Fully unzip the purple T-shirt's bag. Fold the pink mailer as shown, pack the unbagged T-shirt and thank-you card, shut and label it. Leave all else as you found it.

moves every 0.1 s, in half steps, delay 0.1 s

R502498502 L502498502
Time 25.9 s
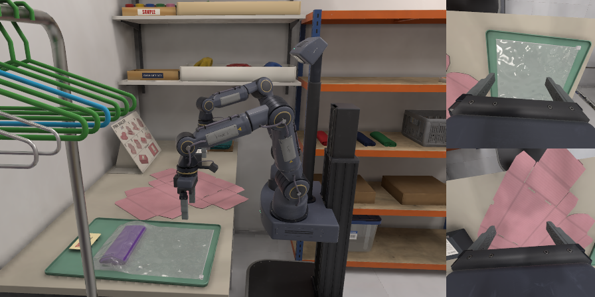C517 R479622628500600500490500401110e547548665 L470633505500600500489500401110e544552520

B500504500
B500516500
B500531500
B500545500
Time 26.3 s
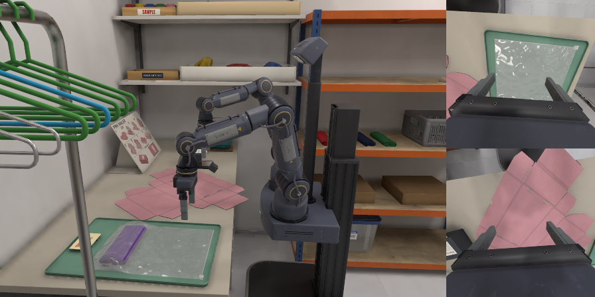C517 R479622625500600500490500401110e547548662 L470632502500600500489500401110e544552518

B500556501
B500561501
B500559501
B500554500
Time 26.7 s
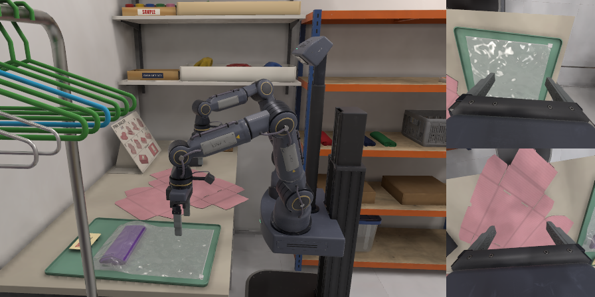C517 R476621598500600500490500401110e544548635 L467633475500600500490500401110e541552491

R502500504 B500545500
B500531500
B500516501
hold
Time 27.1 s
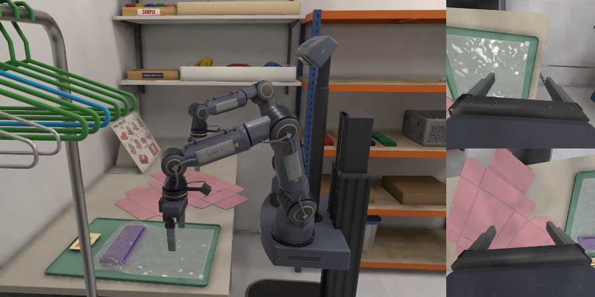C517 R475622584500600500490501401110e543548622 L466633461500600500490500401110e540552478

hold
hold
hold
R506508466496484504460 L500506502500526500460
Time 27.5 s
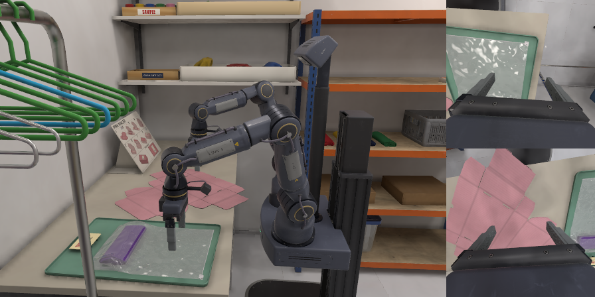C517 R475622584500600500490500401110e542548621 L466633462500600500490500401110e540552477

R511516435493466510460 L498512506500550500460
R514522415489456513460 L498516506500564500460
R512520417489458513460 L498516504500562500500
R514520419489458513460 L498514506500562502500
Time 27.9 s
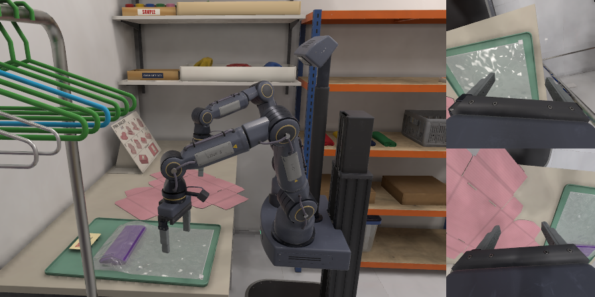C517 R476626569493600493517494402074e541549619 L465636462500600500452500412099e538552476

R514520417489458515460 L498516506500564500460
R514522417489458513461 L500516504500562500466
R514522415489458513500 L498516506500564500500
R514520417489458513500 L498516504500564502500
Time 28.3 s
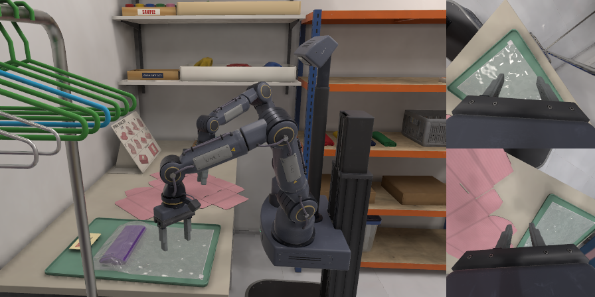C517 R479630551488598483546490412025e538550615 L465640463501600500419501442070e537553475

R516518417489458513500 L498516506500564502500
R514518419489458513500 L500516504500562500500
R514518419489458513500 L500516504500562500500
R516520417489458513500 L500516506500562500500
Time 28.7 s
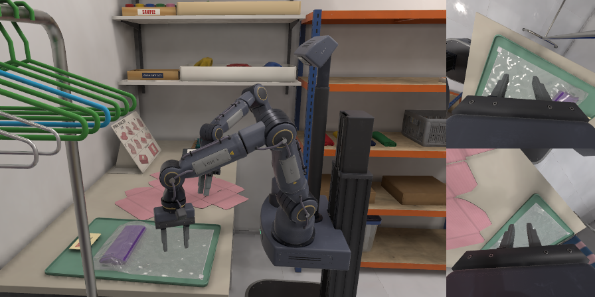C517 R481635534486595471572489431025e532552610 L464643464500600500401500484050e536555473

R516520417489460513500 L500520504500558500500
R516520417489458513500 L498544504500538500500
R516520417489458513500 L498568504
R516518419489458513500 L500572504
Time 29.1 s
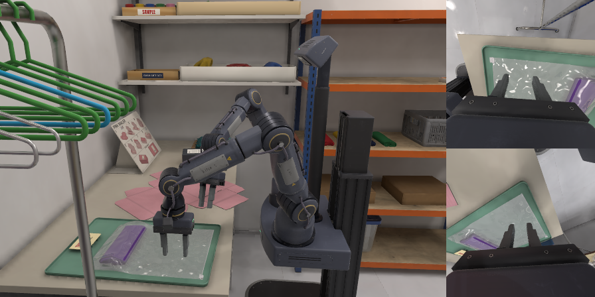C517 R484639516488591461589492456025e525557604 L464653465501600501401501512050e532557471

R518518419489458513500 L502558502
R518518419489458515500 L502542502498500502500
R516518423491462512500 L502532502
R512510451492476508500 L502516502
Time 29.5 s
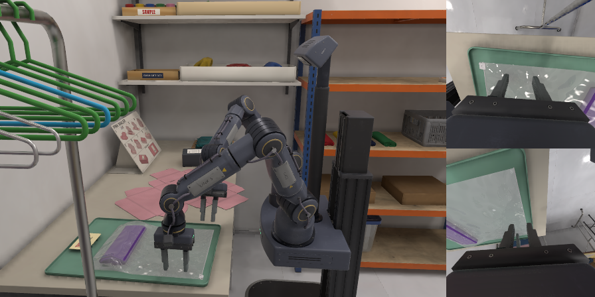C517 R487643501493588453598498481025e519562598 L464662465500600500401500512050e529559470

hold
R502500502498498500500
hold
hold
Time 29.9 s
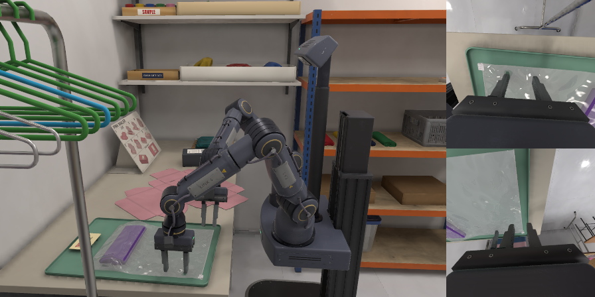C517 R488644497495586450599500489025e516565595 L464663465500600500401500512050e528560470

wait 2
R502496502
hold
R502496502
hold
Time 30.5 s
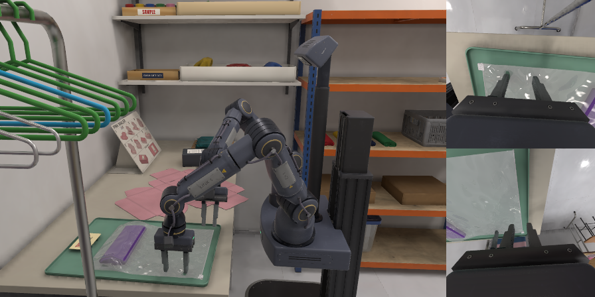C517 R488644497495586450599500489025e516565595 L464663465500600500401500512050e528560470

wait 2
L502508502500500500490
L502508502500500500490
L502510502500500500490
hold
L502510502500500500490
L502508502500500500490
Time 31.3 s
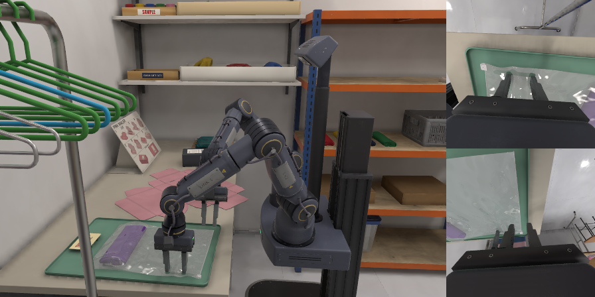C517 R488644497495586450599500489025e516565595 L463663465500600500401500512041e528560470

L504508502500500500490
L504506502504500500500
L504504502526500497490
R500500494 L502502502552500493490
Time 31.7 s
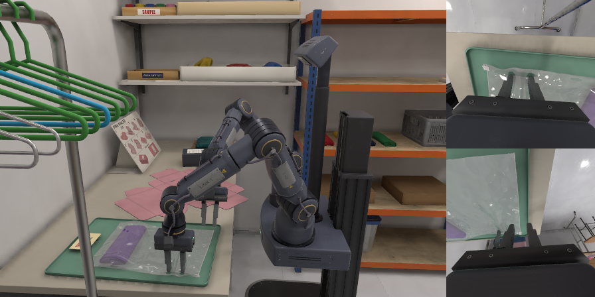C517 R488644497495586450599500489025e516565595 L464663465500600502401500512025e528561468

R492512454494500502500 L502498500566500493490
R479526409486500503500 L502496500570500492490
R474534383482500501500 L504494498570500492492
R472532383480500501500 L504490498564500495494
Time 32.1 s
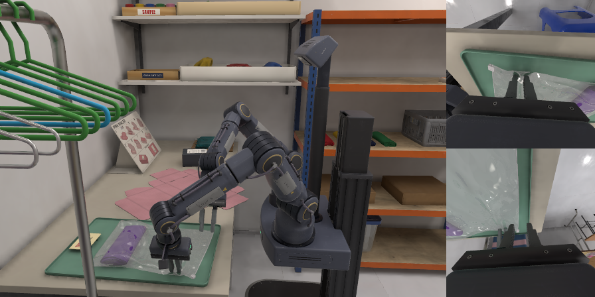C517 R484647485494583445599500489025e512573585 L463662464506589545401500512006e525572456

R474530383482500503500 L504492500542498498500
R476528389486500503500 L502494502516500499495
R482520417490500502500
R488512451492502502500
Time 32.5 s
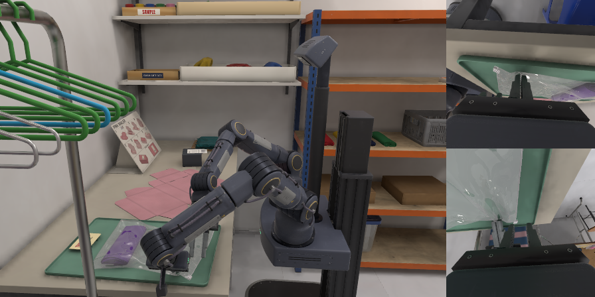C517 R479654461494577437599499489025e509589568 L464661464507576565401500512002e523579451

R495502478
R500498494498500500500
hold
hold
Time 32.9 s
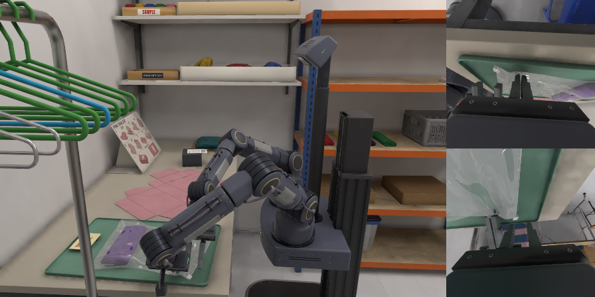C517 R478655457493576435599500489025e510591566 L464661464508576565401500512002e523579451

hold
hold
L504498502
L504496504
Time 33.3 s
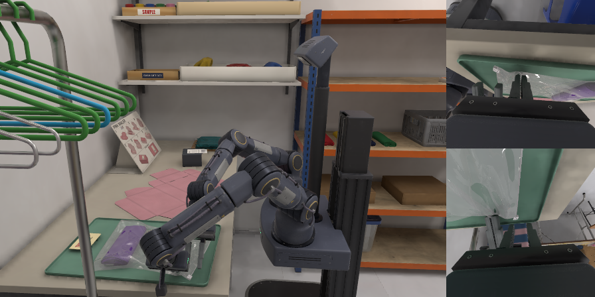C517 R477655457493575435599500489025e509591566 L464661464508576565401500512002e523579451

hold
hold
hold
hold
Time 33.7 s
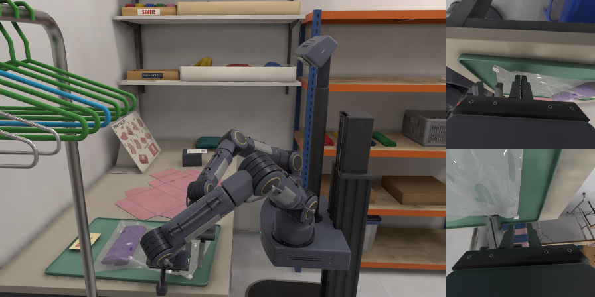C517 R477655457493575435599500489025e509591566 L464660464508576565401500512002e524578452

R494512492500518500500
R487524487500532500500
R491530488500526500500
R496522498
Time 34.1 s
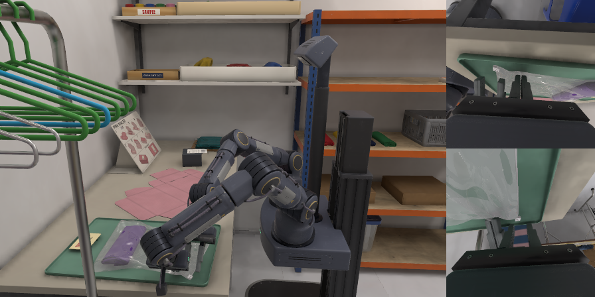C517 R476658455484576436597500475025e513590561 L464660464508576565401500512002e524578452

R500514502
hold
hold
hold
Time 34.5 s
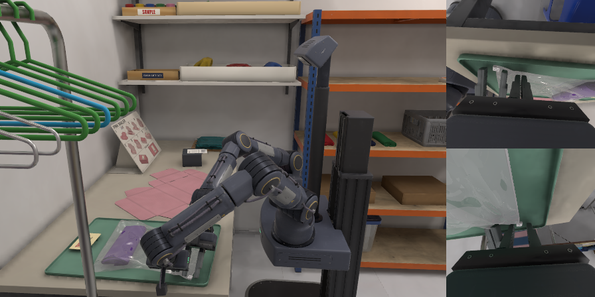C517 R475661455483576437596500474025e513591561 L464660464508576565401500512002e524578452

R502498502500500502495
hold
hold
R500498502500500500495
hold
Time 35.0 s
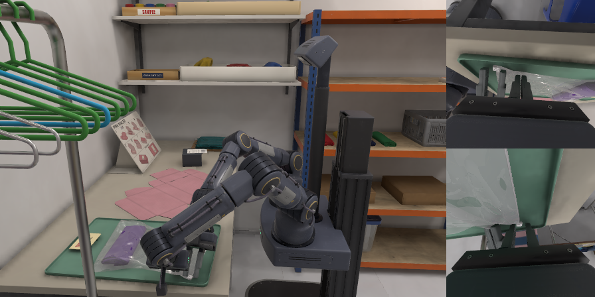C517 R475661455482575437596500474020e514591561 L464660464508576565401500512002e524578452

R502498502500500500495
hold
R502498502500500500497
hold
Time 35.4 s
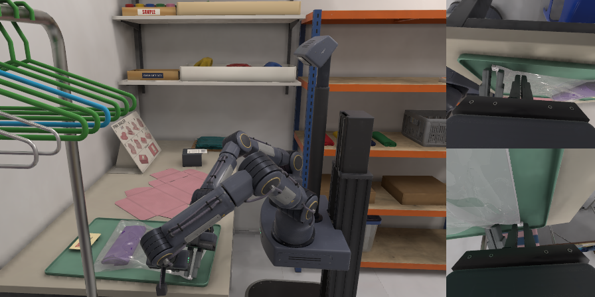C517 R475661455483576437596500474011e513591561 L464661464508576565401500512002e524578452

R502498502500500500497
R504496508500500500497
R505492520500500500497
R506490534502498500497
R506492546504496500497
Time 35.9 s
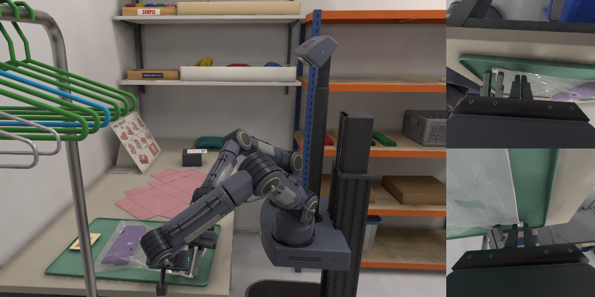C517 R476660457483576437596500474011e513590562 L464661464508576565401500512002e524578452

R511496560512492497497
R512498581522488495497
R515498595528486495497
R515498603528486495497
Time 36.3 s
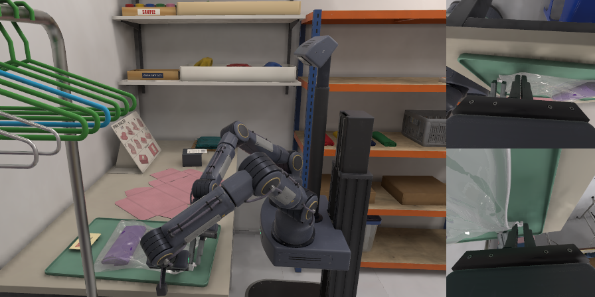C517 R477660471488582444598500480011e512584570 L464661465508575565401500512002e524578452

R517500601526488495500
R515500601526490495500e497474550
R513500603526494497497e500472546
R513500603528496497500
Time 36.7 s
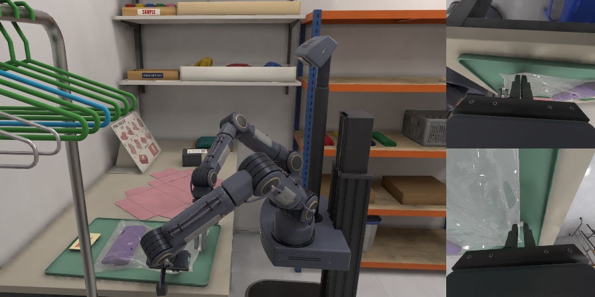C517 R481660494495592461599500488011e511575583 L464661464508575565401500512002e524578452

R513500603528498497497
R513502603530500496500
R511500592526502497500
R510498570516500497497
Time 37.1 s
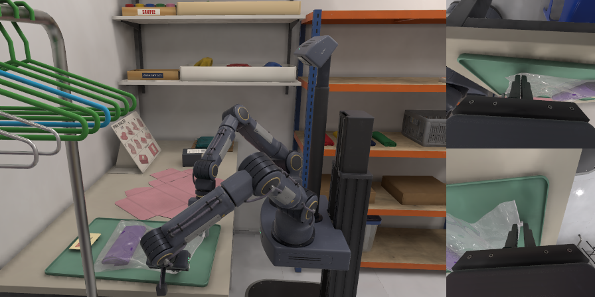C517 R483660514498598480599500489011e514569590 L464661464508575565401500512002e524578451

R507498550506500500500
R506500542502500500500
R506498532
hold
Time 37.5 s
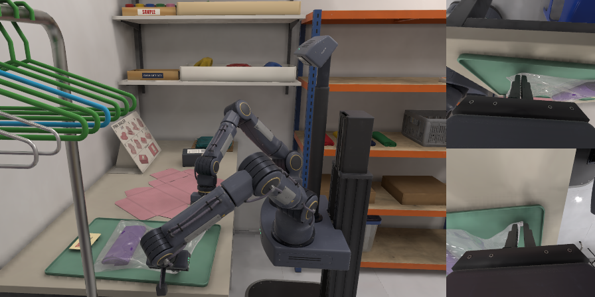C517 R484660522498598482599500489011e515566595 L464660465508575565401500512002e524578451

R502498504502500500497
R502500500502500500497
R502500502500500500497
R502498502500500500497
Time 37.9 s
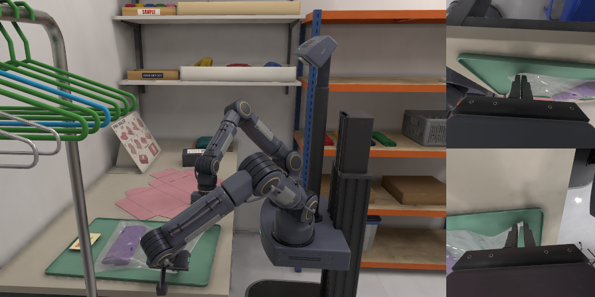C517 R484660523498599483599500489011e516566596 L464661465508575565401500512002e524578451

R502498502500500500497
hold
R502498502500500500497
R502498502500500500539 L502498498500500500540
L502498498500500500540
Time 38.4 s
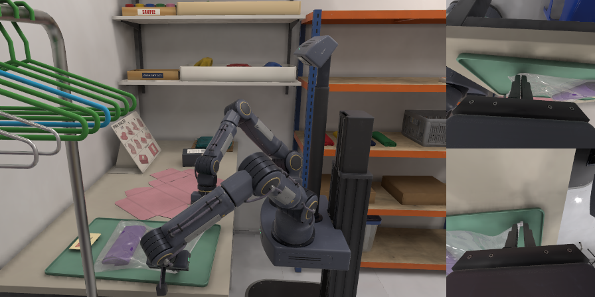C517 R484660523498598483599500489011e516566596 L464661465508575566401500512002e523579451

L500498498498498500540
L502498500498500500540
L502498502500500500540
L502498502500500500527
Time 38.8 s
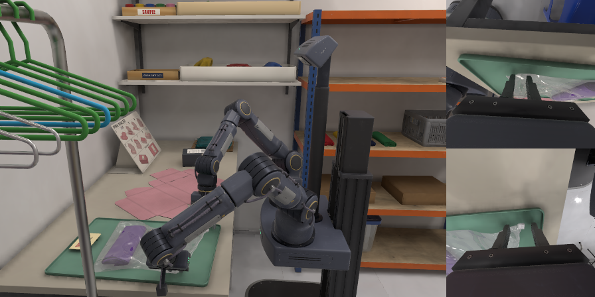C517 R484660523498599483599500489050e516566596 L464661464508575565401500512037e523579451

hold
hold
hold
R497474520500504500500 L503474520496488496500
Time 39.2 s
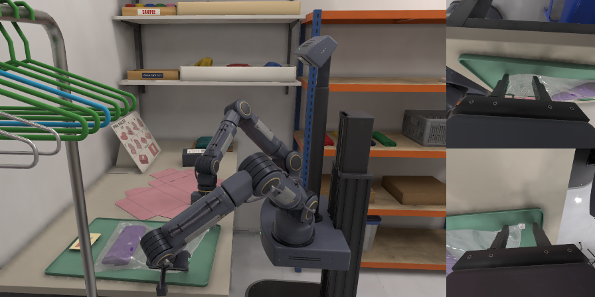C517 R484660523498599483599500489050e516566596 L464661464508575565401500511050e524578451

R488436547502510498500 L504436548492470490500
R480428583504516498500 L508426580487456487500
R471454610504518498500 L511454606487450483500
R466486624504518498500 L514484621487448481500
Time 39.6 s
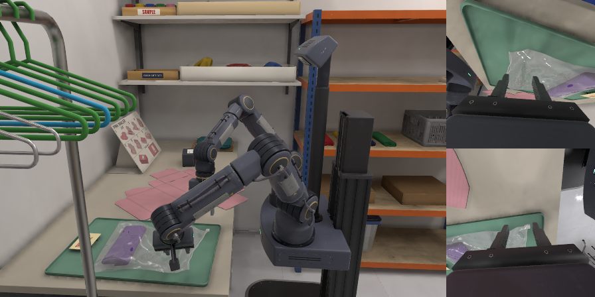C517 R480649538498599485598499479050e521560607 L465650478498580560402509484050e532564461

R464496630504518498500 L515496629487448483500
R468498626506518498500 L516498627487452485500
R468498628506516498500 L516498627487452483500
R466500630504516500500 L517498629487450483500
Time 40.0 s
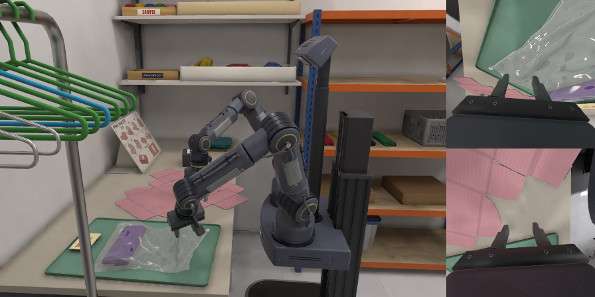C517 R474649561498599488595498468050e524558618 L468650502489585551413516454050e538556470

R466500626504516500500 L516498627487452483500
R466500628506516498500 L519498631487450483500
R466498628506516498500 L519498629487450483500
R466498630504518498500 L521498629489450483500
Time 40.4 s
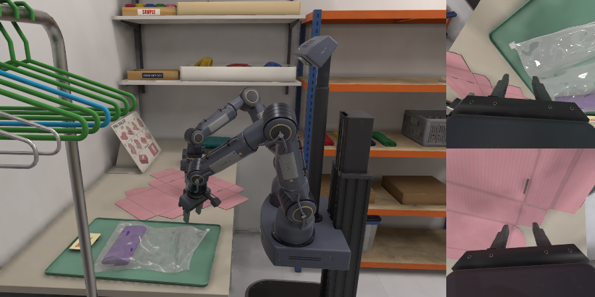C517 R466649590498600492590498457050e529557631 L472650531484592535440520422050e538550481

R464498628504518500500 L521496629489450483500
R466500626504516500500 L520496627487450485500
R466500628506516498500 L521496631487450485500
R466498626506516498500 L521498629489450483500
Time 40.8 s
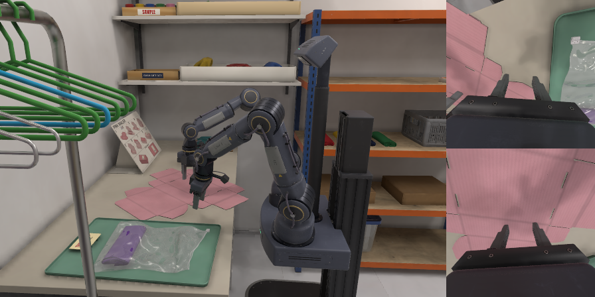C517 R459649617498600494584498446050e530560638 L476649558485597521473516405050e530549498

R466498624506516498500 L520498627489452483500
R468504624504516500500 L522502625487450483500
R468514624504518500500 L524510625487448483500
R470536614506518498500 L522534613487450483500
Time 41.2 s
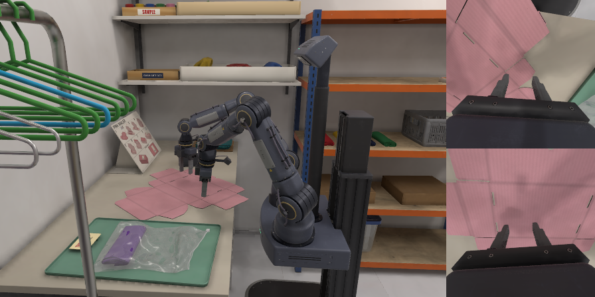C517 R452650643499600497577499436050e527565644 L480650584492599507509508401050e523553523

R473562603506518498500 L519562603489450483500
R482570571504512500500 L514570571491462488500
R494552530 L508554532
R500528502 L504530504
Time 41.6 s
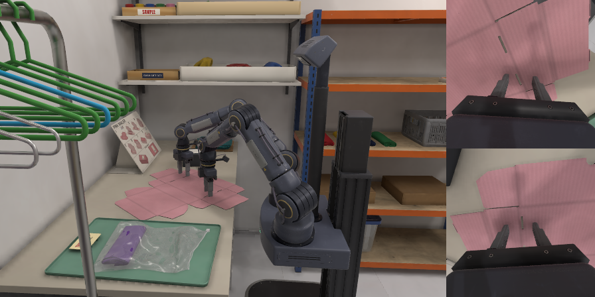C517 R448663659500600499571499430050e520574649 L483663600500600499535499406050e519563543

L502510496502500500500
R502504496
hold
hold
R510504494500506500500 L497506486500506500500
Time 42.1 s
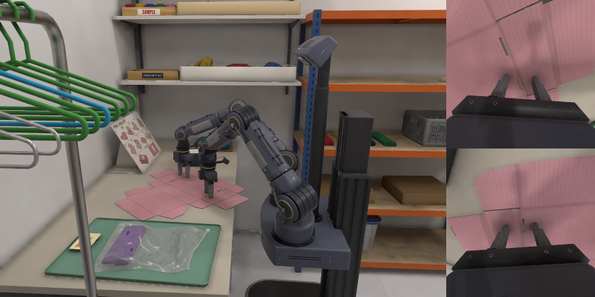C517 R448663659500600500571500430050e520574649 L483663600500600500535500406049e518563543

R524504491500518500500 L489506471500516500500
R541504486500528498500 L478506455500528500500
R553504483500534498500 L471506447500536500500
R561504479500538500500 L467506446500540500500
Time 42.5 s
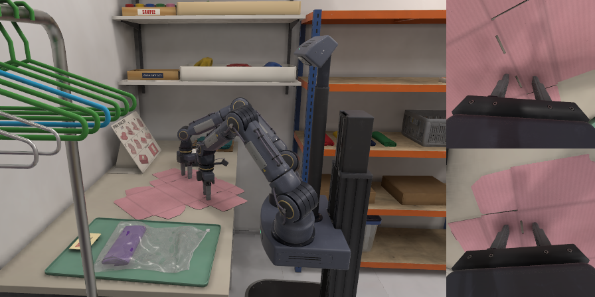C517 R454663657500600500558500419050e524569648 L480663593500600500519500402049e516562538

R565504479500542500500 L461506446500542500500e468506454
R569504477500546500500 L455506450500546500500
R569504477500548498500 L452506456500548500500
R567504475500546498500 L452506466500548500500
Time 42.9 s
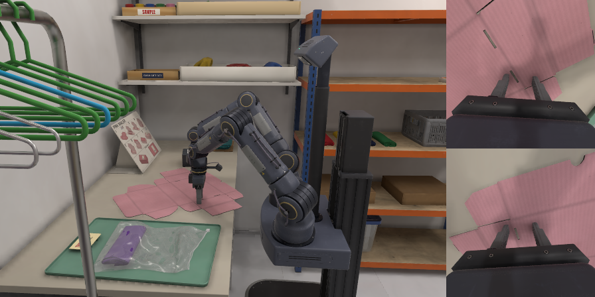C517 R467663653499600500530500405050e532561645 L471663585500600500488500401050e510564530

R567504475500546498500 L451506474500548502500
R563504475500544498500 L453506484500546502500
R557504475500540498500 L458506492500542500500
R549504478500536500500 L458506496500536500500
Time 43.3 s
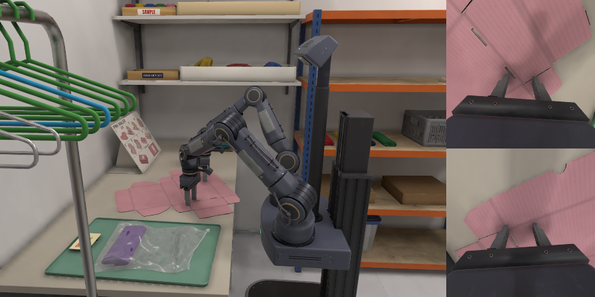C517 R479663648500600500500500400050e540556642 L462663582500600500458500409050e504568527

R541504482500530500500 L464506502500532502500
R527504487500520498500 L476506503502522502500
R514504493500510498500 L488506501
L496506500500504500500
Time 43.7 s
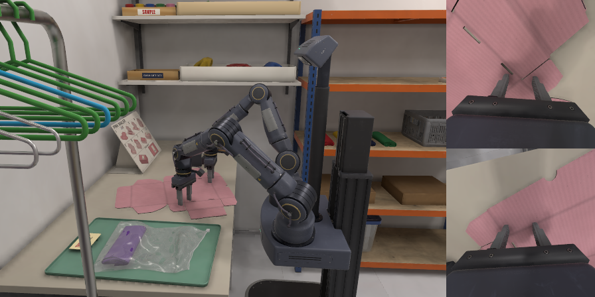C517 R484663646500600500484500401050e544553641 L457663583500600500444500417050e502571527

R502504498500500500500
hold
R502504498
R511504487500506500500 L488506499500506502500
R529504473500514500500 L472506499500514502500
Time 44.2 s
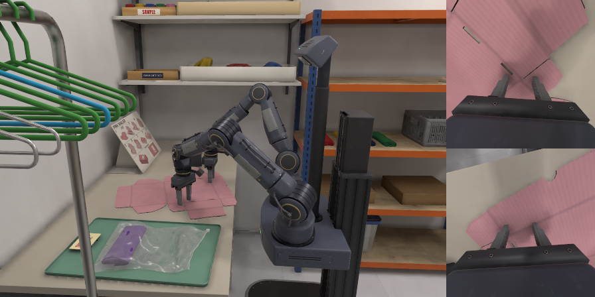C517 R485663645500600500483500401050e544553640 L457663583500600500444500417050e501572528

R540504458500520498500 L460506502500522500500
R542504452500522498500 L456506504500524500500
R537504448500524500500 L458506508500524500500
R537504446500522500500 L461506512502524502500
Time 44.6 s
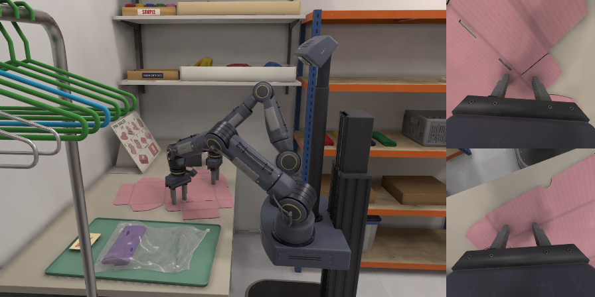C517 R491663639500600500471500404050e548551638 L450663584501600499434500425050e498576529

R535504444500522498500 L463506514502524502500
R531504444500522500500 L465506518502524500500
R524494457500516500500 L475496515500518500500
R511480477500508500500 L488482509
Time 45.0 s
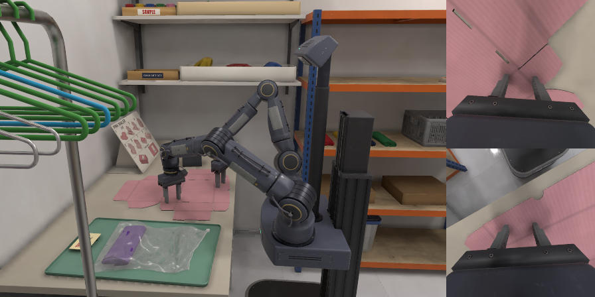C517 R497663628500600500455500410050e552549636 L443663586500600500422500437049e494582532

R502468510498496500500 L526470491502490500500
R504468544496484500500 L573464468504468500500
R505478566496476500500 L604476453504452500500
R506490574496474502500 L614488448504448498500
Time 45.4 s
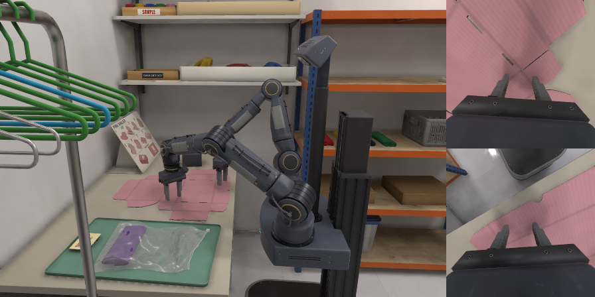C517 R499659630500600499457499410050e557548636 L447659585500600501426501432050e497576529

R504496578496474502500 L615496446504446496500
R504498576496476502500 L616498448506446496500
R506500574496476502500 L616500448504446498500
R506506572496474502500 L614502448504448498500
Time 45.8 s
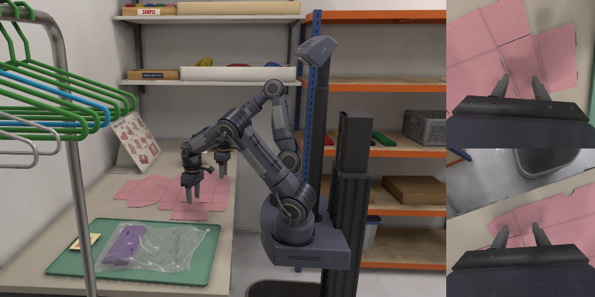C517 R500657645499600495474495404050e560548640 L471658574501600504457504410050e511560517

R505508560498478500500 L594506457504456496500
R504510540500486500500 L563510471502470496500
R501506518500494500500 L531510484500486498500
R500502506
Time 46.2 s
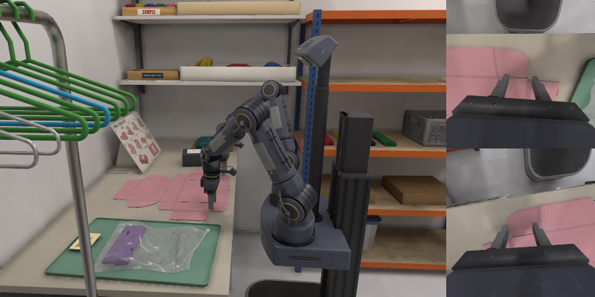C517 R501659658499600493488493401050e558550642 L489659566501600507487507401050e523552510

L504500498
L502500500500500500500
L502500500
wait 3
R502498496 L500498496
hold
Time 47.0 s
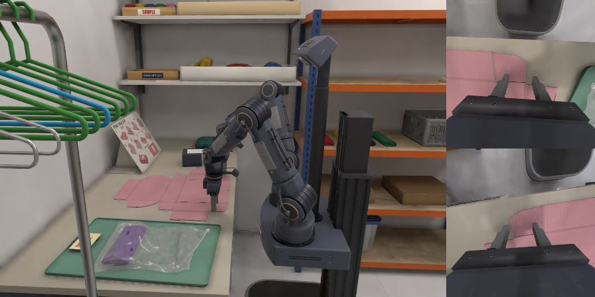C517 R501660659499600493489493401050e557550643 L491660565501600507489507401050e524551510

hold
L502500498
hold
R498500500500498500500 L502500500500498500500
R488500505500494500500 L506500504500494500500
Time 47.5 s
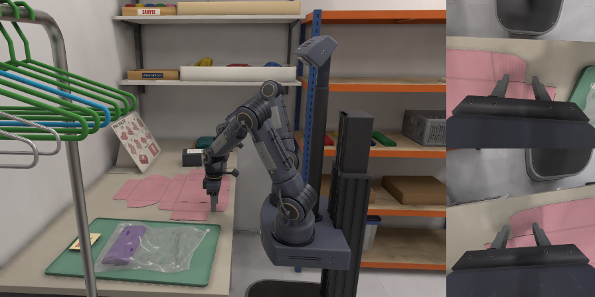C517 R501659658499600493489493401050e557550642 L491660565501600507489507401050e524551510

R480502509500490500500 L508502510500492500500e496504502
R486512505 L508514510500494500500e490506506
R496522496 L504524506
R502520492 L502520506
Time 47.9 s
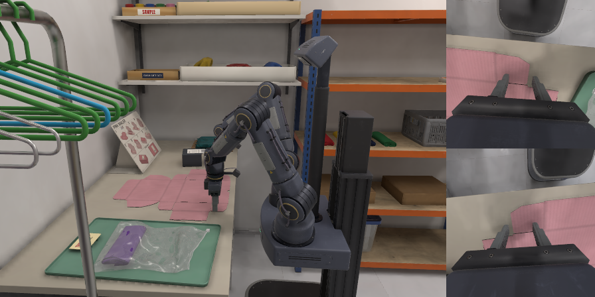C517 R498662659500600493494493400050e553552644 L492662567500600507494507400050e522552512

R501512490 L502510506
R501502488 L502502508
R501500486 L502500510
R499498488
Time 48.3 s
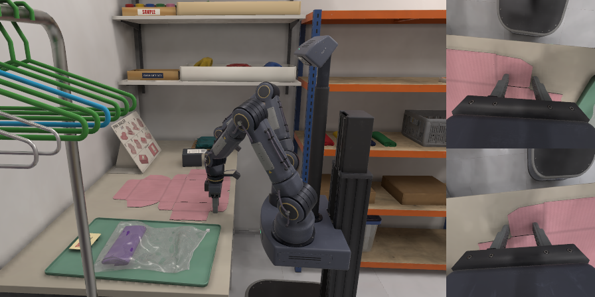C517 R498664658500600493493493400050e553552643 L492664568500600506494506400050e521553514

R500494492496500500500 L502494504506500500500
R502474492482500501500 L502474506520500499500
R501448488466500502500 L502448510536500498500
R501426478446500503500 L503426522554500497500
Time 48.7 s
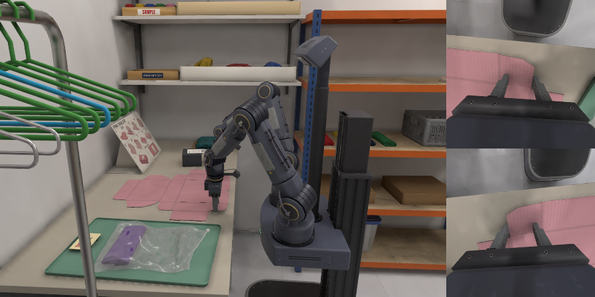C517 R498659657499599483493483402051e555552644 L492659569501598517494517402051e523552507

R500420462436500505500 L504420534564500497500
R497424442434500505500 L503424554566500499500
R496436424438498505500 L504436572562500499500
R495466410452498502500 L504464586546500498500
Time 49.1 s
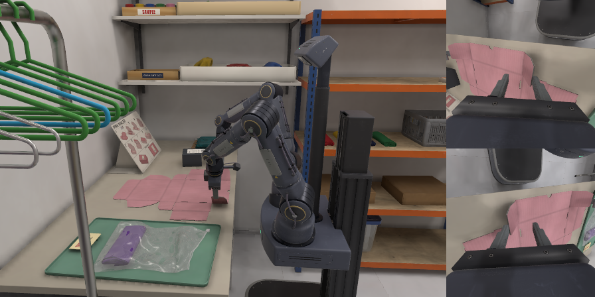C517 R497645650496586448494448415050e556552647 L493645576503585552495552415050e527551493

R495498406468500502500 L505496592530500498500
R495528408480500501500 L505528590520500499500
R496542420486500501500 L504544580514500499500
R499552438490500501500 L505552558510500501500
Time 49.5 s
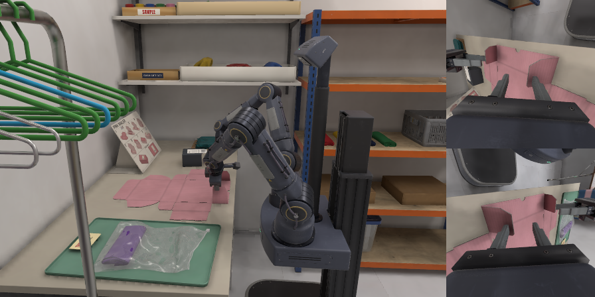C517 R496646632496573432495432427050e555553648 L493646594505573568496568427050e518557494

R502556456 L506556540506500502500
R501544476 L505544520504500500500
R502514496502500502500 L502514502498500500500
R503460516516500499500 L501462484484500501500
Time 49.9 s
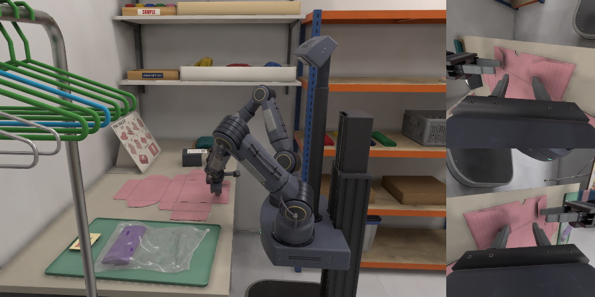C517 R495655625496571430495430429050e549556650 L494655601505571570496570429049e506564501

R498420532532500498500 L494420468468500502500
R473412551544500500500 L468410452458500504500
R441440563548500498500 L435438439454500502500
R411478567540500496500 L403478439458500502500
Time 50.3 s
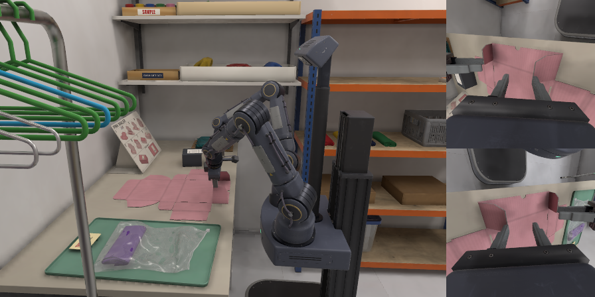C517 R492642633496585448495448415050e558551644 L490642594503585553494553415050e521553505

R395504563534500498500 L387502442464500502500
R393522563530500498500 L385520444468500502500
R397528561528500499500 L389528443470498502500
R399538565528500499500 L391538441472500503500
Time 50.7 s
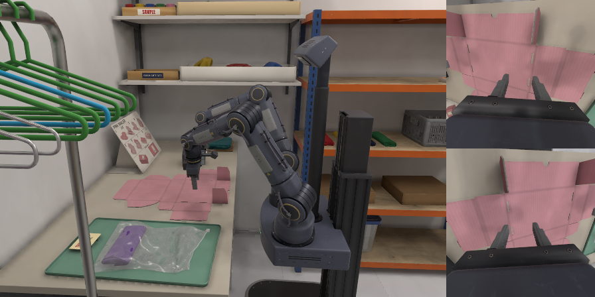C517 R468644648499596472494472404050e539557644 L464644581502596527494527404050e514557514

R403544565528500501500 L397544443474500503500
R407552565528500501500 L401552443474500503500
R417558558524500501500 L411556450476500503500
R450552535514500501500 L446550469484500501500
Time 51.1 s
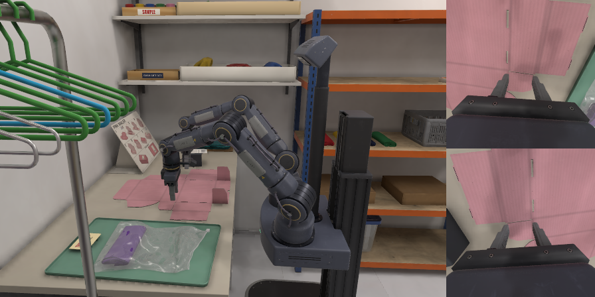C517 R451653660500599489494489401050e524567644 L446653572501599512493512401050e506565520

R485540513 L481536487
R502520502 L502518498
hold
L502500498
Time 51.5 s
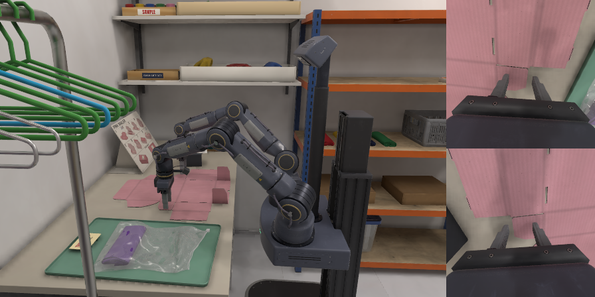C517 R447660663500600493494493400050e517573644 L441660569501600507493507400050e500571524

hold
R502502498 L502500500
R502512496 L504512504
R502522494 L504524506
R502520492 L504522506
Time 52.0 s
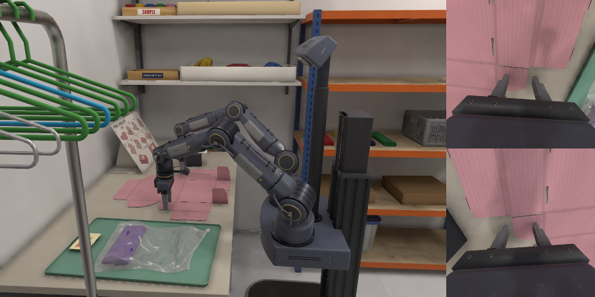C517 R447661663499600493494493400050e517574644 L441661570501600507493507400050e500572525

R501510490 L502510506
R501502488 L502500510
R501500486 L503500512
R501498488 L502500510
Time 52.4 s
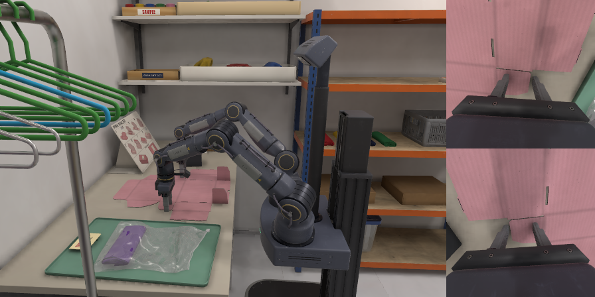C517 R447664662499600493494493400050e516574644 L441664571501600506493506400050e499573526

R502494492496498500500 L500494504506498500500
R501472490482500501500 L502474504520500499500
R499448486466500502500 L502448508536500498500
R499428476448500503500 L503426520552500499500
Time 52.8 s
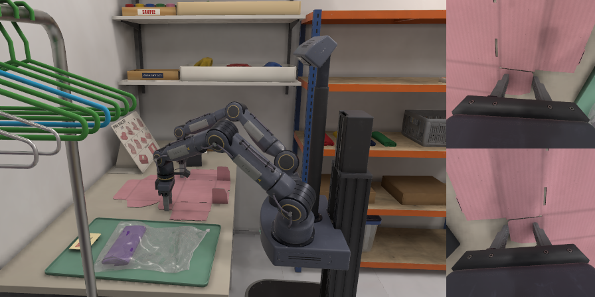C517 R447660661499599486493486401051e518575647 L441661572501599514494514401051e500571520

R498420462436498503500 L504420534562500499500
R499424442434498503500 L505422554566500497500
R498438426440500503500 L506436572560500497500
R498466412454500502500 L506466588546500498500
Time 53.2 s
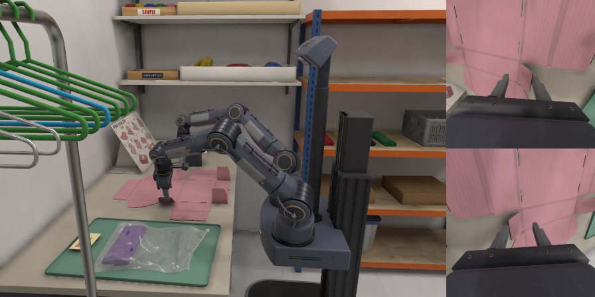C517 R446647655497588453495452412051e519579653 L441647577502588548495548412050e501569507

R497498406470500502500 L507498592530500498500
R497528408480498501500 L506530588520500499500
R496544418486500501500 L506544578514500499500
R499552440490500501500 L507550558510500499500
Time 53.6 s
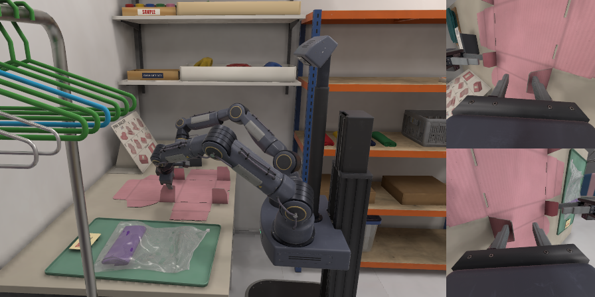C517 R445646636496573432496432427050e519579654 L443646597504573568496568427050e495576509

R502556454 L506556542
R503542478496500500500 L501542520504500502500
R502516492500500500500 L502518504500500502500
R502470508510500499500 L501472490490500501500
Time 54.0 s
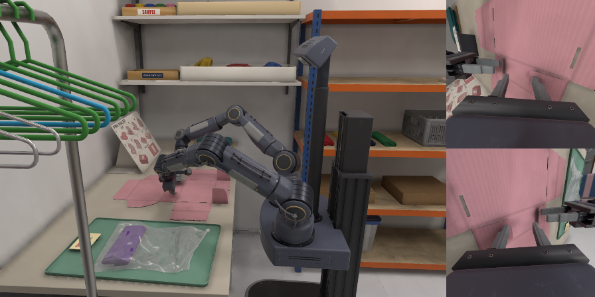C517 R445655628496571429496429429050e517581654 L443655604504571570496570429050e491581512

R503442512518500499500 L501444484482500501500
R502448510514500501500 L501446488
L502478494
L500500498498500498500
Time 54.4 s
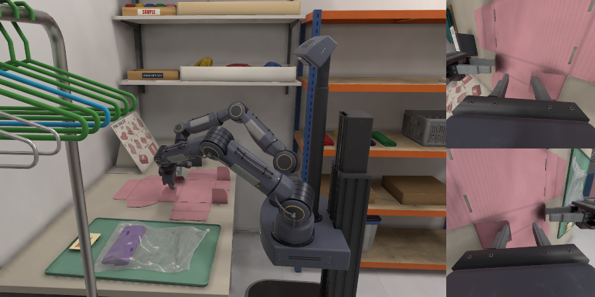C517 R445647630496576435496435424050e520576652 L443647603503576565495565424050e495576514

hold
L502498498500500500500
R502496498500500500460 L502498498500500500535
R509480512512500499460 L510482492490504504500
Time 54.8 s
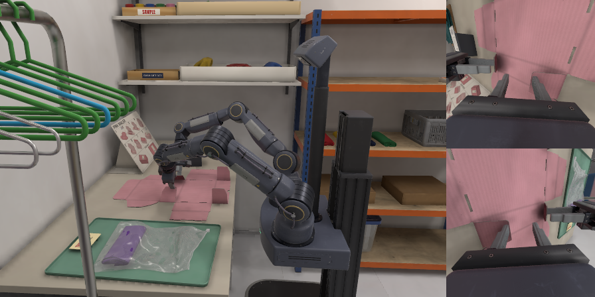C517 R445648630496576436496435424050e520576651 L443647602504577564496564423050e495576515

R517454529530502498460 L521458483472510509500
R540444538538502500500 L538452492473524521500
R568460533534500500500 L549476514488540533500
R585482524526500501500 L558506535502550538500e509488490
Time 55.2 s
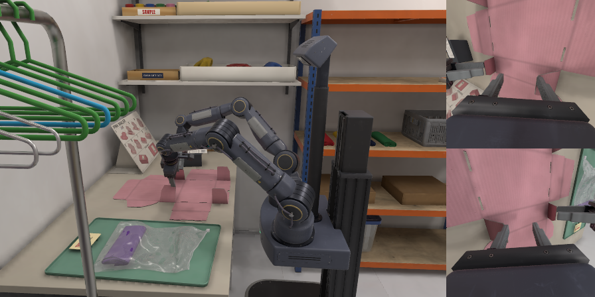C517 R449640635496586449495449414050e525569648 L447641601502585553484553417080e501569518

R593492519524500501461 L567516549508554540500e503496488
R595494517522500503500 L567518557510556540500e498502496
R595496517520502501500 L561522561510556540500e492510508
R595496517520502501500 L549526566510554540500
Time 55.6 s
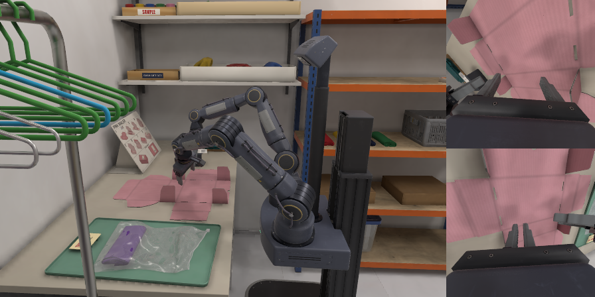C517 R467638639495593465495465407010e542556645 L459644610499583556442545432085e502568517

R593498515520500501500 L538530570510554540500
R593498513520500501500 L528532575510554538500
R593500511520500501500 L520534577510554538500
R595502509520500501500 L514534575510554540500
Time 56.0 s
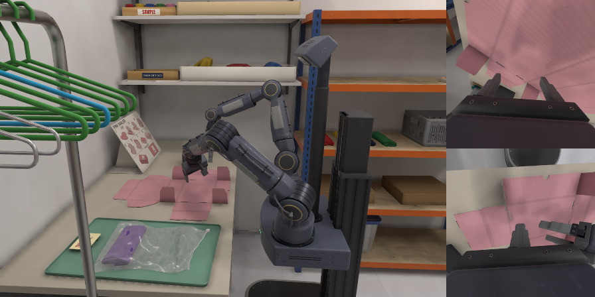C517 R488638643493598480494480402000e565548640 L468651627501578562408525469085e496576525

R596504507520500501500 L514534569510556540500
R594510507520502503500 L511532556508544532500
R588522508522502503500 L508530540505526520500
R564544505516500501500 L505528524504510510500
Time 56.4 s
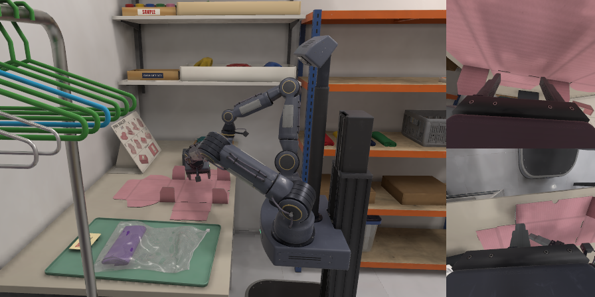C517 R505639645492599493494492400000e580547637 L470658639504575566400504502085e492586531

R530568502508500500500 L503532512
R506568500 L500530502500500500500
R498550498 L500526500
R498524500 L502528498
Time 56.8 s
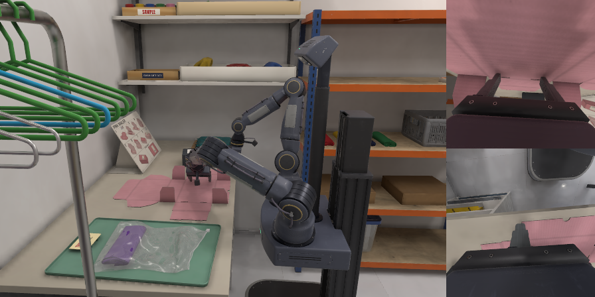C517 R513651646491600500494500400000e581547637 L471662643504574568400500507085e491590534

R498508500
hold
hold
hold
hold
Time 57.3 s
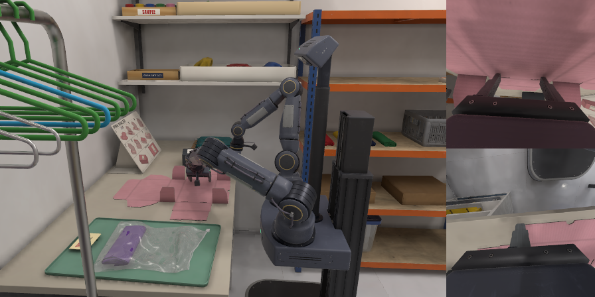C517 R513655645491600500493500400000e578547637 L471662643504573568400500507085e490590533

R498498502
hold
R498498502
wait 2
R498500500
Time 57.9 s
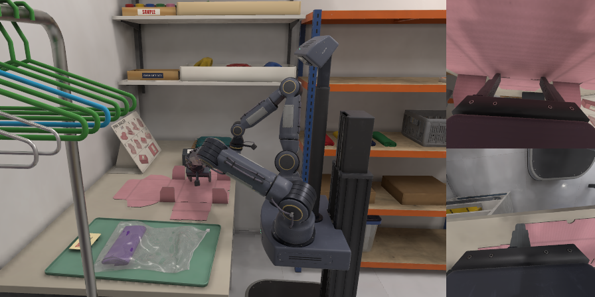C517 R513654646491600500493500400000e578547637 L471662643504573568400500507085e490590533

R490500502
R482500503
R482494501
R484488501
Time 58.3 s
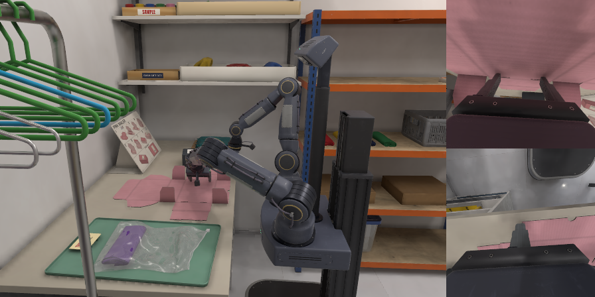C517 R510654646491600500493500400000e576547638 L471662643504573568400500507085e490590533

R480478501500500498500
R472472503
R460466504
R450466503500500500500
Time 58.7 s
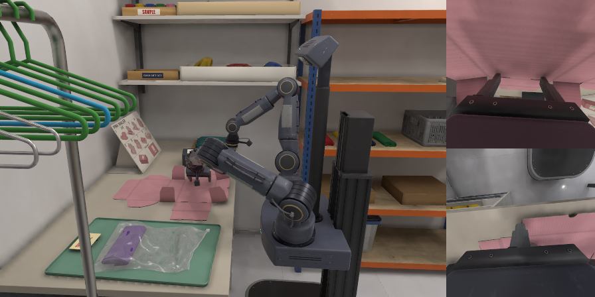C517 R507650647493600500493500400000e575547638 L471662643504573568400500506085e490591533

R440472503500500498500
R436482503500500498500
R434494503500500498500
R434506503
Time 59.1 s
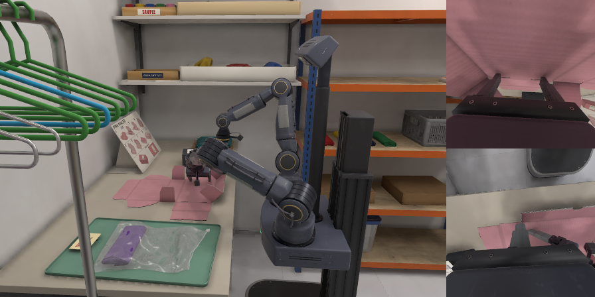C517 R494644647496600500493500400000e565548640 L471662643504573568400500506085e490591533

R438518503500500498500
R440522503
R424506506
R396482507
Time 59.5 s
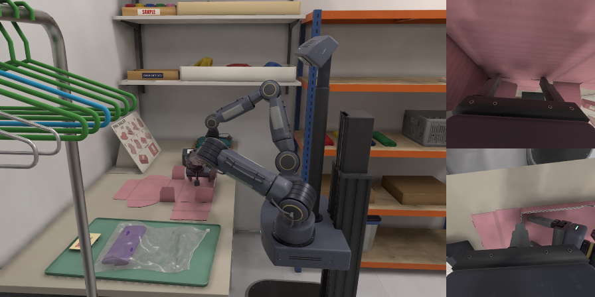C517 R481646648497600500493500400000e552551641 L471662643504573568400500506085e490591533

R380464508500500502500
R382464508500500504500
R380470506
R380482506500500504500
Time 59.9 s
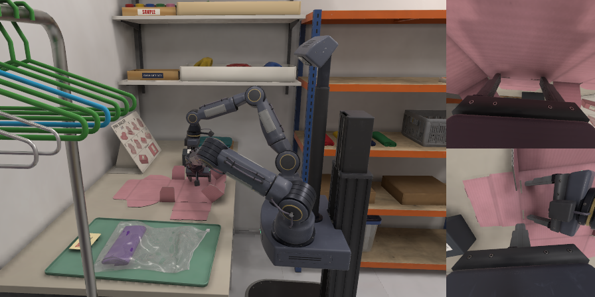C517 R456639650496600500493500400000e533559641 L471662643504573568400500506085e490590533

R378498504500500504500
R382514506500500506500
R412548502
R444578503
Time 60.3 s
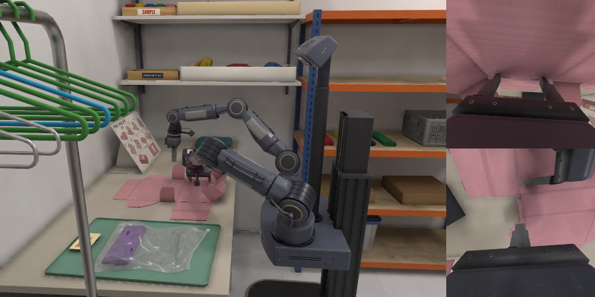C517 R435641651494600500493499400000e517570639 L471662643504573568400500506085e490590533

R476574503502500502500
R494552502
R502522502
hold
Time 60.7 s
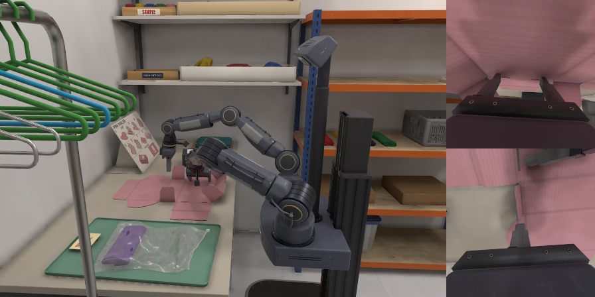C517 R430654651493600501493500400000e510579639 L471662643504573568400500506085e490590533

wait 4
R502500500
hold
R502500500
R502500500
hold
hold
R510500499
R520498499500498500500
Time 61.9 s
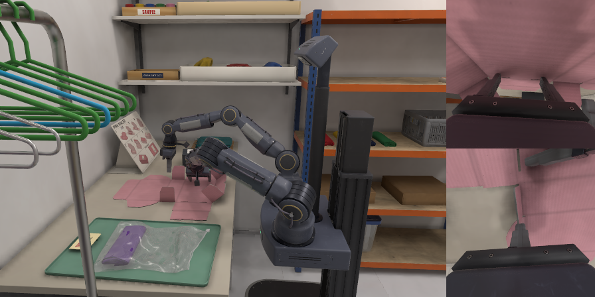C517 R430654651493600501493500400000e510579639 L471662643504573568400500506085e490590533

R520494499500498502500
R516488499500500504500
R524482499500500506500
R532472498500500508500
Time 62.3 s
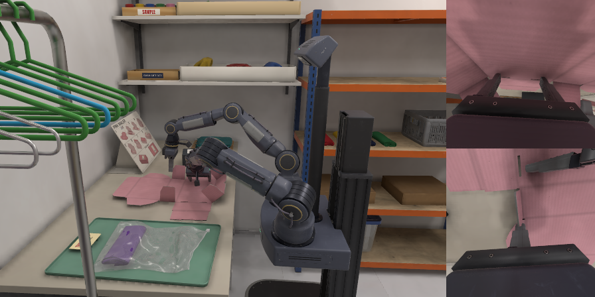C517 R433653651491600501494500400000e513575640 L471662643504573568400500506085e490590533

R542466500501500510500
R552468499499500512500
R562476499499500512500
R568486497501500514500
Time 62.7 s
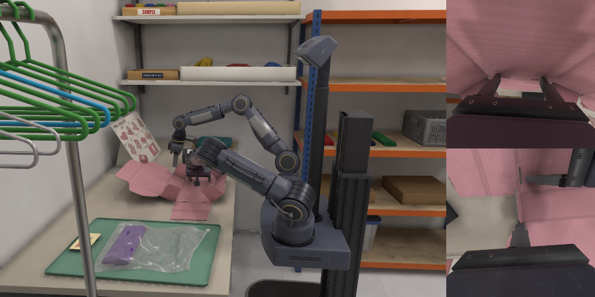C517 R440645651479598501494500400000e529562641 L471662643504573568400500506085e490590533

R568500497501500514500
R572508498501500514500
R570522500501500514500
R562530499501500514500
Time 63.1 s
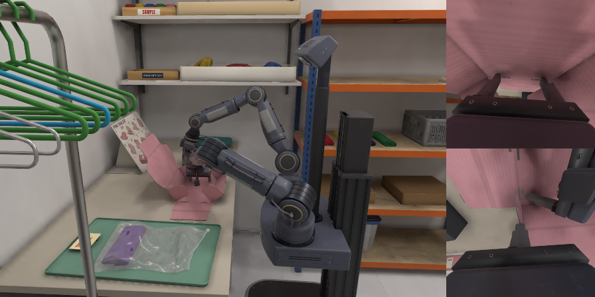C517 R453643650468595502494500400000e544554642 L471662643504573568400500506085e490590533

R542528498501500510500
R518518499
hold
hold
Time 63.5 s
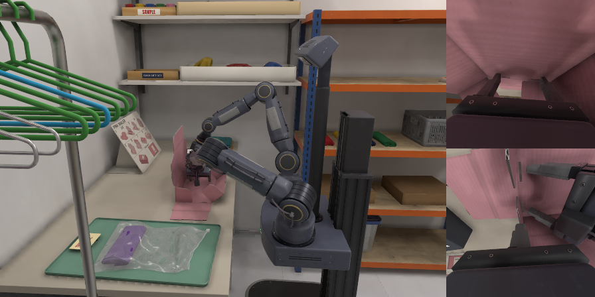C517 R460646650461592502494500400000e550552642 L471662643504573568400500506085e490591533

R504510500 L502488468490500501485
R506512500 L501448434484500501500
R506510498 L500414412474500503500
L503408404462500502500
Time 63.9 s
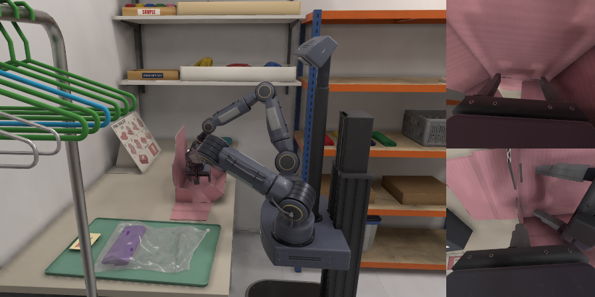C517 R460646650461592502494500400000e550552642 L471656635504577563400500507085e494581527

L515416395456500502500
L524430385454498502500
L540452376454498502500
L552470373454500500500
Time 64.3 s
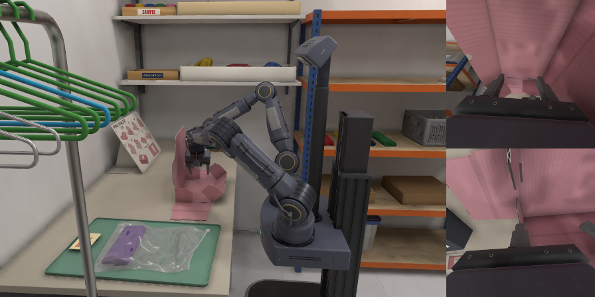C517 R460646650461592503494500400000e550552642 L473640613502593538400499506070e506565521

L560482373456500500500
L558490377458500502500
L549520397464498502500
L532548418472498499500
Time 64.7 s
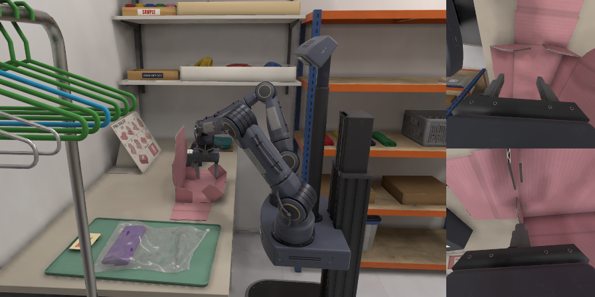C517 R460646650461592503494501400000e550552642 L484638588500600510400499507070e516556514

L502544454484500499500
L475520483
R504510498 L458504498
L448500501
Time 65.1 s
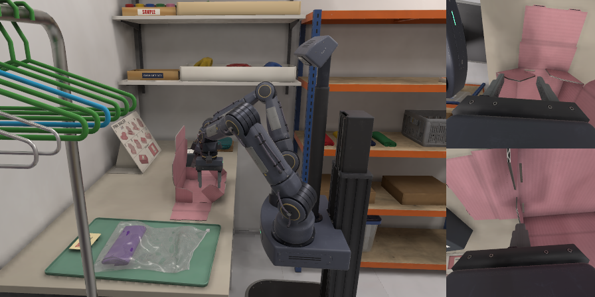C517 R461646650461592503494500400000e550552642 L483645581500600500400500507070e514558515

L444506501
L444514501
L448524501
L454528500
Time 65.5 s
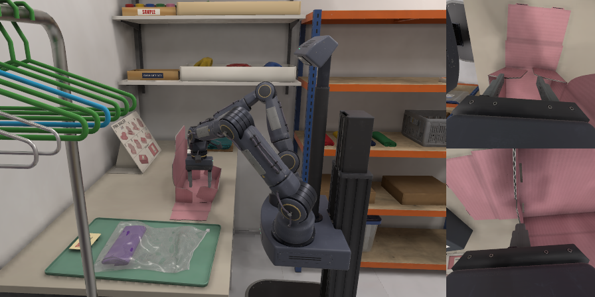C517 R461646650461592503494500400000e550552642 L473644581501600500400501506070e510561517

L472524499
hold
hold
hold
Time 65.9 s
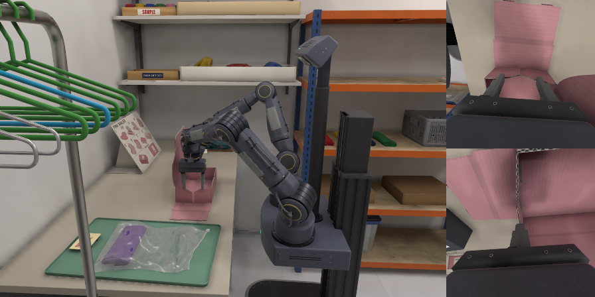C517 R461646649461592502495500400000e550552642 L467647582501600500400501507069e507564519

R516488499498500496540 L498512498500498502491
R532468498
R552464497500502496500 L500512498500500502500
R564484495500502494500
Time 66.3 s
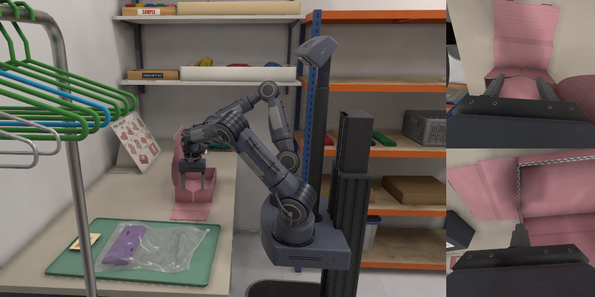C517 R465642649462593502494500400000e554551642 L467647582500600500400500506067e507564519

R554516497500500494500
R530542500
R502558500
R486564499
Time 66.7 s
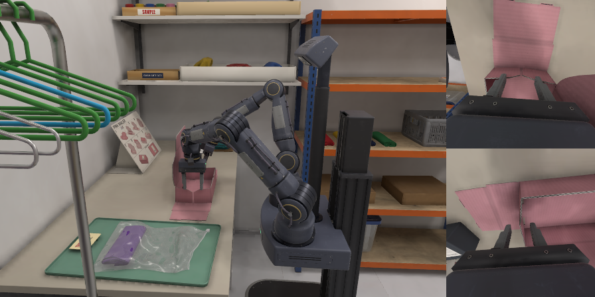C517 R473649649465594502494500400040e558550641 L467647582500600500400500506061e507564519

R478566499
R478562501
R486540501
hold
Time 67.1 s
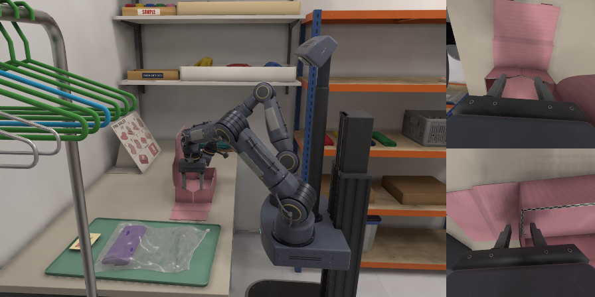C517 R469661649466594502494499400040e549553643 L467647582500600500400500506061e507564519

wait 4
R500498498
hold
hold
hold
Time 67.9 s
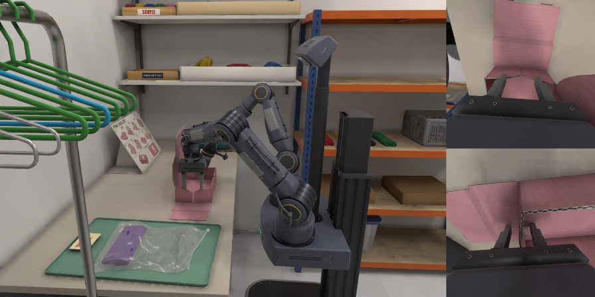C517 R469661649466594502494500400040e547553643 L467647582500600500400500506061e507564519

R502498496500500500460
hold
R502498496
hold
hold
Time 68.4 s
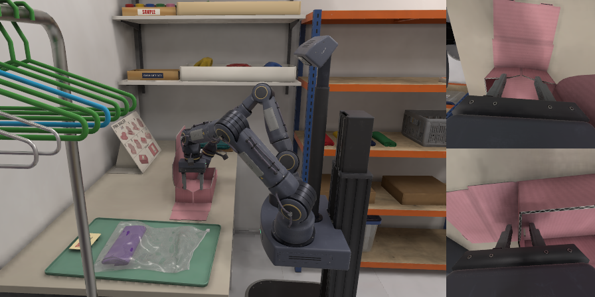C517 R469661649466594502494499400021e547553643 L467647582500600500400500506061e507564519

hold
hold
hold
R500500502500500500500
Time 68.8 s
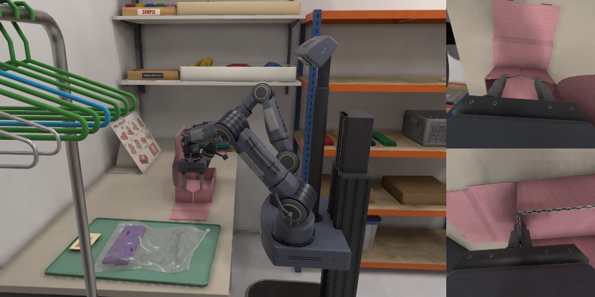C517 R469661648466594502494500400003e547553643 L467647582500600500400500506060e507564519

hold
hold
R500500500 L502490496
R500498498 L503468490500494498500
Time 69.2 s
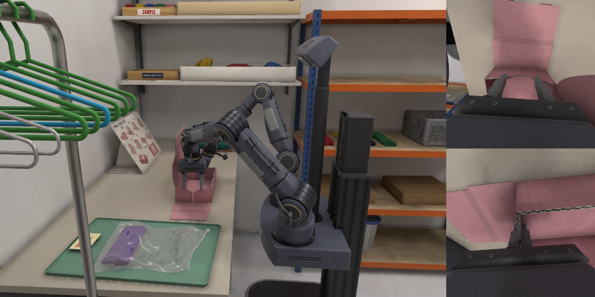C517 R469661648466594502494500400002e547553643 L467647582500600500400500506060e507564519

R502498496 L514452463508466492500
L523450431517434483500
L519462409521418477500
L511472405523414475500
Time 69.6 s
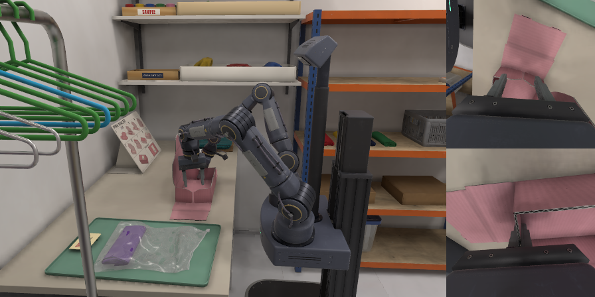C517 R469661648466594502494500400002e547553643 L470639572507599509403509476060e511559511

L501488406523414475500
L491502404523414477500
L485510403521414475500
R502500500498500500500 L483512403521416475500
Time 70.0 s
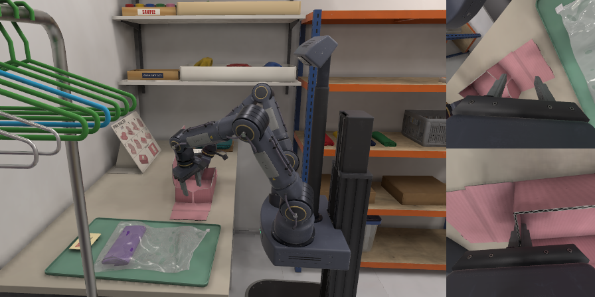C517 R469661648466594502494500400002e547553643 L469637553512594531438531428060e521555493

R502500500492500500500 L481512403521416477500
R502500502486500501500 L479516407521422479500
R502500502480500501500 L487536435523450485500
R500500502480500501500 L494558466524482493500
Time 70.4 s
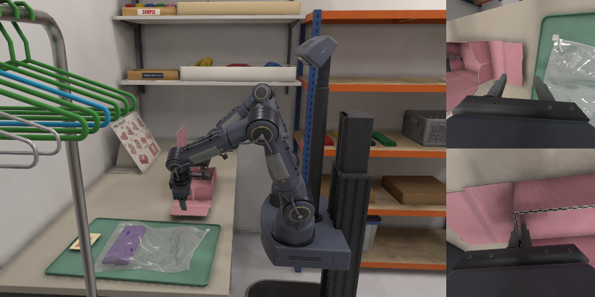C517 R469661648465594494494492401002e548554646 L464642533503585552494552415060e528554481

R500500502480500501500 L502566492520498497500
R500500502480500501500 L503558512514502499500
L504536544508500502500
R502500500496500500500 L505510568
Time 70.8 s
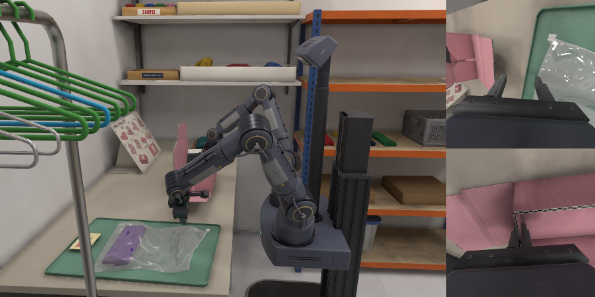C517 R469661649465592483494480402002e549556651 L464653535504579561495562421060e521559478

R502500498510500499500 L507480568
R502500496520500499500 L505464556
R502500492524500499500 L503452562
R502500494524500499500 L504450574
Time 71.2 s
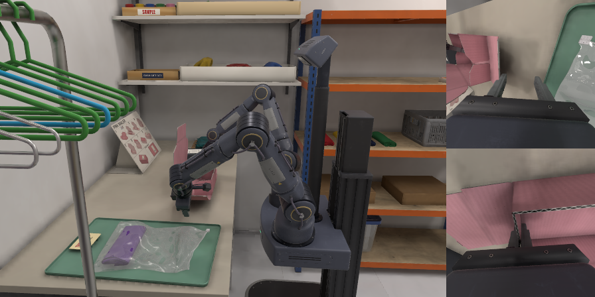C517 R469661649465593492494489401002e549555648 L465649546503579561496561421059e521558482

R502502496518500497500 L507452592
L507460600
R504504498506500498500 L507476604500502500500
L507494600496500500500
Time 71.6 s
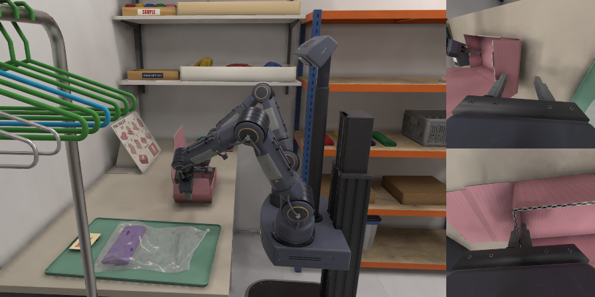C517 R468660648465594502494500400002e547553643 L466640565503579561495561421060e521556489

R502504498500500498500 L506514588488500501500
L506528574478500501500
L504536548470500502500
L503538528464500502500
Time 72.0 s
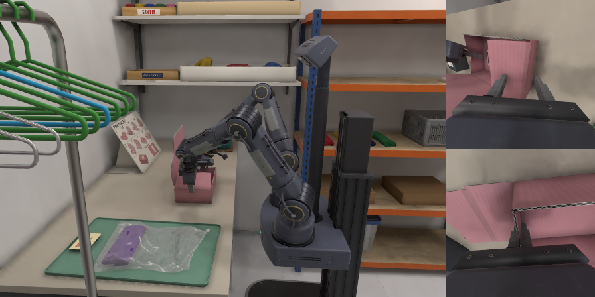C517 R469660648465594502494500400002e547553643 L467644583503586550495550414060e515556505

L502542510460500502500
L502546504458500502500
L502548498458500502500
L502548496460502502500
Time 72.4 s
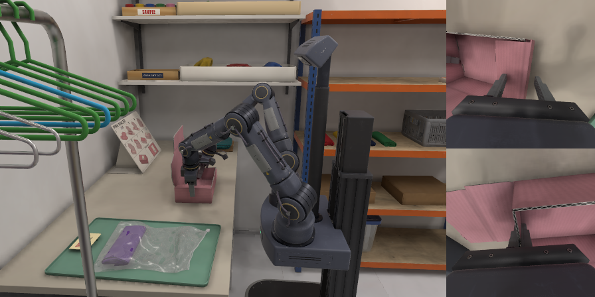C517 R469660648465594502494500400002e547553643 L467652585501597525494525403060e515558521

L502550492460502502500
L499542490462500502500
L500522494476500501500
L500508496490500501500
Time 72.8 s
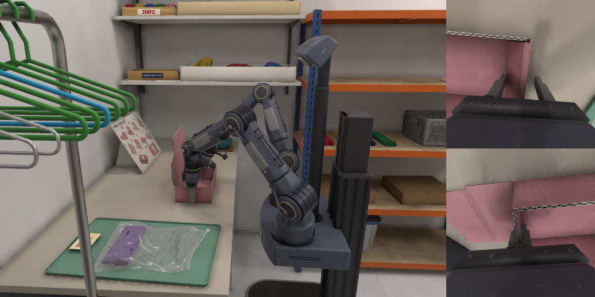C517 R469660648465594502494500400002e547553643 L467660584500600502494502400060e514561533

hold
L502500496
L502500496498500500494
L502498494490500501500
L502494492480498501500
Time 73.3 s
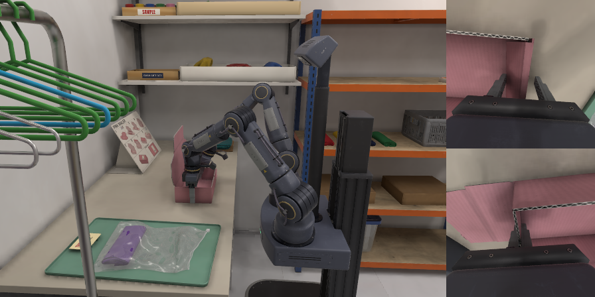C517 R469660648465594502494500400002e547553643 L467660584500600500494500400060e514562535

L501494490476498501494
L502494492476500501500
L502496492484500501494
hold
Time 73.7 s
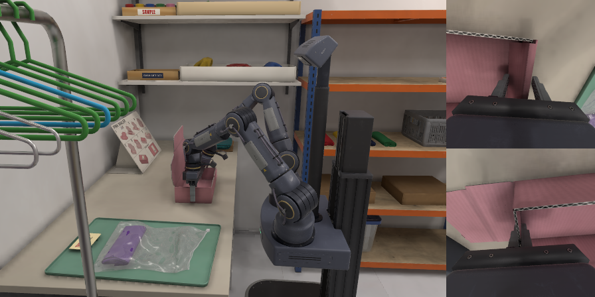C517 R469660648465594502494500400002e547553643 L467659583500599486494486401049e516564542

L502498492498500500494
L500498494
L500496494502500500494
L500496494508500500500
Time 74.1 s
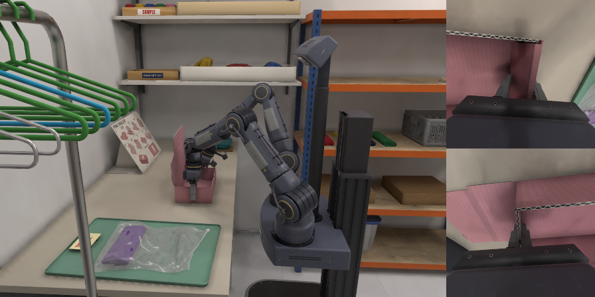C517 R468660647465594501494499400002e547553643 L467659583499599483494483402036e516564542

L500496496512500499494
L502496498516500499500
L502494500518500499494
L502494502518500499500
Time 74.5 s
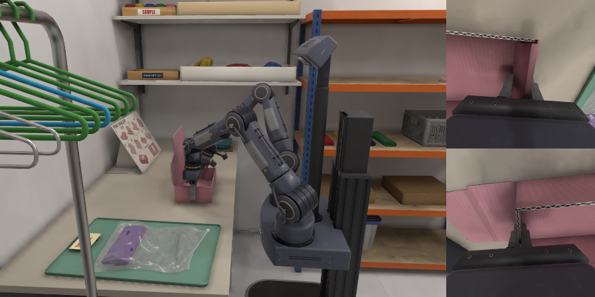C517 R468660647465594501494499400002e547553643 L467658583500600493494493400025e516562537

L500496500512500499494
hold
L500498498500500502494
hold
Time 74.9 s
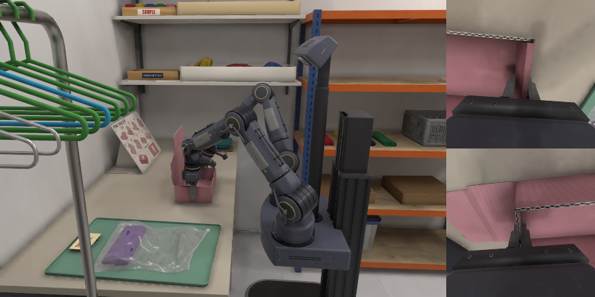C517 R468660647465594501494499400002e547553643 L467658583500600500494501400020e515561534

hold
L502498500498500500494
hold
L502496500
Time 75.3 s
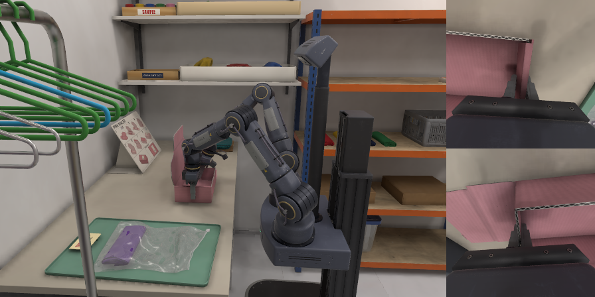C517 R468660648465594501495499400002e547553643 L467658583500600501494501400016e515561534

R504504502 L502494498502500500500
L502494496510500499494
L502494494518500499500
L502494494524500499496
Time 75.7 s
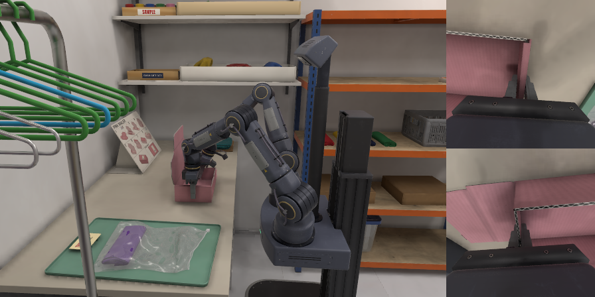C517 R468660648465594501495499400002e548553643 L467657583500600505494505400013e515560531

L500492494520500499500
L500490498506498500500
L500490502492500500494
L500490504486500501500
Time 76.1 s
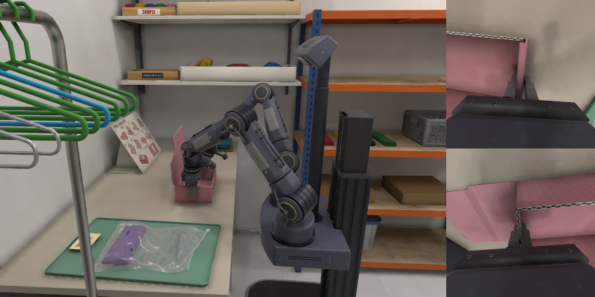C517 R469660647465594501495499400002e548553643 L467657582501600509495509401014e515560530

L500492506486500501500
L502496504492500500496
L502496502
hold
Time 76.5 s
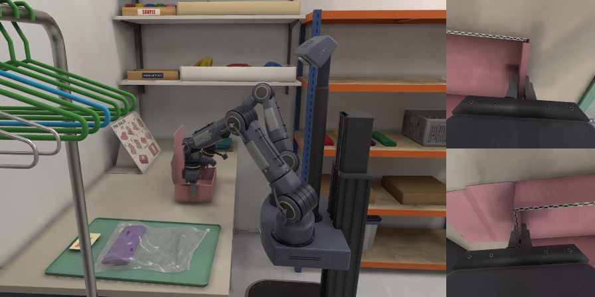C517 R469660648465594500495498400002e548553643 L467657583500600499494499400010e516561534

L500496500502500500497
hold
L502496500502500500497
hold
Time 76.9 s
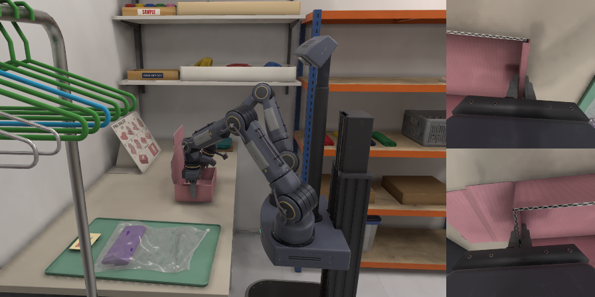C517 R469660648465594500495498400002e548553643 L467657583500600499494499400009e516561535

hold
L502518500
L502538500
L502540500502500500497
L502538498502498500504
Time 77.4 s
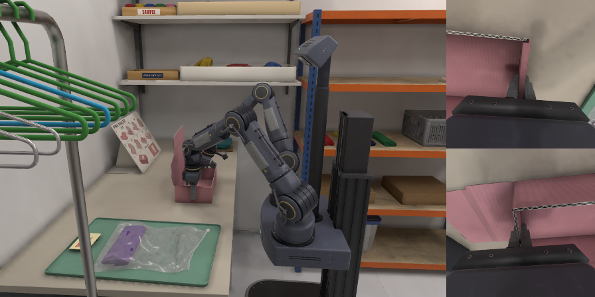C517 R469660648465594502494500400002e547553643 L467659583500600500494500400009e515561535

L502538498
hold
hold
L504524498500500498500
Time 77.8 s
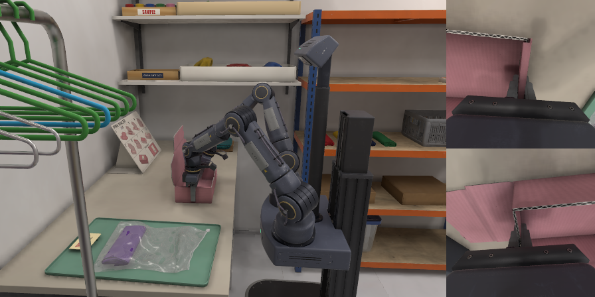C517 R469660648465594502494500400002e547553643 L467661583499600500494500400010e514562535

hold
L504522498
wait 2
R502504498500500498540 L504522498500500498490
R502504498500500498540
R502504498500500498540
R502504498500500498540
R502504498500500498540
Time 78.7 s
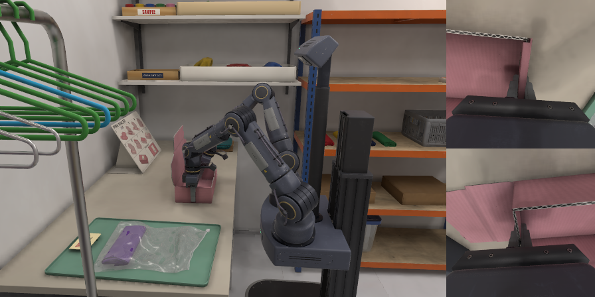C517 R469660648466594502494500400006e547553643 L467661583499600500494500400009e514562535

R500500500500500500540
R500498500500500500532
hold
hold
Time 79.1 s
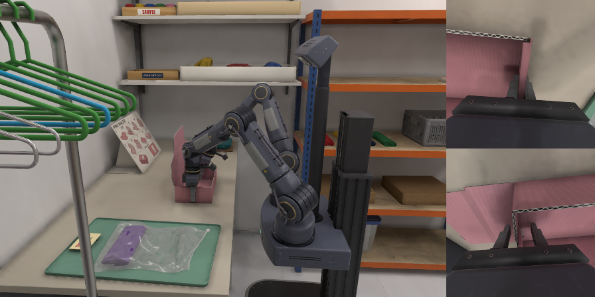C517 R469661648466594502494500400043e547553643 L467661583499600500494500400009e514562535

hold
hold
hold
R510474498 L502516498
R526432497 L502506498
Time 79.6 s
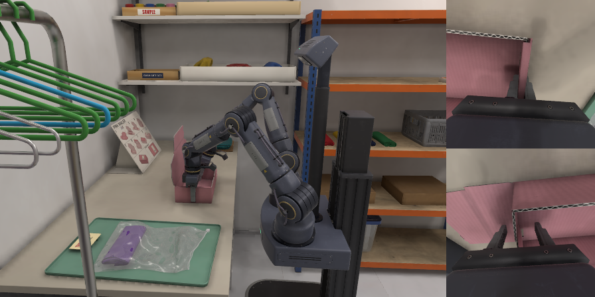C517 R469661648466594502494500400060e547553643 L467661583499600500494500400009e514562535

R536404500498502498500 L499500488
R536406506492504494500 L495500474500504498500
R530432508482506491500 L488500451500508498500
R524466509471508485500 L480500429500512500500
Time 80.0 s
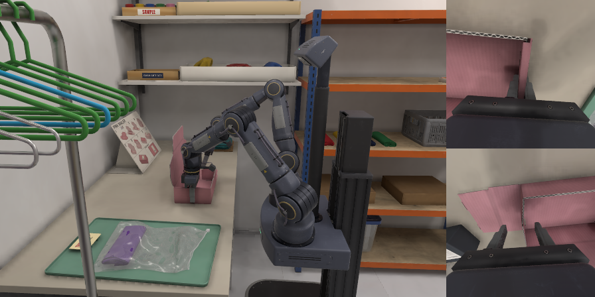C517 R475643649468595499492496400060e561549641 L466661580500600500492500400009e514562534

R524490505467510484500 L475500409500516500500
R528498497465512484500 L473500399500518498500
R536496494465512486500 L473500399500518498500
R542496498463512486500 L473500401500518500500
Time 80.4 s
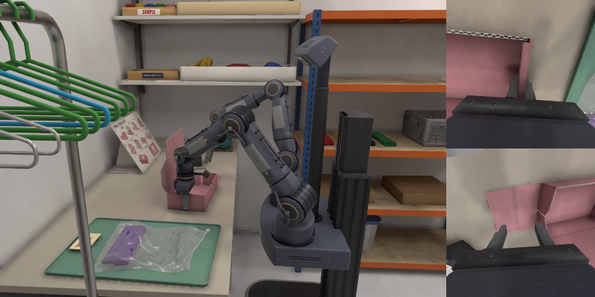C517 R481640649478595478483474405060e561549642 L460661562500600500480500402009e513560523

R543496514463510488500 L478500419504514498500
R538496538463504488500 L485500443510508496500
R530512549468502492500 L490500464516504495500
R518540535472500499500 L497500482518502495500
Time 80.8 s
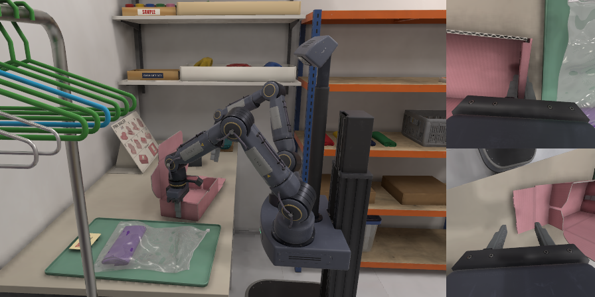C517 R489640654484588455475452416060e560551646 L456661547501600505471505404009e511559512

R509562514478500503500 L500500492520500493500
R502564498482500505500 L502500498520500493500
R495548474488500505500 L500500498516500495500
R485520445
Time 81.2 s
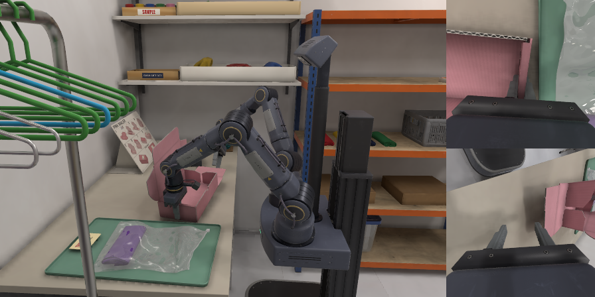C517 R490652657482579442476439424060e552557653 L455661546505598518471519406009e510560504

R481494431 L502500500496500500500
R485472441 L502500502484500503500
R485458445 L504500502476500505500
R483450435 L504500504474500507500
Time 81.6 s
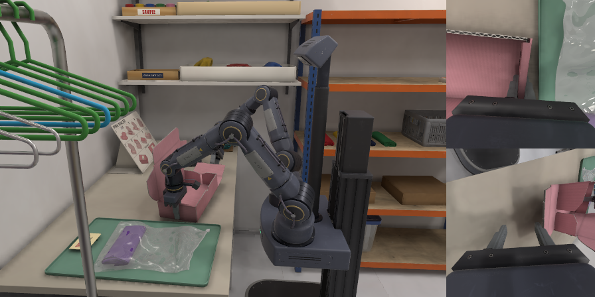C517 R486650645481579441477438425059e552556652 L455661546504599513471513405009e510560505

R478452419 L504500502480500505500
R475458407 L502500502488500503500
R471470399 L502500500
R471484397502500500500 L502500500498500500500
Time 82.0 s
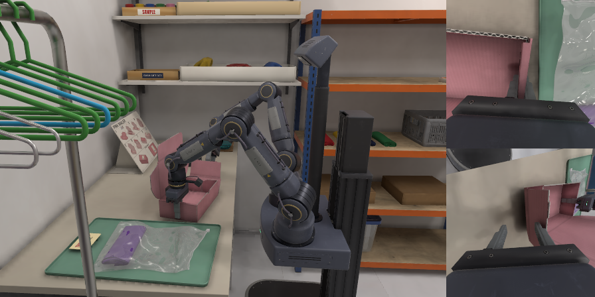C517 R481641628482579441477438425060e556552646 L455661546500600500471500404009e511559512

R475504409508500498500 L502500500
R480518421516500495500
R485528441526500493500
R490534460532500490500
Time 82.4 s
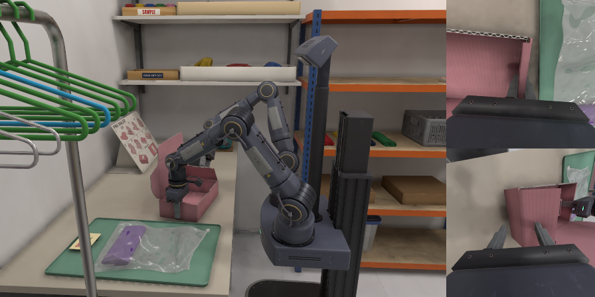C517 R476642611484584447475445420059e553551643 L455661546499600500470500404009e512559512

R495538478535500488500
R498542490537500488500
R500546496540500490500
R502548500539500488500
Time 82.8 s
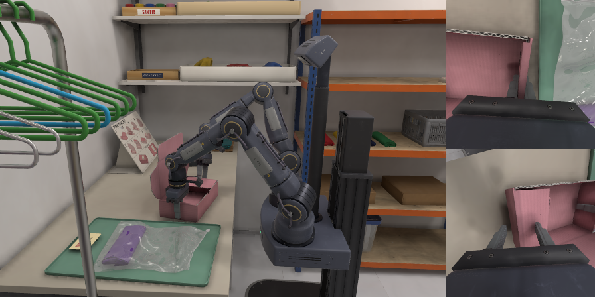C517 R474650607491595470472469409060e546551637 L455661546499600500470500404009e512559512

R504546504537500488500e452510460
R504544508537500488500
R504534508532500490500
hold
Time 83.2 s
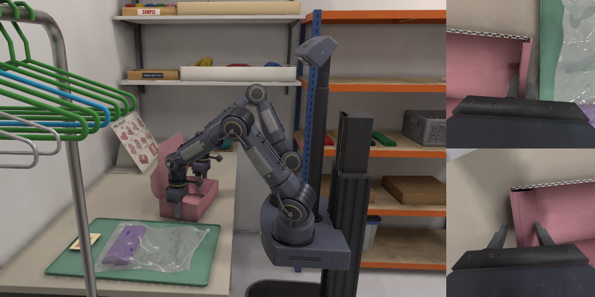C517 R475660607499600497470497405060e535553627 L455661546499600500471500404009e512559512

R502504504
hold
hold
hold
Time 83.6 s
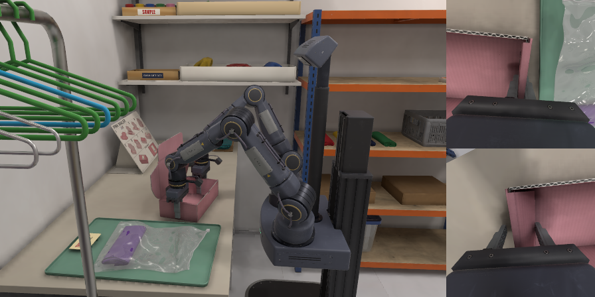C517 R475660607500600499470499405060e534553626 L455661547499600500471500404009e512559512

R500496506510500498494
R498494508520500495500
R498494508524500493500
R500496506524500493500
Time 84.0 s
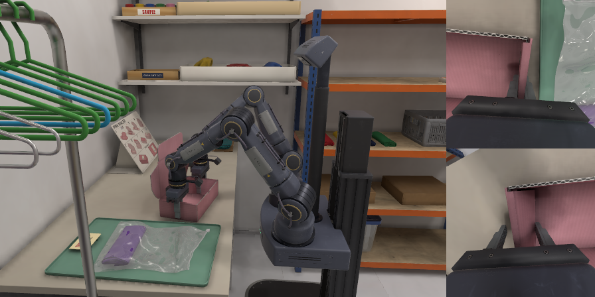C517 R474660608503600508471508405060e533553623 L455661547499600500471500404009e512559512

R502496504516500497494
R502496500506500500500
R504496502500500500494
hold
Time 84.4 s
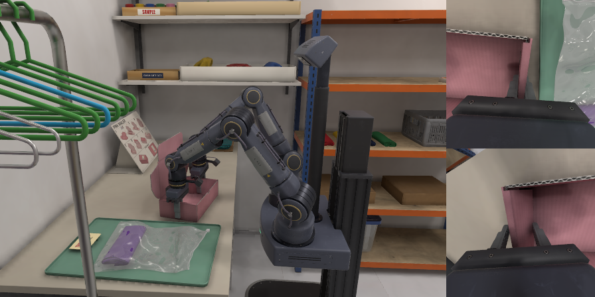C517 R474659609505599516471517406044e531554619 L455661547500600500471500404009e512559512

R502496502496500500494
R502496500494502502500 L502500496
R502494502488502505494
R502496500484500505500
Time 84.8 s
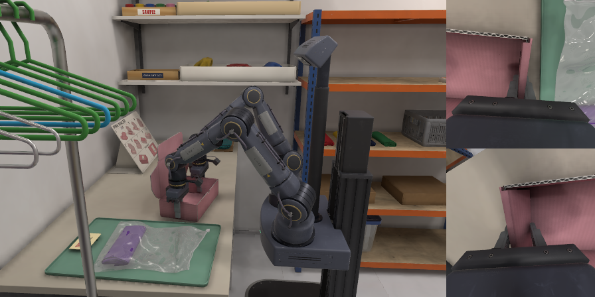C517 R474658608503599511470512405034e532553621 L456661547500600501471501404009e512559512

R502496502482500505494
R502496500484500505500
R502496504490500502494
R502496504
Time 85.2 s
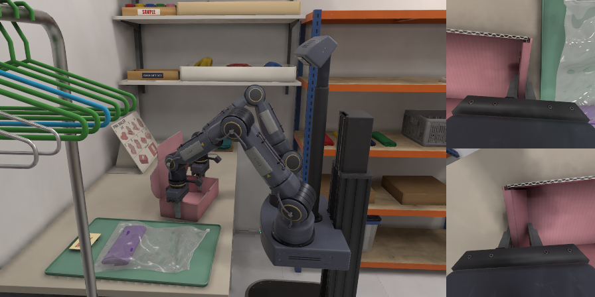C517 R474658607500600500470501404026e534553625 L456661547500600501470501404009e512559512

R502496504500500500494
hold
hold
R502496504502500500494
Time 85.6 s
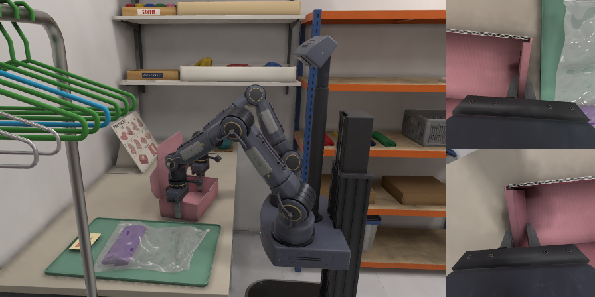C517 R474658607500600499471499404023e535553626 L456661547500600501471501404009e512559512

R502494504500500500500
R502494506492502502500
R502494506484502507494
R504492508478500507500
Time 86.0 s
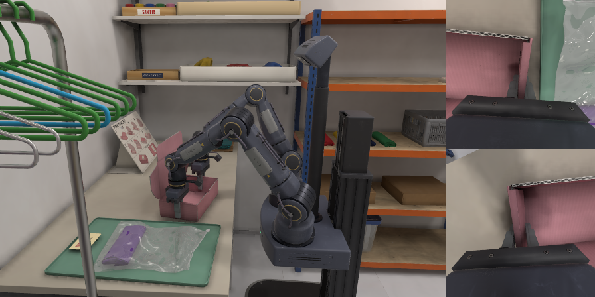C517 R474657608498600494470493405016e537553629 L456661547500600502471502404009e512559512

R502492506480500507494
R502494504496500502500
R500492500510500498500
R500492496518500495500
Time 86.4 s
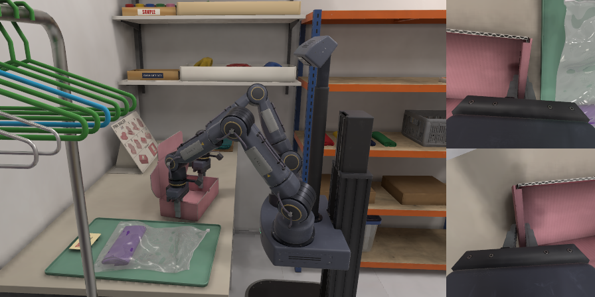C517 R474657608497599489471489405016e538552631 L456661547500600501470501404009e512559512

R500494498520502495504
R500496498514502497504
R500496498506500500504
R500496500500500500504
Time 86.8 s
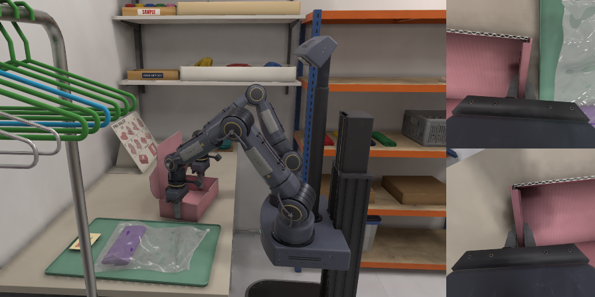C517 R474657608500600500470500405011e536552626 L455661546500600502471502404009e511559511

R500496498500500500504
hold
R502496498498500502504
hold
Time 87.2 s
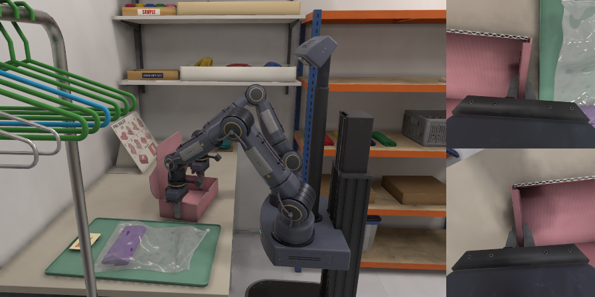C517 R474656608501600501470501404009e535552626 L455661546500600502471502404009e511559511

hold
R500516498
R500536498
R502540500
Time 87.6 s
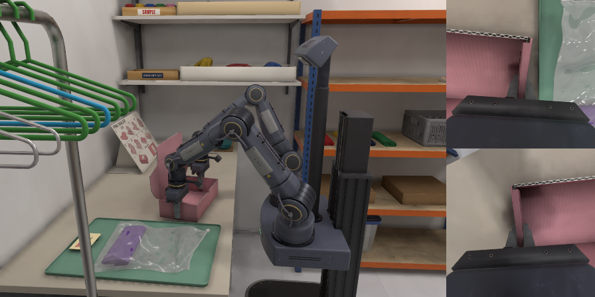C517 R474659608499600500471500404009e534553626 L455661546499600500471499404009e512559512

R504536500
R504532500
hold
hold
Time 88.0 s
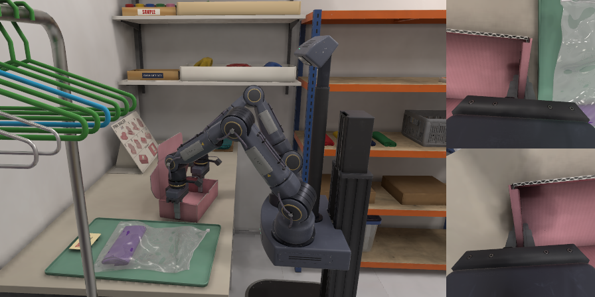C517 R474661608499600500471500404009e533554626 L455661546499600500471499404009e511559512

hold
R506518500500502498510 L502500504502502498511
hold
hold
hold
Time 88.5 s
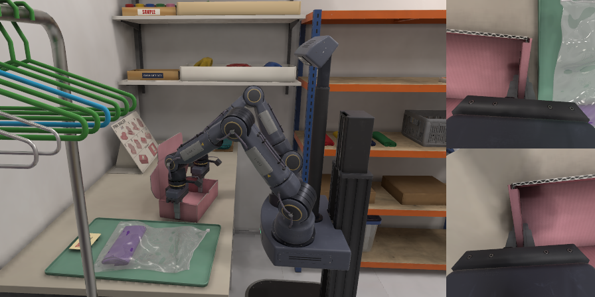C517 R474662608499600500471500404009e533554625 L456662546500600500470500404019e511559512

L502498500500500500500
L502496500
R502494500 L502490500
R500450498 L500454498
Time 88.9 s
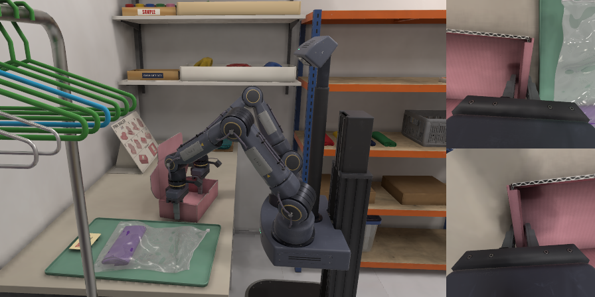C517 R474663608500600500470500405019e532554625 L456662546500600500470500404020e511559512

R498400496 L500416494
R500382496 L502398496
R504404502 L502412496
R504444510 L499446490
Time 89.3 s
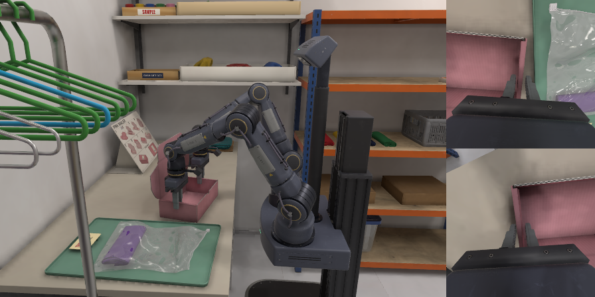C517 R474645608499600500470500405019e542550627 L455645546500600500470500405020e518555509

R507478518 L497478482
R505510514 L497512486
R502526506 L500528494
R502530500 L502530498
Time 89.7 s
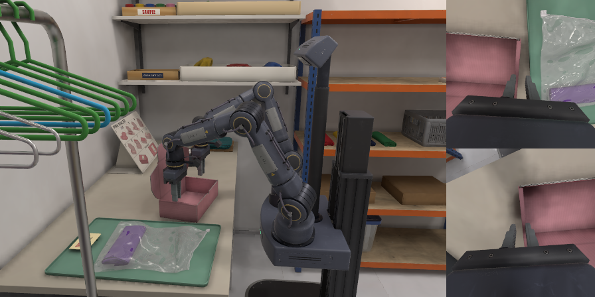C517 R474642610500600500470500405019e543550628 L455643543500600500470500405020e518555508

R502526500 L502526500
R502522500 L502524500
R502530500 L502532500
L502532498
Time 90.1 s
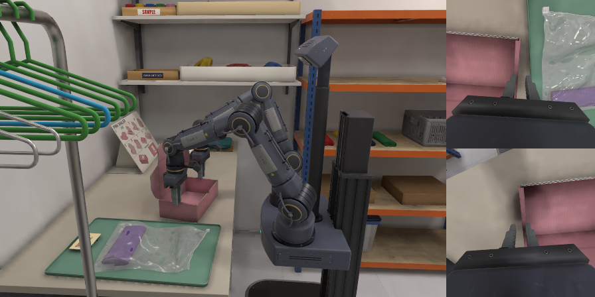C517 R474645610499600500470499405019e541550628 L455645543499600501470501405020e517555508

L502530498
R504516502 L502518498
R504506502 L502508498
R502504502 L502506498
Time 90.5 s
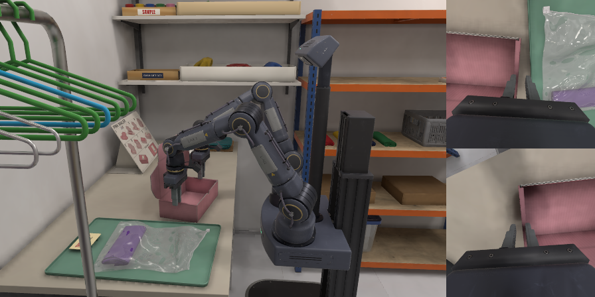C517 R474645610499600499470499405019e541550628 L455645543500600502470501405020e517555508

R502504500
R502504500 L502506498
hold
R502500500500500500540 L502502498498500500540
R502482498500500500540 L502482498498500500540
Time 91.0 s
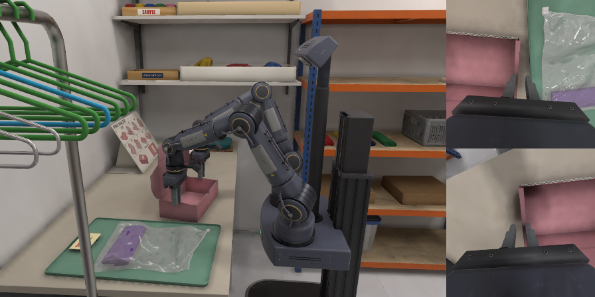C517 R474645610500600500470500405019e542550628 L455645543500600501470501404020e517555508

R504460492500494500540 L499464490500500500540
R506454460500468500540 L486466455502508504540
R510464427500440500540 L470484415502516506540
R509474409502426500540 L459500392502520506530
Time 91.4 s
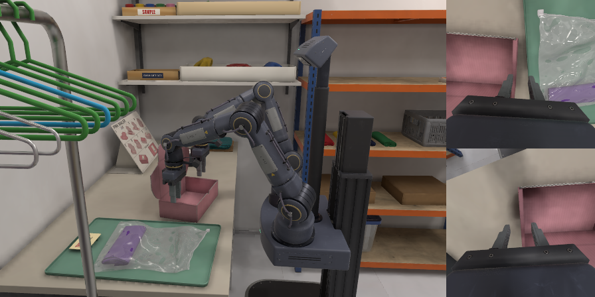C517 R475639607500600499479499402052e544549628 L453640540499600501468501405039e519554505

R509476409500424500540 L457502392504522506500
R511476409500422500529 L447504399504524508500
R511474409500420500500 L434508413504524508500
R512476411500422500500 L418518460504524508500
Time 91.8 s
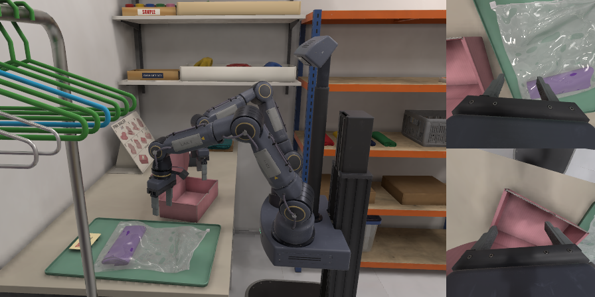C517 R477633586500600500539500408110e540550623 L442641516495600505452502412069e516558494

R512476411500424500500 L404526505502524508500
R510476411500424500500 L400530541502524508500
R510474411498422500500 L401532557504522508500
R511476409498422500500 L401532563504520508500
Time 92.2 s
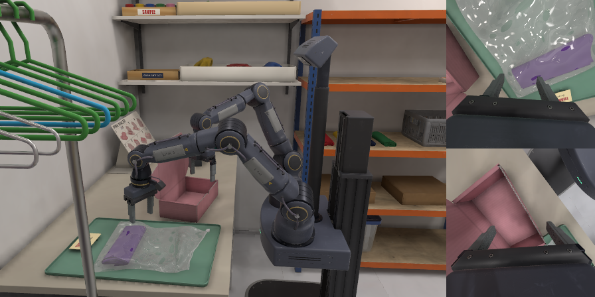C517 R478628567500600500582500443110e535551617 L422646517491599509438501422069e500571499

R512478415500428500500 L407530559502520508500
R511482433500444500500 L428522548502516506500
R506488460500464500500 L457514530502510506500
R505494484 L483502515
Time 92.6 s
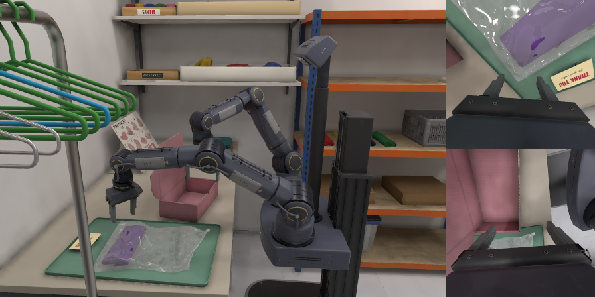C517 R480624552500600500599500485110e530554611 L405652527489599512428501430069e488587506

hold
R502498502498500500500
R500498502
hold
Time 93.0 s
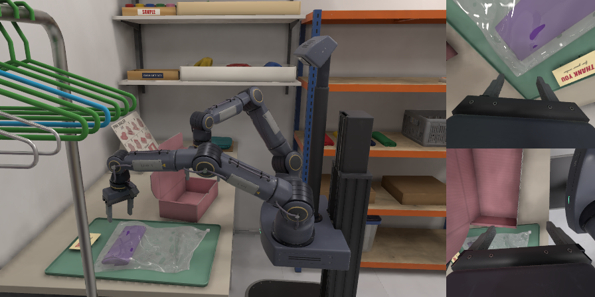C517 R480624551500600500599500489110e530554610 L403652528488598513428500431069e488588507

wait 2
R502500502
R504500504 L504498502
hold
L502498502
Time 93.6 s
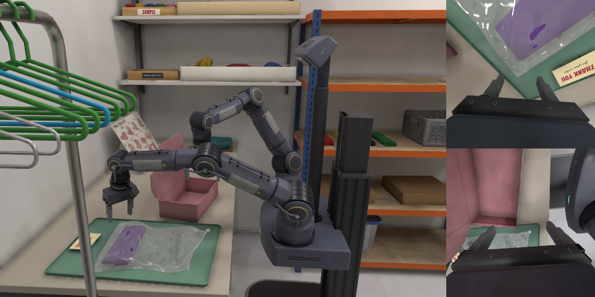C517 R480624551500600500599500489110e530554611 L403652529488598513428500431069e488587507

hold
hold
L504520506500498500500
L504540510
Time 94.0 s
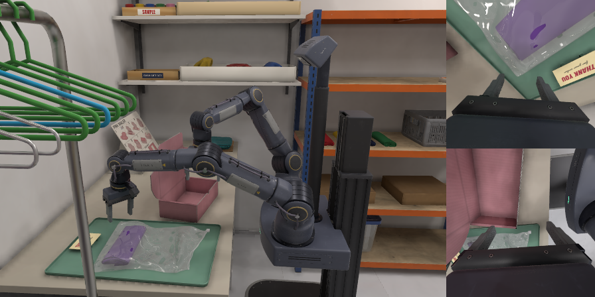C517 R480624551500600500599500489110e530554611 L403652529488598513428500431069e488588507

L504544508
L502536504
L502524502
L502516500
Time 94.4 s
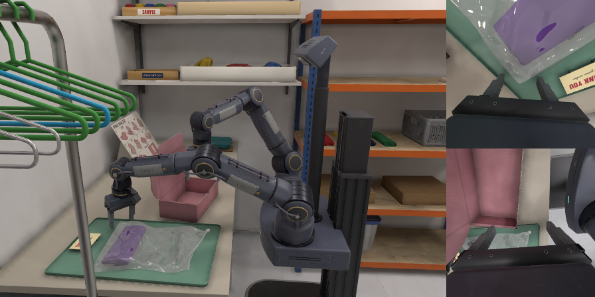C517 R480624551500600500599500489110e530554611 L404661530488598513428500430069e487590507

L502506500
hold
hold
L502498502500500500460
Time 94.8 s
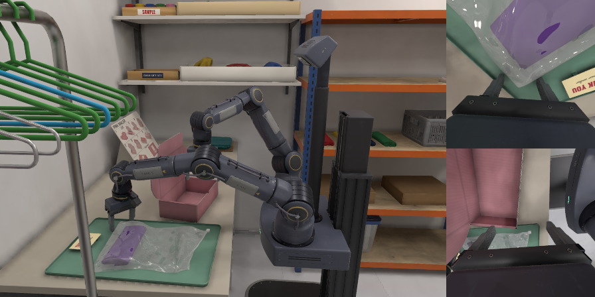C517 R480624551500600500599500489110e530554611 L404663530488598513428500430069e487590507

L502496502500500500460
L502498500500500500460
hold
L502498500
L502496502500500500460
L502498502500500500490
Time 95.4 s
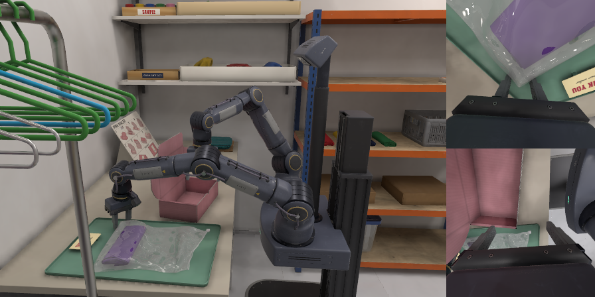C517 R480624551500600500599500489110e530554611 L404662530488598513429500430029e487590507

L502500500500500500490
L502498500500500500490
L502496500500500500491
L502496502500500500490
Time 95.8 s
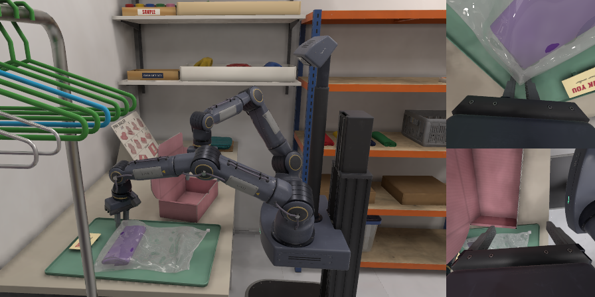C517 R480624551500600500599500489110e530554611 L404662530488598513429500430019e486590507

L502498502500500500490
L502498500500500500491
L502498500
hold
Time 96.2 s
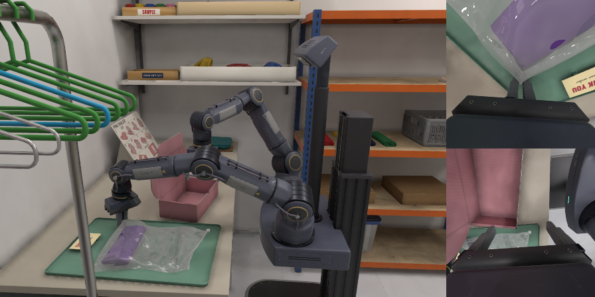C517 R480624551500600500599500489110e530554611 L404662530488598513429501430009e486590507

L502498500500500500495
hold
hold
hold
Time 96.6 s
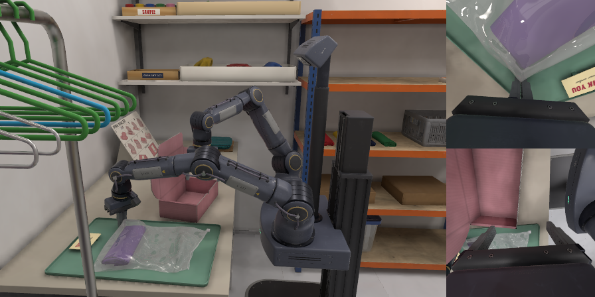C517 R480624551500600500599500489110e530554611 L404662530488598513429501430002e486590507

L504496502
L506476498
L510456496
L514446491
L522446491500498502500
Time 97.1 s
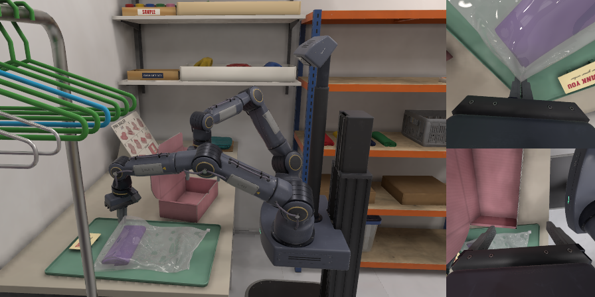C517 R480624551500600500599500489110e530554611 L405656529488598513429501430002e488587506

L531438486500494502500
L541428484502490504500
L551424481504488504500
L555428479504488504500
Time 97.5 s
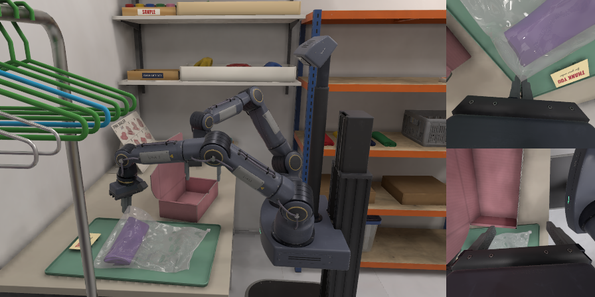C517 R480624551500600500599500489110e530554611 L411644526485598513432500427002e494577503

L557430477502486504500
L557432477502486504500
L557434475504484506500
L559434473504482506500
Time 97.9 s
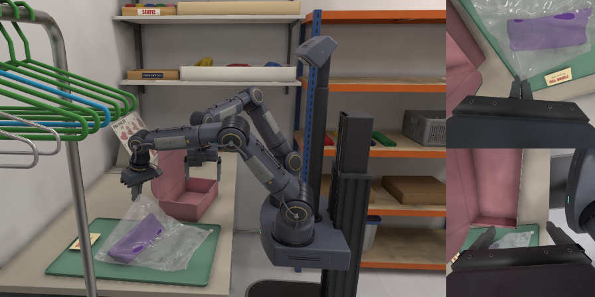C517 R480624551500600500599500489110e530554611 L422630521481597514440500420002e508563497

L563434473504482506500
L563436475504482506500
L561436475504482508500
L559434473504482508500
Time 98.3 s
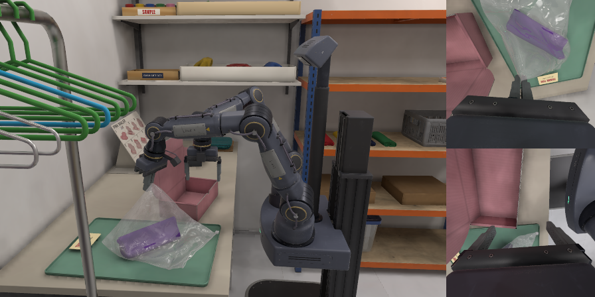C517 R480624551500600500599500489110e530554611 L435617515474595515451500413002e524553491

L559430473504482508500
L557430475504484508500
L553428479502484508500
L549424480502484508500
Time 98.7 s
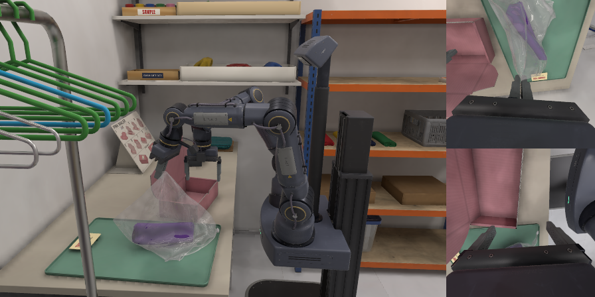C517 R480624551500600500599500489110e530554611 L446603510466593514462500408002e541548486

L541418484502486510500
L535414486504490510500
L529412489502494510500
L523410489502494510500
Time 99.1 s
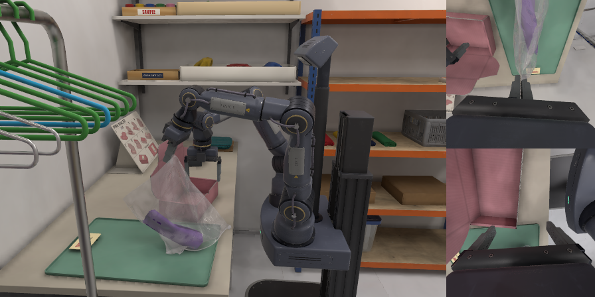C517 R480624551500600500599500489110e530554611 L454587506459590513470500405002e553547483

L509412484502492510500
L491420474502492510500
L456442456502490506500
L425470444500488502500
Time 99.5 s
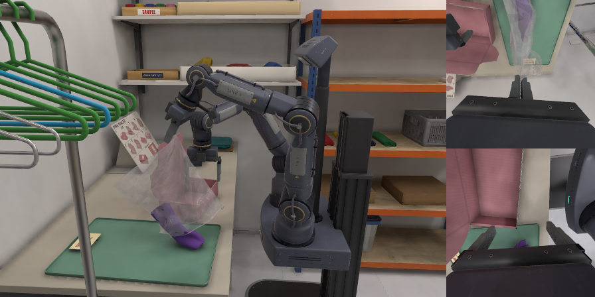C517 R480624551500600500599500489110e530554611 L454570501452587512475500403002e555547482

L407486437500488500500
L407488439500490502500
L413488440500490502500
L417488444498490502500
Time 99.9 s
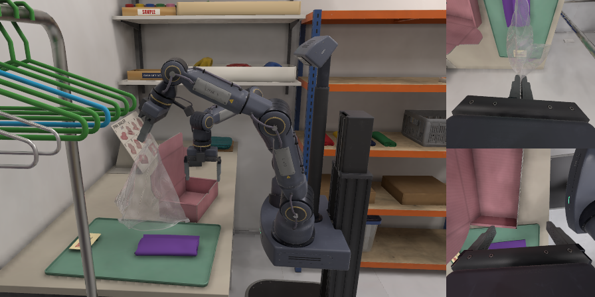C517 R480624551500600500599500489110e530554611 L435566489451587509483501402002e537549487

L436492455498492502500
L454494468500494502500
L477494483500496502500
hold
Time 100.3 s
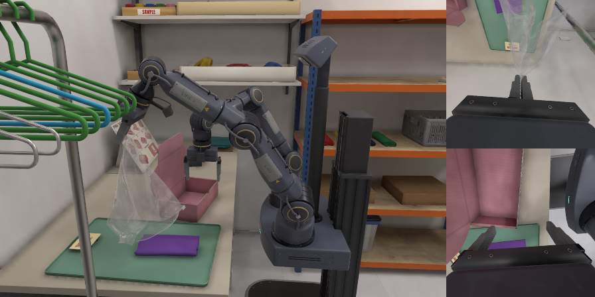C517 R480624551500600500599500489110e530554611 L423566480451587507488501401002e516559490

hold
hold
hold
hold
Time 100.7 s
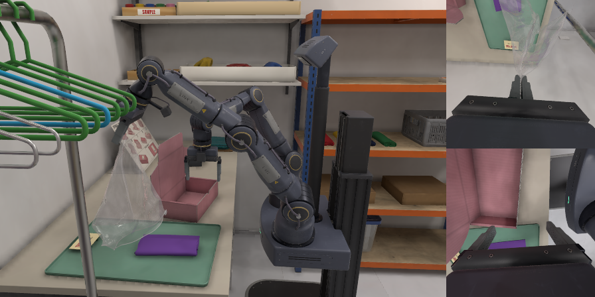C517 R480624551500600500599500489110e530554611 L422565480450587506488500401002e513561490

hold
L504496504
hold
hold
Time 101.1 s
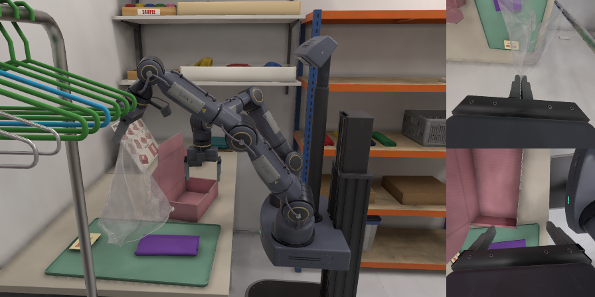C517 R480624551500600500599500489110e530554611 L422565480450586506488500401002e513561490

hold
hold
hold
hold
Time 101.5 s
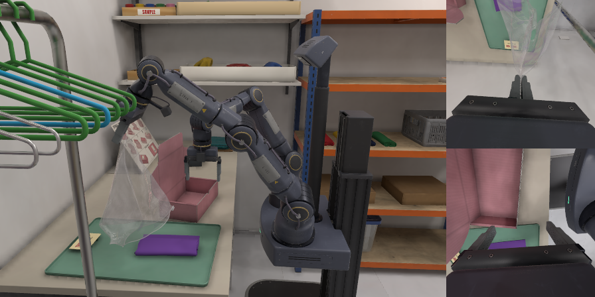C517 R480624551500600500599500489110e530554611 L422565480450586506488500401002e513561490

hold
hold
hold
hold
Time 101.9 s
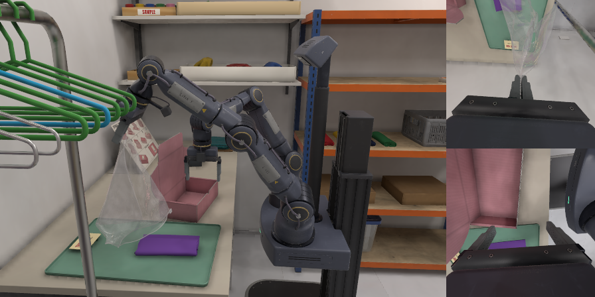C517 R480624551500600500599500489110e530554611 L422565480450586506488500401002e513561490

hold
hold
hold
hold
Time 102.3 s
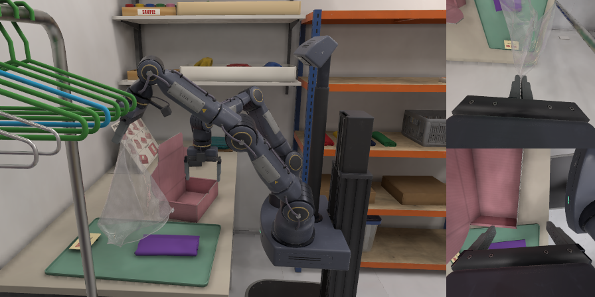C517 R480624551500600500599500489110e530554611 L422565480450586506488500401002e513561490

hold
hold
hold
hold
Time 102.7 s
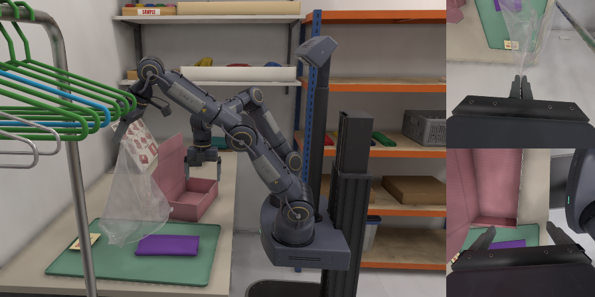C517 R480624551500600500599500489110e530554611 L422565480450586506488500401002e513561490

hold
hold
hold
hold
R480510455494532506500 L509498484
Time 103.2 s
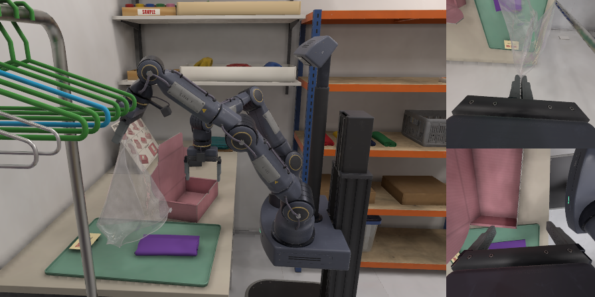C517 R480624551500600500599500489110e530554611 L422565480450586506488500401002e513561490

R459520408489562515500 L516498465
R450526382487576517500 L518500453
R450524384485578517500 L518500455
R448524386485580519500 L518498457
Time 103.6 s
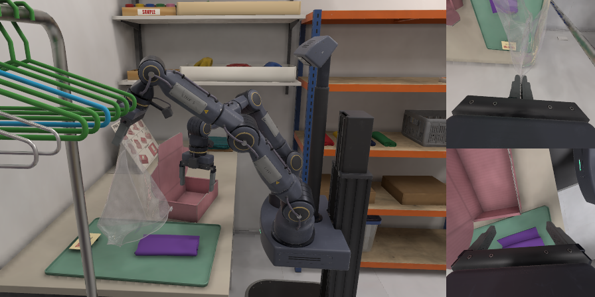C517 R472628533490599495586506450110e525558594 L424565473450586506488500401002e515561486

R448524388485578519500 L518496461
R451534392485578519500 L515498475
R453546402485578519500
R457564410483580519500 L504498502
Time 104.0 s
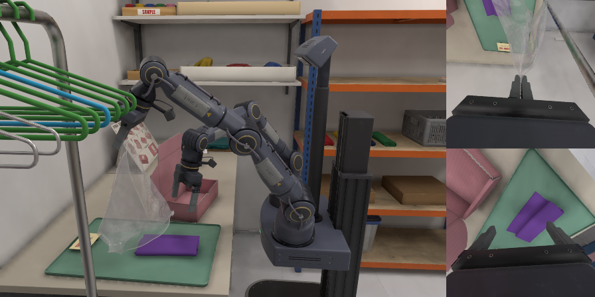C517 R462633513477597494552507415110e524565578 L427565466450586506488500401002e515561484

R462574420483576519500
R473562445489558515500
R484540467493538510500
R493516488
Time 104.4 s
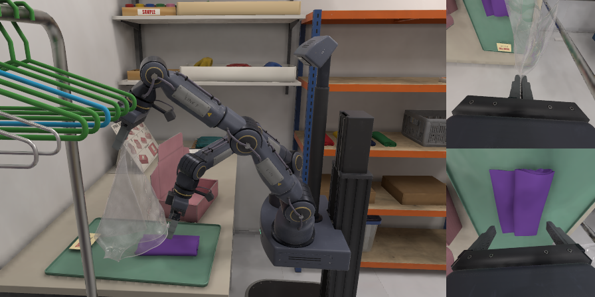C517 R454648496464593501500502400110e524583556 L427565466450586506488500401002e515561484

hold
R500500502
R502498502500500500500
hold
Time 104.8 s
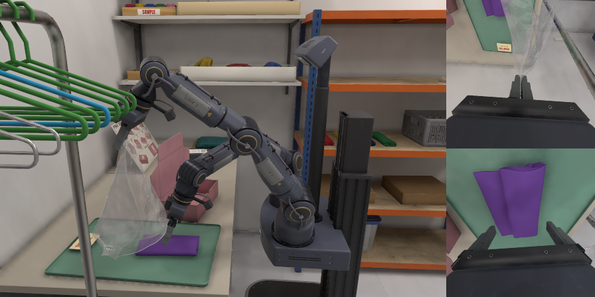C517 R453649495462593502496500400110e524584555 L427565466450586506488500401002e515561484

R502498502
hold
hold
hold
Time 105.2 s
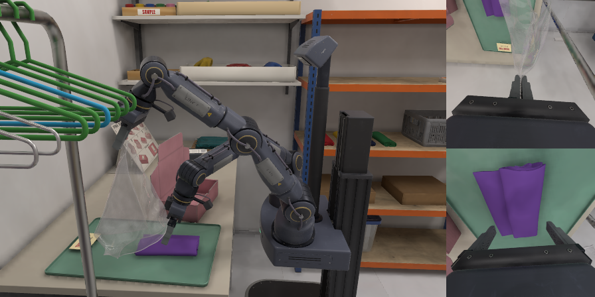C517 R453649495463593502496500400110e524584555 L427565466450586506488500401002e515561484

hold
hold
hold
R502528502
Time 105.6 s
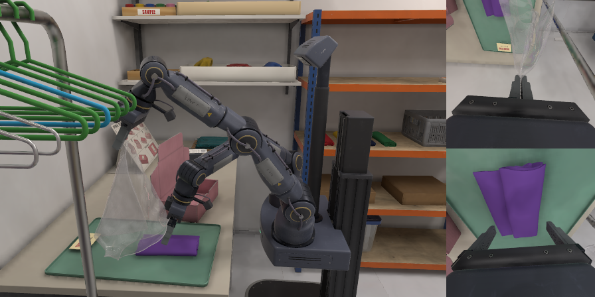C517 R453649495463593502496500400110e524584555 L427565466450586506488500401002e515561484

R502554502
R502564502
R500546500
R502528502
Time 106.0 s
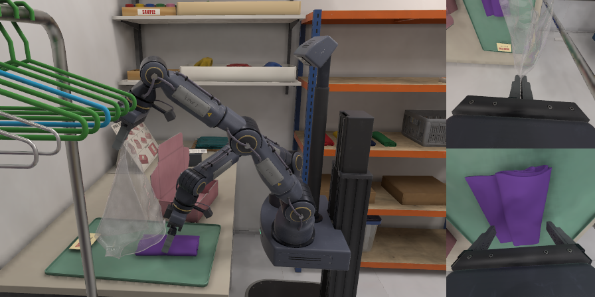C517 R453658495463593502496500400110e523586554 L427565466450586506488500401002e515561484

hold
hold
hold
hold
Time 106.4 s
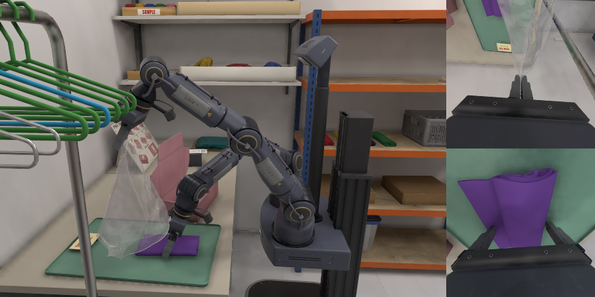C517 R453662495462593502496500400110e523587554 L427565466450586506488500401002e515561484

R502500502498500500460
R502502502498500500460
R502502502500502500460
R502502500500500500460
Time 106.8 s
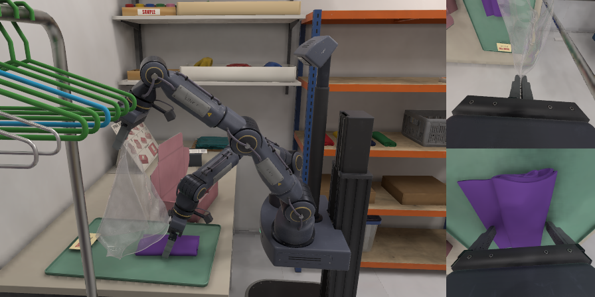C517 R453662496462593502496500400098e523587554 L427565466450586506488500401002e515561484

R504502496498500500490
R504502498498500500490
R502502500498500500490
R502502500498500500490
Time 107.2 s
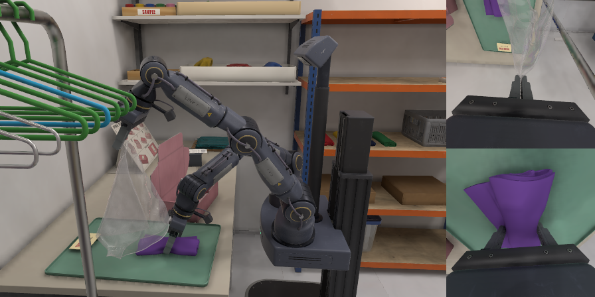C517 R453662495462593502496501400066e523587554 L427565466450586506488500401002e515561484

R502502500498500498490
R502502502500500498490
R502500498498500500490
R502494500498500500490
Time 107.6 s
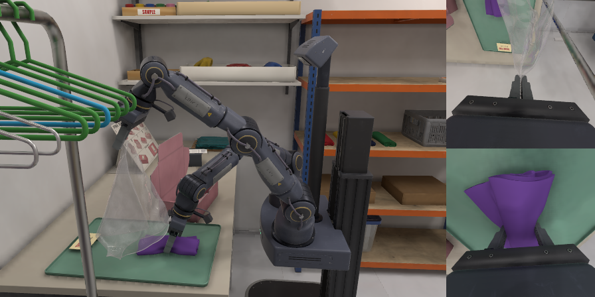C517 R453662495463593502496500400061e523588554 L427565466450586506488500401002e515561484

R502462504498500500490
R502424504500500500490
R502402510500500500490
R501406524500494500490
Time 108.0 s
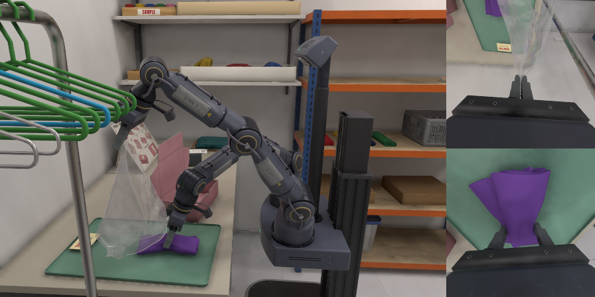C517 R453654495463593502496500400051e523585555 L427565466450586506488500401002e515561484

R500416542502470498460
R502450534502468498460
R501480516502484498464
hold
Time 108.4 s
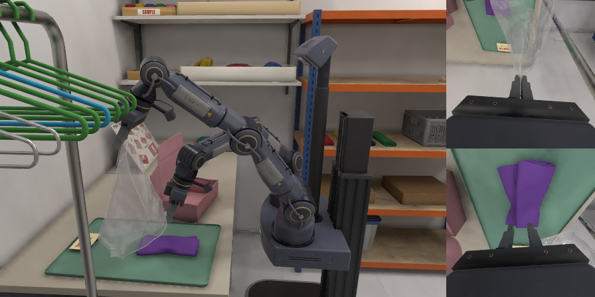C517 R453638501464593496512501401014e524575563 L427565466450586506488500401002e515561484

R502500500500500500500
hold
hold
hold
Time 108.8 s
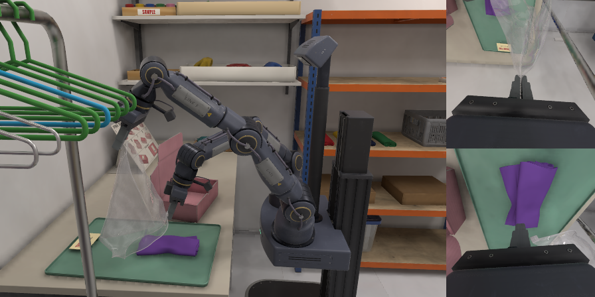C517 R453638501464593497512501401000e524575563 L427565466450586506488500401002e515561484

hold
hold
hold
hold
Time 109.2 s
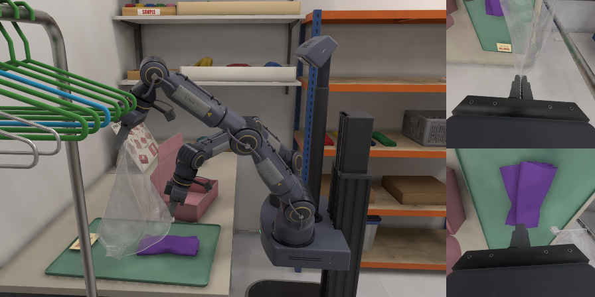C517 R453638501464593497512501401000e524575563 L427565466450586506488500401002e515561484

hold
hold
hold
hold
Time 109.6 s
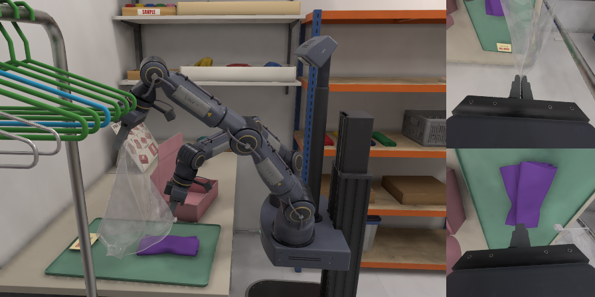C517 R453638501464593497512501401000e524575563 L427565466450586506488500401002e515561484

hold
hold
hold
hold
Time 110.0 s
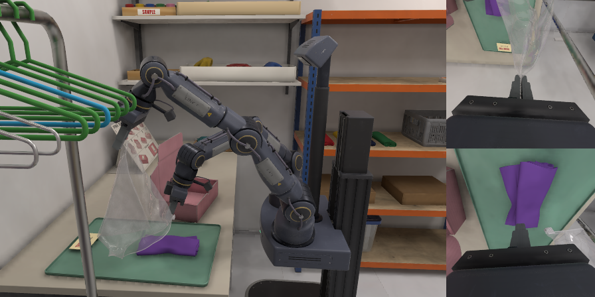C517 R453638501464593497512501401000e524575563 L427565466450586506488500401002e515561484

hold
hold
hold
hold
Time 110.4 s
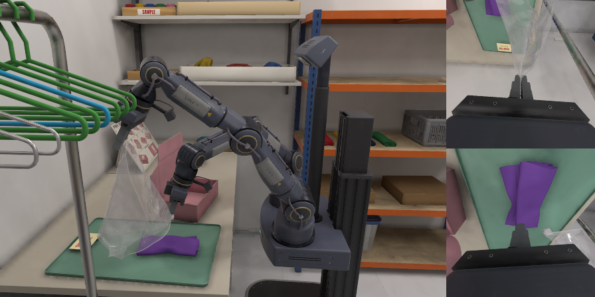C517 R453638501464593497512501401000e524575563 L427565466450586506488500401002e515561484

hold
hold
hold
hold
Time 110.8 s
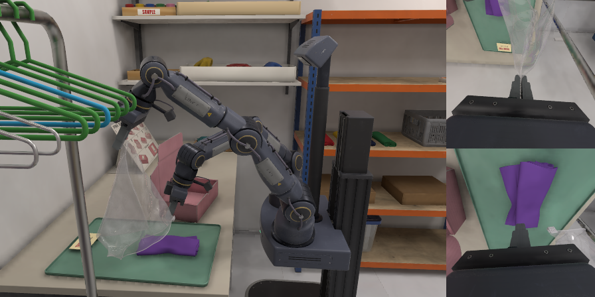C517 R453638501464593497512501401000e524575563 L427565466450586506488500401002e515561484

hold
hold
R502498502500500500540
R502498502500500500540
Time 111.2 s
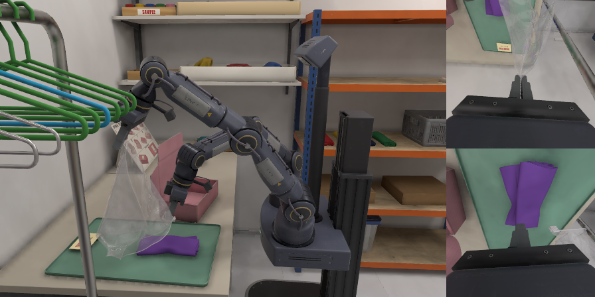C517 R453638501464593497512501401000e524575563 L427565466450586506488500401002e515561484

R502498502500500500540
R502498502500500500540
R502498502500500500540
R502500502500500500540
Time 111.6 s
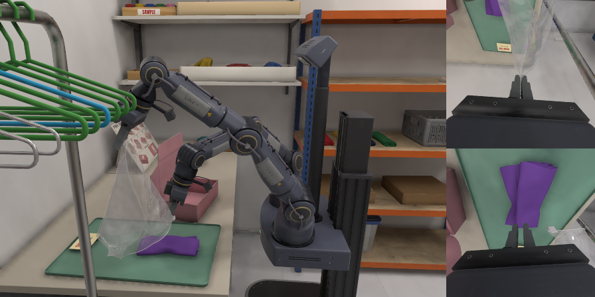C517 R453638501464593497512501401017e524575563 L427565466450586506488500401002e515561484

R502500502500500500540
R502498502500500500540
R502498502500500500540
R502498502500500500540
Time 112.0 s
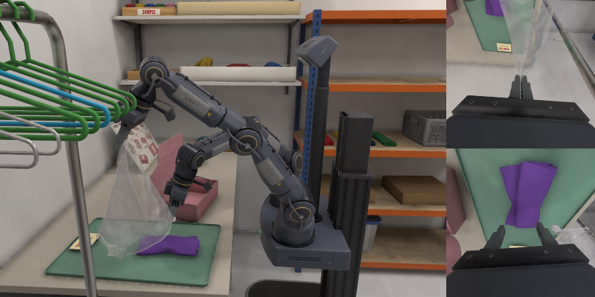C517 R453638501465593497512501401075e524575563 L427565466450586506488500401002e515561484

R502498502500500500528
hold
R502500502
R502528492498510502500
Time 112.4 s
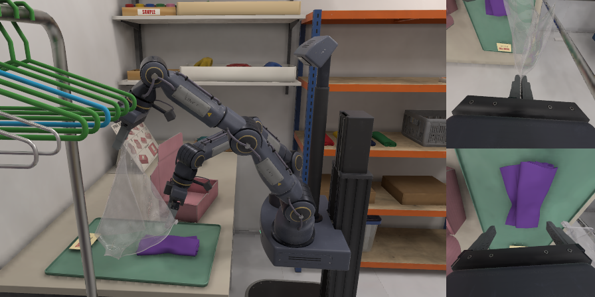C517 R453638501465594497512501401110e524575563 L427565466450586506488500401002e515561484

R499562478498524504500
R501586476498524504500
R499586482498516502500
R502572494498508500500
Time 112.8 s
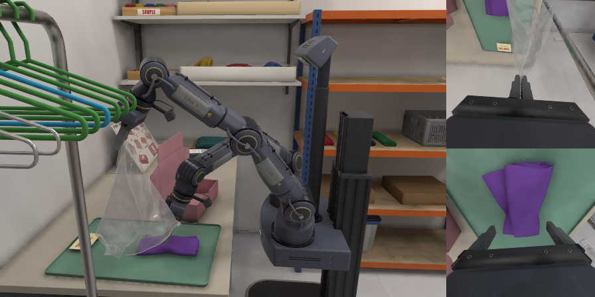C517 R453652497463593501498501400110e524582557 L427565465450586506488500401002e515561484

R502556498500504500500
R502530502
R502512502
hold
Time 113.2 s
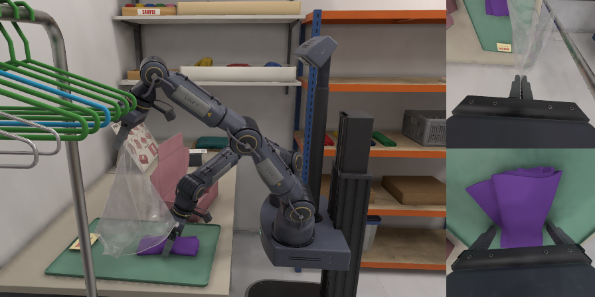C517 R453662497463593502496500400110e523587554 L427565466450586506488500401002e515561484

hold
hold
hold
hold
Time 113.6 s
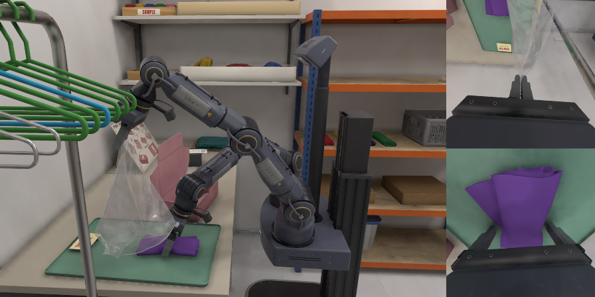C517 R453662497463593502496500400110e523587554 L427565466450586506488500401002e515561484

R502498502500500500460
R502498502500500500460
R502498502498500500460
R502498502498500500460
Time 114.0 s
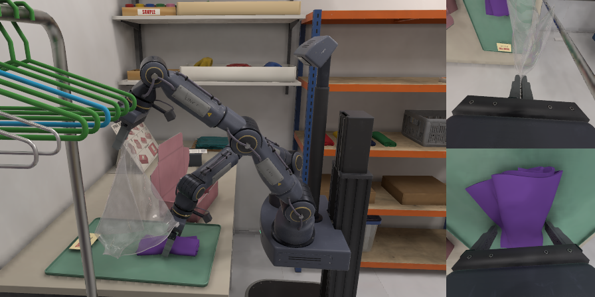C517 R453662497463593502496500400097e523587554 L427565466450586506488500401002e515561484

R502498502500500500460
R502500502500500500490
R502500502500500502490
R502498502500500500490
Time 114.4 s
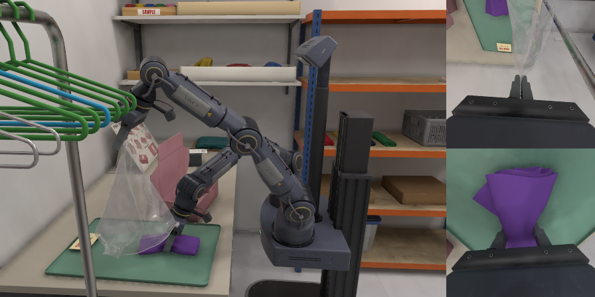C517 R453662496463593501496500400053e522587554 L427565466450586506488500401002e515561484

R502498502500500500490
R502498502500500500460
R502498502500500500490
R502498502500500500490
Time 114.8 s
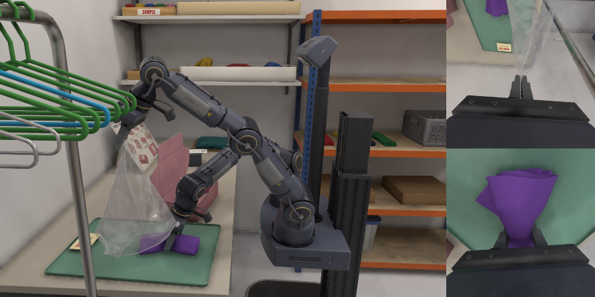C517 R453662496463593501496500400037e523586554 L427565466450586506488500401002e515561484

R502498502500500500490
R502500502500500500490
R502502502500500500490
R502500502500500500490
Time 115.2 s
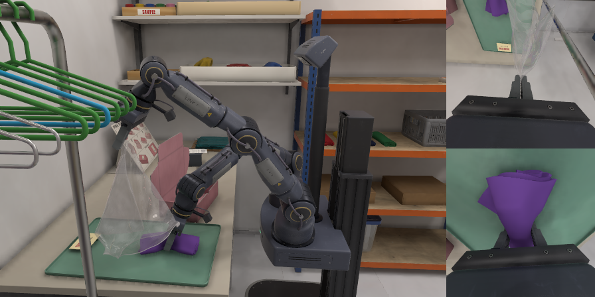C517 R452662497463593501496500400031e523587554 L427565466450586506488500401002e515561484

R502498502500500500490
R502498502500500500490
R502500502500500500490
R502500502500500500490
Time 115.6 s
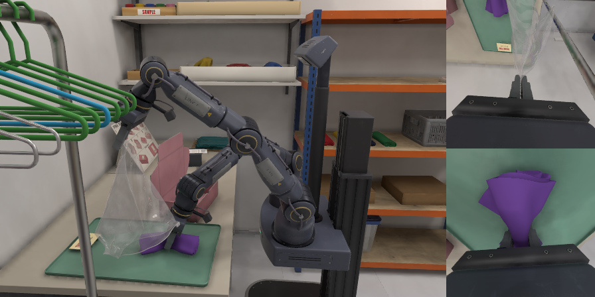C517 R452662496463593502496500400021e523587554 L427565466450586506488500401002e515561484

R502500502500500500490
R502500502500500500490
R502500502500500500490
R502500502500500500490
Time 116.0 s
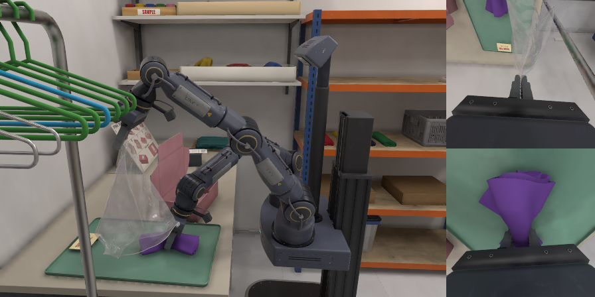C517 R452662496463593502496500400021e523587554 L427565466450586506488500401002e515561484

R502500502500500500490
R502500502500500500490
R502500502500500500490
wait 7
R502464502
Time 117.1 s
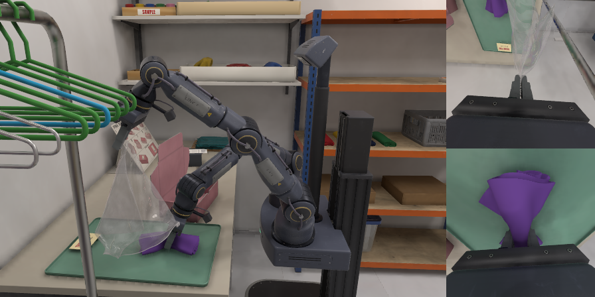C517 R452662496463593501496500400021e523587554 L427565466450586506488500401002e515561484

R502428504
R501406514500496500500
R501412528502486500500
R498416548502460496500
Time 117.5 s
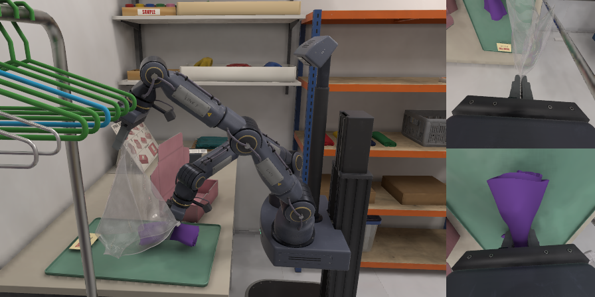C517 R452651497463593501497500400021e524583556 L427565466450586506488500401002e515561484

R501428562504434494500
R500434580506420492500
R506446586506420492500 L506498504
R510464572504436494500 L521504513500502500500
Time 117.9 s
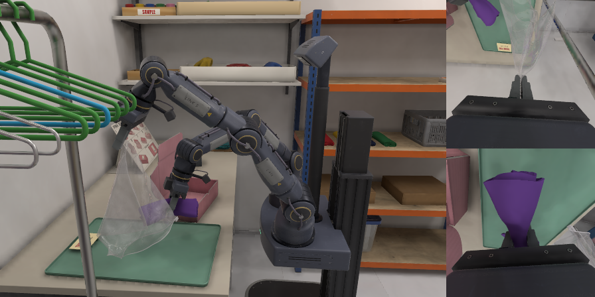C517 R452634512469594488541502409020e522566580 L427565466450586506488500401002e516561484

R513478553504452496500 L537508522500504500500
R516486541504462498500 L549510528500506500500
R512486541504464498500 L550510530500506500500
R512486547502462496500 L552512533500506500500
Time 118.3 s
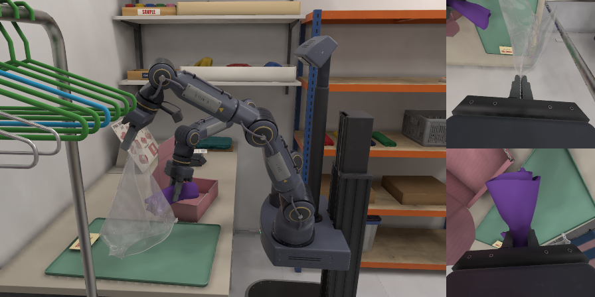C517 R454630521476595482567503426020e521563589 L433567469450586507486500401002e528554483

R519488569504446494500 L572520546500510500500
R531490595504432494500 L595532561500514500500
R536492614504440494500 L594554573498520496500
R532496619504460496500 L572578574498522492500
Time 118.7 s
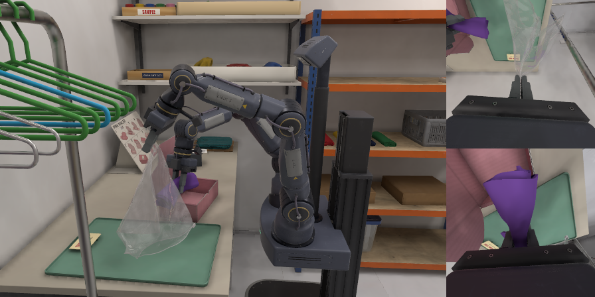C517 R458628535487597477589501454020e521560604 L447571478451586511479500402002e549548481

R526506625502478498500 L536604570498526490500
R524512621 L505614562497526488500
R522530617 L483620557495526486500
R519552605 L471618554495524488500
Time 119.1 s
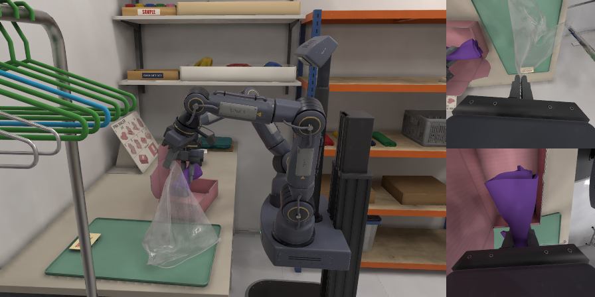C517 R464629560492597476596500470020e528556622 L455591492458589517462500407002e558547480

R512584572 L454610546494522490500
R504606540 L442608543493522488500
R501598514 L432604541493520488500
R498574506 L430598540494520490500
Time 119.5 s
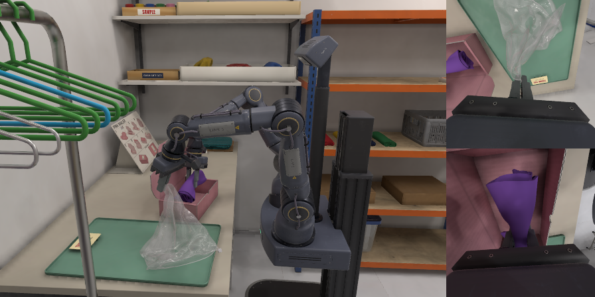C517 R466645576493597476596500470020e530557630 L446615502469593519447500415002e542549483

R500558502 L428598542494520492500
R500552502 L426598540494520490500
R500530502 L422594536492518490500
L418594536490518491500
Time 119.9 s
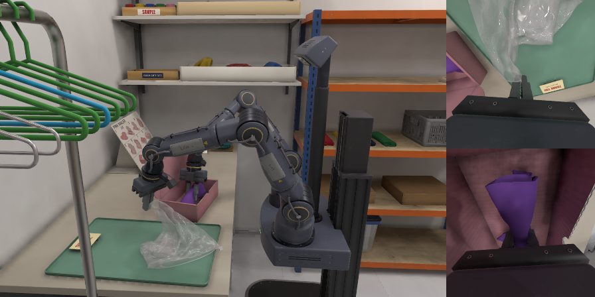C517 R466660577493597477596500470020e523561629 L429638511480596518434501425002e512562490

L420590534490518493500
L422586532492518492500
R502500500 L451552520496512496500
L482520509498504500500
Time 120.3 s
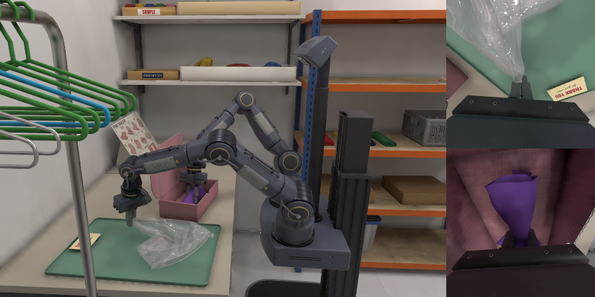C517 R466660577492597476596500470020e524561629 L413657518489598513425501433002e493580498

L500496500
hold
hold
hold
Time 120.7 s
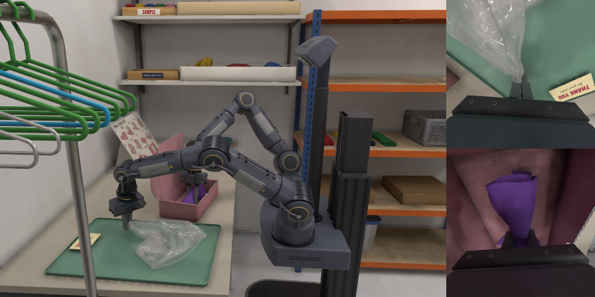C517 R466660577492597476596500470020e524561629 L412658519489598513425500434002e493579498

hold
hold
hold
hold
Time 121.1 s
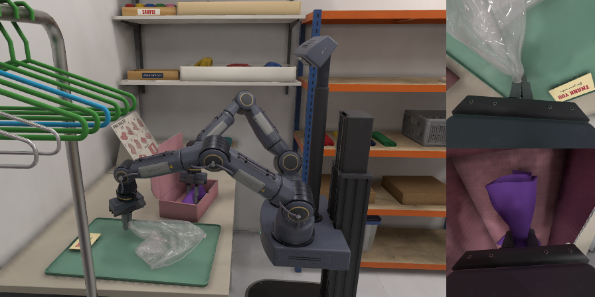C517 R466660577493597476596500470020e524561629 L412658519488598513425500434002e493579498

hold
hold
hold
hold
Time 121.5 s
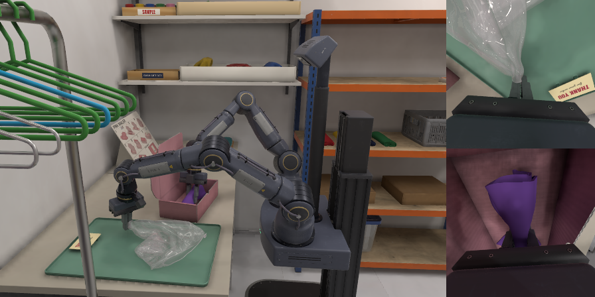C517 R466660577493597476596500470020e524561629 L412658519488598513425500434002e493579498

hold
hold
hold
hold
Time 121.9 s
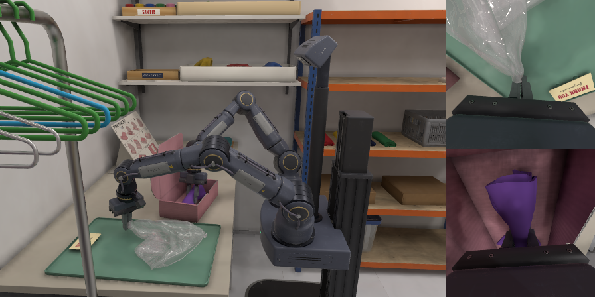C517 R466660577493597476596500470020e524561629 L412658519488598513425500434002e493579498

R502500500502498500540 L502498500500500500540
R502500500502500500540 L502498500500500500540
R502498500500500500540 L502496500500500500540
R502496502500498500540 L502496500500500500540
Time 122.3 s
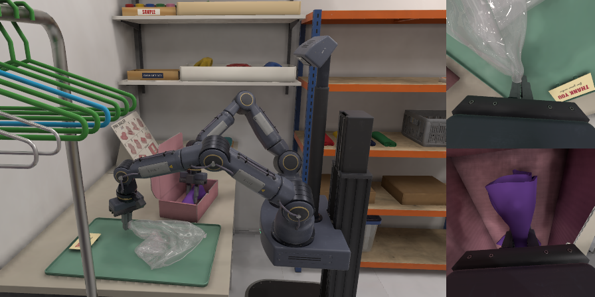C517 R466660576493597477595500470025e524561629 L412658519489598513425500434002e493579498

R502494502500498500540 L502494500500500500540
R502496502500500500531 L502494500500500500540
R502486500 L500490500500498502540
R502440500 L494468498502486506540
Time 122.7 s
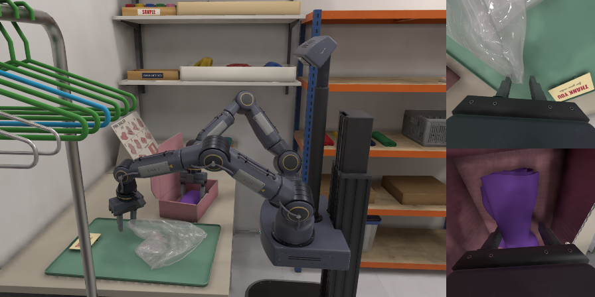C517 R466660577493597477596500470085e524560629 L412657518489598513425500434042e494579498

R502386504 L486446493507472512540
R511360521 L473444483509462516540
R522364543502500500500 L463464476509460516540
R534384570 L454488470507462516540
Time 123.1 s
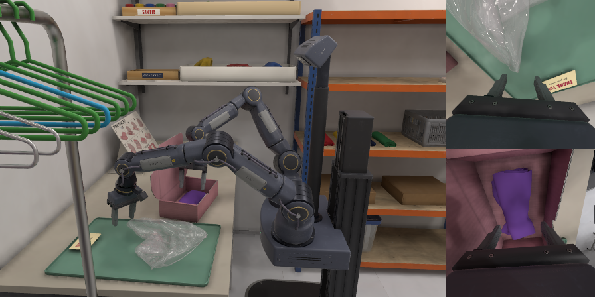C517 R467641578492597477595500470085e533555631 L409649517480597514437498422066e496575497

R543398590504500498500 L450500468507462516530
R547410608 L446510465507462516500
R546418614504498498500 L442514461507462516500
R542424622504500498500 L440520457507462516500
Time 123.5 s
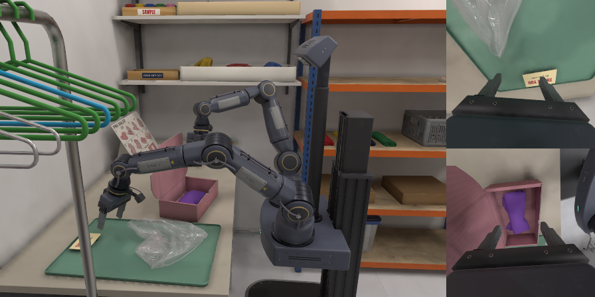C517 R476617598493597479595500470085e555549638 L396649509464593511464497407094e493579497

R538434616504500498500 L444518459507464516500
R531450593504500498500 L456514468507472512500
R519472557 L475506483504482508500
R509488526 L490502493
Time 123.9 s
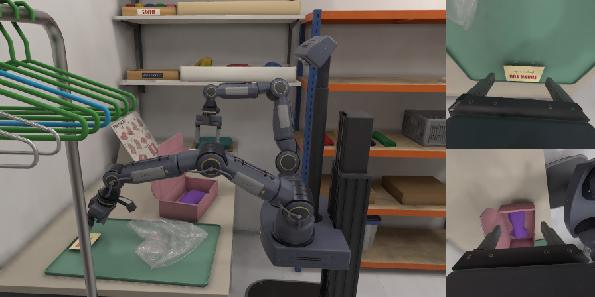C517 R483605619494598481596500471085e564548639 L386652502455589506486500401110e490586498

hold
hold
hold
hold
hold
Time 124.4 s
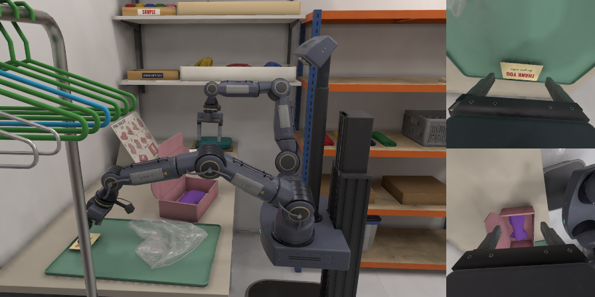C517 R483604621495598481596500471085e565548640 L385653502454588505488500401110e489586498

R500500498 L502498496
hold
hold
hold
L488522501
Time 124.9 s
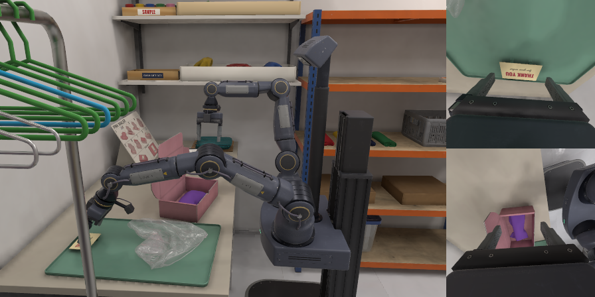C517 R483604621495598481596500471085e564548640 L385653501454588506488500401110e489586498

L476544501
L476550501
L486530501
L494512500
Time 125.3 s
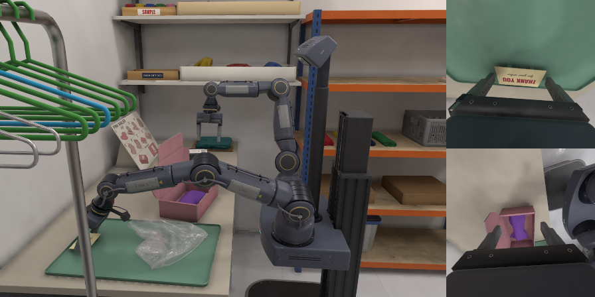C517 R483604621495598481596500471085e564548640 L381660502454589506488500401110e486594499

L500502500
hold
hold
L502498500500500500497
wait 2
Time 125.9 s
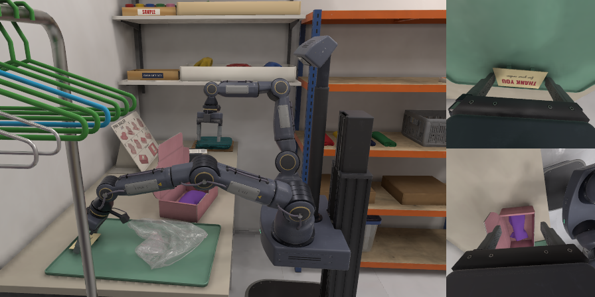C517 R483604621495598481596500471085e564548640 L380661502454588506488500401110e485596499

hold
L502498500500500502497
hold
L502498500500500500497
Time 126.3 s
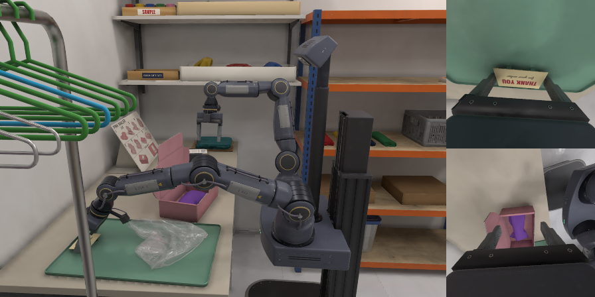C517 R483604621495598481596500471085e564548640 L380662502453588506488500401104e485595499

hold
L502498500500500500497
hold
L502492500
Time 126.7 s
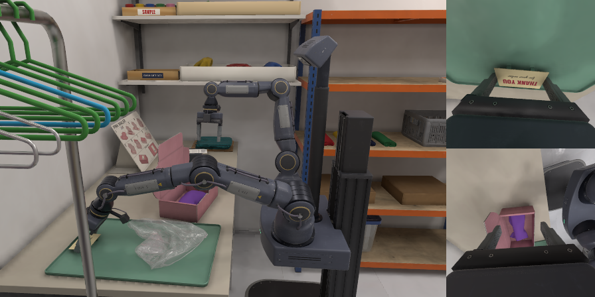C517 R483604621495598481596500471085e564548640 L380662502453588506488500401099e485595499

L506462502
L514430501
L542422506500502500500
L577442510500504500500
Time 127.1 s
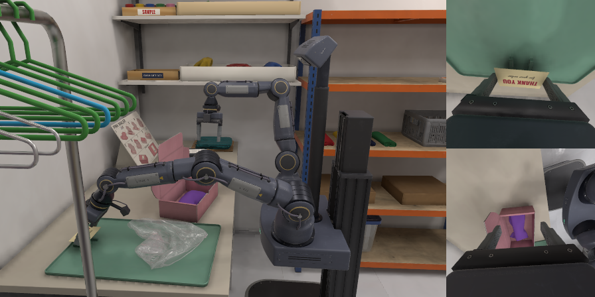C517 R483604621495598481596500471085e564548640 L382652502453588506488500401099e487591499

L603456515500506500500
L617466516500508500500
L629472518500508498500
L629476518500508498500
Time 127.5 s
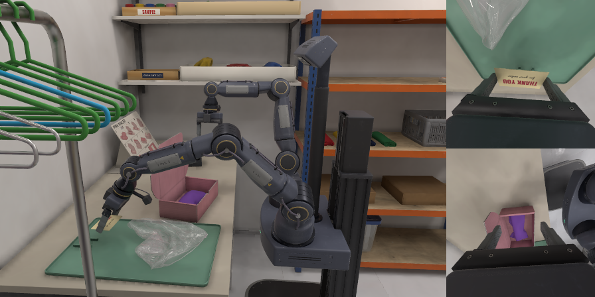C517 R483604621495598481596500471085e564548640 L407643505453588508483500401099e508564494

L625476524500508498500
L626476532500508498500
L619476550500508498500
L608478569500508498500
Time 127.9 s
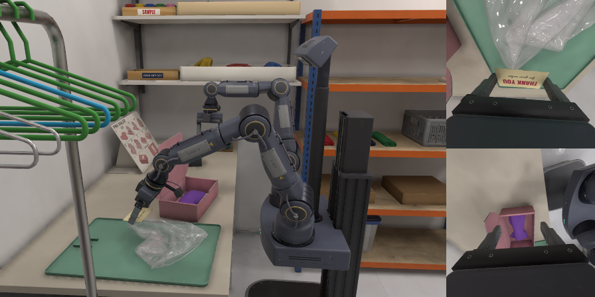C517 R483604621495598481596500471085e564548640 L429639510454588510478500402099e523554492

L596480583500508498500
L591482596500508498500
L581484600500506498500
L573488606500506500500
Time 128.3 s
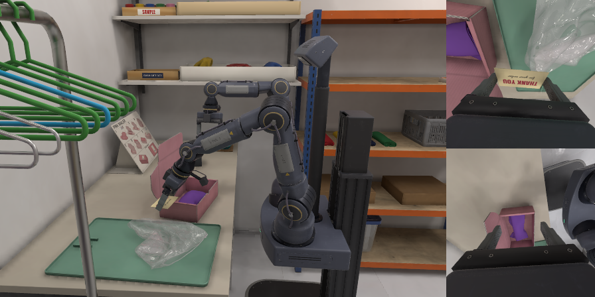C517 R483604621495598481596500471085e564548640 L448635527455588512473500404099e538547492

L562492615
L550498620
L538504624
L530508625
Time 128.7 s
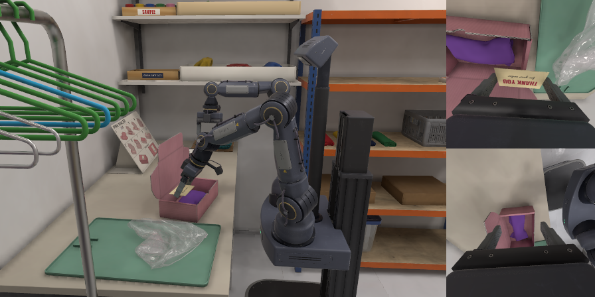C517 R483604621495598482596500471085e564548640 L460634551455588513471500404099e541545498

L524524619
L520546609
L508570576
L498586540502502500500
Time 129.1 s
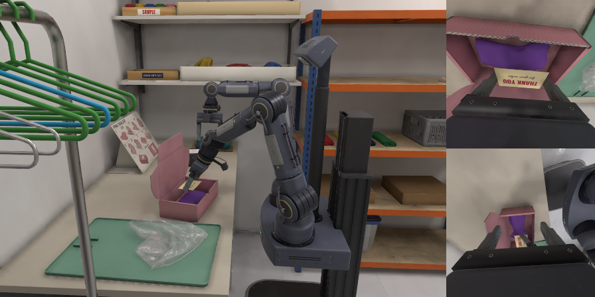C517 R483604621495598482596500471085e564548640 L465641574455588513471499404099e536546515

L495582510
L498566500
L500540498
hold
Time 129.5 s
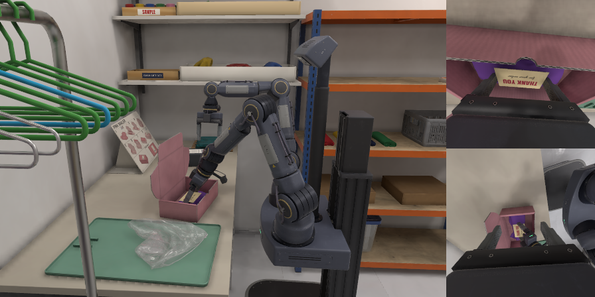C517 R483604621495598481596500471085e564548640 L464656577455588514471500404099e530550527

hold
R502498498 L502500498
R502498498500500500525 L502500498500500500510
hold
hold
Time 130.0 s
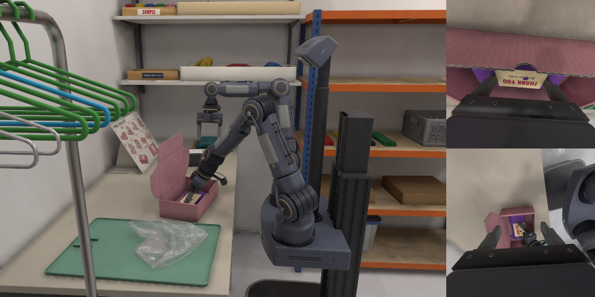C517 R483604621495598481596500471085e564548640 L464657577455588513471500404099e530551529

hold
hold
hold
L502496498
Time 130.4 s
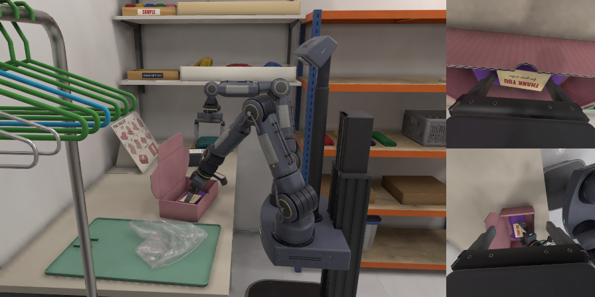C517 R483604621495598481596500471110e564548640 L464657577455588513471500404109e530551529

R492496500 L520460491
R480492503 L539412480500502500500
R474490503 L536390464498520498500
R472490505502500502500 L517396447494540494500
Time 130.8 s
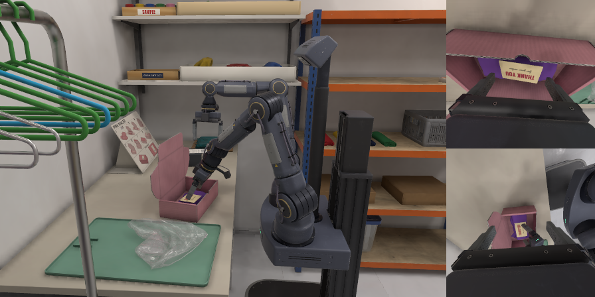C517 R479603622495598481596500471110e561549640 L470643574456588515466499406109e537546516

R470492506 L491414432490556493500
R474492503 L478424429488566495500
R476492503 L472430425486570495500
R474492505 L470426419486574493500
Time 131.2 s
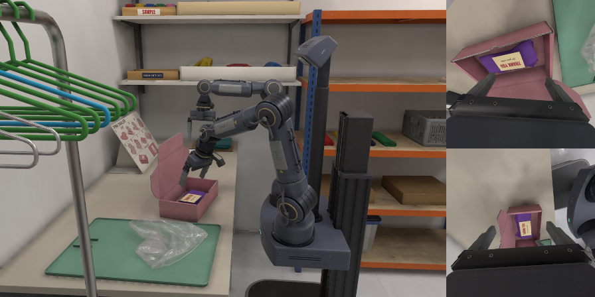C517 R474602623494598482596500471110e555550640 L466627560469592524429494429109e539546495

R472494505 L466422414484580493500
R470498506 L464424416484582493500
R472500505500500502500 L456426422484582493500
R470502506 L439432435484582493500
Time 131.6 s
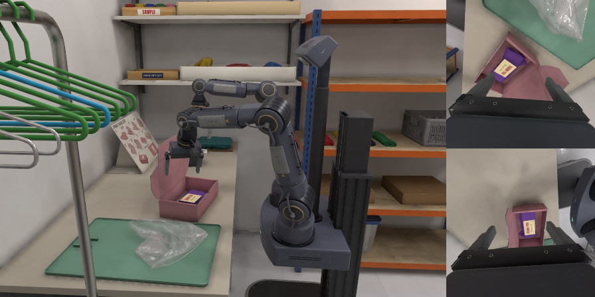C517 R468601624494598482596501471110e550551640 L459613545486595527404494472109e537548491

R472504505 L426442456486576493500
R474506505 L417462480488560495500
R478506503 L416480500490544497500
R484504503 L426496510494528498500
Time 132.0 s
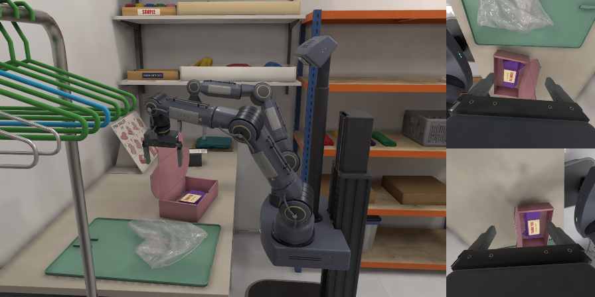C517 R462602625493598482596501471110e545553640 L444602537502598521402498520109e518556496

R488502503 L447508517496514500500
L471508513
R500498500
R502500498
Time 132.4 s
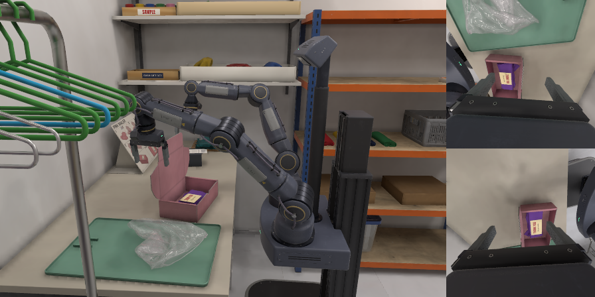C517 R460603626493598482596501471110e542554640 L434603539505598519405499530109e503566506

L502500500
hold
hold
R500530494500500500460 L502530506500500500460
R497560488500500502460 L502560510500500502460
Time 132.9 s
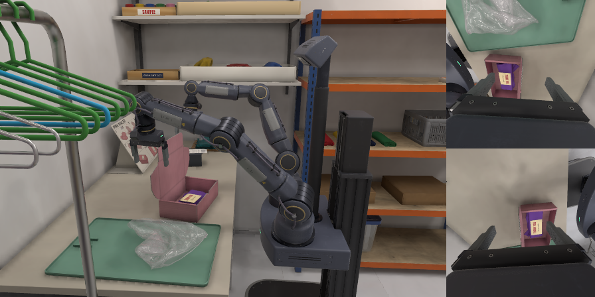C517 R460603626493598482596501471110e542554640 L434603540504598519404499529109e503566506

R495576486500500502460 L503576512500500502460
R497568488 L505568512
R500542494500500500460 L504544508502500500460
R502514498500500500460 L504514502502500500460
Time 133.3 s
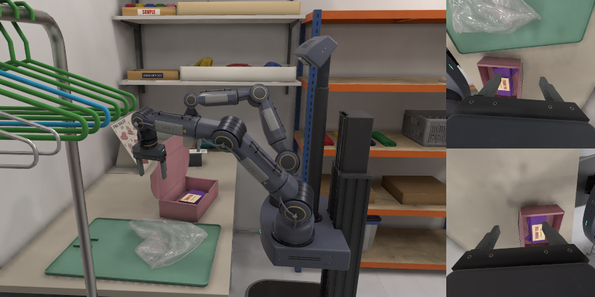C517 R459618623493598482596502471084e541555641 L434618542504598518405498530075e505565503

R502498500500500500460 L504498498500500500460
R502498500500500500460 L502496500500500500460
R502498500500500500460 L500498500500500500460
R504498498500502500466 L502500500500496500466
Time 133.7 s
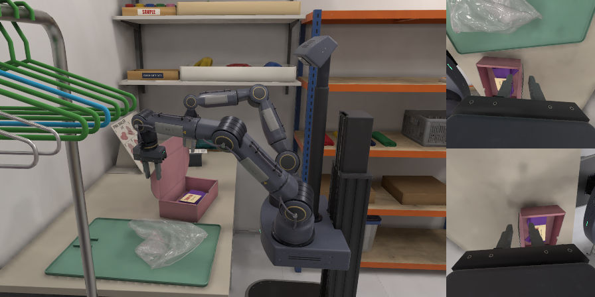C517 R458619623493598482596501471019e541555641 L434618542504598519404498529020e505565502

R510498496500518500500 L510500498500480500500
R518498491500540502500 L520498497500460500500
R525498485500562504500 L530498496502438502500
R531500478500580504500 L538500500502422504500
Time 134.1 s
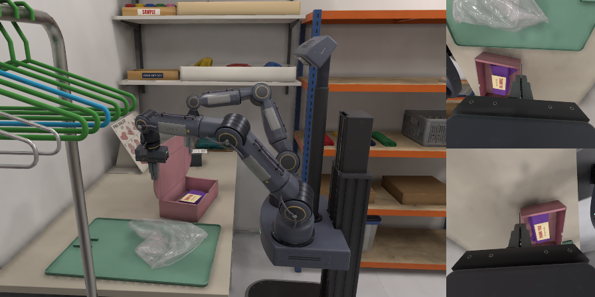C517 R461619622488598484585502448002e546552640 L437619542499598520400498504002e511561500

R535500470498592506500 L544500506504408506500
R534502464498600508500 L549502514506400506500e582450502
R530504460497600512500 L547504520510400507500
R524506459495598514500 L543506524512402509500
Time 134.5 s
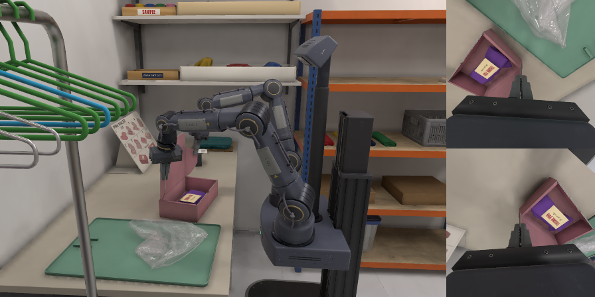C517 R467619616476597494542505409002e555549637 L445619543484597518415495448002e523553498

R520508457493596518500 L541508526515404511500
R516510459493586520500 L535510524517414513500
R520516465496568530500 L535516516521434523500
R527522475500544538500 L536522506522456531500
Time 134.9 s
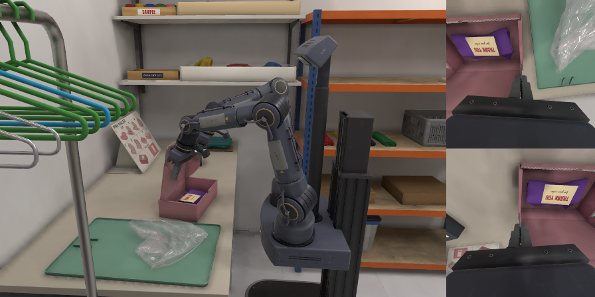C517 R471622607461591512473501404002e562546634 L453622548461591512469499405002e539546499

R531528482504524542500 L536528498520476539500
R531532488508510542500 L532530492516490541500
R528532493510504538500 L526530491512496539500
R522524495507502530500 L520524493509500530500
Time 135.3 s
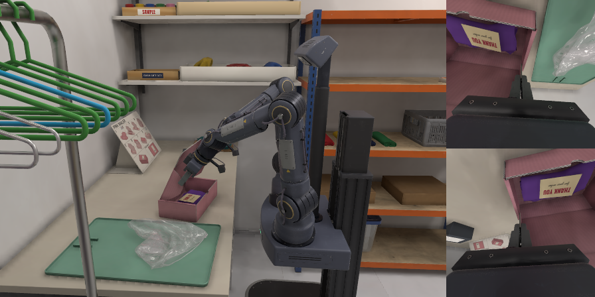C517 R476628604439577520465496407002e567546634 L459627548438577517478504403002e547544495

R512516499507500520500 L512516495505500520500
R510514499507500516500 L510514496505500516500e513496519
R510514499505500516500 L510514496503500516500e507496520
R510514499505500518500 L512516495503500516500
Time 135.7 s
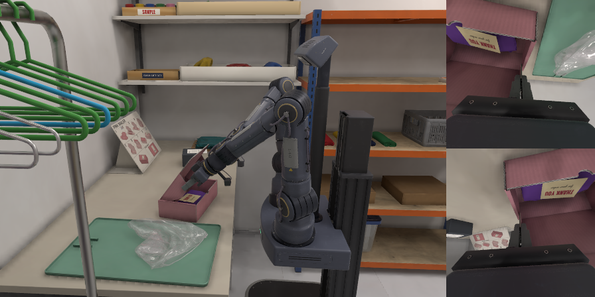C517 R479631604429566523466496406002e567546633 L462631547428566520476504403002e552543497

R510518499507500520500 L510518494505500518500
R510518499509500520500 L510520496505502520500
R508512500507500514500 L506512498505502514500
hold
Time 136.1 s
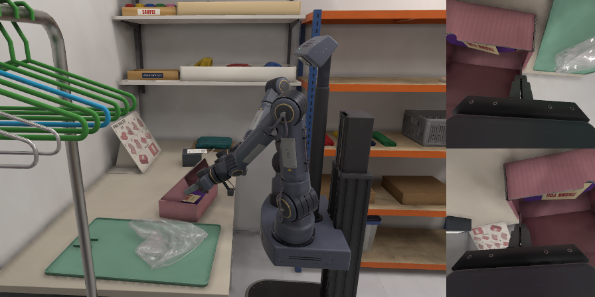C517 R481635603420555525468496405002e562545630 L464635546420555523474503403002e549544498

hold
hold
hold
R502498500500500500540 L502500500
R504498500500500500540
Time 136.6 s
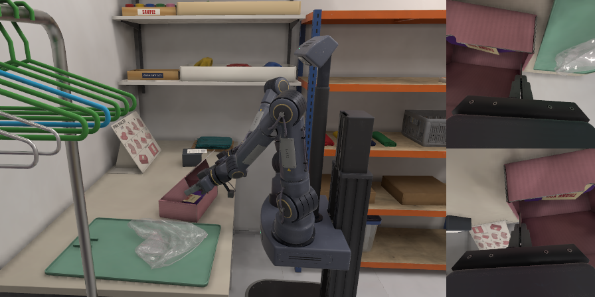C517 R481635603420555525468497405002e561545629 L464635546419554523474503403002e548544498

R504498500500502500540
R508492504500500500540
R533470516498494492540
R558452533493488484540
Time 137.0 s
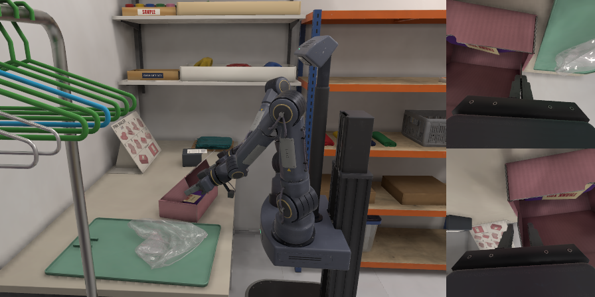C517 R482634604420555525468497405037e562545630 L464635546419554524474504403002e548544498

R555456553491484480540
R533476566491484480540
R518486573491482478540
R497486562489480479540
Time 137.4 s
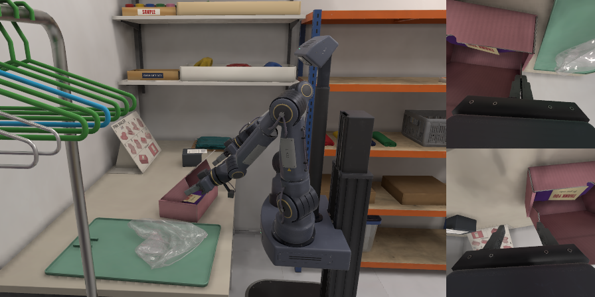C517 R491627615427567513478494403076e591551644 L464635546419554524474504403002e548544498

R475482551489478477528
R460480546489478475500
R444480533489476473500
R423476516489474473500
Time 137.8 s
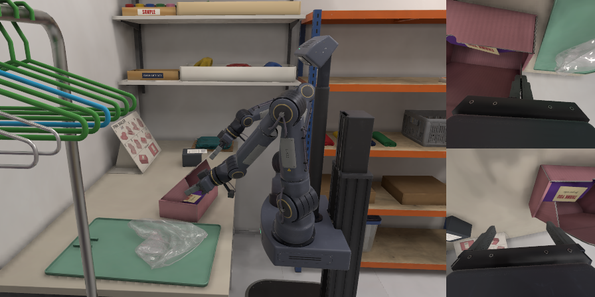C517 R484623627441580494493487401110e592553647 L464635546419554524474504403002e548544498

R404476495489474471500
R402480465489472471500
R405488435486470469500
R417502406482470469500
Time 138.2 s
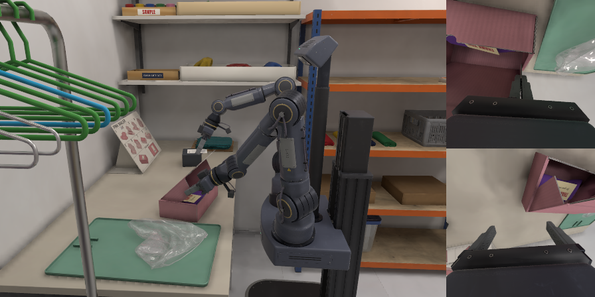C517 R467619624460589479507479402110e570545634 L464635546419554524474504403002e548544498

R432512389482472469500
R442516381484472469500
R450522376484470469500e375552440
R462530378484472469500e385562444
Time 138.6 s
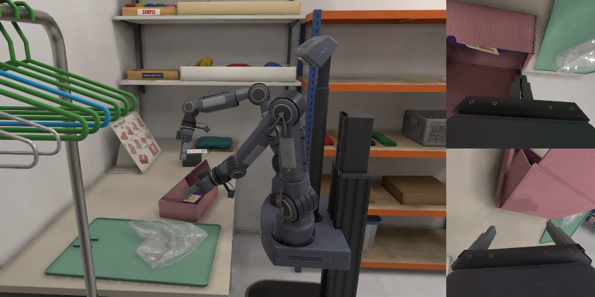C517 R451623599490592461521463409110e533552615 L464635546419554524474504403002e548544498

R474538379485472471500
R487546399487478475500
R496554424491484480500
R506560458496492490500
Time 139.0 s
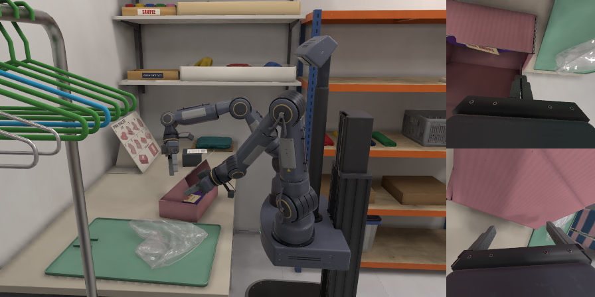C517 R447632578515587453527451417110e515565607 L464635546419554524474504403002e548544497

R509554484
R508530498
hold
hold
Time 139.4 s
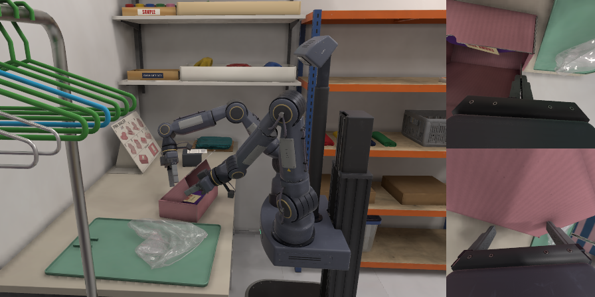C517 R448639575516586452528450418110e514566606 L464635546419554524474504403002e548544497

L502498500500500500540
L502498500500500500540
L504496500500500500540
L508492500500500498540
L528474497498500496540
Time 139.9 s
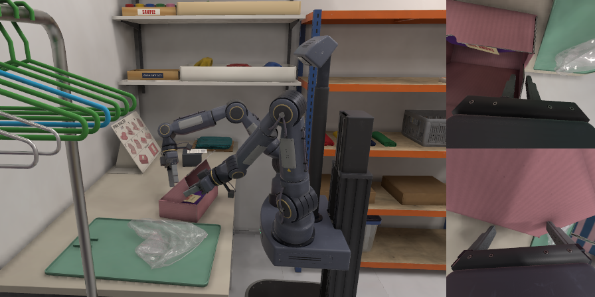C517 R448640575516586452527450418110e514566606 L464635546419554524474504403029e549544497

L550454493498498496540
L562444495498498494540
L556452501493500486540
L547456512491504480529
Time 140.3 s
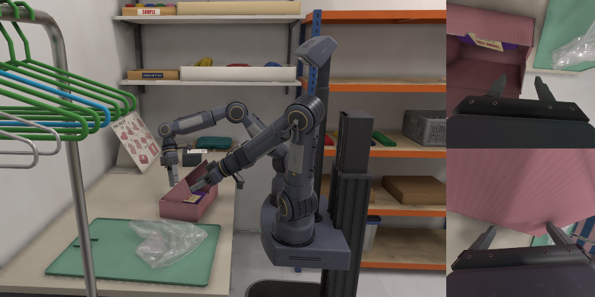C517 R448639575516586452527450418110e514566606 L473626545421558522475503403069e558545485

L545458518491506478500
L543456522491504478500
L542440538489502471500
L535424558488502465500
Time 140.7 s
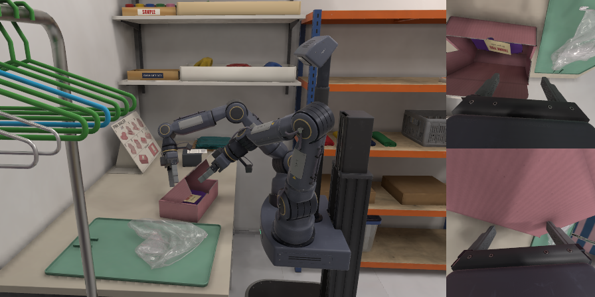C517 R448640575516587453527450418110e514566606 L483615549434573519473500404090e561549475

L522424581488502459500
L502438588488502457500
L488470573490502464500
L482496545495500478500
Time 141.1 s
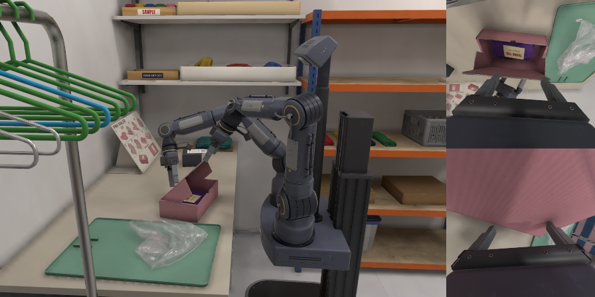C517 R448640575516587453527450418110e514566606 L485603566457590513471500404090e556543495

L487506517498500492500
L494504504500500498500
hold
hold
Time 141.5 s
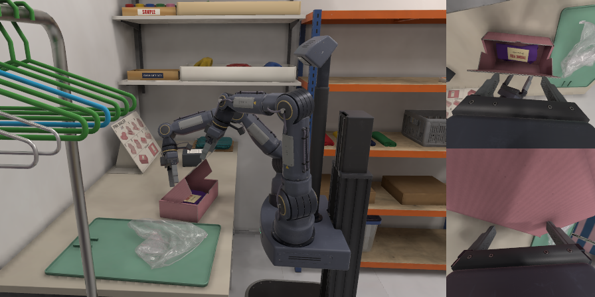C517 R448640575516587453527450418110e514566606 L483604568461591512472500404090e554543500

R502502500 L508516498502500508500
R502506498 L512534495505500516500
R504508498 L520546493507500524500
R504508498 L520550493507500526500
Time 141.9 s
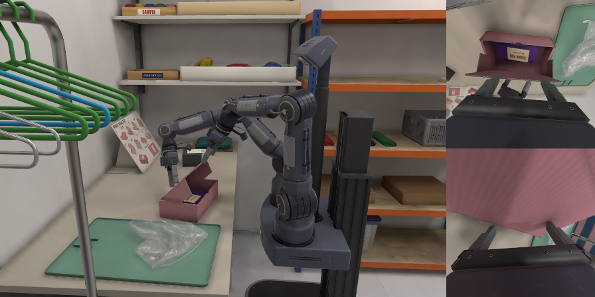C517 R448640575516587452527450418110e514566606 L484608567455588514472500404090e555543498

R502508498 L514562493507500528500
R504510498 L506568496507498528500
R508514498 L498576498507498526500
R510516496 L490578501505500520500
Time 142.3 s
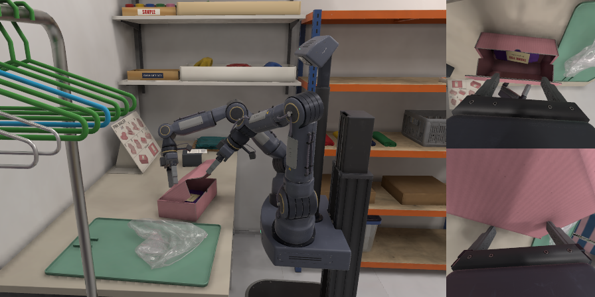C517 R447641576514587453529451418110e513567606 L488622566437575519472500404090e558543493

R512520495 L480574503503500514500
R510524496 L474566505502500508500
R508524498 L472556507
R506522498 L474546505
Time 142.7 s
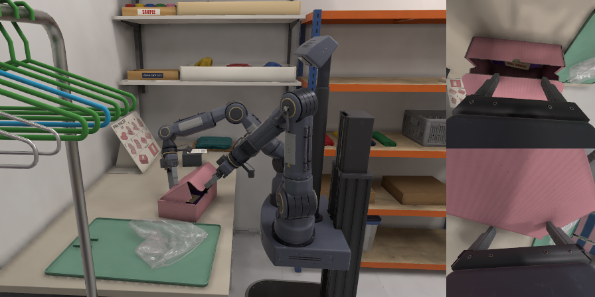C517 R447643575515587452528450418110e513567606 L484635567433571520472500404090e557542506

R508518498 L478534505
R508516498 L480526505
R508514498 L484520503
R508514498 L490516501
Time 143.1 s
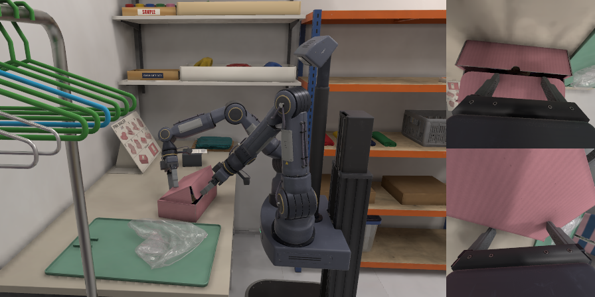C517 R447645575515587453529450418110e512567606 L481642568433571521471501404090e555542515

R508518498 L498510500
R508522498 L502502500
R508524498 L508490498
R506524498 L516478495500498502500
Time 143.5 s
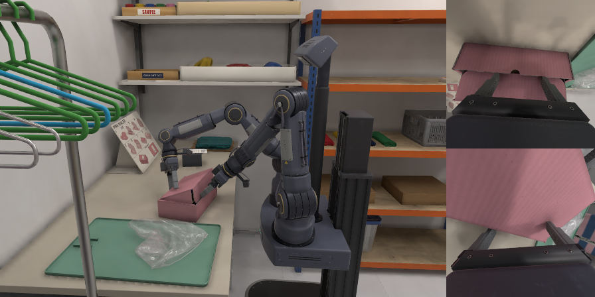C517 R448646576515587453528450418110e512568606 L481643568433571521471500404090e554543517

R506526498 L532462490
R504526498 L545450486
R504526498 L553446483
R504524498 L549452486
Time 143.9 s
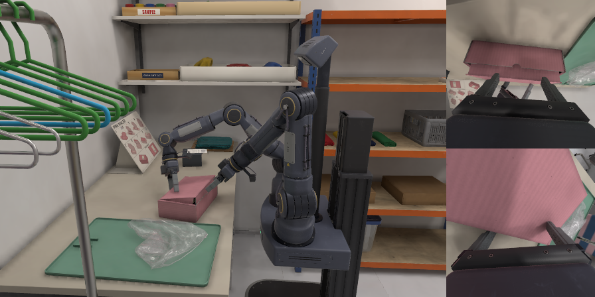C517 R448650575516586452528450418110e511569606 L488635566432571520472500404090e558542506

R502520500e496506490 L532470490
R502514500
R502510500 L502498500
R502504500
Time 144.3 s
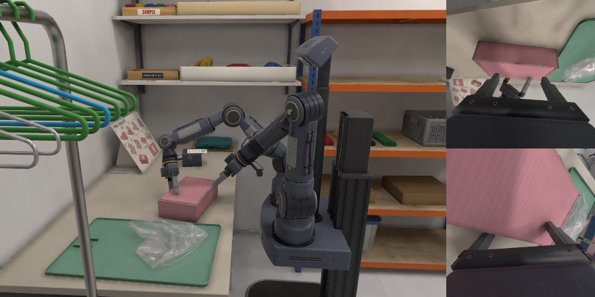C517 R448652575516586452528449418110e510570605 L494630564432571520472500404090e559543494

R496480502
R492448506
R495418520
R502412534
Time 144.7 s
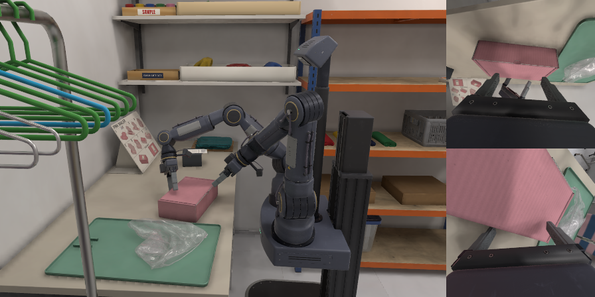C517 R447646576516587453528450418110e511569606 L493630564432571520472500404090e559543494

R504440530500500500500
R503478512
L500500500
hold
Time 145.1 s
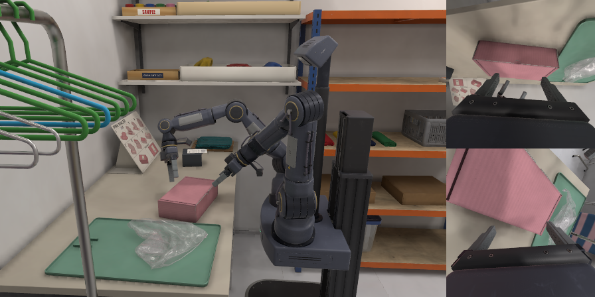C517 R447636581516587453528450418110e514566608 L493630564432571520472500404090e559543494

R502498500
hold
hold
R502498502
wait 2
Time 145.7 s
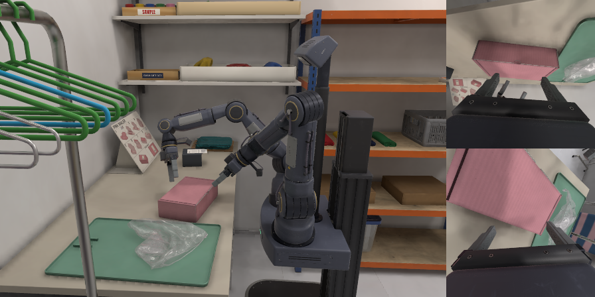C517 R447636581516587453528450418110e514566609 L493630564432571520472500404090e559543494

hold
R498492542527484523460 L486500497494516498460
R492486584552470545460 L472500495490532495460
R489476607567462557460e575440470 L465500490488538493460
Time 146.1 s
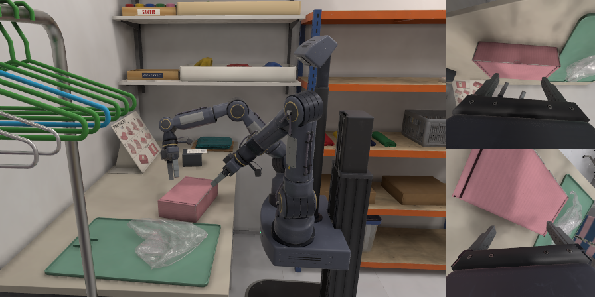C517 R447635587510593465538464415110e515565608 L491630564434572523465498406090e559543494

R487476607567462555500e579446472 L466500492488538493500
R486470611569462557460 L464500492488538493460
R485470609569462557460 L464500492488538495460
R489470609569462559460 L465500490488540495500
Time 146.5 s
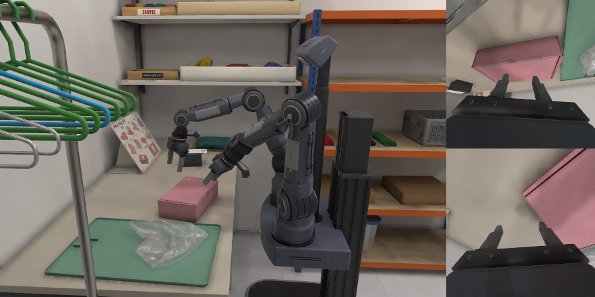C517 R444630608476597508563522425071e531553603 L484630563446578533442493419050e557544491

R495468608569462557462 L465500490486540495500
R506470614559464551500 L466500492486540495500
R516474619542468544500 L468502492488540495500
R531482633526474533500 L468500492488540493500
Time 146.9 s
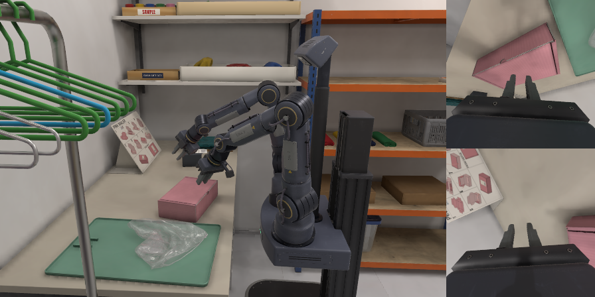C517 R443624631437570534560571463026e547546600 L476631560459583538421489439021e552544491

R543490636515480525500 L467500490488540493500
R553496644511482521500 L465500490488540495500
R557498641509480522500e534498612 L465502488488540495500
R561500637507480522500e540506626 L467500488488538495500
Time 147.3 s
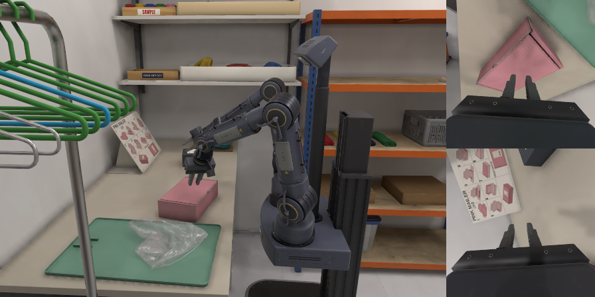C517 R452623659421554530550584480026e553544610 L469631558475588540407490464021e543545494

R563500631507482522500e521512595 L469500488488538495500
R568504619507478514500e499514564 L469500488488536495500
R574508608504474502500e474516543 L469502488488534495500
R585516600502470492500e450522537 L469502488488534495500
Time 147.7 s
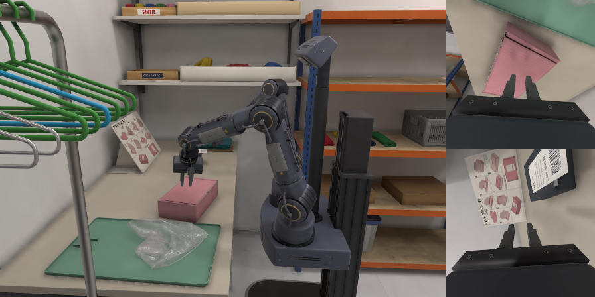C517 R466624685412543520542590491026e558546630 L462631556489592537401492490021e533548498

R599526601499466486500 L467500484488536495500
R589540596497468488500 L467500484488536493500
R560556587498474494500 L469500486490534495500
R530564575498482500500 L471500487490530495500
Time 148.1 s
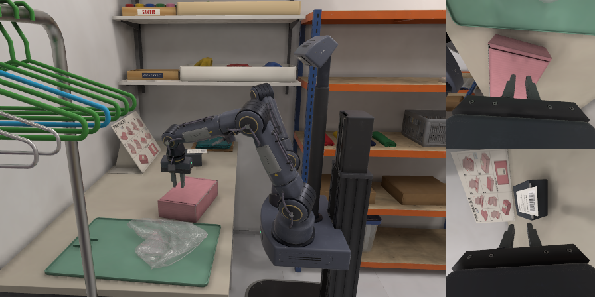C517 R484632708413550498550587501026e541557645 L454632553503596529402497519021e520554503

R505552550500490506500 L479500489492522496500
R491532526 L490498493496514498500
R492512508500500504500
hold
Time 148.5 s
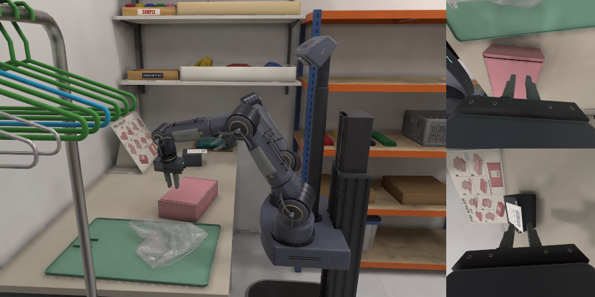C517 R484640715412548494548588503026e534566654 L451632552508597525405500531021e516556505

hold
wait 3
R502496496 L500500498
hold
hold
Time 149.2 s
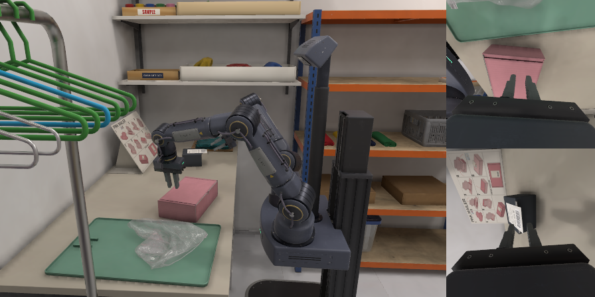C517 R484640715412547494547588503026e534567655 L451632552508597525405500530021e515557505

R500498498
hold
hold
R488510497
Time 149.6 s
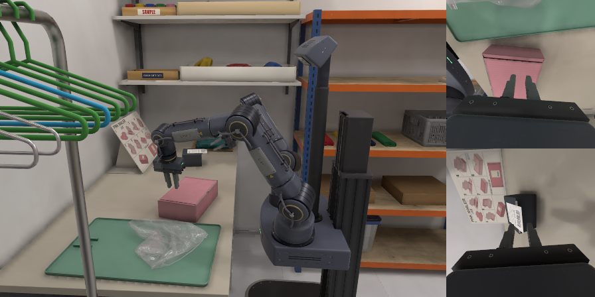C517 R484640715412547494547588503026e534567655 L451632552508597525405500530021e515557505

R472526495
R464526496
R466512496
R470496496
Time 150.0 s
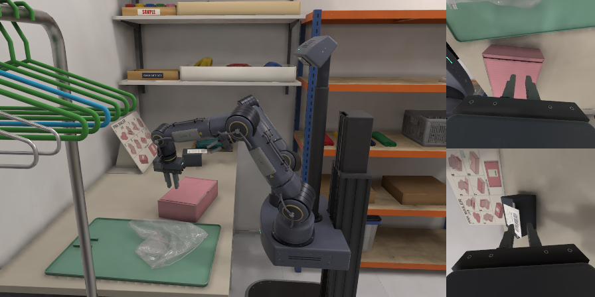C517 R478645714412547494547588503026e531569655 L451632552508597525405500530021e515557505

R472492495
R482494495
R494496496
hold
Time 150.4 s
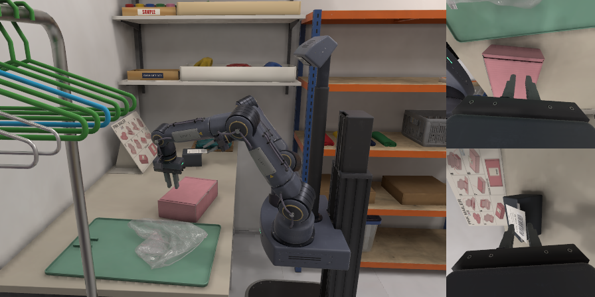C517 R473644714412547494547588503026e529570654 L451632552508597525405500530021e515556505

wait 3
R502498500
hold
hold
R502498498
hold
R502498498500500500474
hold
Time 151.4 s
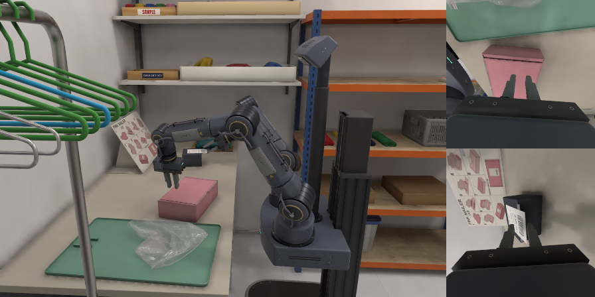C517 R473644714412547494547588503026e529570655 L451632552508597525405500530021e515556505

hold
hold
hold
hold
R506506498 L502500498
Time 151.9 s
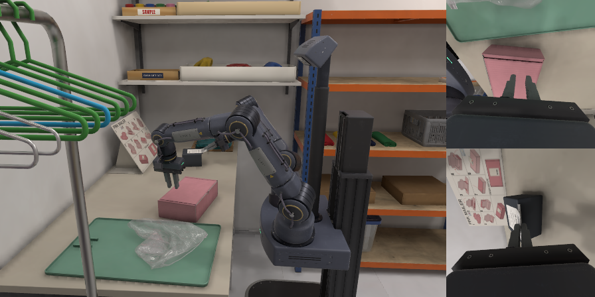C517 R473643714411546494546589503000e529570655 L451632552508597525405500530021e515556505

R518492499500500494500
R532470498501500490500 L502498498
R546438494501500484500e526456467
R541418486501500482500e534446452
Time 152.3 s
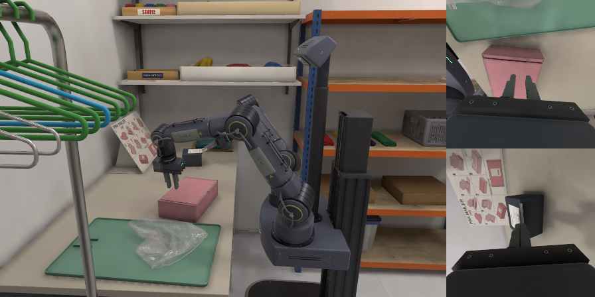C517 R475641714413548494548588503000e531568653 L451632552508597525405500530021e515557505

R524416459501502484500e547436438
R508424429501504490500
R487438397500506498500e617426432
R472458375498506504500e666440466
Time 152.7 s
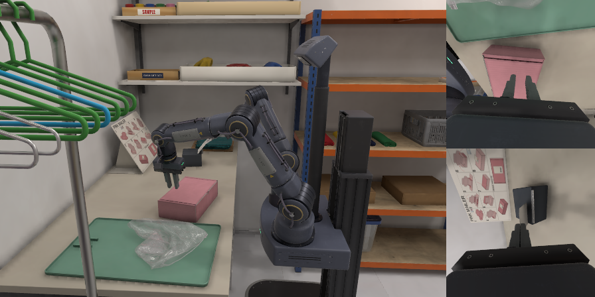C517 R480625706418557496557582503000e542554641 L451632552508597525405500530021e515556505

R463470362498506506500e686470501
R463472360500508506500e667498524
R463478362502516510500e630518534
R467480367505526512500e579516524
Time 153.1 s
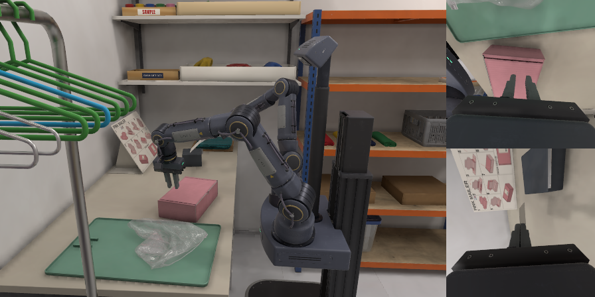C517 R472617676415553501553585499000e582548640 L451632552508597525405500530021e515557505

R471486365505536514500e530506508
R475488369505542516500e480494495
R481496365503546516500
R485496367505546518500
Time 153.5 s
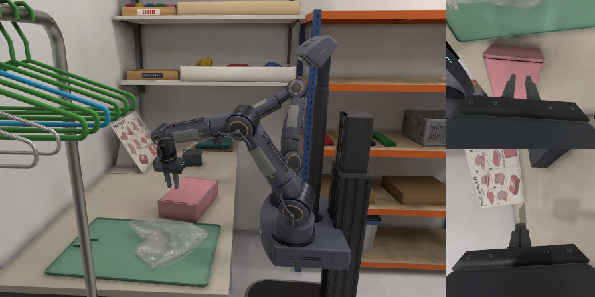C517 R466615648414544525543590489000e581548640 L451632552508597525405500530021e515556505

R493502364502532506500
R497506360498514492500
R501510352491500478500
R504516348486488469500
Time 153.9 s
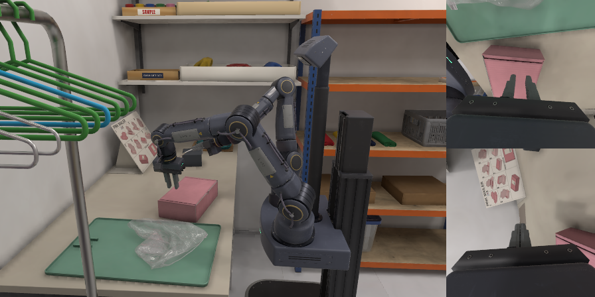C517 R464616623419542540538591482000e566545632 L451632551508597525405500530021e515556505

R508518345484482465500
R510518347484480465500
R510514375487484471500
R508510418491490480500
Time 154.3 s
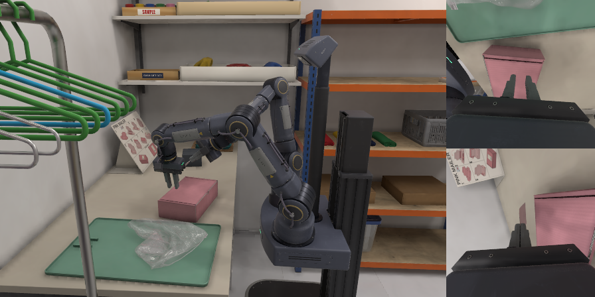C517 R465619592427563528559578479000e557544622 L451632551508597525405500530021e515556505

R504504464496496490500
R501500488
hold
hold
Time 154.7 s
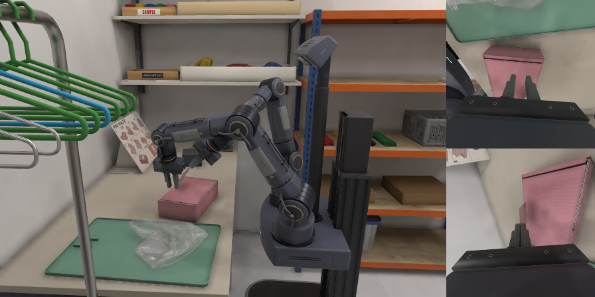C517 R465621580433571522567571479000e554544618 L451632551508597525405500530021e515556505

hold
hold
R502500502
R502500504
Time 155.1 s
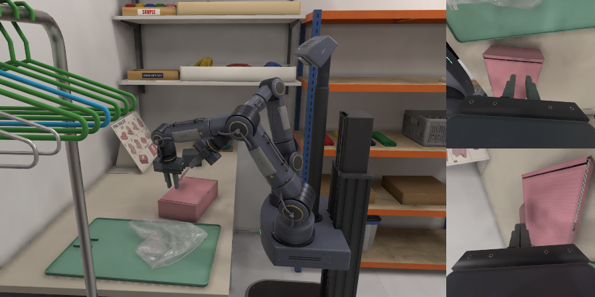C517 R465621581433571522567571478000e554544619 L451632551508597525405500530021e515556505

hold
hold
hold
R502510500
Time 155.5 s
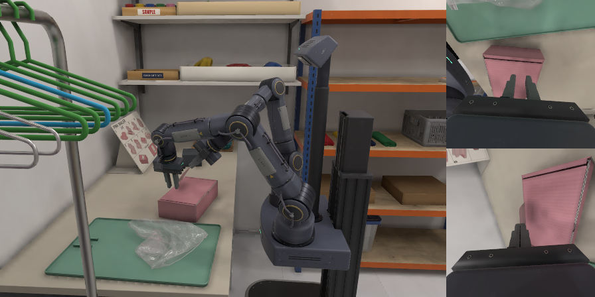C517 R465621581433571522567571478000e554544619 L451632551508597525405500530021e515556505

R502522500500498500500
R504526500
R508522500
R518522495500500504500
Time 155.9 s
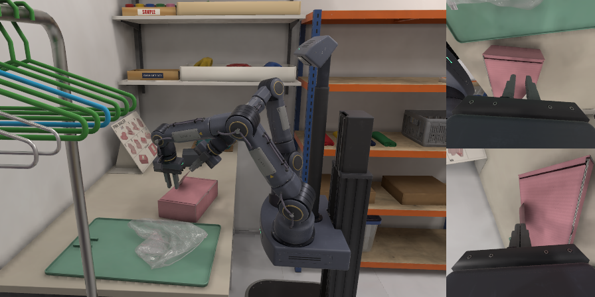C517 R466626581433571521568571479000e552545618 L451632551508597525405500530021e515556505

R528526493502500508500
R532532490503500512500
R532538490505500514500 L502500506498500500500
R528542491505500514500 L506504534492500502500
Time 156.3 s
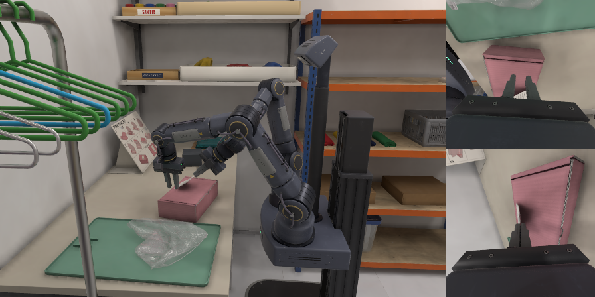C517 R471631579428566522563575480000e552544615 L451632551508597525405500530021e515556505

R522540495505500514500e486504453 L509510564486500505500e495504554
R516538499503500512500 L510512582482500507500e494506570
R510532498502500510500 L512516583482500507500e494510574
R506520498 L516520581482500505500
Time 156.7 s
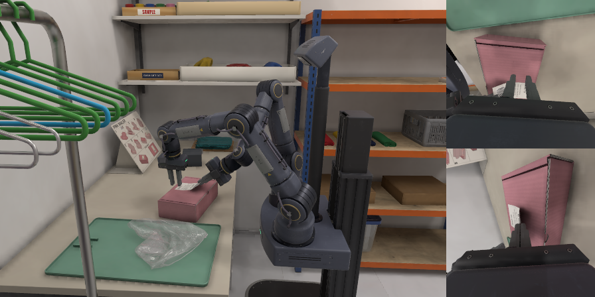C517 R474639578423559524556581482000e550545607 L452634564505599515405500530021e515557514

L520524577482500505500
L528534573482500507500
L531542561484500507500
L522540535
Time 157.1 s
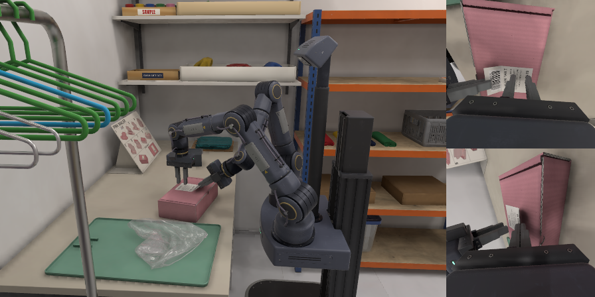C517 R475641578422557525555582483000e548546604 L457640580501600503405500530021e514560528

L509534512
L502520500
hold
hold
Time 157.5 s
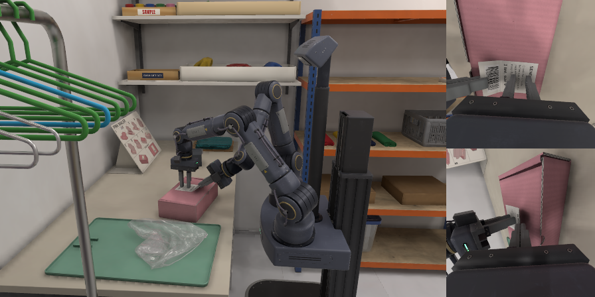C517 R475641578422557524555582483000e548546604 L459645583499600500405499530021e514561533

R502498500500500500514
hold
hold
hold
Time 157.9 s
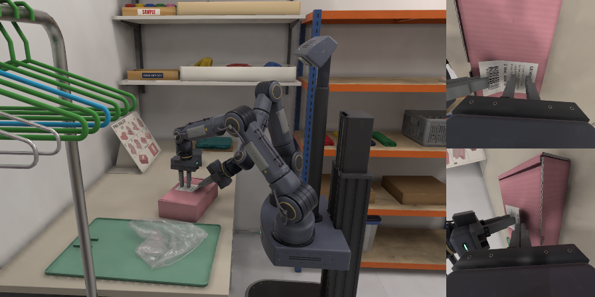C517 R475641578422558524555582483001e548546604 L459645583499600500405499530020e514561533

hold
hold
R510498498
R522496495
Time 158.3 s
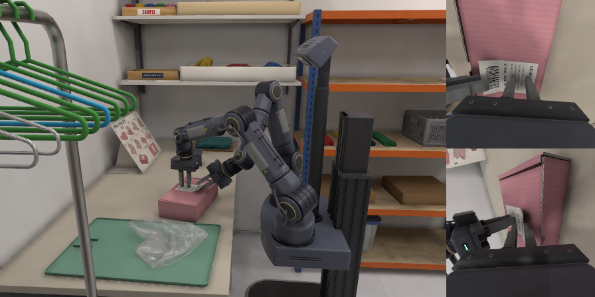C517 R475641578422558524555582483014e548546604 L459645583499600500405499530020e514561533

R539482510
R558462539500500496500
R558454575498500490500
R541458606495500486500
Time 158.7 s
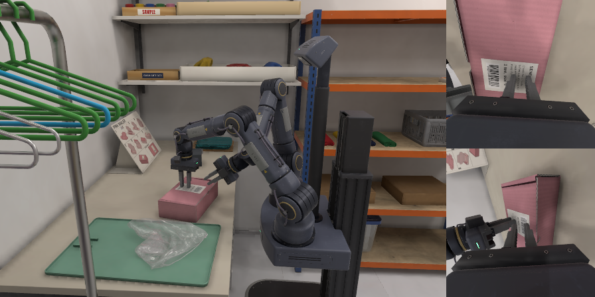C517 R484636583423559524556581483014e554544610 L459645583499600501405499530020e514561533

R522466621495502482500 L502500498
R514468625495502482500 L502490498
R514466623495500482500 L516482493
R514466623495500482500 L543476486
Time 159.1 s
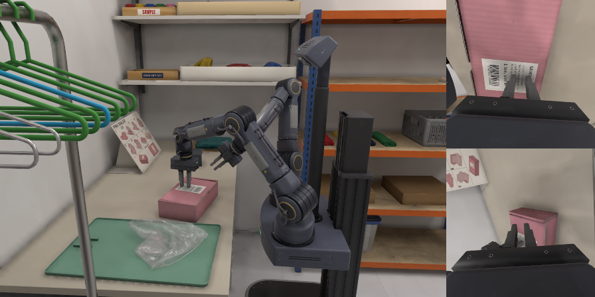C517 R489628611432570521567571479014e581549642 L460644582500600500405500530021e515561532

R513472593497500486500 L565486481
R506486546500500494500 L571502478
R502496510 L555516479
R500498498 L529522489
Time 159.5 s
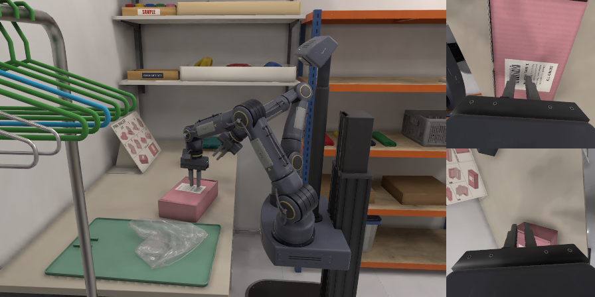C517 R490625623436574520571567477014e591553648 L471643579500600500405500530021e521555528

L508520496
hold
hold
R502500498
hold
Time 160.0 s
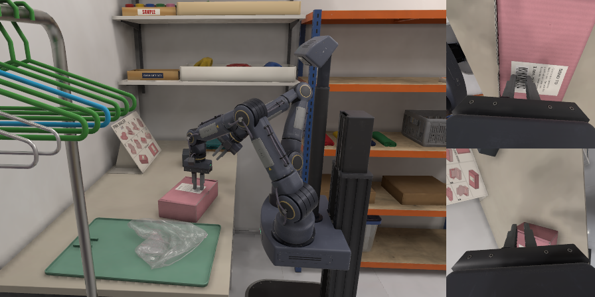C517 R490625623436574520571567478014e591553648 L473646578500600501405499530020e523554527

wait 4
R500498496
hold
hold
hold
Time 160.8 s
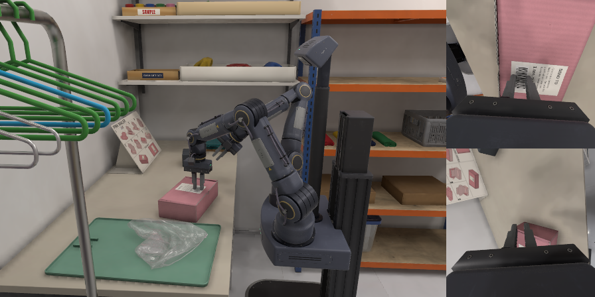C517 R490625623436574520571567478014e591553647 L473646578500600501405499530020e523554527

R502498498500500500540 L499462486500500498539
R502498498500500500540 L496422468
R502498498500500500540 L491408440508500498500
R502498498500500500540 L490430416514500497500
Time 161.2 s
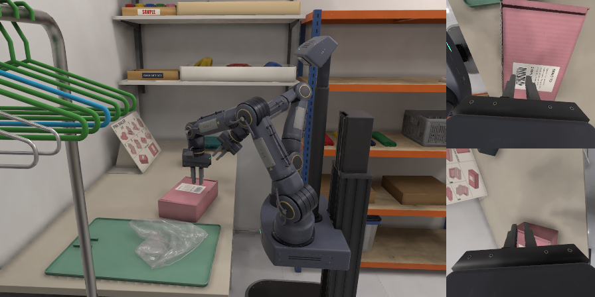C517 R490625623436574520571567477028e591553647 L472634572501600502405500530026e526551519

R502498498500500500532 L487444401516500495500
L487448399514500495500e529486430
L485450397514500495500
L487454405514500495500
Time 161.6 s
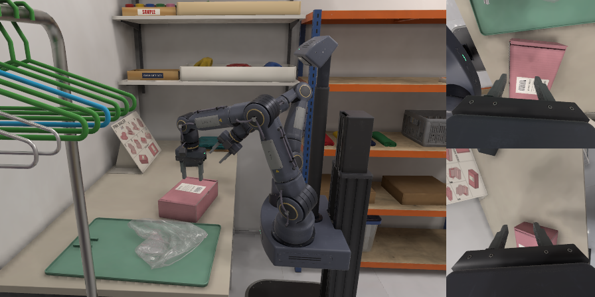C517 R490625623436574520571567477058e591553647 L469624554504599512405500530059e530548507

L493470436
L499488476
hold
hold
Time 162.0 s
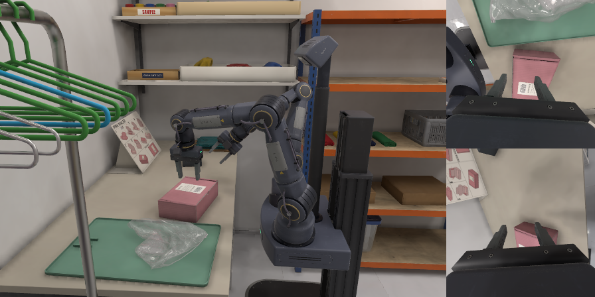C517 R490625623436574520571567477060e591553647 L467619544505598517405500530059e533548499

hold
hold
hold
hold
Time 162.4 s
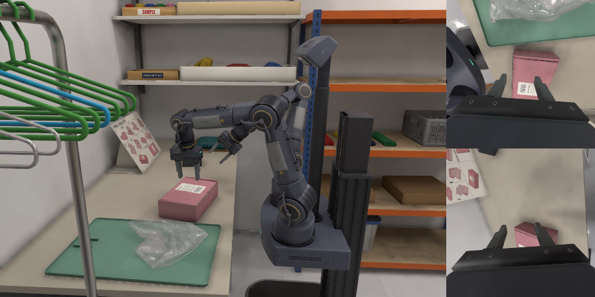C517 R490625623436574520571567477060e591553647 L467619544505598516405500530059e533548499

hold
hold
hold
hold
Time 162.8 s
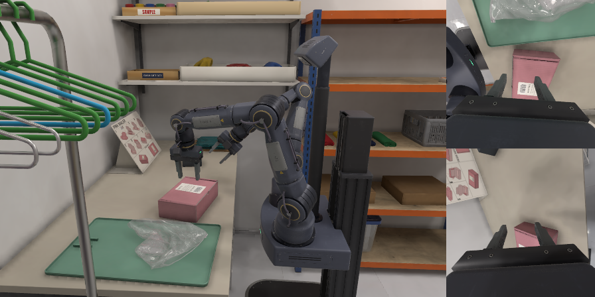C517 R490625623436574520571567477060e591553647 L467619544505598516405500530059e533548499

done
